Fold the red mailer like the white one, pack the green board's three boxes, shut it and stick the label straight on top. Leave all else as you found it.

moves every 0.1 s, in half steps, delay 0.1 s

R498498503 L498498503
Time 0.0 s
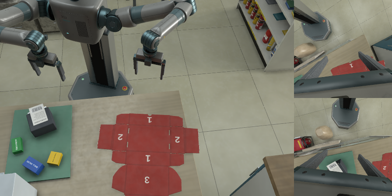C558 R382793467500600500597500476128e306740502 L510798474500600500597500476128e557738545

R498494503 L498494503
R498482503e504486498 L498482503e500484496
R499466502e504470498 L499466502e499468497
R499448502e504454498 L499446502e499452497
R498434503e504444500 L500432504e497440498
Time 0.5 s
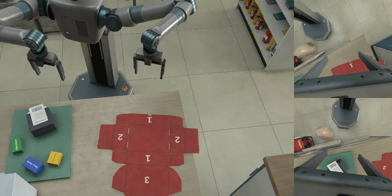C558 R382791467500600500597500476128e306738502 L510796474500600500597500476128e557736545

R498432503e504442500 L500432504e497438498
R498436503e503442499 L498436503e498440496
R498442503e504444498 L498442503e500444496
R498442503e504444498 L498440503e500442496
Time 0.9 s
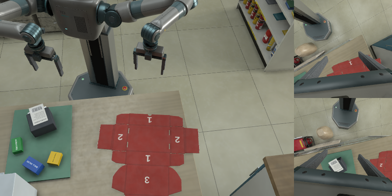C558 R382781467500600500597500476128e306729502 L510786474500600500597500476128e557727545

R498440503e504444498 L498438503e500442496
R500440504e504444498 L498438503e499440497
R498440503e504444498 L498440503e500442496
R498442503e502444497 L498442503e500442496
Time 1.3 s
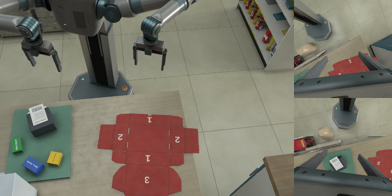C558 R382772467500600500597500476128e306720502 L510777474500600500597500476128e557718545

R498450503e500448496 L498450503e501446494
R498464503e500460496 L499462502e501458494
hold
hold
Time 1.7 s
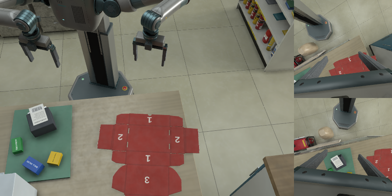C558 R382764467500600500597500476128e306711502 L510769474500600500597500476128e557709545

hold
R499496502 L498496503
hold
hold
hold
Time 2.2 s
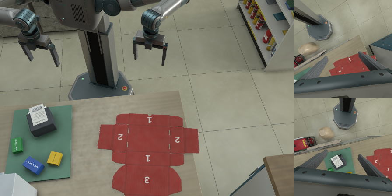C558 R382763467500600500597500476128e306710502 L510768474500600500597500476128e557708545

B500502501
B500508505
B499517511
B499527518
B499537524
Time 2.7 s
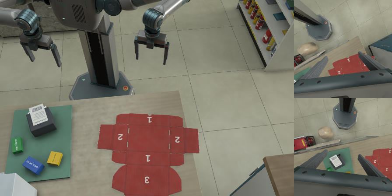C558 R386763466500600500597500477128e311710499 L514768475500600500597500477128e561708547

B498545529
B497551533
B497556537
B497559539
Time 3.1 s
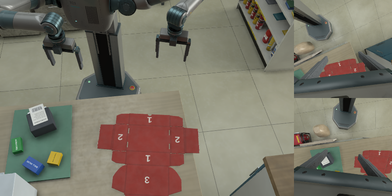C558 R416763461500600500599500485128e336710488 L542768481500600500599500485128e582708556

B496561540
B496560540
B496559539
B497555536
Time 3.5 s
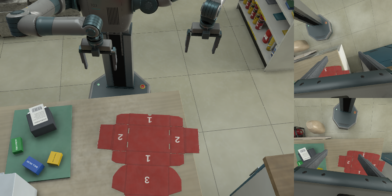C558 R457763459500600500600500497128e374710477 L580768493500600500600500497128e611708573

B498550533
B498544529
B498536524
B499527518
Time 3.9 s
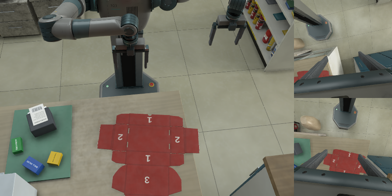C558 R491763461499600500600501507128e407710470 L611768507499600500600501507128e633708589

B500517512
B500508505
hold
hold
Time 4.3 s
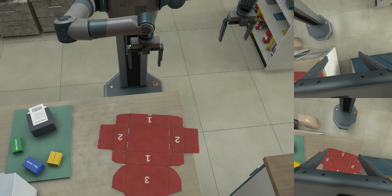C558 R505763463499600500599501510128e420710469 L622768514499600500599501510128e641707596

hold
hold
hold
hold
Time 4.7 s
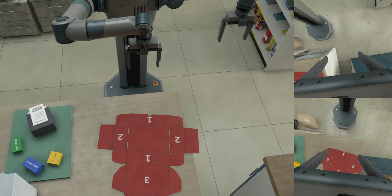C558 R503763462500600500599500510128e420710469 L621768513500600500599500510128e641708596

hold
hold
R494498502 E499500
E486501
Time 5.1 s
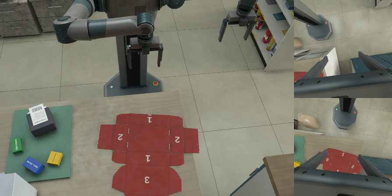C558 R504763462500600500599500510128e420710469 L622768513500600500599500510128e641708596

E460503
E426505
E394507
E369509
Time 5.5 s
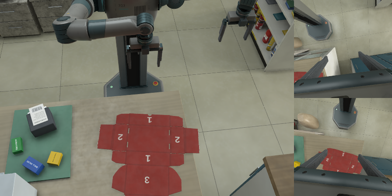C558 R504763462500600500599500510128e420710469 L622768513500600500599500510128e641708596

E356510
E355510
E369509
E394507
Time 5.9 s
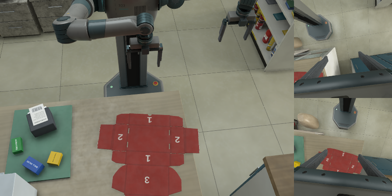C558 R504763462500600500599500510128e420710469 L621768513500600500599500510128e641708596

E429505
hold
hold
hold
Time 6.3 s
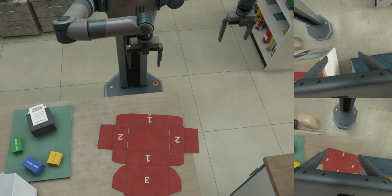C558 R504763462500600500599500510128e420710469 L622768513500600500599500510128e641708596

hold
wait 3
L498498502
L500500500
L502504498498500502500
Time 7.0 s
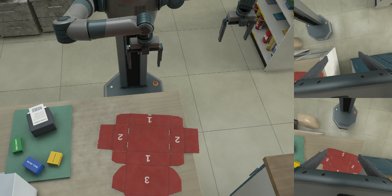C558 R504763462500600500599500510128e420710469 L622768513500600500599500510128e641708596

L505508495497498505500
L509514492495498507500
L512518487494496510500
L513526483492496512500
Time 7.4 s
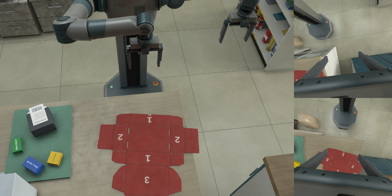C558 R504763462500600500599500510128e420710469 L623770512497600499599503511128e642710596

L513530477490496512500e523560491
L516538472491496514500e526572488
L517544466491496516500e527580484
L516552462489496517500e526586476
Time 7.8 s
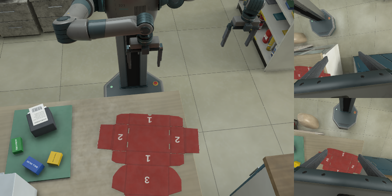C558 R504763462500600500599500510128e420710469 L625775508490599494599511513128e645718596

L513558454490496519500e525592474
L509564447490498519500e523596466
L506570441490500521500e521604457
L500576433490500521500e518610449
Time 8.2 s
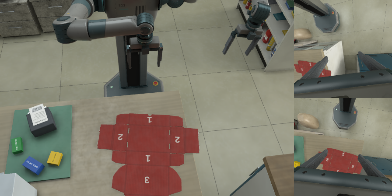C558 R504763462500600500599500510128e420710469 L628784500480597489597522514128e649732592

L492582424488500521500e513612438
Re502502500 L482586416490502521500e508616431
L470588410490504521500e502618422
L458588401492508518500e495616409
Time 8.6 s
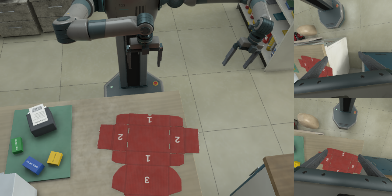C558 R504763462500600500599500510128e420710469 L627797489468593484593534512128e652748585

L446590393491510516500e487608392
L432588386493512514500e479600384
L419584380492514512500e470594380
L406580377494516510500e462582369
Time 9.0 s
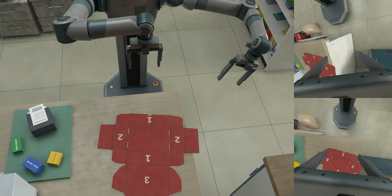C558 R504763462500600500599500510128e420710469 L620812472458589482590543505128e650765570

L396574377493518508500e453574367
L385566375493518506500e445560360
L377556375492520502500e437550358
L370548379491522498500e430536355
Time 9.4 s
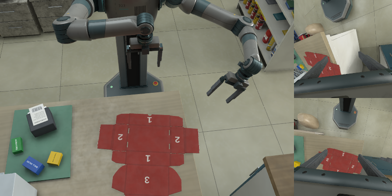C558 R504763462500600500599500510128e420710469 L604824452452586484588548495128e644777549

L364540382492524493500e422524355
L361530387492526491500e416510358
L360522391492526490500e409502360
L361512397489526486500e406490367
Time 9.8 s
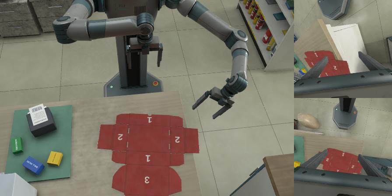C558 R504763462500600500599500510128e420710469 L583830433452587488587545482128e633782527

L363506405488526484500e404482377
L366498410488526482500e401470384
L374492417488526480500e399466391
L381486423487526478500e397464399
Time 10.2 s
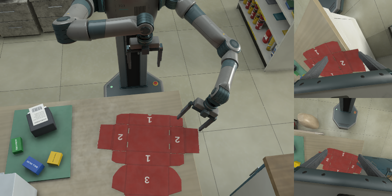C558 R504763462500600500599500510128e420710469 L562832418458590490587537467128e619779508

L389480430485524477500e401458409
L396476436485522477500e405452420
L405474441485520479500e407454430
L413472447485518479500e411454437
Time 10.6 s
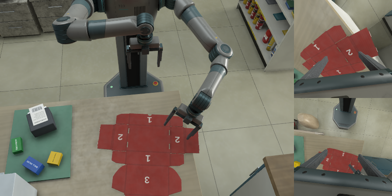C558 R504763462500600500599500510128e420710469 L545830406467594488585524453128e604773493

L422472453488516480500e415458447
L430472460488516480500e421460454
L439472464488514482500e428460460
L448472468488512484500
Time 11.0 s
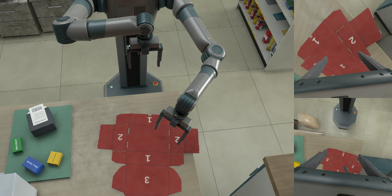C558 R504763462500600500599500510128e420710469 L533826398476596485582512444128e591766485

L456476475491510486500
L465478481492508490500
L475484487494506491500
L482486492495504495500
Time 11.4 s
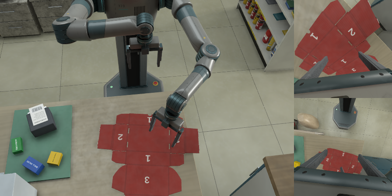C558 R504763462500600500599500510128e420710469 L526822394482597481580503440128e583761480

hold
hold
hold
hold
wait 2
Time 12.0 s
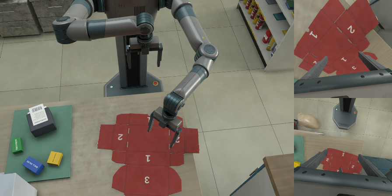C558 R504763462500600500599500510128e420710469 L525821393484597480579500439128e581760480

L499496506
hold
hold
hold
R497506505500500500478 L498500502500500500471
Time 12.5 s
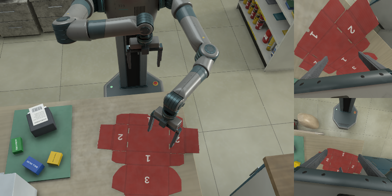C558 R504763462500600500599500510128e420710469 L525821393484597480579500439128e581760480

R483546518496502499500 L498518502
R466594534494506499460 L497540503500500498465e490520500
R453632547489508498478 L497560503e487526499
R446650554489508498473 L497572503
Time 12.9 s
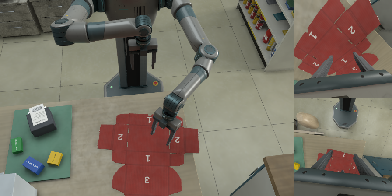C558 R501771465500600498600500509083e418712468 L525825393484597480579500439085e581761480

R445654559489508496500 L498578502
R445654559489508498478 L499580504
R445654559491508498500e462580486 L501558504
R447654558491508498478
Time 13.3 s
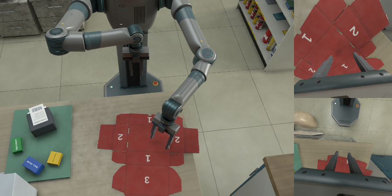C558 R493796473501600491600500504038e410723465 L525837393485597480579500439085e580766480

R445656559491508498500
R447656558487508497484
R454658553479510496500
R466658544466512493500
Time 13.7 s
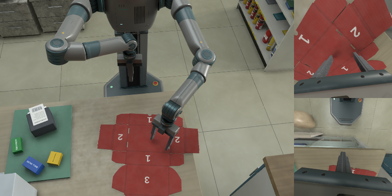C558 R484821481501599485600499499000e406737463 L525840393485597480579500439085e580769480

R487646527448516489500
R507630513433520484500e619632491 L500498502
R519604504429518483500e643624500
R521564502448512485500e610586505
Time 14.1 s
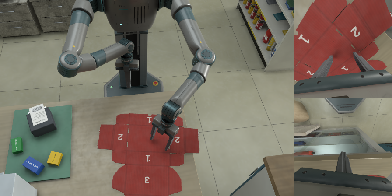C558 R481844485503591459599493492000e414758461 L525840393485597480579500439085e580769480

R515530503469506490500e565550507
hold
hold
hold
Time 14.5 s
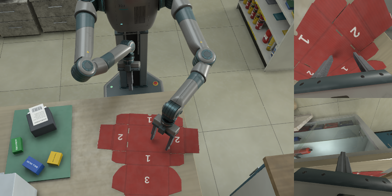C558 R484850485506582443598486490000e429769462 L525840393484597480579500439085e580769480

hold
L498500502
L498504502
L498508502
L498510502
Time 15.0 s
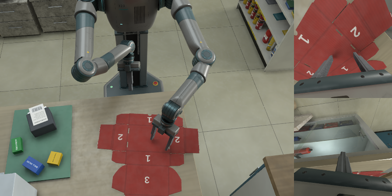C558 R484850485506582443598486490000e429769462 L525840393484597480579500439085e579769480

L501512504
L501512504
L501512504
L498512502
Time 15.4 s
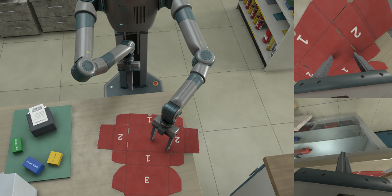C558 R484850485506582443598486490000e429769462 L525842393485597480579500439085e579770480

L498512502
L498514502
L498498502
hold
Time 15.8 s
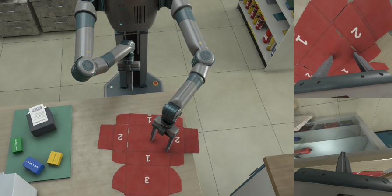C558 R484850485506582443598486490000e429769462 L525843394484597479579500439085e579771480

hold
hold
hold
hold
L498504502
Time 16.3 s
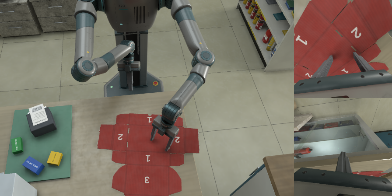C558 R484850485506582443598486490000e429769462 L525843393484597480579500439085e579771480

L498510502
L498516502
L498520502
L498522502
L499522504
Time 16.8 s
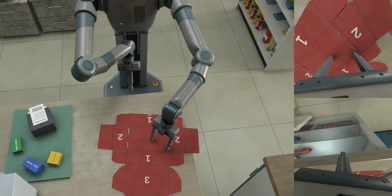C558 R484850485506582443598486490000e429769462 L525843393484597479579500439085e579771480

L497522517
L497522533500498498500
L496522548502496498500
L497522560502496498500
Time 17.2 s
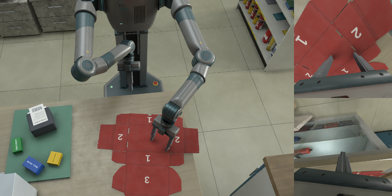C558 R484850485506582443598486490000e429769462 L525843394484596479579500439085e580772481

L495522564502496498500
L495522564502496498500
L495522564
L497522564503496497500e528508515
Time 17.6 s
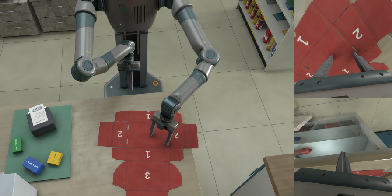C558 R484850485506582443598486490000e429769462 L524843401484596478581500442084e587773484

L497522564
L497522564503496497500
L497522564
L495522564503496497500
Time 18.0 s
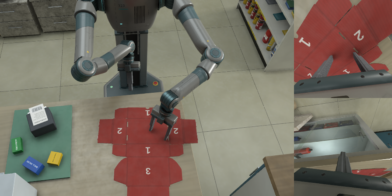C558 R484850485506582443598486490000e429769462 L524843409484596477583500444084e593773487

L495522564
L495522564503496497500
L495522564
L495522564503496497500
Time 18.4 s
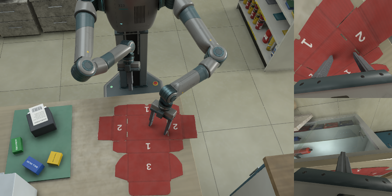C558 R484850485506582443598486490000e429769462 L523843417485596476584500446085e597773489

L497522564
L497522564505496497500
L497524564505496495500
L495524564e510508508
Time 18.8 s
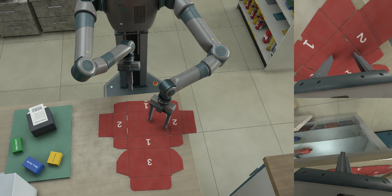C558 R484850485506582443598486490000e429769462 L522843425485596476586500448085e601774492

L495524564505496497500
L495522562
L498522549
L499522535
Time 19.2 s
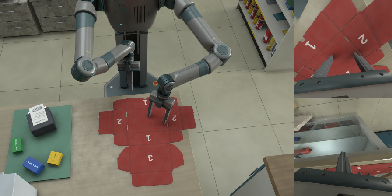C558 R484850485506582443598486490000e429769462 L522843433486596476587500451085e604774493

hold
hold
hold
hold
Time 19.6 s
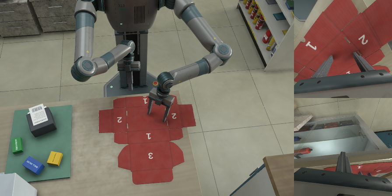C558 R484850485506582443598486490000e429769462 L522843435486596476587500451085e604774494

L503502485503502497500
L505484458
L507482439502504498500
L505484436
L503496456
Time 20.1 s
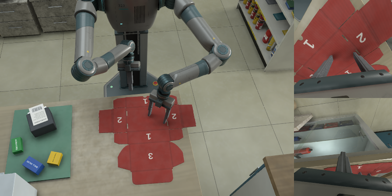C558 R484850485506582443598486490000e429769462 L523842431487597477587500450085e602773492

L499506478
L501512494
L500518500
L498520502
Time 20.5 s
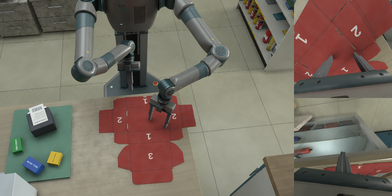C558 R484850485506582443598486490000e429769462 L523843425487597478586500449085e600773491

L498522500
hold
L498522502
L495522515
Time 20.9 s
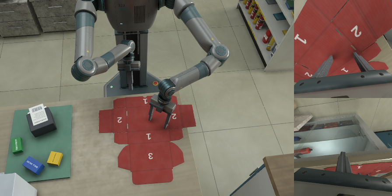C558 R484850486506582443598486490000e429769462 L523843425487596477586500449085e600774491

L492522528500498500500e505508505
L489522543
L487522556502496500500
L487522562
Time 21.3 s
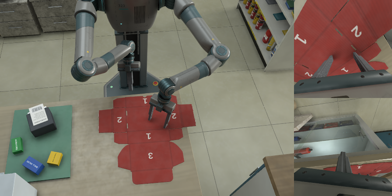C558 R484850485506582443598486490000e429769462 L523843426486596476587500450085e601774492

L487522562503498497500
L487522562503498497500
L488522558
L492522547
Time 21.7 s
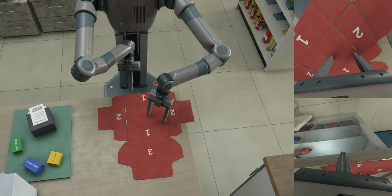C558 R484850485506582443598486490000e429769462 L521843434486596475588500452084e603774493

L495522534505500497500
L496524521
hold
hold
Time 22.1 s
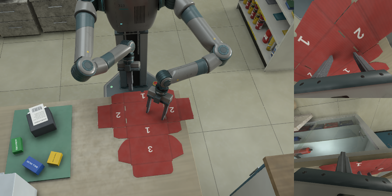C558 R484850485506582443598486490000e429769462 L520843438487596475588500453085e604775494

hold
R499498488
R501498477
R501498467
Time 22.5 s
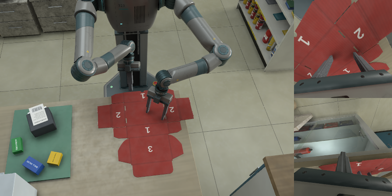C558 R484850484506582443598486490000e429769462 L520843438487596475588500453085e604775494

R501494465
R499472467
R500450473
R502434469
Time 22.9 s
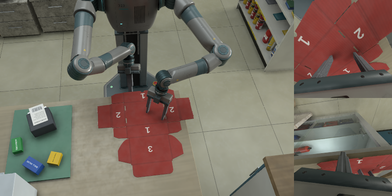C558 R484848479506582443598486490000e425765461 L520843438487596475588500453085e604775494

R505426456
R507426445
R511430436
R511440428
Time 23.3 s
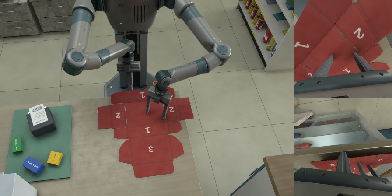C558 R484837474506582444598486490000e421755461 L520843438487596475589500453085e604775494

R510452422
R511470416
R511488416e466472505
R511506416
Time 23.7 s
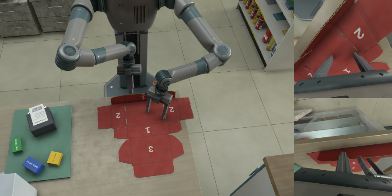C558 R486831463506583444599486490000e415745461 L520843438487596475589500453085e604775494

R510520422
R506520441
R500510469500498498500
R482486510512486489500
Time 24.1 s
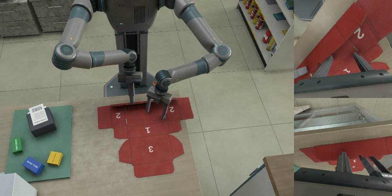C558 R487834453506583444599486490000e411745462 L520843438487596475589500454085e604775494

R464470541527474482500
R439472568540462475500
R422490584547458473500
R411518579549458479500e317490580
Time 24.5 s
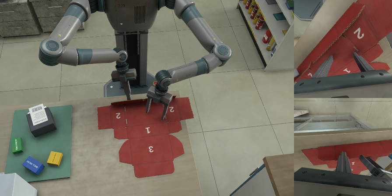C558 R482831458520589458598478501000e396741465 L520843438487596475589500454085e603775494

R409538561548460486500
R414540529539466481500
R423528496529476473500
R449502462515486474500
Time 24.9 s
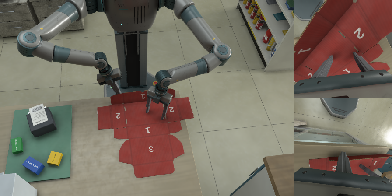C558 R468836467535593486593467514000e369740477 L520843438487596475589500454085e604775494

R479482439
R516468431e516478490
R545466433
R569470450
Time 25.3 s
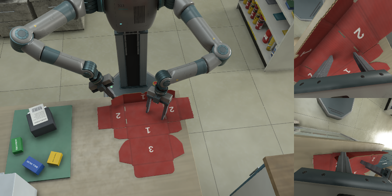C558 R464834458544590492589458516000e359741484 L520843438487596476589500453085e604775494

R581476468500500500500
R589488493
R585498513e577496457
R565502519
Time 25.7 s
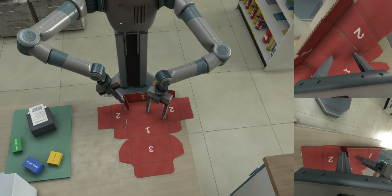C558 R476831453543590493589458516000e369738477 L520843438487596476589500453085e604775494

hold
hold
R505500503
hold
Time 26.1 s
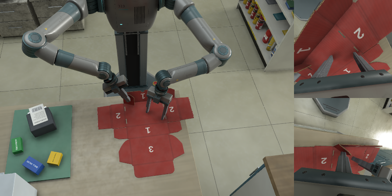C558 R483831455544590492589458516000e376737474 L520843438487596475589500453085e604775494

hold
hold
hold
R471496488
R439494474
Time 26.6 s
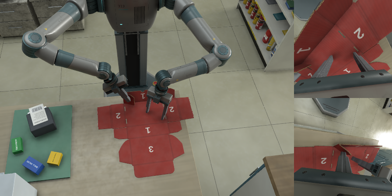C558 R483831455544590492589458517000e376737473 L520843438487596475589500453085e604775494

R408496452
R393502439500500502519e429510542
R392512433502500510500e455504528
R396518436505500522539
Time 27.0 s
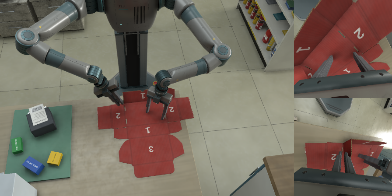C558 R469831448543590492589458516019e367738479 L520843438487596475589500453085e604775494

R407526446508500537500
R415528455510500549532
R427532463512500555500
R436534469511502553500
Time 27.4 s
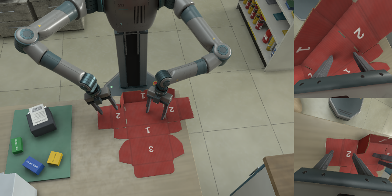C558 R454835439526596497595474515080e367737479 L520843438487596476589500453085e604775494

R457542479506502540500
R477548489e553512470
R491540496e533516481
hold
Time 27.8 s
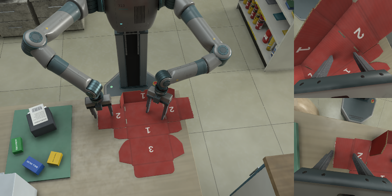C558 R448842436507600501599493514080e377735473 L520843438487596476589500453085e604775494

hold
hold
R500500502500500500500
hold
R503500503
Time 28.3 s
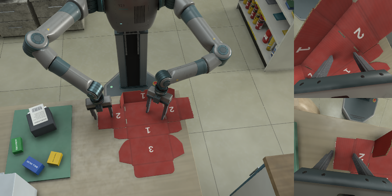C558 R447844435505600500599495514080e379736472 L520843438487596475589500453085e604775494

R511500504
R522500506
hold
R515500503
hold
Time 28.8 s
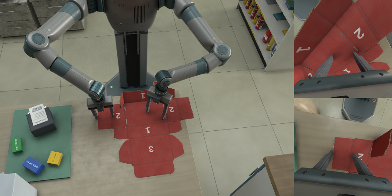C558 R449844436505600501599495514081e380736472 L520843438487596476589500453085e604775494

R509498502
R509488502
R509478502
R511468504
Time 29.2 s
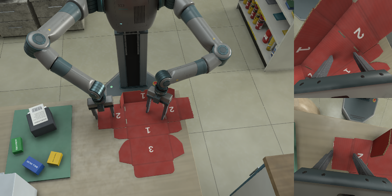C558 R449844436504600500599496514081e381736471 L520843438487596476589500453085e604775494

R515462503
R524454505
R529450504
R529460504
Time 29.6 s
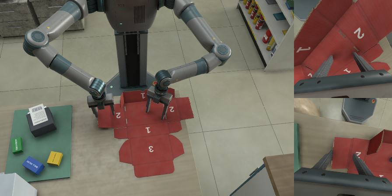C558 R450838436504600501599496514082e380733472 L520843438487596476588500453084e604775494

hold
hold
R513496501
hold
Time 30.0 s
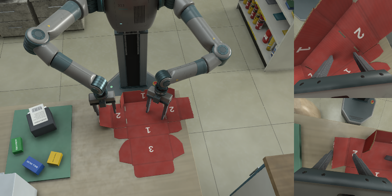C558 R452834437504600501599496514082e382731472 L520843438487596476588500453084e604775494

hold
hold
R519498465501500496496e522506489
R532496430
R560504391
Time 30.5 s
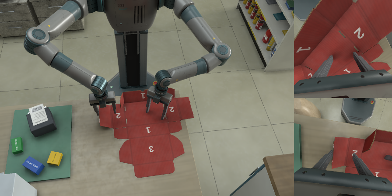C558 R453834435504600501599496513078e382730472 L520843438488596476588500453084e604775494

R576518379498500498497
R578528395
R571536419
R555544449
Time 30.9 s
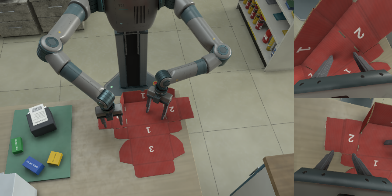C558 R464836417505600501599494514075e396736466 L520843438487596476588500453084e604775494

R541550471498500500500
R526540486
R515524493
hold
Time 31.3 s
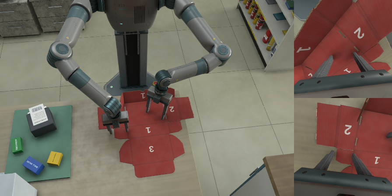C558 R471843412505600501599495514075e406743462 L520843438487596476588500453084e604775494

hold
hold
R507500503
R513500503
R519500504
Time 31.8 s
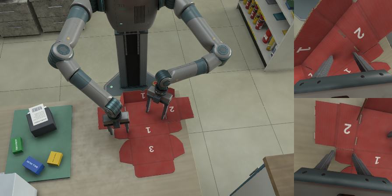C558 R471844412505600501599495514075e407744462 L520843438487596476588500453084e604775494

R519500504
R515500505
R511500504
Re512502497
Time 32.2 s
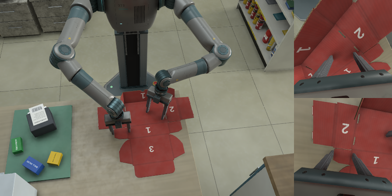C558 R473844412504600500599496513076e409744462 L520843438487596476588500453084e604775494

R509498504
R509488504
R509478504
R511470504
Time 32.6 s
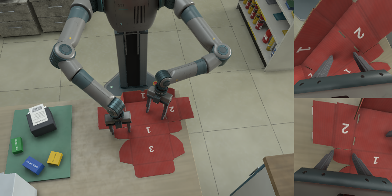C558 R473844412504600500599496514077e410743462 L520843438487596476588500453084e604775494

R515464505
R526456507
R539448508
R555448511
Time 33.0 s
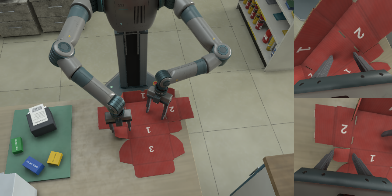C558 R474838412504600500599496514077e409740462 L520843438488596476588500453084e604775494

R570454512501498496472
R570470512502498491500
R568488512503498487465
R567514514502500489500e532516495
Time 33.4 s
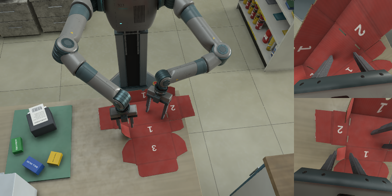C558 R481828413503600500599497514044e415736462 L520843439487596476588500453085e604775494

R568534514501500496500e554522493
R572554513501500504500
R568572512500500508500
R547574508
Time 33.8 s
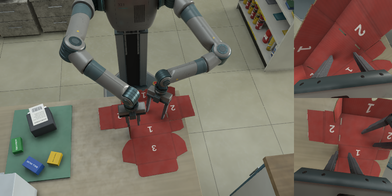C558 R492826415502600500599498514039e423734462 L520843439487596476588500453085e603775494

R511566502500500502500
R461538492503500497500
R442496486510500490497
R440468486519500494500
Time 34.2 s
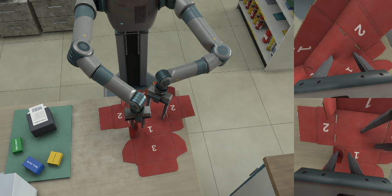C558 R494835415500600501599499514040e430740461 L520843439487596477588500453085e603775493

R442476486529500502496
R445488483537500508500
R449494482537498512500
R463498490528498508500
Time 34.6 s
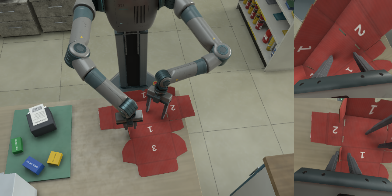C558 R485831413500599516599498513035e427742461 L520843439487596477588500453085e603775494

R479498496
R490498500507500503500
hold
hold
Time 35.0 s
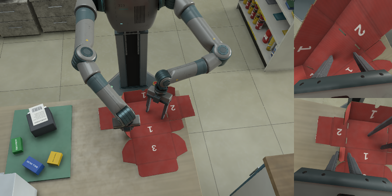C558 R482831412497597526599499514035e433748461 L520843439487596477588500453085e603775494

hold
R505502503500498500482
R509500502500496500464
R515500503498494500500
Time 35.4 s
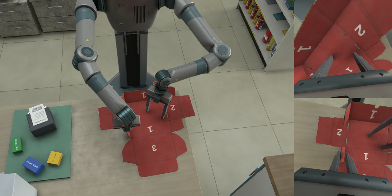C558 R482831412496596526599500514008e434748461 L520843439487596477588500453085e603775494

R511500502
R506502501496498501500
R502500502494498499500
R501498506483500497500
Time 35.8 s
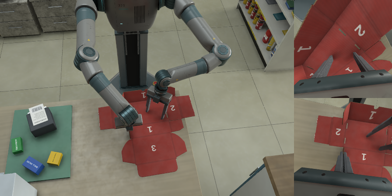C558 R484831412496597525599500517002e436748461 L519843439487596477588500452085e603775494

R498494511472500496500
R498492517464500493500e409428505
R494490522459500490500e406426508
R494490528453500490500
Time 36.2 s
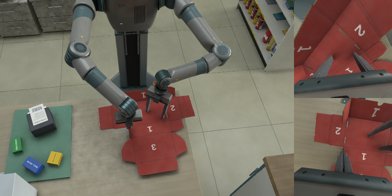C558 R484830414497599511599501517002e427741461 L519843439487596476588500452085e603775494

R493488534446500489500
R492490539443498490500
R493492542440498488500
R492496547440498488500
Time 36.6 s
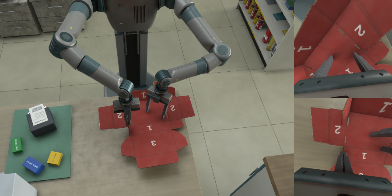C558 R483829418503598480599501516002e413728464 L519843439487596477588500452085e604775494

R492500547441498490500
R494506546443498490500
R496510546443496490500e477560489
R495516544439496491500e479606480
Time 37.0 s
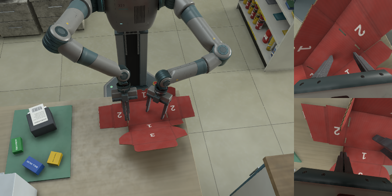C558 R482829424508585447599500516002e408721466 L519843439487596477587500451085e604775494

R495520544434498490500
R499516533449498491500
hold
R504508509
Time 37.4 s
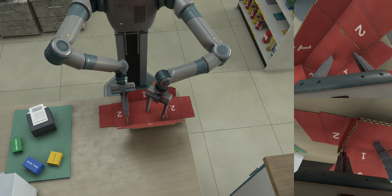C558 R480831430514561422599500517002e406739463 L519843440487597477587500451085e604775494

hold
hold
R503504503
L502518500
L509482502498500502500
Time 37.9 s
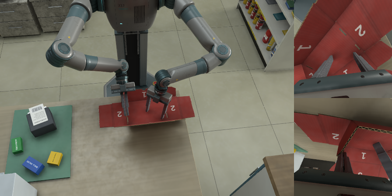C558 R481831430514559420599499516002e406742463 L519843440487597477587500451085e603775494

L519438502498506509484
L545416509493524526500e583490562
L573412515491544543484e624506608
L595432523487558554500
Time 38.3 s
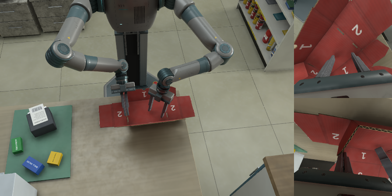C558 R481831430514560421599499517002e406741463 L521837439483596477585503448069e608773496

L603444521486560558500
L602450517484560559484e592532623
L599450514484560559500e559556604
L599450512484562561500e524578575
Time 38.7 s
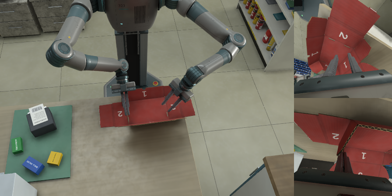C558 R482831431514560421598499518002e406741463 L537828443450585483562521424037e628776517

L597454504484560559495e491586535
L591466474485552552500e459572482
L578482442488542541500e435542434
L556498410493526526500
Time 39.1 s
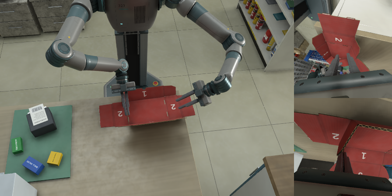C558 R481831431515560421598499518002e406741463 L552821443423564497527529408032e630787525

L536512390497514513500
L502526405507506505500
L466538436521502502497
L433548473529502502500
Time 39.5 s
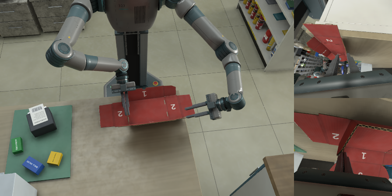C558 R481831431515560421598499518002e406741463 L561822428416554505513529405032e617788510

L414554498531500502497
L404554510525500501500
L399554516
L403548515e468534495
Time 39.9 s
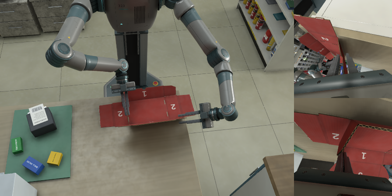C558 R481831431515560421598499518002e406741463 L550830424415551513512543411026e606791501

L411544515502500500496
L432536515
L452534514
L466532515
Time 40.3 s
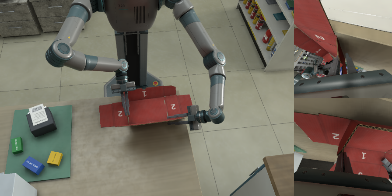C558 R481831431515560421598499518002e406741463 L536837426415550515512546412022e602797502

L475530516
L481526514
L484522512502500498478
hold
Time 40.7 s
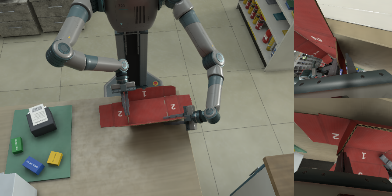C558 R482831431515560421598499518002e406741463 L533840428414550513512545411022e602799503

hold
hold
L491516504500502498500
hold
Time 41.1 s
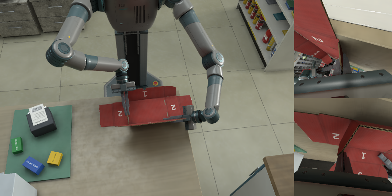C558 R481831431514560421598499517002e406741463 L532841428415550514512546412003e601800503

hold
hold
R497504497500500502524
hold
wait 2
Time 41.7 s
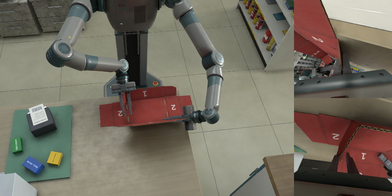C558 R481831431514560421598499517026e406742463 L532841428415550515512546412003e601800503

R497482505
R494438520
R486404532506504499506
R476408532522518495500
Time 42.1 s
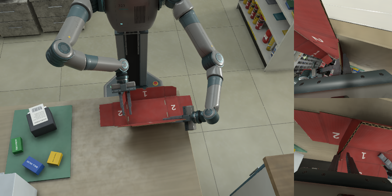C558 R481829432514560421598500517026e406740463 L532841428415550515512546412003e601800503

R466440522539532492511
R460474513554544486500
R457492507562550485507
R454500506566554484500
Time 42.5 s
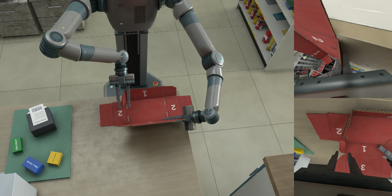C558 R477818435506572430600495504038e401728466 L532841428415550515512546412003e601800502

R454504506566554484507e461482517
R455506508566556484500e458496513
R455506508566554482506e459510511
R457508509568556481500
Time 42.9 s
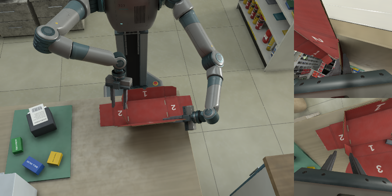C558 R470818436497591459596491472052e394724469 L532841428415550515512546412003e601800503

R455510512562556483512
R453514518548564486500
R446520526532570489514
R444528533519578494500
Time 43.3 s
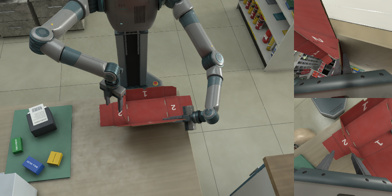C558 R463820437498600492581497442070e387728470 L532841428415550515512546412003e601800503

R441532537509584496513e453514518
R442536543504586499500
R442538543502586502514
R444538545502586502500
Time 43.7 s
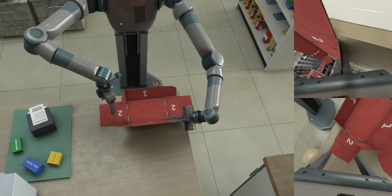C558 R455825442500600501549501413097e380731473 L532841428415550515512546412003e601800503

R444538545502586502513
R444538545500588502500e458516521
R448540542502580502503e459516521
R462548533502562502500e474520512
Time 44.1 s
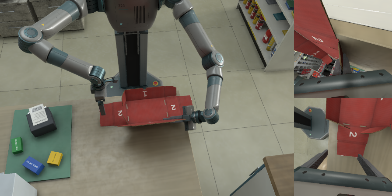C558 R446831449500600502504502400124e372733477 L532841428415550515512546412003e601800503

R476556522502540500500
R490562512
R497558507
R500542502
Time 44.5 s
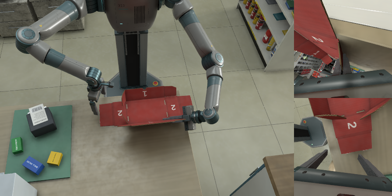C558 R441839453500600503477503403127e368737478 L532841428415550515512546412003e601800502

hold
hold
hold
hold
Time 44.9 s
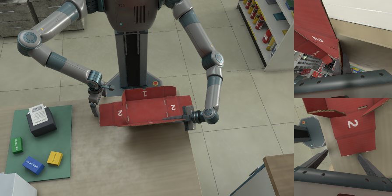C558 R441844454500600503476503403127e369740477 L532841428415550515512546412003e601800502

R503500505500502500500
R508500509
R513500512
R515498511500502500500
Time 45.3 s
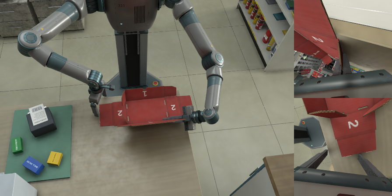C558 R442844454500600503475503403127e369740477 L532841428415550515512546412003e601800502

hold
hold
hold
hold
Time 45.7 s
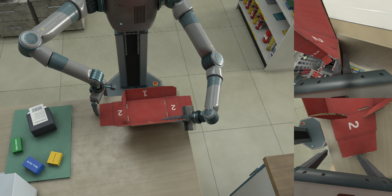C558 R443844455499600503473502404127e370740476 L532841429415550516511546412003e601800502

R504494501
R506490501
R507482503499498496500
R509478502501498494500
R511472502501498487500
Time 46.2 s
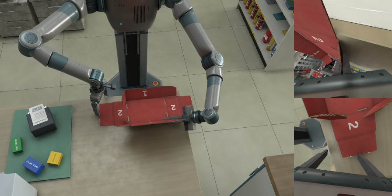C558 R443843455499600503473502404127e370739476 L532841429415550516511546412003e601800502

R513472501502496481500
R515470501501496477500
R515470503502496473500
R515474503502494469500e448510536
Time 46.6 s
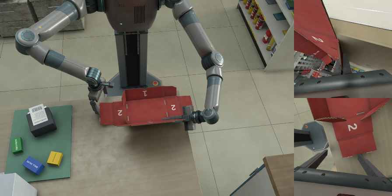C558 R444839455506600503473505404127e366739479 L531841429415550516511546412003e601800502

R513480503501490467500
R511484502501486465500
R511486502500484463500
R513488503500484463500
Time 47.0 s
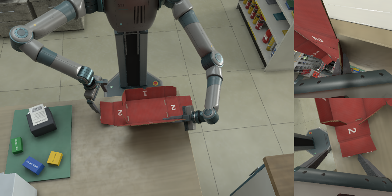C558 R445836455521598504476509403127e358741485 L531841429415550515511546412003e601800502

R515490503500484463500
R520494508497482466500
R527498511495482466500
R532500514491480467500
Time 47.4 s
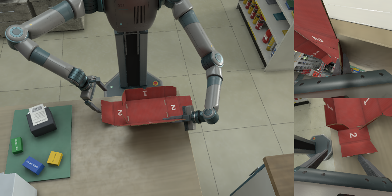C558 R446834456538592506485513402127e350746492 L531841429415550515511546412003e601800502

R536502515491482469500
R546504515489482476500
R556506515488484482500e512520487
R566508514485486487500e522512477
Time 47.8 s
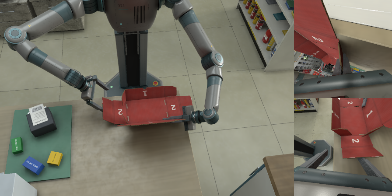C558 R451835458552585506496509401127e346751495 L531841429415550516511546412003e601800502

R569510516486488491500
R554510513490490492500
R535504509
hold
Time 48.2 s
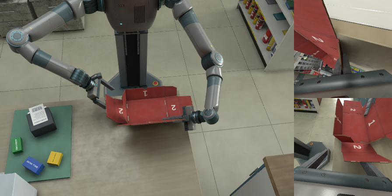C558 R460836459557582502502502400127e349753492 L532841429415550516511546412003e600800502

hold
hold
hold
R513490503485504499500
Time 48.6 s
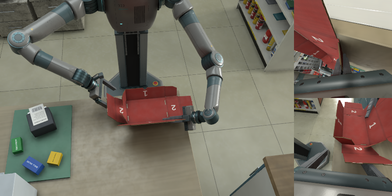C558 R462836460558582503503501400127e350754491 L531841429415550516511546412003e600800502

R526482507473510498500
R539470508464514493500
R547462508467518491500
R553458507473518489500
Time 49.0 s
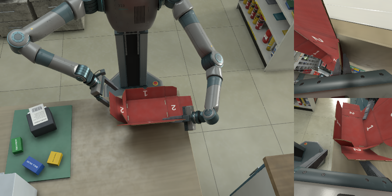C558 R465835460558581492499490400127e349753492 L531841429415550516510546412003e600800502

R554462505479518490500
R556470504484516491500
R556476502486516491500e529540475
R549484502490514490500e530538477
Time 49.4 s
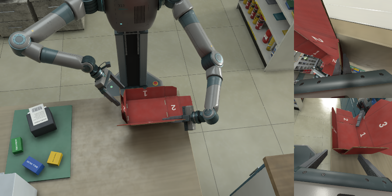C558 R473829461560576476489478403127e351757490 L531841429415550516511546412003e600800502

R533490501e521528485
R518494498497506495500e512514491 L495514505491498498500
R506496490497502497500 L495514507479498496500
R503498483496502499492 L496516509466500495500
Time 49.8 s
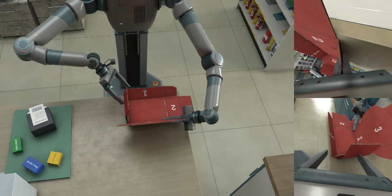C558 R479827461561573468481474405127e354762488 L531841429415550516511546412003e600800502

R501498477 L496516511458500495500
R501498475496500499492 L498518511456500493500
R502498473496500499500 L498518511454502494500
R502498473496500499485 L499520513454502494500
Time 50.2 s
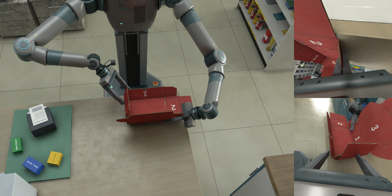C558 R479827458561572467480473406111e355762487 L531841429416554506512528405003e606802508

R502500473496502499500 L499520513454502494500
R501500477 L500522510460502494500
R501500484 L500522510472502496500
hold
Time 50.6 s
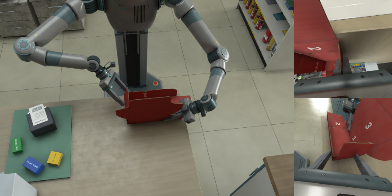C558 R479826454562570465480471406096e355762487 L531840430418557492512504401003e612804516

hold
hold
hold
hold
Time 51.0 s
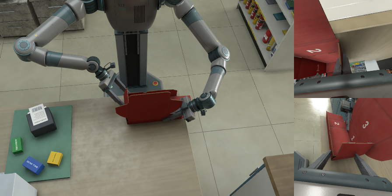C558 R479826453562570464479471407096e355762487 L531840430419557489512497401002e614805518

hold
R504502501499486516500
R508504500499474535497e557420449
R515506501501468553500 Le497502497
R516508501504472565500
R521510502505480572500
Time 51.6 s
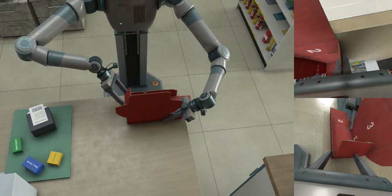C558 R480827453555578470492469405093e361754482 L531840430418557488512497401003e614805519

R523512503506484574497
R530518506510486576500
R538524506517486570500e704434440
R545534509528488553500
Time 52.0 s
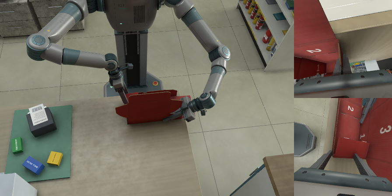C558 R481828453524594475512472405091e385738469 L531840430419557489512497401003e614804518

R547544508536490533497
R526548507536494517500
R503546505532494507500
R483538514521482504500
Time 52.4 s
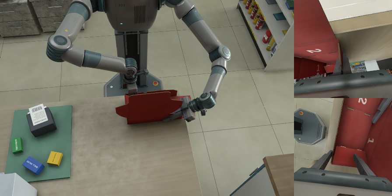C558 R488833453501599490521490403088e408734463 L531841430418557489512498401003e614805518

R470524523511466502523
R461514521498446500500
R459510511492432502518
R466508493486424503500e473494506
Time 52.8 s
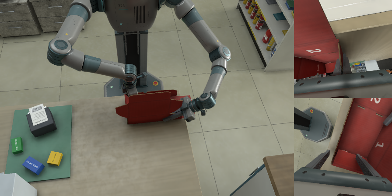C558 R485837456500600498536498407111e406739463 L531841430418557489512498401003e615805518

R475506479483422506486
R484504471479422507500
R489502468477422507470
R491500467480422510500
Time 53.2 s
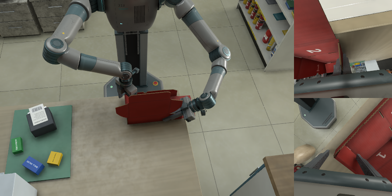C558 R480838454501599489571492430113e402737464 L531841430419557489512498401003e614804518

R495498468482422512460e502484502
R502496471485422516460e510480500
R504496472487422517460e518476500
R505496474487422517472
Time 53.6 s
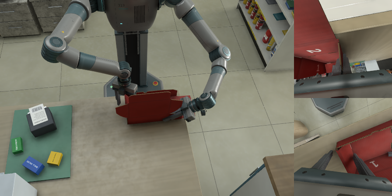C558 R480838449502598480594491466073e402735464 L531841430419557489512498401003e614804518

R505496474489424517500
R502496481492444512500
hold
hold
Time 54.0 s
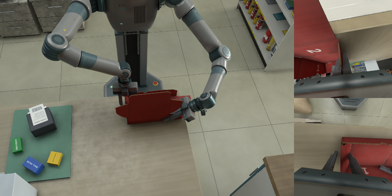C558 R480838445503597475600498506046e403732465 L531841430419557489512498401003e615804518

hold
hold
hold
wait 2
R498498500500500500477
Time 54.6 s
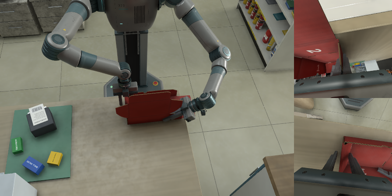C558 R480837444504597474599499512046e403732465 L531841430419557488512497401003e615804518

R496498501500500500460
R494498499500500502468
R488500501
R490502500499500504500
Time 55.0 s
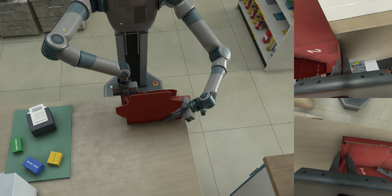C558 R481837444505597474599498512021e403732465 L531841430418556488512497401003e615805519

hold
R490504500
hold
hold
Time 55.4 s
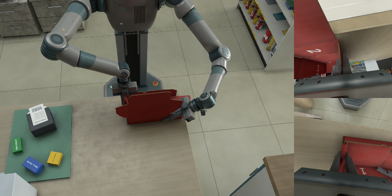C558 R480837444506596474599498512019e402732465 L531841430418557488512497401003e615805519

R492506502
R492508502
R492514502
R494518501
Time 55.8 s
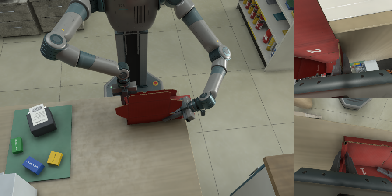C558 R480837444506596474599497512017e402732465 L531841430419557488512497401003e615805518

R494522501
R494528501
R494532501
R494538501
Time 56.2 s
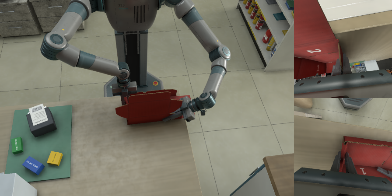C558 R480837444506596474599498512017e402732465 L531841430419557488512497401003e614805518

R494542501
hold
hold
hold
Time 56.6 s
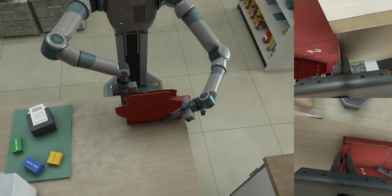C558 R480838444505596473599498512017e402733465 L531841430419557488512497401003e614805518

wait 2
R492542502
R492546502
R492548502
R492550502
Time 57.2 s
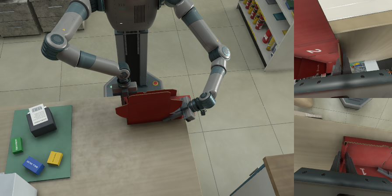C558 R480838444505596473599498512018e402733465 L531841430419557488513497401003e614805518

R492550502
R492550502 L501520506
R492548502
hold
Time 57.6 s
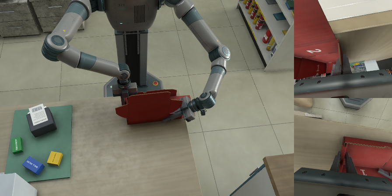C558 R480840444505596473599498513018e403734464 L531841430419557488512497401003e614805518

hold
hold
hold
hold
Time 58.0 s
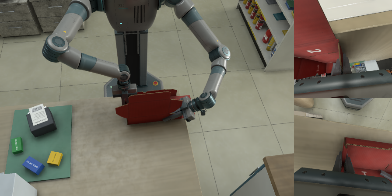C558 R479842444504596473599500513008e403735464 L531841430419557488512497401003e614805518

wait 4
R501532504
R501536504
R501540504
R501544504
hold
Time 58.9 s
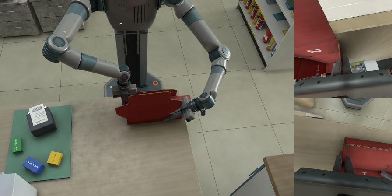C558 R479842444504596473599500513009e403735464 L531841430419557488512497401003e614805518

hold
hold
R500524502502502502507
R500516502502500502510
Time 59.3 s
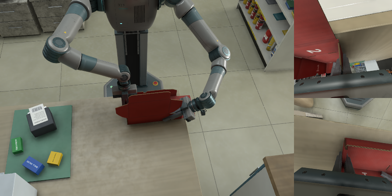C558 R479843444504596473599500513009e403736464 L531841430419557488512497401003e614805518

R500506500504500501504
R506496499500500498500e506492501
R502488491487500499500e502488502
R504482481472500496500
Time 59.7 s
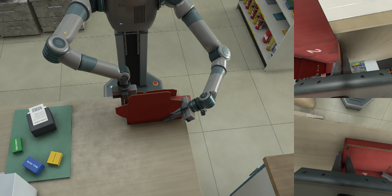C558 R479843444503597474599500513012e404736464 L531841430419557488512497401003e615805518

R503476475462500494500
R502474471456500493500
R504476471456500493500
R503478469454500494500
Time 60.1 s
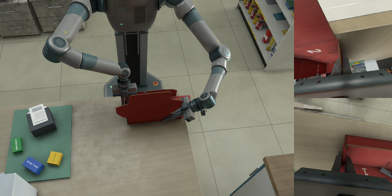C558 R480840441505591459599500513013e404735464 L531841430418556488513497401003e615805519

R503482469454500494500
R504486471454500494500
R503490469454500494500
R503490469452500494500
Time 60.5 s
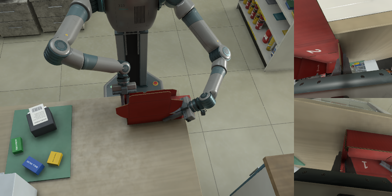C558 R480837436508578438599500513013e404740463 L531841430418557488513497401003e615805519

R503490469454500494500e529546492
R502492473456500493500e547532492
R502492479466502495500e545514492
R502496489
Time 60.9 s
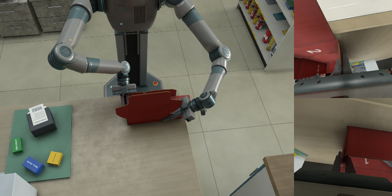C558 R481836431511560421599500514013e408746462 L531841430419557488513497401003e615805519

hold
R500500498498500500497
hold
hold
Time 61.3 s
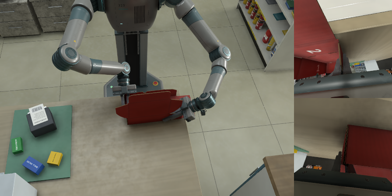C558 R481835430511553416599499513012e412747461 L531841430419557488513497401003e615805519

hold
hold
R498502500500500502497
hold
hold
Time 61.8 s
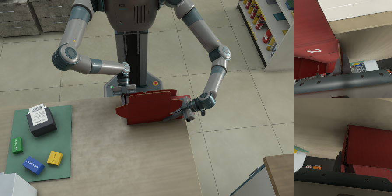C558 R481835430512553416599499514010e412747461 L531841430419557488513497401003e615805519

R498500500500502500500
hold
R498500498
hold
R498502498
R498508498e512500499
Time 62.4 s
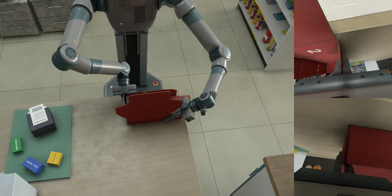C558 R481835430512553416599500514009e412747461 L531841430419557488513497401003e615805518

R498514498e520492498
R498518498e528492498
R498524498e530494498
R498528498e530498498
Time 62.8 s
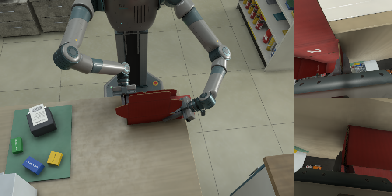C558 R481836430512553416599500514009e414745461 L531841430419557488513497401003e614804518

R498530498e532496497
R498530500e536500498
R498528500e528502498
R498526498e524510499
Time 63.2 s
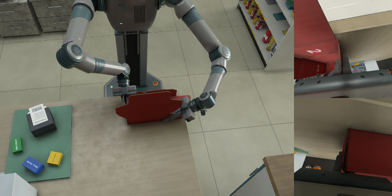C558 R481838430512553416599500514009e418743461 L531841430419557488513497401003e614804518

hold
hold
hold
hold
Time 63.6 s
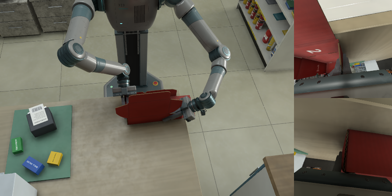C558 R481839430511555417599500514009e420741461 L531841430419557488513497401003e614805518

R497522497
R499526496e524524497
R499530496e532522497
R499532496e534522497
R499534496e534530497
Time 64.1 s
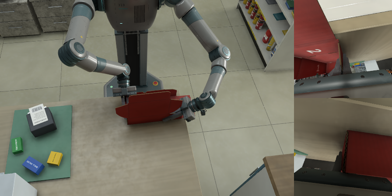C558 R481839430511556418599499513010e421739461 L531841430419557488513497401003e614804518

R499536494e536532496
hold
hold
hold
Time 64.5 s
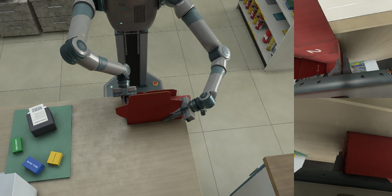C558 R481840430511558420599500513010e424737461 L531841430419557488513497401003e614805518

hold
hold
hold
hold
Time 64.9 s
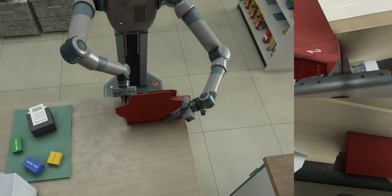C558 R481841431511559420599499513009e425736462 L531841430419557488513497401003e614805518

hold
R498522492481500498495e511556494 L499516506502502500510
R498516492481500498495e507558494 L497512507502502502513
R499512494481500498495e494558493 L496502501502500502500
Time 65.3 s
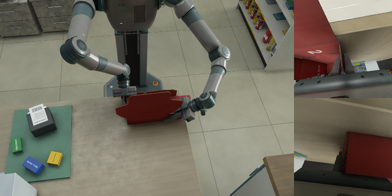C558 R481841431511560420599500513009e424736462 L531841431418557489512498401016e614805518

R499508494e492558493 L500496502504500499507
R499506494e497556495 L530480508502502498500
L566466514501506496507
L599462522499510496500
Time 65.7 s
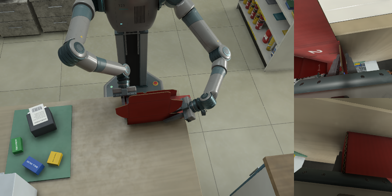C558 R481841431511559420599500514009e422738461 L533840431418557490512500401030e615805519

L612472527501514496531
L593486535500518492500
L567494545499522486535
L538500553496524482500
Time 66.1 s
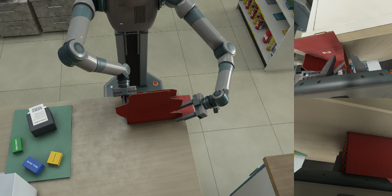C558 R481840431511558419599500514009e421739461 L549836436420559496505499400074e620800521

L527500558496524480534
L521502561496524480500
L518502566498524480505e523474513
L505504583497520484500
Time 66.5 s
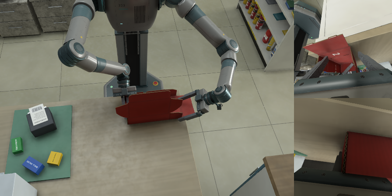C558 R481840431512558419599500514009e421739461 L554836445426567504492497400127e624796524

L492506596497516488500
L487506581
L487504552500502498497
L476504520502480508500
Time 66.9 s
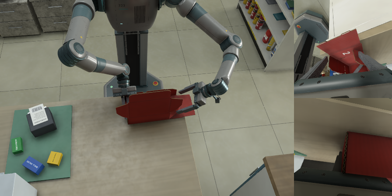C558 R482840431512558419599500515009e421739461 L554837457431572509484496401127e630794530

L461504498502458518468
R496512493 L455504481501456522500
L454502469497464525471
L438504460494476522500
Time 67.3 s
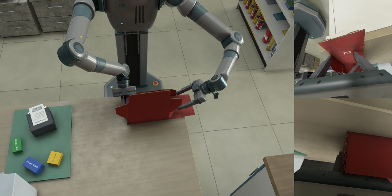C558 R481840431513558420599500516009e420739461 L552837458426567497501496400080e633795538

L427508463493482516489
L419510474494488509500
L415506485495490505500e477522480
L412500492
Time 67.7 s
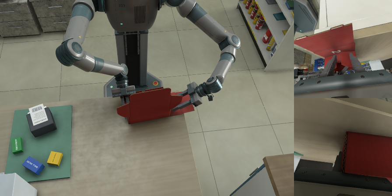C558 R482840431517558421598499521009e419738461 L542838451421560488511494401054e630800537

L411500497500498502533
L429502501504502501500
L454500498508502500540
L479500496510500500530
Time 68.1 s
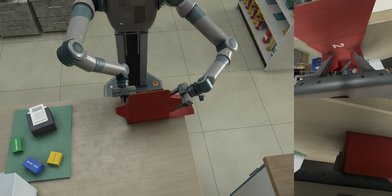C558 R481840431513558420599499515009e420739461 L530838451421560486513494401100e626803533

L489500498511500502500
hold
L494498499
hold
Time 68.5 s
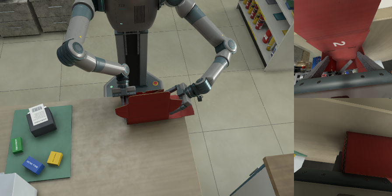C558 R481840431512559420599500514009e420739461 L528838450421560489513499401116e625803531

hold
hold
L498500498
L498496498500500500490
L500490500500500500490
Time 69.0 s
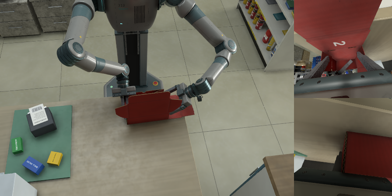C558 R481840431512559420599500514009e420739461 L528838450420560489513499401114e625803531

L501474504502500498490
L502452508502500491460
L506422511503500485500
L512392518505500474495
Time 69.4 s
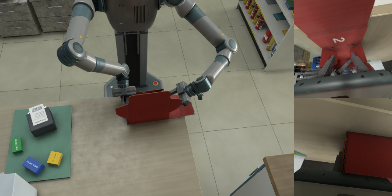C558 R481840431512558420599500515009e420739461 L528834451422562490513500401065e625801530

L538392533508496470524
L577424555514492468500
L616466573520486469540
L641492584523482473527
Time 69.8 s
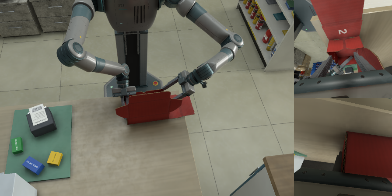C558 R481840431512559420599500515009e420739461 L535819456433573491516502401103e630790527

L649514583521484475511e564438591
L648536571518486480500e557450596
L643564555514492487500e544468593
L639586538e535480587
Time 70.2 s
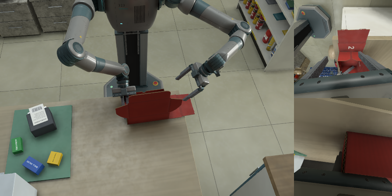C558 R481840431513558420599500515009e420739461 L558822468443582494525510404127e640780541

L618596524e523494569
L587596516
L549592508
L517590504
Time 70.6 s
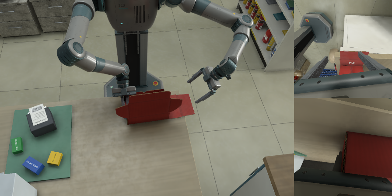C558 R481840431513558420599500515009e420739461 L576836472444583495526512404127e645778553

L500572500
L496548501
hold
hold
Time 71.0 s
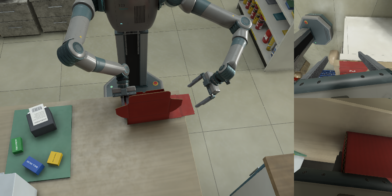C558 R481840431513559420599500515009e420739461 L577847472445583495526512404127e644781555

L498500500
hold
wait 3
L497500497
hold
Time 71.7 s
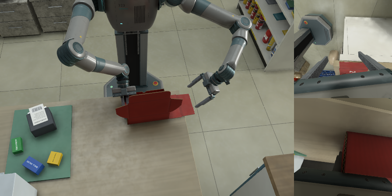C558 R481840431513558420599500515009e420739461 L577847473445583495526512404127e644782555

hold
hold
hold
L481498506500498498500
L463496510500494498500
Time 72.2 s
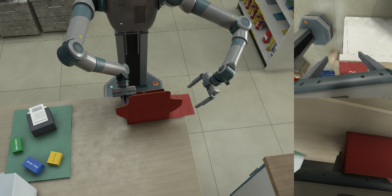C558 R481840431513558420599500515009e420739461 L577847472445583495526512404127e644782554

L451486510
L453474508500494500500
L456462503
L459456501
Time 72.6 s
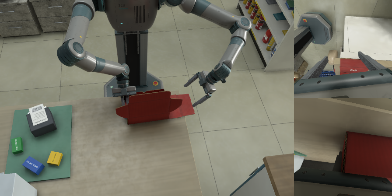C558 R481840431513558420599500515009e420739461 L571846473446584493529511405127e644782554

L449452501498502502500
L437456501497506503500
L437460501
L440466498494506501500
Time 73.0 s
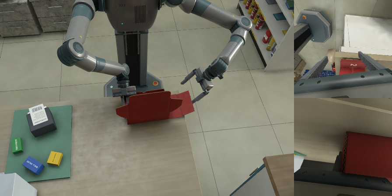C558 R481840431513558420599500515009e420739461 L565839473446584491532511406127e644781552

L440478498490508502500
L438492497486510503500
L436502495484510503500
L438506495486510503500
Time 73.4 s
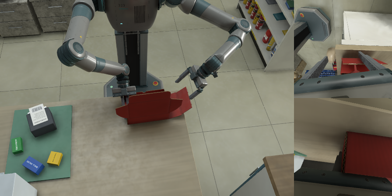C558 R481840431512558420599500515009e420739461 L556835473446583489528506404127e642783549

L454506496490508502500
L473502498
hold
hold
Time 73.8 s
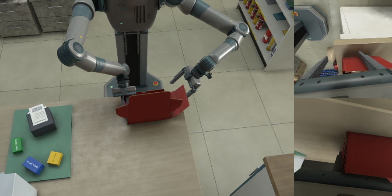C558 R481840431512558420599500515009e420739461 L549836472444582487524501403127e640786546

hold
L503492487483520496500
L511484473465540491478
L514476460452558488500
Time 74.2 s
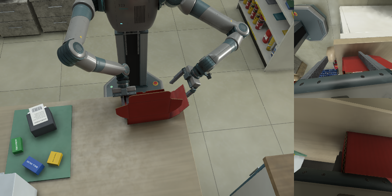C558 R481840431512558420599500515009e420739461 L548836472444582487522499403127e640786546

L514474458446564485460
L508474459445566483460e496492480
L500476461445566481460e493494477
L496476462444566479500e493494477
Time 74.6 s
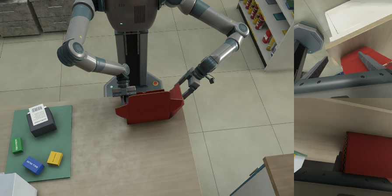C558 R481840431512558420599499514009e420739461 L550833466445582483490473404126e640785544

L492480465444566479463
L489480466446566479500
L485482470448566476496
L482482471447566474500
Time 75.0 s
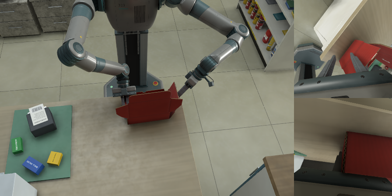C558 R481840431513558420599500515009e420739461 L550829460447582478455451426060e639785541

L480482472447566472496
L476484472449568472500
L474484475452566469500
L468486476460558466500
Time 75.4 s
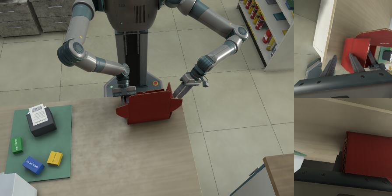C558 R481840431513558420599500515009e420739461 L547827456450582474426443463052e637785536

L463490481471546461500
L456496487488524452500
L449504492500506443500
L446514495506492441500
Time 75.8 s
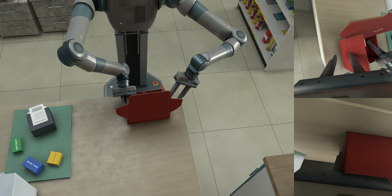C558 R481840431513558419599500515009e420739461 L543825452460587471410457494051e632784527

L448522495506488443500
L454532497506486450500
L469540500505488458500
L484544501504490471500
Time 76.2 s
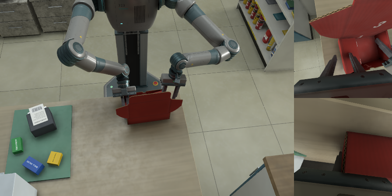C558 R481841431512559420599500515009e420739461 L536828452489596473402486490052e617782507

L494548501502494481496
L505546495491496488500
L511540483479496490492
L512528471461498492500
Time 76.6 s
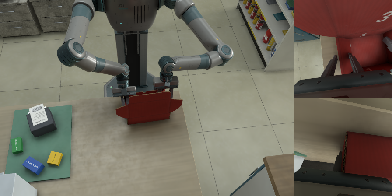C558 R481840431512559420599500515009e421739461 L534834451503596473401499486048e609784501

L514518458449498492495
L512506450441498490500
L513498446439498491496
L515492446439500491500
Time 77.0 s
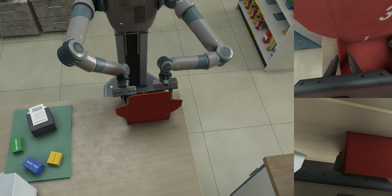C558 R481840431512558420599500514009e421739461 L535838446507587452401500486039e610789504

L514490450441500490500
L511492465456500493500
L506494478
hold
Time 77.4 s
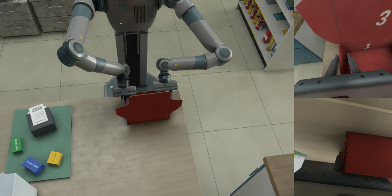C558 R481840431512558420599500514009e421739461 L537837438511568428401500485035e612794508

hold
hold
hold
L502498498500500500491
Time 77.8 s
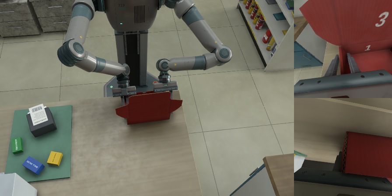C558 R481840431512558420599500514009e421739461 L537836437511565424401500485035e612795509

L502496498500500500482
L501496496
L505496497500498498490
L505496495501498496490
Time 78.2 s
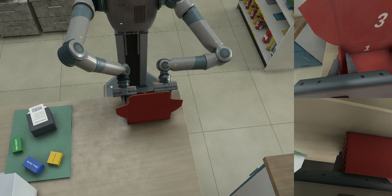C558 R481840431512558419599499514009e421739461 L537836437510565424401498486022e612794509

L505496495501498496490
L505496495501498496490
L505498495499498496490
L505498495
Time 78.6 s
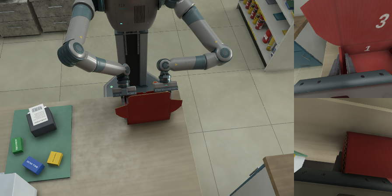C558 R481840431511558420599499513009e421739461 L537835436510565425401498486019e612794509

L503498497499498496491
L503498497501498496491
L502500498501498496492
L502500498501500496493
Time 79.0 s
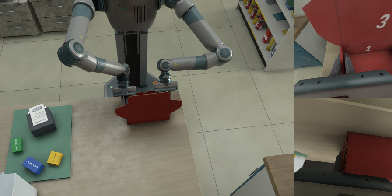C558 R481840430511558420599499513009e421739461 L538835436510565424401499486014e613794509

L502500498500500498493
L500498498500500498494
L498498498500498498495
L498498498500498498495
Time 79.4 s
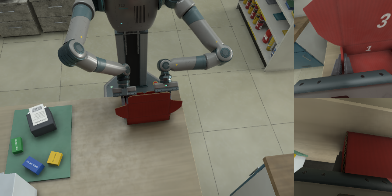C558 R481840430510558419599500513009e421739461 L538835436511564424401500486009e613794509

hold
hold
L496504499500498502509
L496508499
L496514499
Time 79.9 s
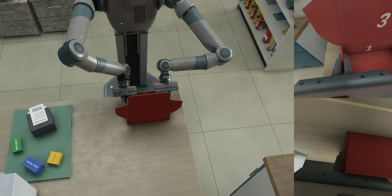C558 R481840430510558419599500513009e421739461 L538835436511564424401501486009e612794509

L496516501
L496520501500500500509
L496522501
L496522501
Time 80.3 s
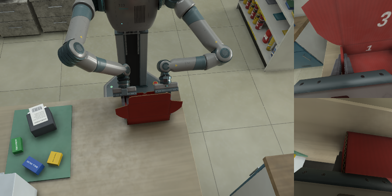C558 R481841430510559420599500513009e421739461 L538837436511565424401500486010e612795509

L496522501
L496522501
L496524501
L496526499
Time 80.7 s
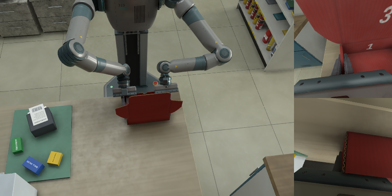C558 R481840430511559420599500513009e421739461 L538839436511566425401500486010e612795510

L496528499
L497530497
L497532497
L497532497
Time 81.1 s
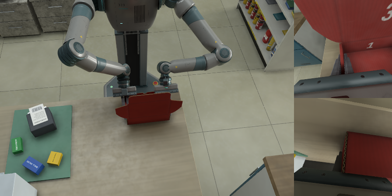C558 R481840430511559420599500513009e421739461 L538841436510568428401500486010e612795509

L497528495
hold
hold
R502498498483500497510e505538497 L497522495485500497490
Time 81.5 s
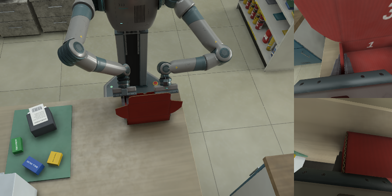C558 R481841430511559420599500513009e421739461 L538841436510570429401500486010e612795509

R500488498483500497521
R500480500e489534498 L497518495
R498470502490500500500e475518499 L497516495
R495440513513500503500e432482508 L499514494483498497500
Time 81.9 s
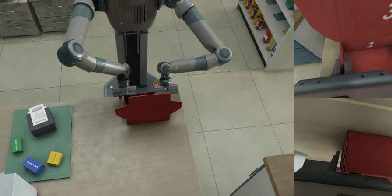C558 R481839430511557419599499513030e420740461 L538842436510570429401500486009e612795509

R493406526538500506497e394446521 L499512494
R487390534564504501500e364422533
R481392537578508491494e352436542
R472416531585518476500e350464546
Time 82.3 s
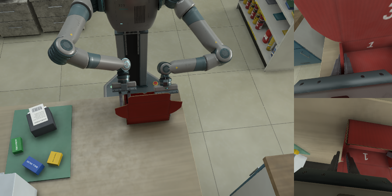C558 R480829433508568427599501511027e407735463 L538842436509570429401500487009e612795509

R466444522588528461494
R459466511587540449500
R456480503586546445494
R451486502584548443500
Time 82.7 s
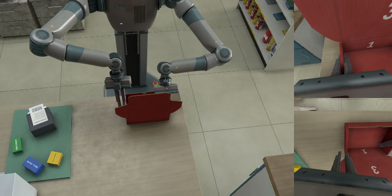C558 R474818437513592463599484495015e385731470 L538842436509570429401500487009e612795509

R451488498584550445492
R451490498584550445500
R456490493584550445500
R463492479582552444500 L501512496
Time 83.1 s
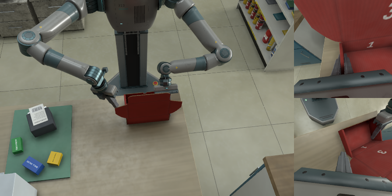C558 R467817437536593500585468458000e369741477 L538842436509570429401500487009e612795509

R473494461578556444500
R488496435576562443500
R502496412572566444500
R515498399570568444500e525594493
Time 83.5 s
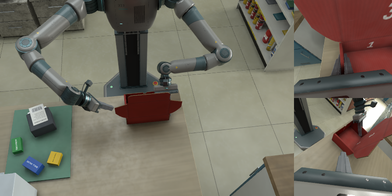C558 R462816432565573522557472423000e363755481 L538841436509570429401500487009e613795509

R524498395568568446500
R551498422554556458500
R582496462
R583496507516518488500
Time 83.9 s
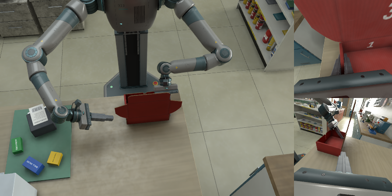C558 R465816416589543516521494402000e366769480 L538841436509570429401500487009e613795509

R561494536505506495500
R527498551503502493500
R511498559501502487500
R513500563501500485500e469522527
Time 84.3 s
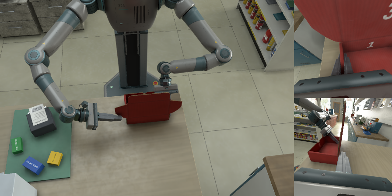C558 R475815419592537512513500401000e367772480 L538841436509570429401500487009e612795509

R525500560
R542500554501498494500
R555498547
R566500533
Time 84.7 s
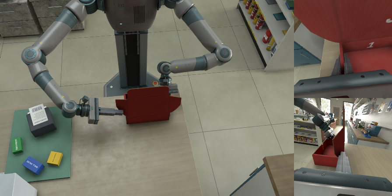C558 R477815427594532511512500401000e362775484 L538841436509569428401499487009e613795510

R570500514
R556500502
L497514495
R523498501
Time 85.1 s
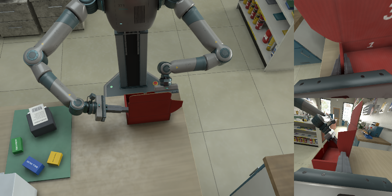C558 R486815430594531512512500401000e365776482 L538841436509570429401499486009e613795510

hold
hold
hold
R478496503
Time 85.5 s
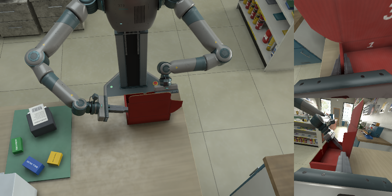C558 R488815430594531512513500401000e366776481 L538841436510570429401500486009e612795509

R450492505498498502500 L497512495485500497510
R423490502493494508500 L497502497485500497506
R412488498486490519500e466452513 L498492500485498497511
R416490498473484536500e476416501 L498482502
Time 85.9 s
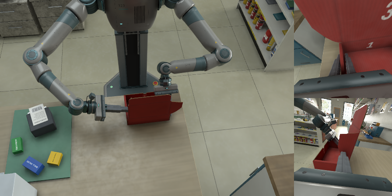C558 R482815431594532513514499401000e363775484 L538841436510569429401499486015e612795509

R424490498463478555500 L499468506491498498500
R428490499453474567500 L497434523510498500500
R430490497448472574510 L497398542532500505500
R426490487448472574506 L497378552552498513500
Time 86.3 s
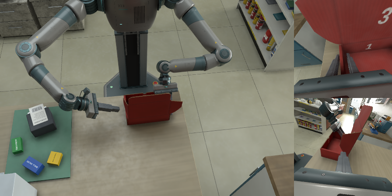C558 R470813430582555514525487404000e359760484 L538837437511568428401500485029e612794509

R417492477452474572515 L499378553562496523500
R398496452456476563500e521412491 L505396542566488539500
R381498431462480553525e514436497 L508414529567480553500
R369500416467482548500e512458497 L514428519564474562500
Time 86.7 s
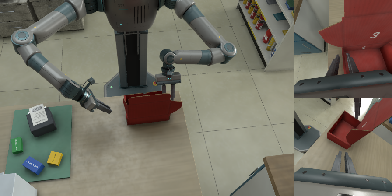C558 R457812427554584505546476414015e361742482 L538820443504587450402495482029e614780503

R366502408470484543512e513470495 L517434513564470568500
R365504406472484543500e517474492 L518436508562468569500
R365504404472484541512 L522438506562468569500
R367504404472484541500 L519440502562468569500
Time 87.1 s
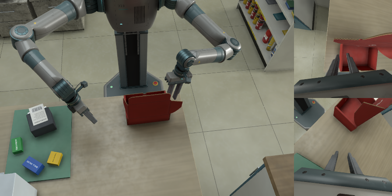C558 R437813413532595494559475423039e362736483 L540810446478596481412472462029e619775506

R365504404470484541513 L518444500562468569500
R365504404470484543500 L517444494562466569500
R365504404470484543512 L516444490560464569500
R365504404472484541500e516502488 L515444483555462568500
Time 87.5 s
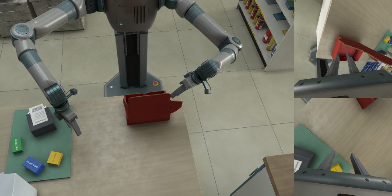C558 R416814398512597481571478433064e363734482 L543801445445584505434461436029e621777509

R365506404472484541512e516506488 L513442477554458568503
R365506404470484541500e515510486 L510442469552456569500
R365506404470484541513 L509444465552454569500
R364506402468484544500 L508446461552454569500
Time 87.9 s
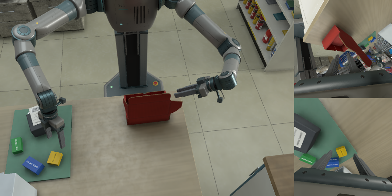C558 R395815382493594467580486442088e364734481 L545792442417555511465465413033e622783513

R365514406470484541505 L508446459552452569500
R384538417473486536500 L507446458552452569500e503564544
R406562434480488529500 L508450459549456565500
R442560459 L508462470535468548500
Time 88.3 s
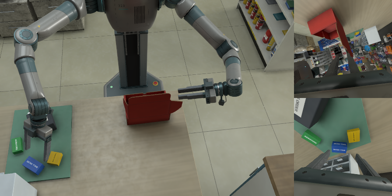C558 R374816367477585452587496451106e366738480 L546784435402519498499484401033e622793519

R471540480492496510500 L507478484520482528500
L503488495509492512500
hold
hold
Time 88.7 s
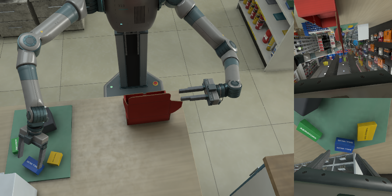C558 R367824362472580447589500454106e367744478 L547780431401500486514501401032e623798524

hold
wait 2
R501498504 L499500504
R501496506
hold
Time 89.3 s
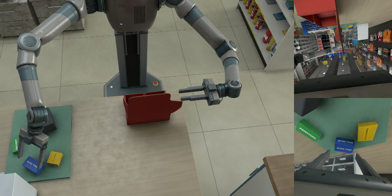C558 R367824362472580447589500454106e367744478 L547779431401500486514502401032e623798524

hold
hold
hold
R500516500500504500500
R500534498500506500495
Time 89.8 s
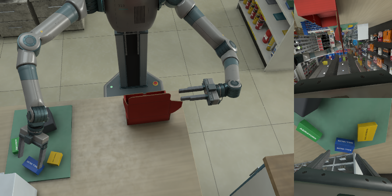C558 R367824362472580447589500454106e367744478 L547780431401500486514502401032e623799524

R500552498
R500558500
R500560502500502500496
R501556504
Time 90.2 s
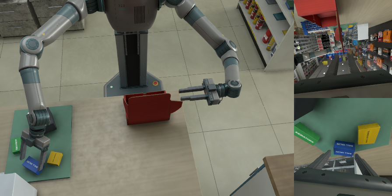C558 R367831361471580447587500451101e369748476 L547780431401500486514502401032e623799524

R499540504
hold
hold
R501502504500500500496
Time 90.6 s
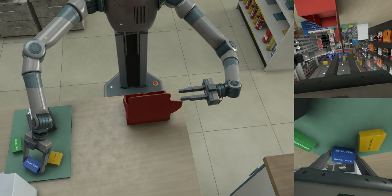C558 R366838361470580448587500451097e371752475 L547780431401500486514502401032e623799524

hold
R501498504500500500496
hold
R500496502498500500496
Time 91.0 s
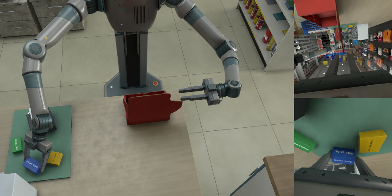C558 R367839361470580448587500451089e371753475 L547780431401500486514502401032e623799524

hold
R500498502500500500496
hold
R501498504500500500496
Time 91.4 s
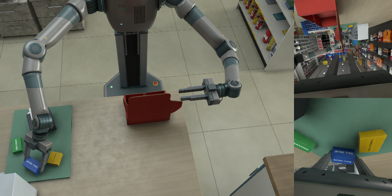C558 R367839361470580447587500451084e371753475 L547780431401500486514502401032e623799524

R501498504500500500505
hold
hold
R501444504
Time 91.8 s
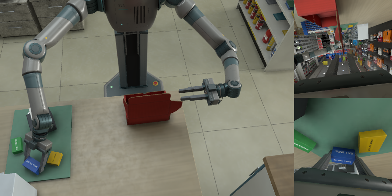C558 R367839361470580447587500451084e371753475 L547780431401500486514502401032e623799524

R504396507500498500500
R524360526502494498500e470414523
R548364553503490497500
R581402583508484498500
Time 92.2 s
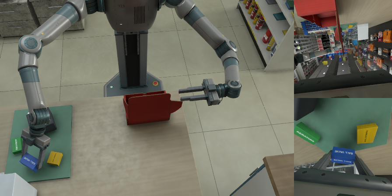C558 R368825363472580447588500452084e368746477 L547780431401500486514502401032e623799524

R602442605510480498500
R617476618512476499500
R623492625512476497500
R625496627512474497500e478472523
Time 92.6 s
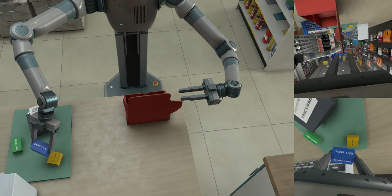C558 R383816378478583448592501462084e360735484 L547780432401500486514502401032e623799524

R626498628512474497500e487474517
R625498627514474497500e498474509
R626498628514474497500
R625498627514474497500
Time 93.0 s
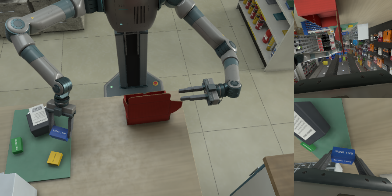C558 R403815397485586451597502475084e357730488 L547780432401500486514502401032e623799524

R625498627512474497500
R625498627512474497500
R625500627512476497500e534480478
R625500627514476497500e543478472
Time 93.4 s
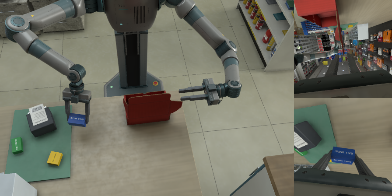C558 R422815416493589455599502489084e357727488 L547780431401500486514502401032e623799524

R627500626514474497500e554480466
R627498626514474497500e559480463
R627498626512474497500e569482459
R632498619510476498500e584482451
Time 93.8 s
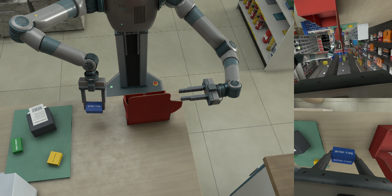C558 R442815434499592460600501502084e364724484 L547780431401500486514502401032e623799524

R638500608505476497500e603486445
R648500581491482496500e629492435
R659500554476490495500e659502429
R668500531466496493500e687514429
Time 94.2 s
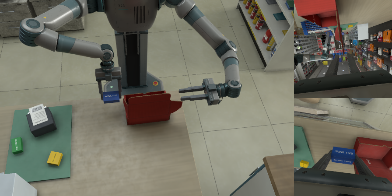C558 R463815450505592461599501513084e379721476 L547780431401500486514502401032e623799524

R673500514461498492500e697522437
R673498496466498493500
R669498476474498493500
R662496455
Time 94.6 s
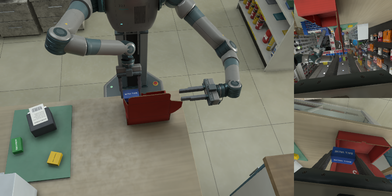C558 R490816451507583444599501514084e408723466 L548780431401499486514502401032e623799524

R653498443
R631512443
R603530453
R563554470
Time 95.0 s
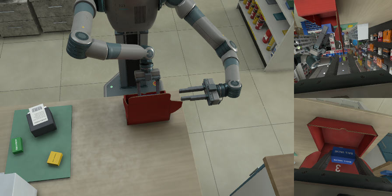C558 R513817443508580441599500514084e431727463 L548780431401499486514502401032e623799524

R531572483
R510580488
R499580486e517558494
R497570488
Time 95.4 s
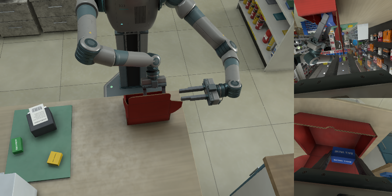C558 R520828439509580441599500515084e439735462 L548780431401499486514502401032e623799524

R498560490
R499550496
R498542498
R496528501
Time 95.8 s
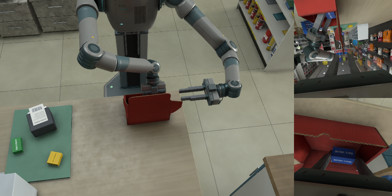C558 R520838437509580441599500515084e441742462 L548780431401499486514502401032e623799524

hold
hold
hold
hold
hold
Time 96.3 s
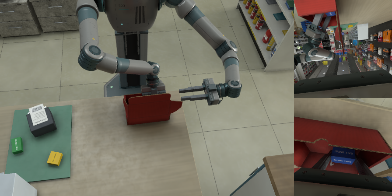C558 R520841437509580440599500515084e441745462 L548780432401499486514502401032e623799524

R497498503
hold
R494498501
hold
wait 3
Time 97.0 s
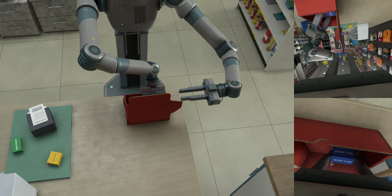C558 R520841437509580440599500515084e441745462 L548780432401499486514502401032e623799524

R498498502
hold
hold
hold
R498498502500500500510
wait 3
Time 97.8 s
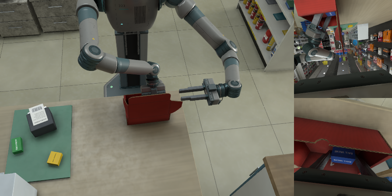C558 R520841437509580440599500515094e441745462 L548780431401499486514502401032e623799524

R496474517508500500500
R491430543521500502500
R488386568534500505500
R486360587542500507500
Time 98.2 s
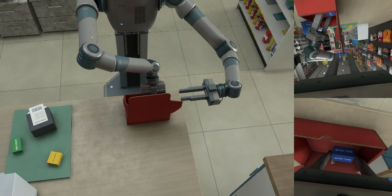C558 R519836440508583445599500515094e440743462 L548780431401499486514502401032e623799524

R463368584542504505500
R424398565533512503500
R380436540521520502500
R346468519511526502500
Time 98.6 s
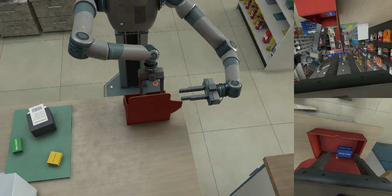C558 R513817452505592462599500511094e432727463 L548780432401499486514502401032e623799524

R327490506505530503500e366482512
R322498499501532504500
R320502498498532502500
R321502495498532502500
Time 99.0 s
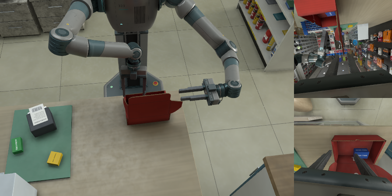C558 R487815452498594465600500496094e412723465 L547780431401499486514502401032e623799524

R319502488498534502500e353502542
R323500475498536502500
R328498459498538502500
R332494442497540503500
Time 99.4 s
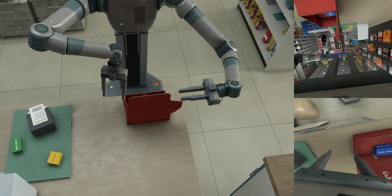C558 R460815449491593465598501478094e388723471 L548780432401499486514502401032e623799524

R336494431497542505500e391512554
R339492424497542505500e405510553
R340494422497542503503e415510553
R340492422497542503500
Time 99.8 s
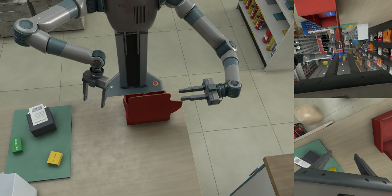C558 R434815439482593466590502457094e369725480 L547780431401500486514502401032e623799524

R338492422497544503500
R340492422497542503500
R340492422497542503500e458516532
R340492422497542503500e468516523
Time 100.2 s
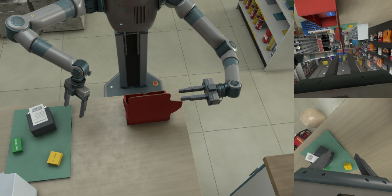C558 R410814426474592470578502438097e358727488 L547780431401500486514502401032e623799524

R340492422497542503500e477512517
R342492421497542503500e487516507
R340492420495542503500e496518499
R342492419495542503500e508516488
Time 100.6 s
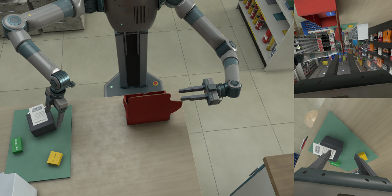C558 R385813413467592476562502421097e352730492 L547780431401500486514502401032e623799524

R342490419495542503500
R342490421497542505500
R346496423497540505503
R355504425495540503500
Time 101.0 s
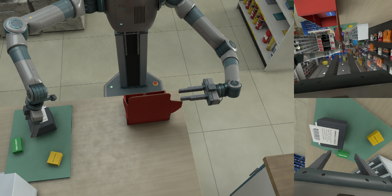C558 R360812401462591483542501409098e353732490 L547780431401500486514502401032e623799524

R376532437495534503500
R417578456
R456606477
R484588491498504502500
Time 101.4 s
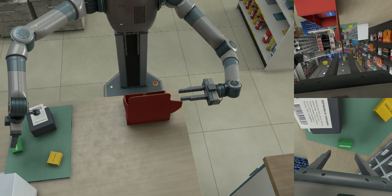C558 R341819391459590489526500403100e361739483 L547780431401500486514502401032e623799524

R498550498
hold
hold
R503500503
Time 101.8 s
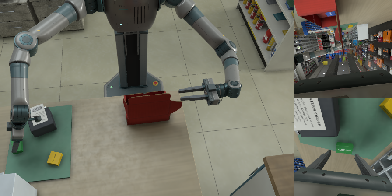C558 R340827390458590489525500403100e363745481 L547780431401500486514502401032e623799524

hold
hold
hold
R505496503
hold
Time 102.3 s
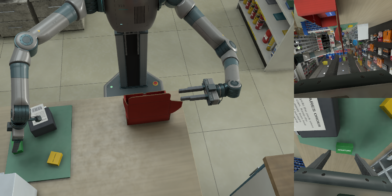C558 R340828390458590489525500403100e363746481 L547780431401500486514502401032e623799524

hold
hold
hold
R498520498500492500497
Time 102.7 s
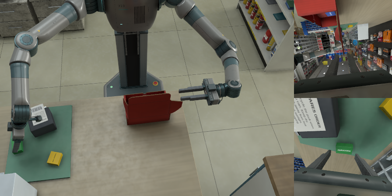C558 R340827390458590489525500403100e363745481 L547780431401500486514502401032e623799524

R495542495500486500496
R495562497500486500500
R498566498498490500495
R500550500
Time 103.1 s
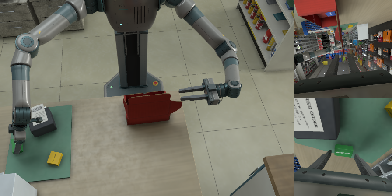C558 R340834389458590487530500405091e363748481 L547780431401500486514502401032e623799524

R500526502
hold
R501500504500500500496
R501498504
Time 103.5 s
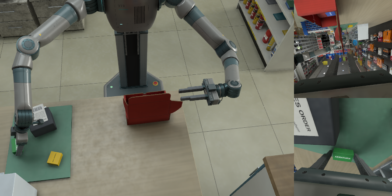C558 R340839389458590486532500405087e363752480 L547780431401500486514502401032e623799524

R501498504500500500496
hold
R501498504500500500496
hold
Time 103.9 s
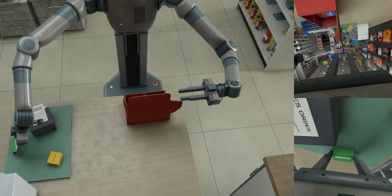C558 R340839389458590486532500405079e363752480 L547780431401500486514502401032e623799524

R500496502500500500496
hold
R500496502500500500496
hold
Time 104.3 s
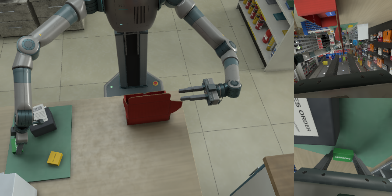C558 R340839389458590486532500405077e363752480 L547780431401500486514502401032e623799524

R501496504500500500496
R501496504500500500505
hold
L501498504
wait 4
R501496504
hold
hold
R501442504
R503388503e495440507
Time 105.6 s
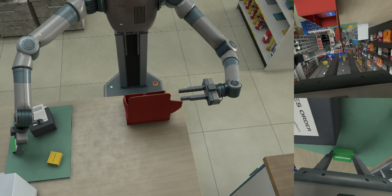C558 R340839389458590486532500405076e363752480 L547780432401500486514502401032e623799524

R508344507
R519338514500496500500
R552378532500484500500
R588426549502470500500
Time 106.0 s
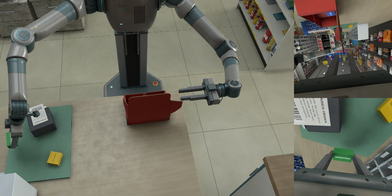C558 R341817390459590485533500406076e360741483 L547780432401500486514502401032e623799524

R621470566504460499500
R641490576503452497500
R655500581505448497500e469478535
R659502584505446497500e479482525
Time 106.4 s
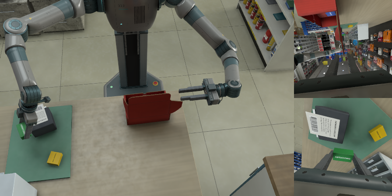C558 R359812399462590478552501415076e353733491 L547780432401500486514502401032e623799524

R662506586505446497500e491482514
R662506588505446497500
R662508588505446497500
R662506588505446495500
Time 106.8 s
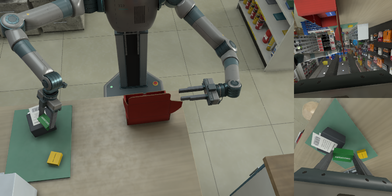C558 R384812412471591470574502433076e349730495 L547780432401500486514502401032e623799524

R662506586505446495500
R662506586505446497500e531488473
R662506586505446497500e543484464
R662508586505446497500e554486456
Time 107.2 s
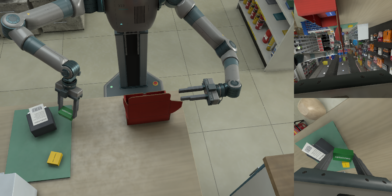C558 R408813424482592465590502457076e351729494 L547780432401500486514502401032e623799524

R662508586507446496500e557486453
R662508586505446497500e568488446
R662506586505446497500e574486445
R662506586505446497500e585490441
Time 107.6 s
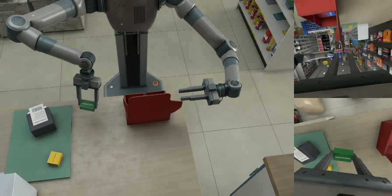C558 R433814437493593464599502485076e359726487 L547780432401500486514502401032e623799524

R662506580503452497500e601494435
R668504566499460496500e620494431
R672504549495472497500e646494428
R675504532491484496500e665500430
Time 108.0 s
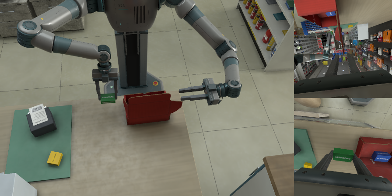C558 R459815448503593464600501510076e374724477 L547780432401500486514502401032e623799524

R676502521487492497500e679504437
R677502515487498497500e687508448
R679500515489498496500e686510460
R677500513e685512475
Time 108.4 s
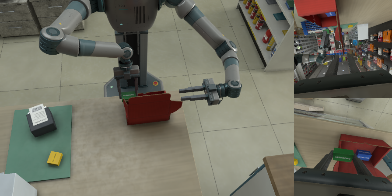C558 R487816451505591459599501514076e401724467 L548780431401499486514502401032e623799524

R666504511
R650516511
R610538509
R567562506
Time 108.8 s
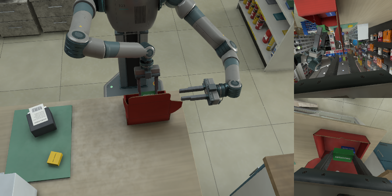C558 R513818453506590457599501514076e428726464 L548780432401499486514502401032e623799524

R527580502
R504586501
R498580502
R498570502
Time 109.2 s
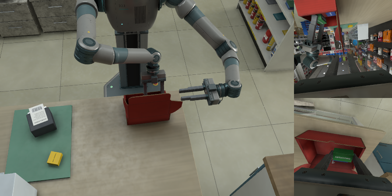C558 R518830453506590457599500515076e438734463 L548780432401499486514502401032e623799524

R498558502
R498550502
R497536503
R497522503
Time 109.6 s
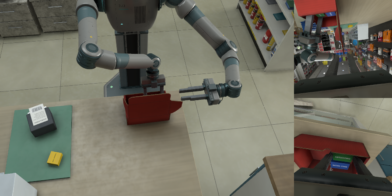C558 R519839453507590457599500515076e440742462 L548780432401499486514502401032e623799524

hold
hold
hold
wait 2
R496498501
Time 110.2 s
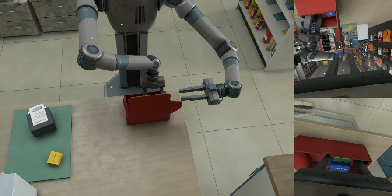C558 R519841453507590457599500515076e440744462 L548780432401499486514502401032e623799524

R494498501
hold
hold
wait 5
R498498500498500500511
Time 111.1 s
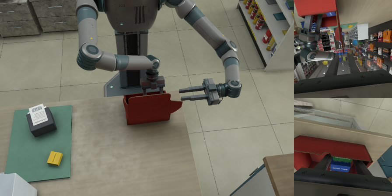C558 R518841453507590457599500515076e439744462 L548780432401499486514502401032e623799524

hold
hold
R497466503504500499500
R497418507508500500500
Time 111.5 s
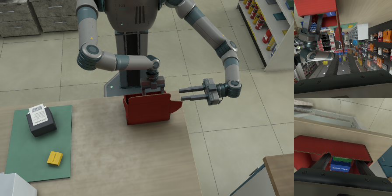C558 R518841453506590456599500515087e440744462 L548780432401499486514502401032e623799524

R495370507515500501500
R494344510517500503500
R463364508515502503500e445410512
R417408505511504502500e410434509
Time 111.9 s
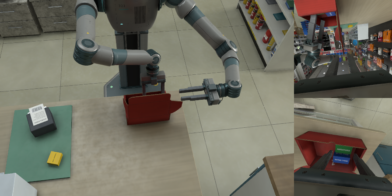C558 R518826453506592462599500515087e436734462 L548780432401499486514502401032e623799524

R371454499e377462508
R343482495502506500500e351484510
R333496495502506500500e344492517
R331500495500506500500
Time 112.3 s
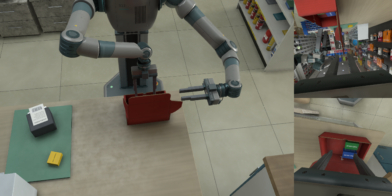C558 R503815453505594466599500513087e419725464 L548780432401499486514502401032e623799524

R331502495500506502500
R331502495500506502500
R335502482500508502500
R339502463500508500500e348512563
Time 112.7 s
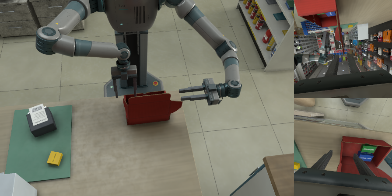C558 R477815452504594466600500510087e393725469 L548780432401499486514502401032e623799524

R351500436500510500500
R366500410500510500497
R378500391500510502500
R384500380500512502500
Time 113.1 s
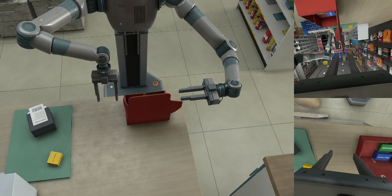C558 R453815444503594466600499505084e371727479 L547779432401500486514502401032e623799524

R385498375500512500500
R387498375498512500500e466516522
R387498375498510500500e475514516
R388498377498510500496e487514507
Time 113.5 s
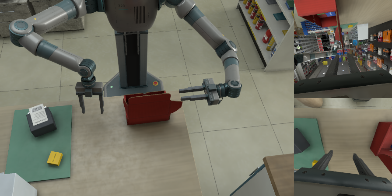C558 R435816424500594467600499499084e361730484 L548780431401500486514502401032e623799524

R387496375498510500500
R388498377498512500495
R387496375498512500500
R389496374498512500500
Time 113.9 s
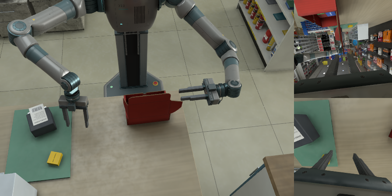C558 R418816405499594467600499494084e359733485 L547780432401500486514502401032e623799524

R389500374498510500500
R390506376496512501500
R406536393
R429574419497508503500
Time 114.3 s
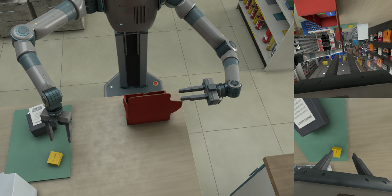C558 R400816385497594467599499488079e363737482 L547780432401500486514502401032e623799524

R459584452
R479564478498502502500
hold
hold
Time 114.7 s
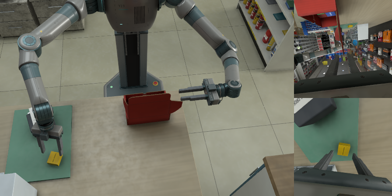C558 R391827374495594467599500485079e368745477 L547780431401500486514502401032e623799524

hold
hold
hold
hold
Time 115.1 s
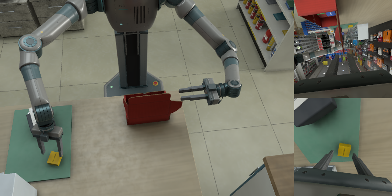C558 R391828374495594466599500485079e369746477 L547780432401500486514502401032e623799524

R500498502
R502498502
hold
hold
R503498503
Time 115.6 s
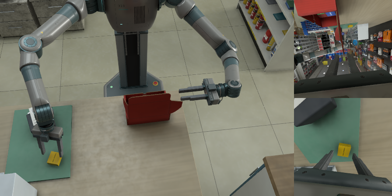C558 R391828374495594466599500485079e369746477 L547780432401500486514502401032e623799524

hold
hold
hold
R502518502500502500495e515510493
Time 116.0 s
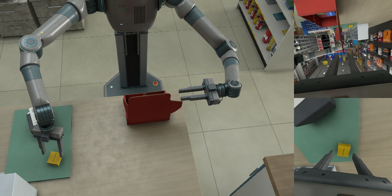C558 R391828374495594466599500485079e369746476 L547780432401500486514502401032e623799524

R504540501500504500500e522516487
R504560501e522532487
R502562502500502500496e519538486
R500546502e514530491
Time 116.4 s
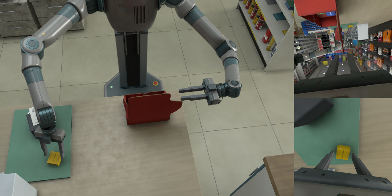C558 R392835373494594467599500484070e371748476 L547779432401500486514502401032e623799524

hold
hold
R501500504500500500496
hold
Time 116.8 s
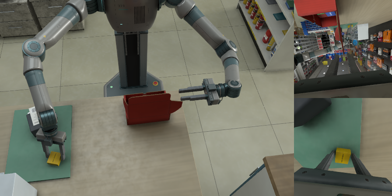C558 R392839373495594466599500483066e371751475 L547780432401500486514502401032e623799524

R501498504500500500496
hold
R499498504498500500496
hold
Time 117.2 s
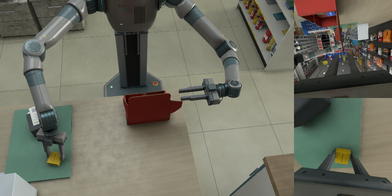C558 R392839374495594467599500483058e371751475 L547780432401500486514502401032e623799524

R498498502500500500496
hold
R500498502500500500496
hold
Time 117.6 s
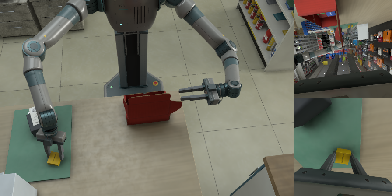C558 R392839373494594466599500483055e371751475 L547780432401500486514502401032e623799524

R501498504500500500496
R499498504500500500505
hold
hold
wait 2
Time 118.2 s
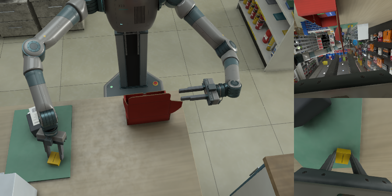C558 R392839374494594466599500483054e371751475 L547780432401500486514502401032e623799524

hold
R498496502
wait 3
R501444504
R504394507
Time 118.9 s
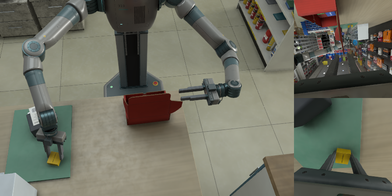C558 R392839374494594466599500483054e371751475 L547780432401500486514502401032e623799524

R520360526500498500500
R540366555500496500500
R568402588500492500500
R588442614500488500500
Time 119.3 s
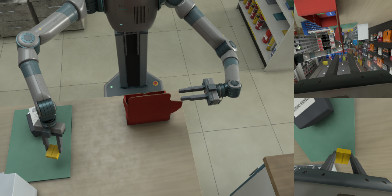C558 R395820378495594466599500484054e367741478 L547780432401500486514502401032e623799524

R603474629502484500500e464464532
R609492636502484500500e473470526
R611498638502484500500e483476518
R612500640502484498500e490480512
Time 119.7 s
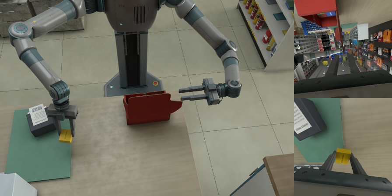C558 R411815397497594465600500492054e360734484 L547780432401500486514502401032e623799524

R612500640502484498500
R612500640502484498500
R612500640502484500500
R612502640502484500500
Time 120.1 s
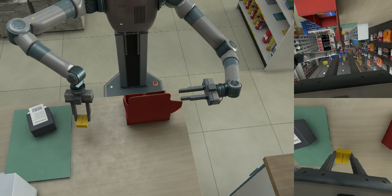C558 R428815417500594465600500500054e358731487 L547780432401500486514502401032e623799524

R612502640502486500500e541482473
R612500640502486500500
R617500634502484500500
R621500627502484500500
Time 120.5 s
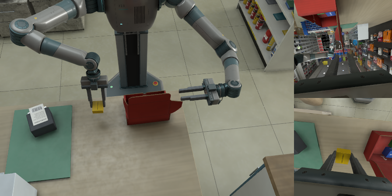C558 R445815439503594465600500508054e363728483 L547780432401500486514502401032e623799524

R636502602e619486434
R650502572e646488428
R663504543502496500500e669492429
R666508522e673502438
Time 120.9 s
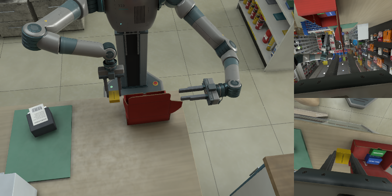C558 R467816453504594466599500514054e380725474 L547779432401500486514502401032e623799524

R647518499e653514453
R619532481
R575554478
R538574486
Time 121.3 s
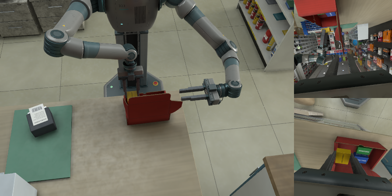C558 R490819453504594467599501514054e405726465 L548780432401499486514502401032e623799524

R511584494
R502582500
R500572502
R498562502
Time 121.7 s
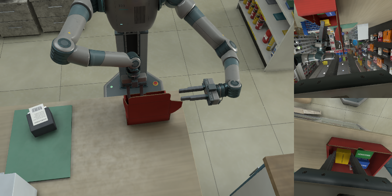C558 R493832451505594466599500514054e411735463 L547780432401500486514502401032e623799524

R498552502
R497546503
R496530501
R497516503
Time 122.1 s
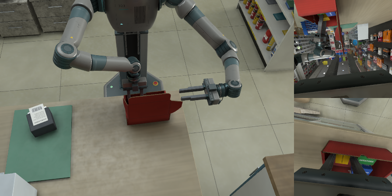C558 R493840452505594466599500515054e412742462 L548780432401499486514502401032e623799524

hold
hold
hold
hold
L473498498
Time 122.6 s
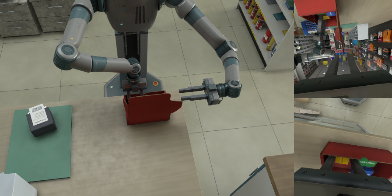C558 R493842452505594466599500515054e413744461 L548780432401499486514502401032e623799524

R498498500500500500512 L449498492
L426498489
L418498489500498500497e474508473
L412496490
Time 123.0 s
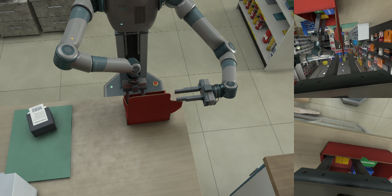C558 R493842451505594466599500515066e413744461 L541780430401499486514502401032e621800522

L416496491
R499502504 L438498495
R498506502 L463496498498500500485
R497510503
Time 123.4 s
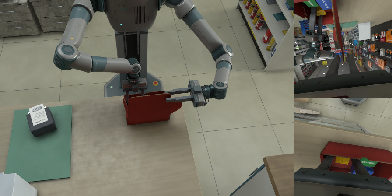C558 R493842451505594466599500515066e413744461 L529780429401499485515502401017e617801519

R498512502 L494498501498500498485
R498514502 L497498503498500498500
R498514502 L497498505491500498500
L496500511466500493500
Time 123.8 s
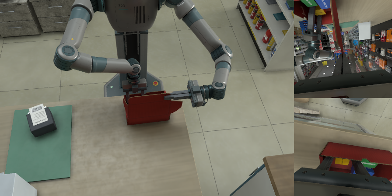C558 R493843451505594466599500515066e413745461 L528780429401499485515501401002e616802518

L494502520434500490500e492524510
Re504506499 L493506526411500486500e489534515
L492510530399500485500e485540517
L492514530394500484500e479546519
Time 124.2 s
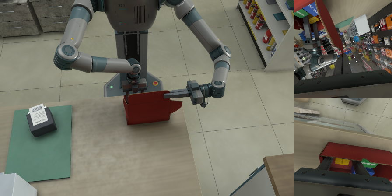C558 R493843451505594466599500515066e413745461 L528780432401499486514469406002e615805520

L494518528392500484500e476548520
L493522524390500485500e471550516
L494526520390500485500e468548515
L496528517390500485500
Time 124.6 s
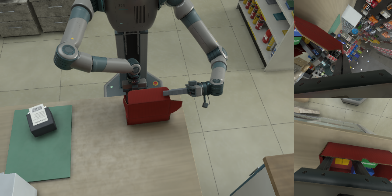C558 R493843451505594466599500515066e413745461 L527783436401500486509422438002e613811523

L495530513390500485500
L496532509390500485500
L497530505397500485500e462538504
L497522503424500490500
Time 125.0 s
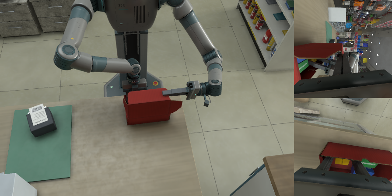C558 R493843451505594466599500515066e413745461 L527788438401500486501400491002e607819525

L497512503456500493500
hold
hold
hold
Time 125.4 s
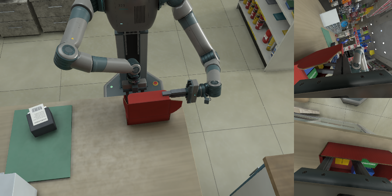C558 R493843451505594466599500515066e413745461 L527790438401500486498401516002e605822526

hold
L517488503532500505523
L536478505568500510526
L560470505595500514500
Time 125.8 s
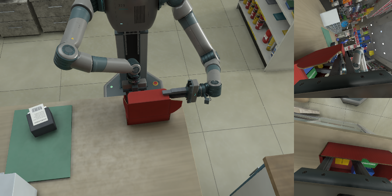C558 R493843451505594466599500515066e413745461 L527789438401500486499400510028e605822526

L574468502608500516503e566442510
L574470492611496511500
L567474477613490504503
L551480460614486496500
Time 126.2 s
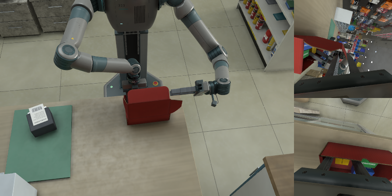C558 R493843451505594466599500515066e413745461 L538785438401501485506411455034e614814528

L537486445612482486503e545396462
L529490434610480480500e531386442
L526494429609478476503e515382429
L524508431606478477500e496394425
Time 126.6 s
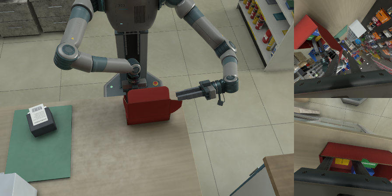C558 R493843451505594466599500515066e413745461 L544783430403517482508452413040e622799523

L521528438593480478500e482412428
L511576457566486484500
L503620475
L496642491
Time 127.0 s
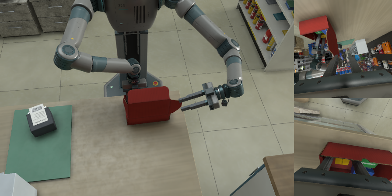C558 R493843451505594466599500515066e413745461 L548789421408535486514496401040e621785513

R498514502 L496638499506498499500
L495612503
L495586507e488536513
L497556523
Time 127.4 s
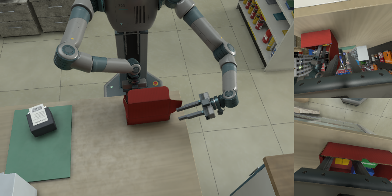C558 R493843451505594466599500515066e413745461 L547809420408536487514500401040e617793513

L498534539500500500505
L490514549499500506500
L479502554497500513505
L465492546497500513500
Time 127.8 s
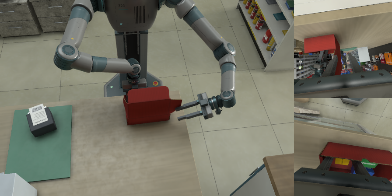C558 R493843451505594466599500515066e413745461 L547815425407535486515500401050e619797518

L453482539
L443470529
L440462523500500502492
L444456516e500490492
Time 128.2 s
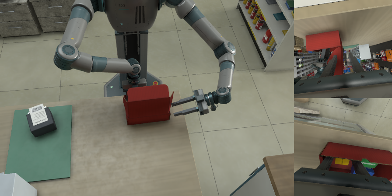C558 R493843451505594466599500515066e413745461 L541813431406531485515499401049e621801524

L447456511500500502485e497488486
L446472507
L442490504
L454500504
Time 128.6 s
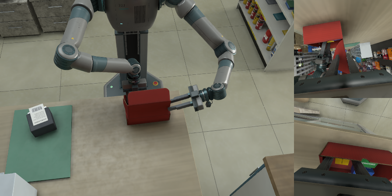C558 R493843451505594466599500515066e413745461 L533808433406531485515499401031e622800523

hold
L484500501
hold
L494500499500500500497
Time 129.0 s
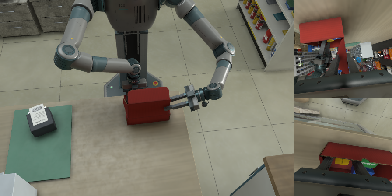C558 R493843451505594466599500515066e413745461 L529808433406530486515499401031e620801522

L494500499500500500496
L496500499500500500490
hold
L496500501500500500509
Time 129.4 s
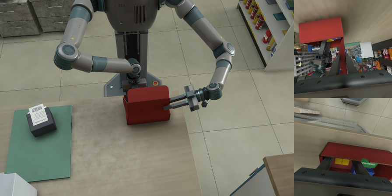C558 R493843451505594466599500515066e413745461 L529808433406530485515499401021e620801522

hold
hold
L496498501
hold
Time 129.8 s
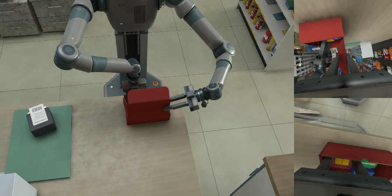C558 R493843451505594466599500515066e413745461 L529808433406530486515499401030e620801522

hold
R497464505
R497412507
R497360507
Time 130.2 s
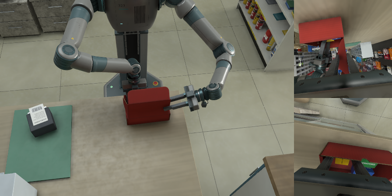C558 R493842452505594466599500515066e413744461 L529808433406530486515499401030e620801522

R494338510502502498497
R478362511516514488500e438418526 L497496505500500498497
R463398508532528477500 L497496503500500500509
R444438504549542463500
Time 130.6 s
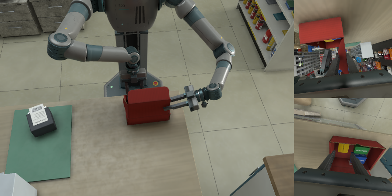C558 R491819453506595469599497511063e408730464 L529808433406530486515499401029e620801522

R431466503560552454496
R423482504567558449500
R421488503570560446497
R423488502572562444500
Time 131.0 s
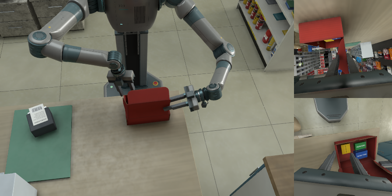C558 R481813453524597496595475479056e385733470 L529808433406530486515500401030e620801522

R426490498572562444500
R434490486572562446500
R444490469570560446500e411588564
R461488441570560446500
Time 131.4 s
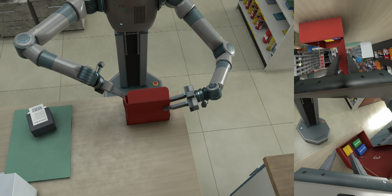C558 R470812452554582518572466439056e362748481 L529808433406530486515499401030e620801522

R476488415570562446500
R488488398572562446500
R498488388570560446500 L500500502
R521488387560552454500
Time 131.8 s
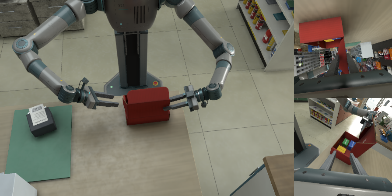C558 R466810439581554522538480410056e355761487 L528808433406530486515500401030e620801522

R544490392547542463500
R562490419530528477500e561538460
R569492450516514486497
R569490487505506495500
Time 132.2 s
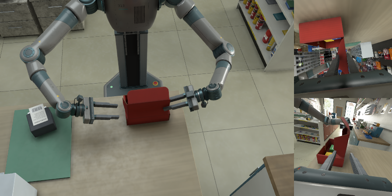C558 R472809423594532514516499401056e361772484 L528808433406530486515500401030e620801522

R563490515500502498486
R561490528
R558492531498500500487
R560494530
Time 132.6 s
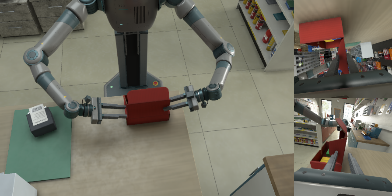C558 R482808424594531513514500401030e365773481 L529808433406530486515500401030e620801522

R559498528
R545500521
hold
hold
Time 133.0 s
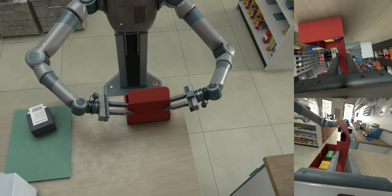C558 R490808427594531513514500401030e368773480 L529808433406530486515500401030e620801522

hold
hold
R503502514487502499500 L498502511485502497500
R503506524472504496500 L500506518470504494500
R501510533458504495500 L500510529456504493500
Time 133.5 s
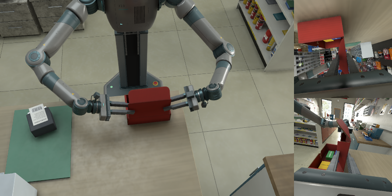C558 R491808428594531513514499401030e368774480 L529809433406530486514498401030e620801522

R500512537447502493500e466526532 L499510533447502493500
R498514537443500494500 L497514533443500492500
R497518535441500492500 L497516533441500492500e514532556
R497520533439500493500 L497520531441500492500e510534555
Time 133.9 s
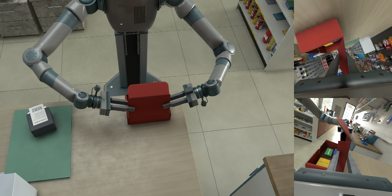C558 R491810433595530504512474404030e362777485 L528810437407530480512473405030e622805529

R497522531439500493500 L497522531439500493500e504538556
R496524529439500493500 L496524529439500493500e498544556
R495524526441500492500 L495524526443500494500
R496518519458500495500 L496518519458500497500
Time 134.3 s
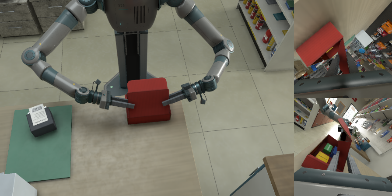C558 R491813437596526495510444418030e357784491 L528814442408525470510443419030e624810539

R498510511475500497500
hold
hold
hold
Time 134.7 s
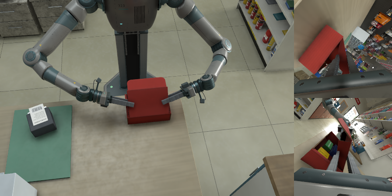C558 R490816440597522490509430430030e356790495 L528816444408521466509429430030e623815544

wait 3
R500500502
hold
hold
R479498507500500498505
R457494511500500498511
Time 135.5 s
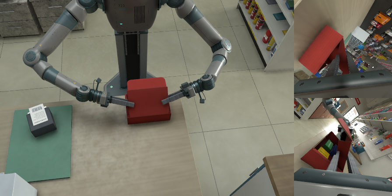C558 R490816440597522490509429430030e356790495 L528816444408521466509429430030e623815544

R438490515
R432480519500502502511
R441468519505506513500
R450450517510512527500e452396506
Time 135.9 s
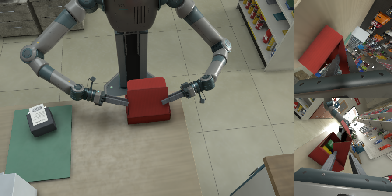C558 R481815442597522490509430430052e351789500 L528816444408521466509429430030e623815544

R456434516514516536500e460370494
R465430516515518542508e471370490
R475432516516518544500e490374480
R485438516518520545500
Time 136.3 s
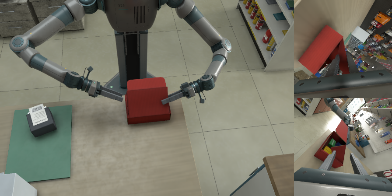C558 R475805444590541485516437424060e344772501 L527816444408521466509429430030e623815544

R491442514518520545500
R498442519519522549500e539400451
R511442524521528561500
R527440529526534572500
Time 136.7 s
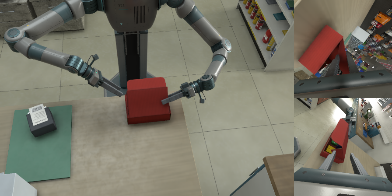C558 R474796447575563481522449417060e345754497 L527816444408521466509429430030e623815544

R546448531527538580500
R560458534528538582496
R581480534525536578500e741358393
R599504532524532573500e762402407
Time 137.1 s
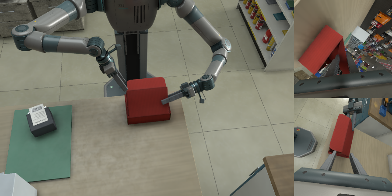C558 R481789451540590482522472406056e366733480 L527816444408521466509429430030e623815544

R607524530519528561497e754452425
R600534526514522548500e718486447
R583536523509514531496e665506467
R563538519502508518500
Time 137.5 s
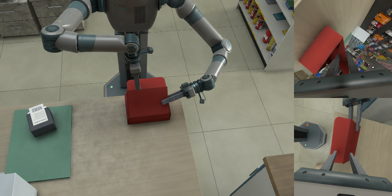C558 R497792455506599489514489402049e404721467 L528816444408521467509429430031e623815544

R548538516495504505497
R539542512488502501500
R529544504479500496500
R520548490466500495500
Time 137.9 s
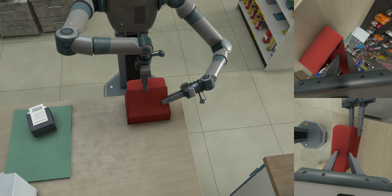C558 R505799457501599487512487402046e419723465 L528816444408521466509429430030e623815544

R511540485464498493500
R504526489472500496500
R501512494485500497497
hold
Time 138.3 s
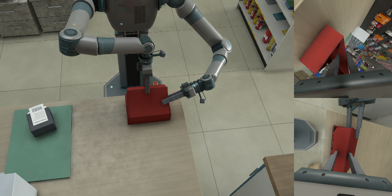C558 R507804455503596471512471405045e422724464 L528816444408521466509429430030e623815544

hold
hold
hold
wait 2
L517494511500500500505
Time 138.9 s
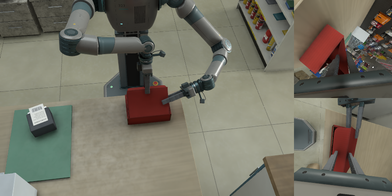C558 R508805455503595469511469406044e423723464 L528816444408521466509429430030e623815544

L539492518500500500510
L557490527
L562490523504500499486
L562490493526502496500
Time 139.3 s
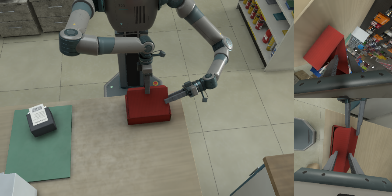C558 R508805455503595469511469406044e423724464 L532816446408521466509429430040e625814547

L558496455554504493478
L551500415578504489500e471446367
L538508392593504486493e434450328
L511520387593504484500e409450313
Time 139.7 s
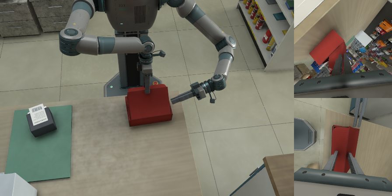C558 R508805455503595469511469406043e423724464 L542815441408530473507445417007e627808540

L483530391589504485500
L447544415571502487500
L407556448547500490500
L373568480523500493500
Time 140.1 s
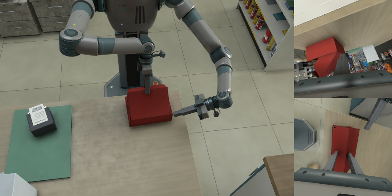C558 R508805455503595470511469405043e423724464 L542819424410543494502490401000e612800513

L355576500
L362570507
L389556507e448538489
L422538509e466524495
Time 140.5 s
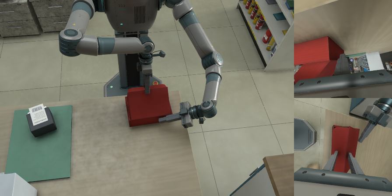C558 R508805455503595469511469406043e423724464 L522830422411546499501500400000e600805506

L452522512
L472512514
hold
hold
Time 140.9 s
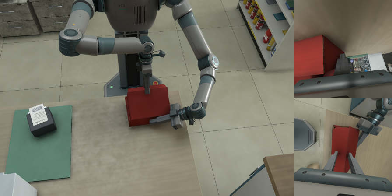C558 R507805455503595470511469405043e423724464 L513835422412547498502500400000e597808506

hold
hold
hold
R501510496494496499500
R502522491489492498500
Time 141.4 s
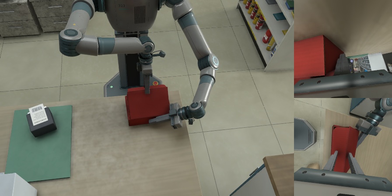C558 R508805455503595470512469405043e423724464 L512835423411546498502500400000e597809506

R503532493483492497500
R502536500481494496500
R499538506477496497500 L495500505
R498538511474498495500
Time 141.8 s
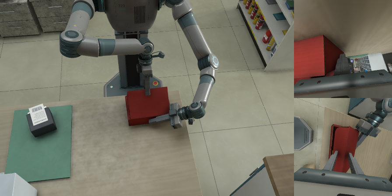C558 R508809454505593464514463408044e423726464 L512836423411546498502500400000e597809506

R499540513474498495500
R499540513474500495503
R499538513476500495500
R497536513478500494500
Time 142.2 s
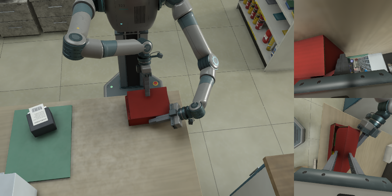C558 R508815456507587452515452414047e426729463 L512836423411546498502500400000e597809506

R498526511483500496500
Re512512497
hold
hold
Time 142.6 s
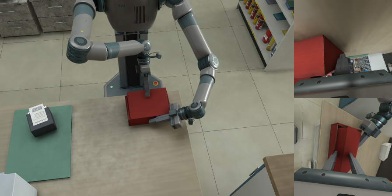C558 R508819457509582444514443419047e430733462 L512836423411546498502500400000e597809506

hold
hold
R497502507509500502500
R497506513519498502511
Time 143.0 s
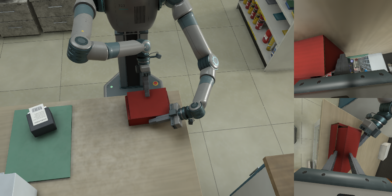C558 R508820458509582444513443419047e430732462 L512836423411546498502500400000e597809506

R496510517528498504500
R494516520534498505512
R494518520536500507500
R494522518540500506500
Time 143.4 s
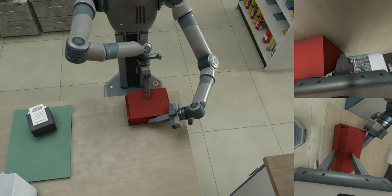C558 R507821460507589456515455412063e428733462 L512836423411547498502500400000e597809506

R495526515542500507500
R496526511542500507500
R498526509532500505500
R497524505521500502500
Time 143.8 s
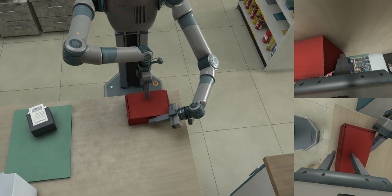C558 R507825462504597477517476404063e425736462 L512836424412547498502500400000e597809506

R497518505
hold
hold
hold
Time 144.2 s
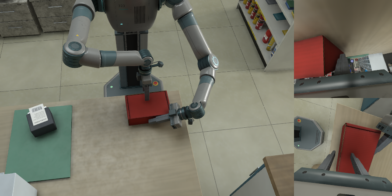C558 R507828462503598483517482403063e424739461 L512836423411547498502500400000e597809506

hold
R481458498503508493497e468476505 L538468498500492492500
R461422490507518484490e419454511 L577436496502484481500
R425408475514536468500e352454524 L607406504502478471500
R393426468519550455493 L609394524502478463514
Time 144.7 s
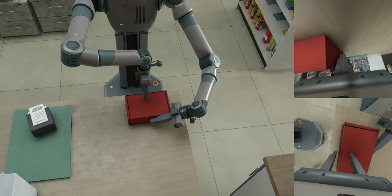C558 R505824461505599484513483402053e420736462 L516833423413549496505500400000e601807507

R369446461525562444500 L593406560505484448500
R355460455526566439493 L574422599508490433526
R349464455527570435500e248570613 L557442631511496420500
R345466456527572435495e262572639 L547458652513498415500
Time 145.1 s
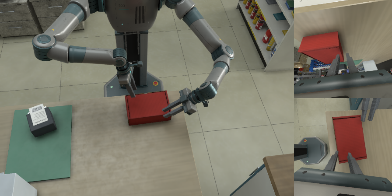C558 R488814455528596490481495402039e385737469 L532818430429569489515500401028e616792511

R343470462527572435500e279566662 L535472625512500432500
R338476471525570437500 L522484581507500458500
R334484480524566442500
R332490491521560446500 L505498513
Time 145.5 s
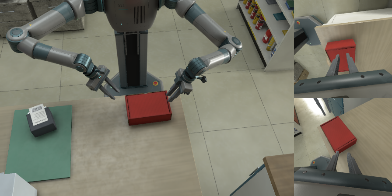C558 R463809449555582487449522417034e349748492 L538812449460591492516499401028e622778511

R331498504520556451500
R331502512518554451500
R330506518519552453500
R328506520519552453500
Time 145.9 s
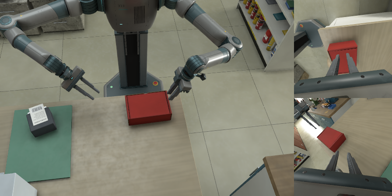C558 R437809448571566476436547440034e328755523 L538812450463593493516499401028e622778510

R328508520519552455500
R328508520519552453500
R327508521519554453500
R327508521521554453500e489486619 Le498502498
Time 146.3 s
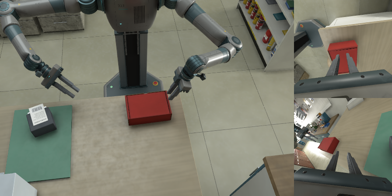C558 R410810452577551462437569464034e319754550 L538812450463593494515499401028e622778510

R325508521521554453500
R327506521518554451500
R327506521518554451500
R327508521518554451500
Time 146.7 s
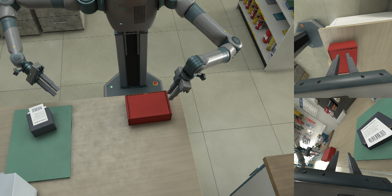C558 R383812455575536444450586489034e318752568 L538812450463593494515500401028e622778510

R329512514520556451500e504514558 Le498502498
R337518502522556448500e504520540
R395534467516546460500
R466550429
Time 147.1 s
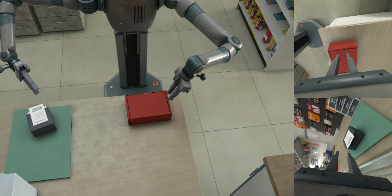C558 R356814457564524427476596511034e318753579 L538812450463593494515500401028e622778510

R514548423
hold
R513514475502502500500
hold
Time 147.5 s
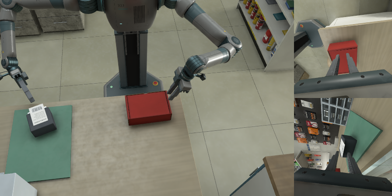C558 R352821447557521421488598517034e318757569 L538813450463593494515500401028e621778510

hold
hold
hold
hold
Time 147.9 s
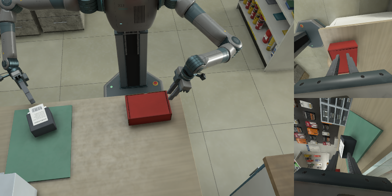C558 R352822446557521420488598517034e318757568 L538812451463593494515499401028e622778510

R504496501
R507494503 L504500501
hold
hold
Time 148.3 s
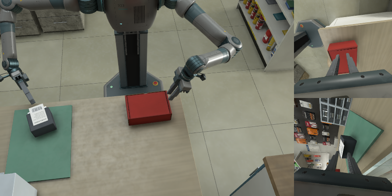C558 R353822446557521420488598517034e318757568 L538812450463593494515500401028e621778510

L504498501
hold
hold
hold
R513498485500500500496
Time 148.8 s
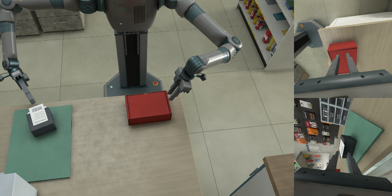C558 R353821446557521420488598517034e318757568 L539812450463593494515500401028e622778510

R524498468500500500491
R535498454
R539498451
R529496463
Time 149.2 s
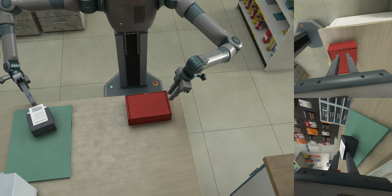C558 R356822441557521420488598517025e318757564 L539812450463593494515500401028e622778510

hold
hold
R504496501500500500474
hold
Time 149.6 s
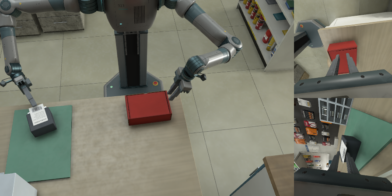C558 R359822437557521420488598517025e318757560 L539812450463593494515500401028e622778510

hold
hold
hold
hold
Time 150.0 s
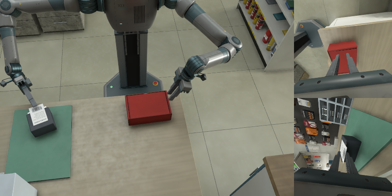C558 R359822437557521421488598518005e318757560 L539812450463593494515500401028e622778510

hold
R501496504498500502500
hold
hold
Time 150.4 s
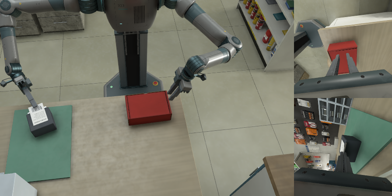C558 R359821437557521420489598518000e318757560 L539812450463593494515500401028e622778510

hold
R498496511e498496498
R495494515e499494504
R492492522
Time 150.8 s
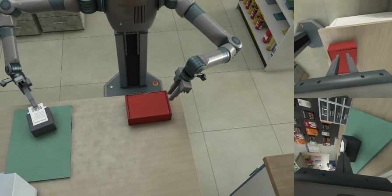C558 R359821437557521420489598518000e318757560 L539813450463593494515500401028e622778510

R491488524
R491488524
R491490524
R493490524
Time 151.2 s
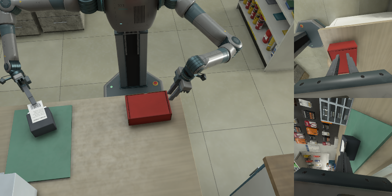C558 R357820441557521420488598517000e318756563 L539812450463593494515500401028e622778510

R492490522
R496492517
hold
hold
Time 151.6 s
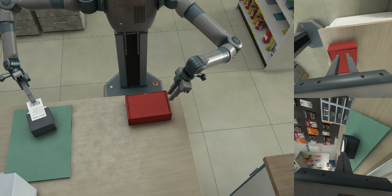C558 R356819444557521420488598517000e318755567 L539812450463593494515500401028e622778510

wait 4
R499496504
hold
hold
hold
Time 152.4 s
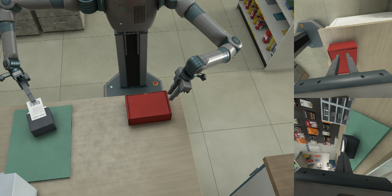C558 R356819444557521420488598517000e318755567 L539812450463593494515500401028e622778510

hold
R513452503500498500500
R529412502500494500500
R570408501500482500500
R613436500500468500500
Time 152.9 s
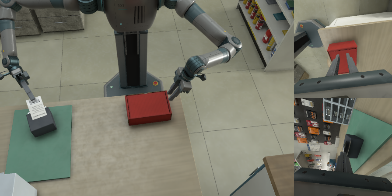C558 R358812444558521421488598517000e318754570 L538812450463593494515500401028e622778510

R647470497500458500500
R663490496500452500500
R665498495500452500500
R667500499500452500500
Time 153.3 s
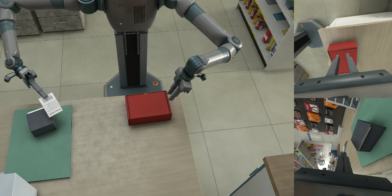C558 R379807443573521435484598514000e318753563 L539813450463593494515500401028e622778510

R668500501500452500500
R668498501498452500500
R667500499500452500500e531518367
R665502497500452498500
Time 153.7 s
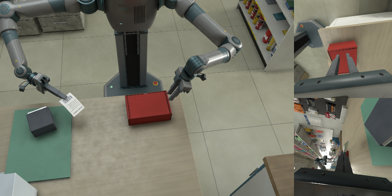C558 R405807442587521456481598510000e320756547 L539812450463593494515499401028e622778510

R665502497502452498500
R666500499502452498500
R667500499502454498500
R667498499501454496500
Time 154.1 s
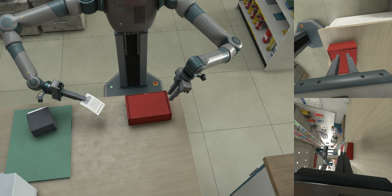C558 R430808441596520481480598505000e327758526 L539813450463593494515500401028e622778510

R667500499501454496500e598516348
R666502499501454496500
R665502497501454496500
R665500497502454498500
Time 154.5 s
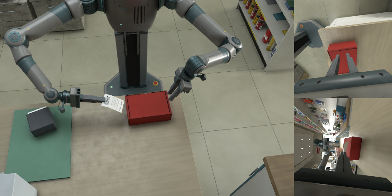C558 R456808441598518505482598501000e341761503 L539813450463593494515500401028e622778510

R664502504502458498500
R664506510502462498500e648522388
R660514523502474498500e633524412
R650518533
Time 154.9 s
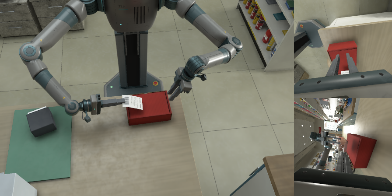C558 R482809441595516528484599498000e362765482 L539812450463593494515500401028e622778510

R609516530
R562508521
hold
hold
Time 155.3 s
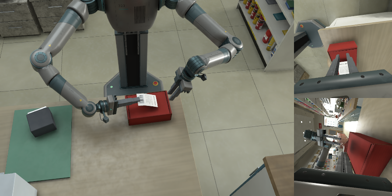C558 R499812445593516532484599498000e375768474 L539813450462592494515500401028e622778511

hold
hold
hold
hold
R497498503
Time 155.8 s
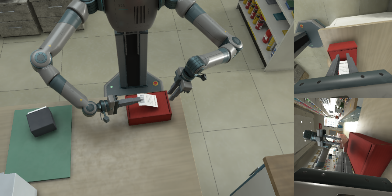C558 R499812445594516532484599498000e375768474 L539813450463593494515500401028e622778511

hold
hold
hold
hold
R500510502 L456510495
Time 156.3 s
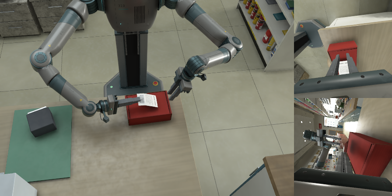C558 R499812445594516532484599498000e375768474 L539812450463593494515500401028e622778511

R500522502 L416520489
R500534502 L395528486500502500500
R498538500 L399530485
R498540502 L418530489
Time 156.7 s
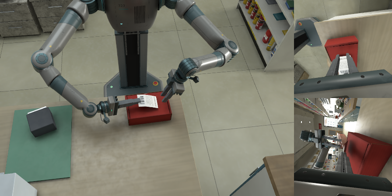C558 R499815444594516532484599498000e376770474 L528816448463593494515500401028e616780505

R501536504 L437530493
R503526503 L460522496
hold
hold
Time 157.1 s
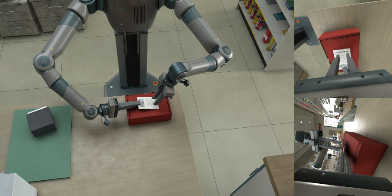C558 R499821445594515532484599498000e377774474 L518820447463593494515500401028e608783500

hold
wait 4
L499496504
hold
hold
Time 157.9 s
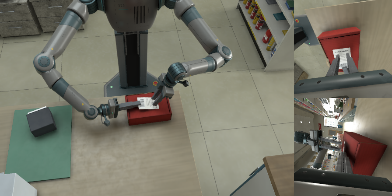C558 R499821445594516532484599498000e378774474 L517821447462592494515500401028e607784500

L499498504
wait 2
L498506502
L498514502
L498522502
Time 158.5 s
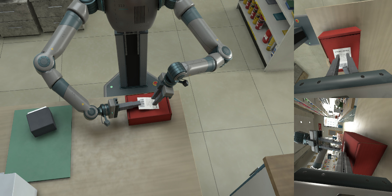C558 R499821445594516532484599498000e378774474 L517821447462592494515500401028e607784500

L498524502
L498526502
L498524500e498506500
hold
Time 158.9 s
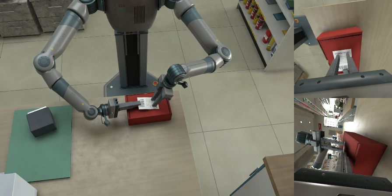C558 R499821444594516532484599498000e378774474 L517824447462592494515500401028e607786500

L500514502
hold
hold
hold
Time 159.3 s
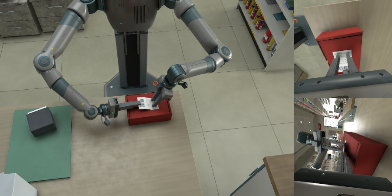C558 R499821445594516531484599497000e378775474 L517825447462592494514499401028e608785500

R500496502500498502510
R500494502500498502514
R500492502
R498492500
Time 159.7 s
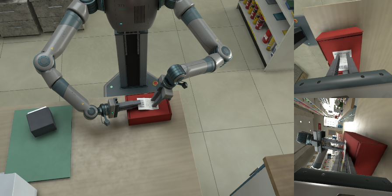C558 R499821445593516532484599497014e378774474 L517825447462592493515499401027e608785500

R483492497
R464494495
R445496491500502500500e470492515
R430492488500508498518e456488522
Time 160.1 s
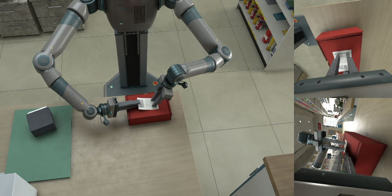C558 R497820444593517532483599498014e377773475 L517825447462592493515499401027e608785500

R405480486500524498500
R380466483500542500522
R357454482502556500500
R349456481502562500500
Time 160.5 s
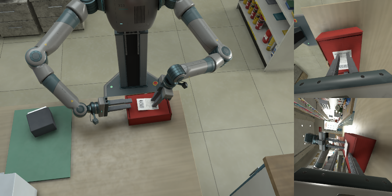C558 R485817442596516523484599499049e365770481 L517825447462592493515499401027e608785500

R387460487500546500500
R438476495500528500500
hold
hold
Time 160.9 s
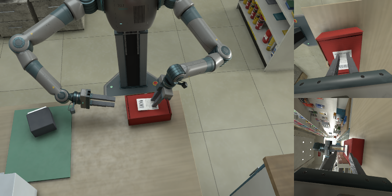C558 R465811440599516496484599504050e345767499 L517825447463592493515498401028e608785501

hold
hold
hold
hold
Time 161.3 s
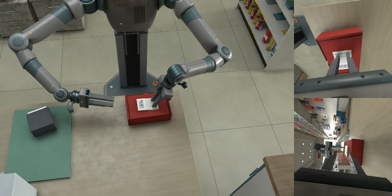C558 R464811440599516494484599504050e344767500 L517825447462592493515499401027e608785500

hold
R504500499
hold
hold
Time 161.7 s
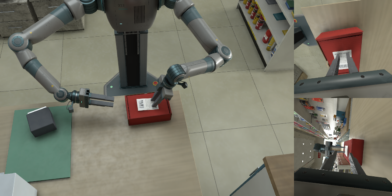C558 R464811440599516494485599504050e344767500 L517825447462592493515498401027e608785500

hold
hold
L500498502
L497484503
L482476500
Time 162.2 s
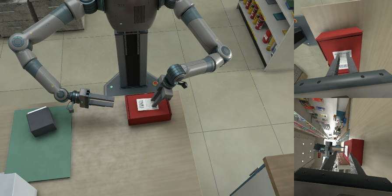C558 R464811439599516494485599504050e344767500 L517825447462592493515499401028e608785500

L460474496
L448482497
L444494496
L458508497
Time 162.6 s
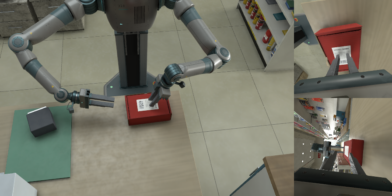C558 R464811439599516494484599504050e344767500 L512822446462592494515500401028e604784497

L477518497
L492526500
L498526502
L501520504
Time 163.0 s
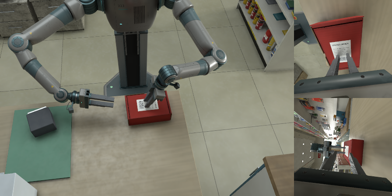C558 R464811439599516494485599504050e344767500 L507824445463593494515500401028e600785495

hold
hold
L501512504
L501498504
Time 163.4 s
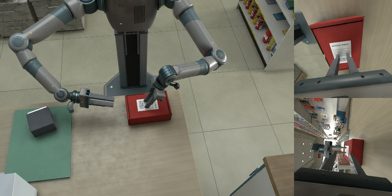C558 R464811439599516494485599504050e344767500 L507825445462592493515498401028e600786495

L498484502
L484478501
L465474497
L451482498
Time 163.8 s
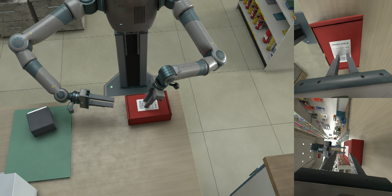C558 R464812439599516494484599504050e344767500 L506823445463593494515500401028e599785494

L446492495
L460508496
L479518498
L492526502
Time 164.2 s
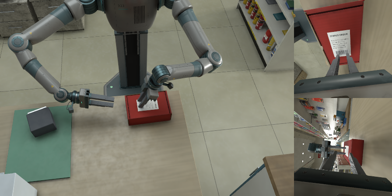C558 R464811439599516494485599504050e344767500 L498823444463593494515500401028e593784490

L501526504
L501518504
L500514502
hold
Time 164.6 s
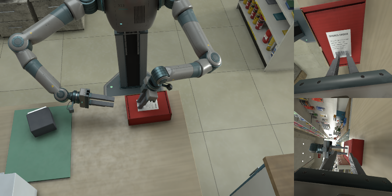C558 R464811439599516494485599504050e344767500 L497825444462592493515499401028e592786491

hold
hold
L522474509502500500503
L545440517502500500513
L584426531
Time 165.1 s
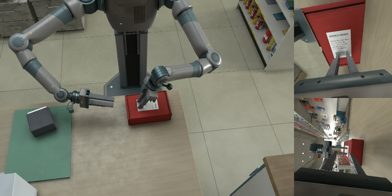C558 R464812439599516494485599504050e344767500 L498824444463593494515499401040e593786491

L612430547500500500510
L633450559
L641462564502500500510
L642468562
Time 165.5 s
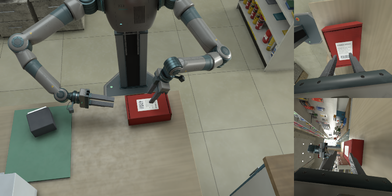C558 R464811439599516494485599504050e344767500 L515814451463593493515499401060e605781497

L642470562502500500509
L642470562
L636470561
L600476546
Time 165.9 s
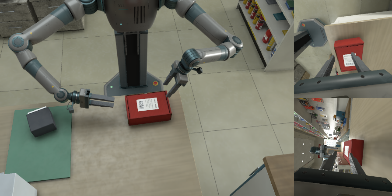C558 R464811439599516494485599504050e344767500 L537809460463593494515499401069e623778511

L557486529
hold
hold
hold
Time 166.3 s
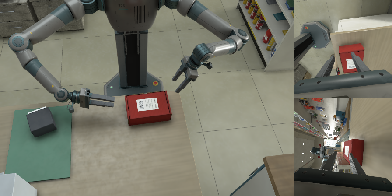C558 R465811439599516494484599504050e344767500 L547807464463593494515499401069e631775521

hold
hold
hold
hold
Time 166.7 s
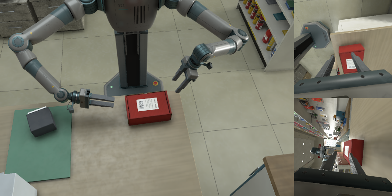C558 R465811439599516494484599504050e344767500 L547807464463593494515500401069e631775521

hold
hold
hold
hold
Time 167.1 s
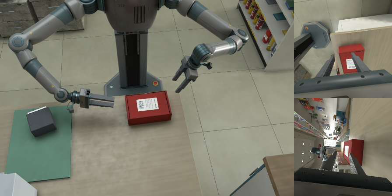C558 R465811439599516494484599504050e344767500 L547807464463593494515500401069e631775521

hold
hold
hold
hold
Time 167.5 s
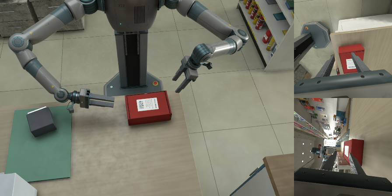C558 R465811439599516494484599504050e344767500 L547807464463593494515500401069e631775521

done
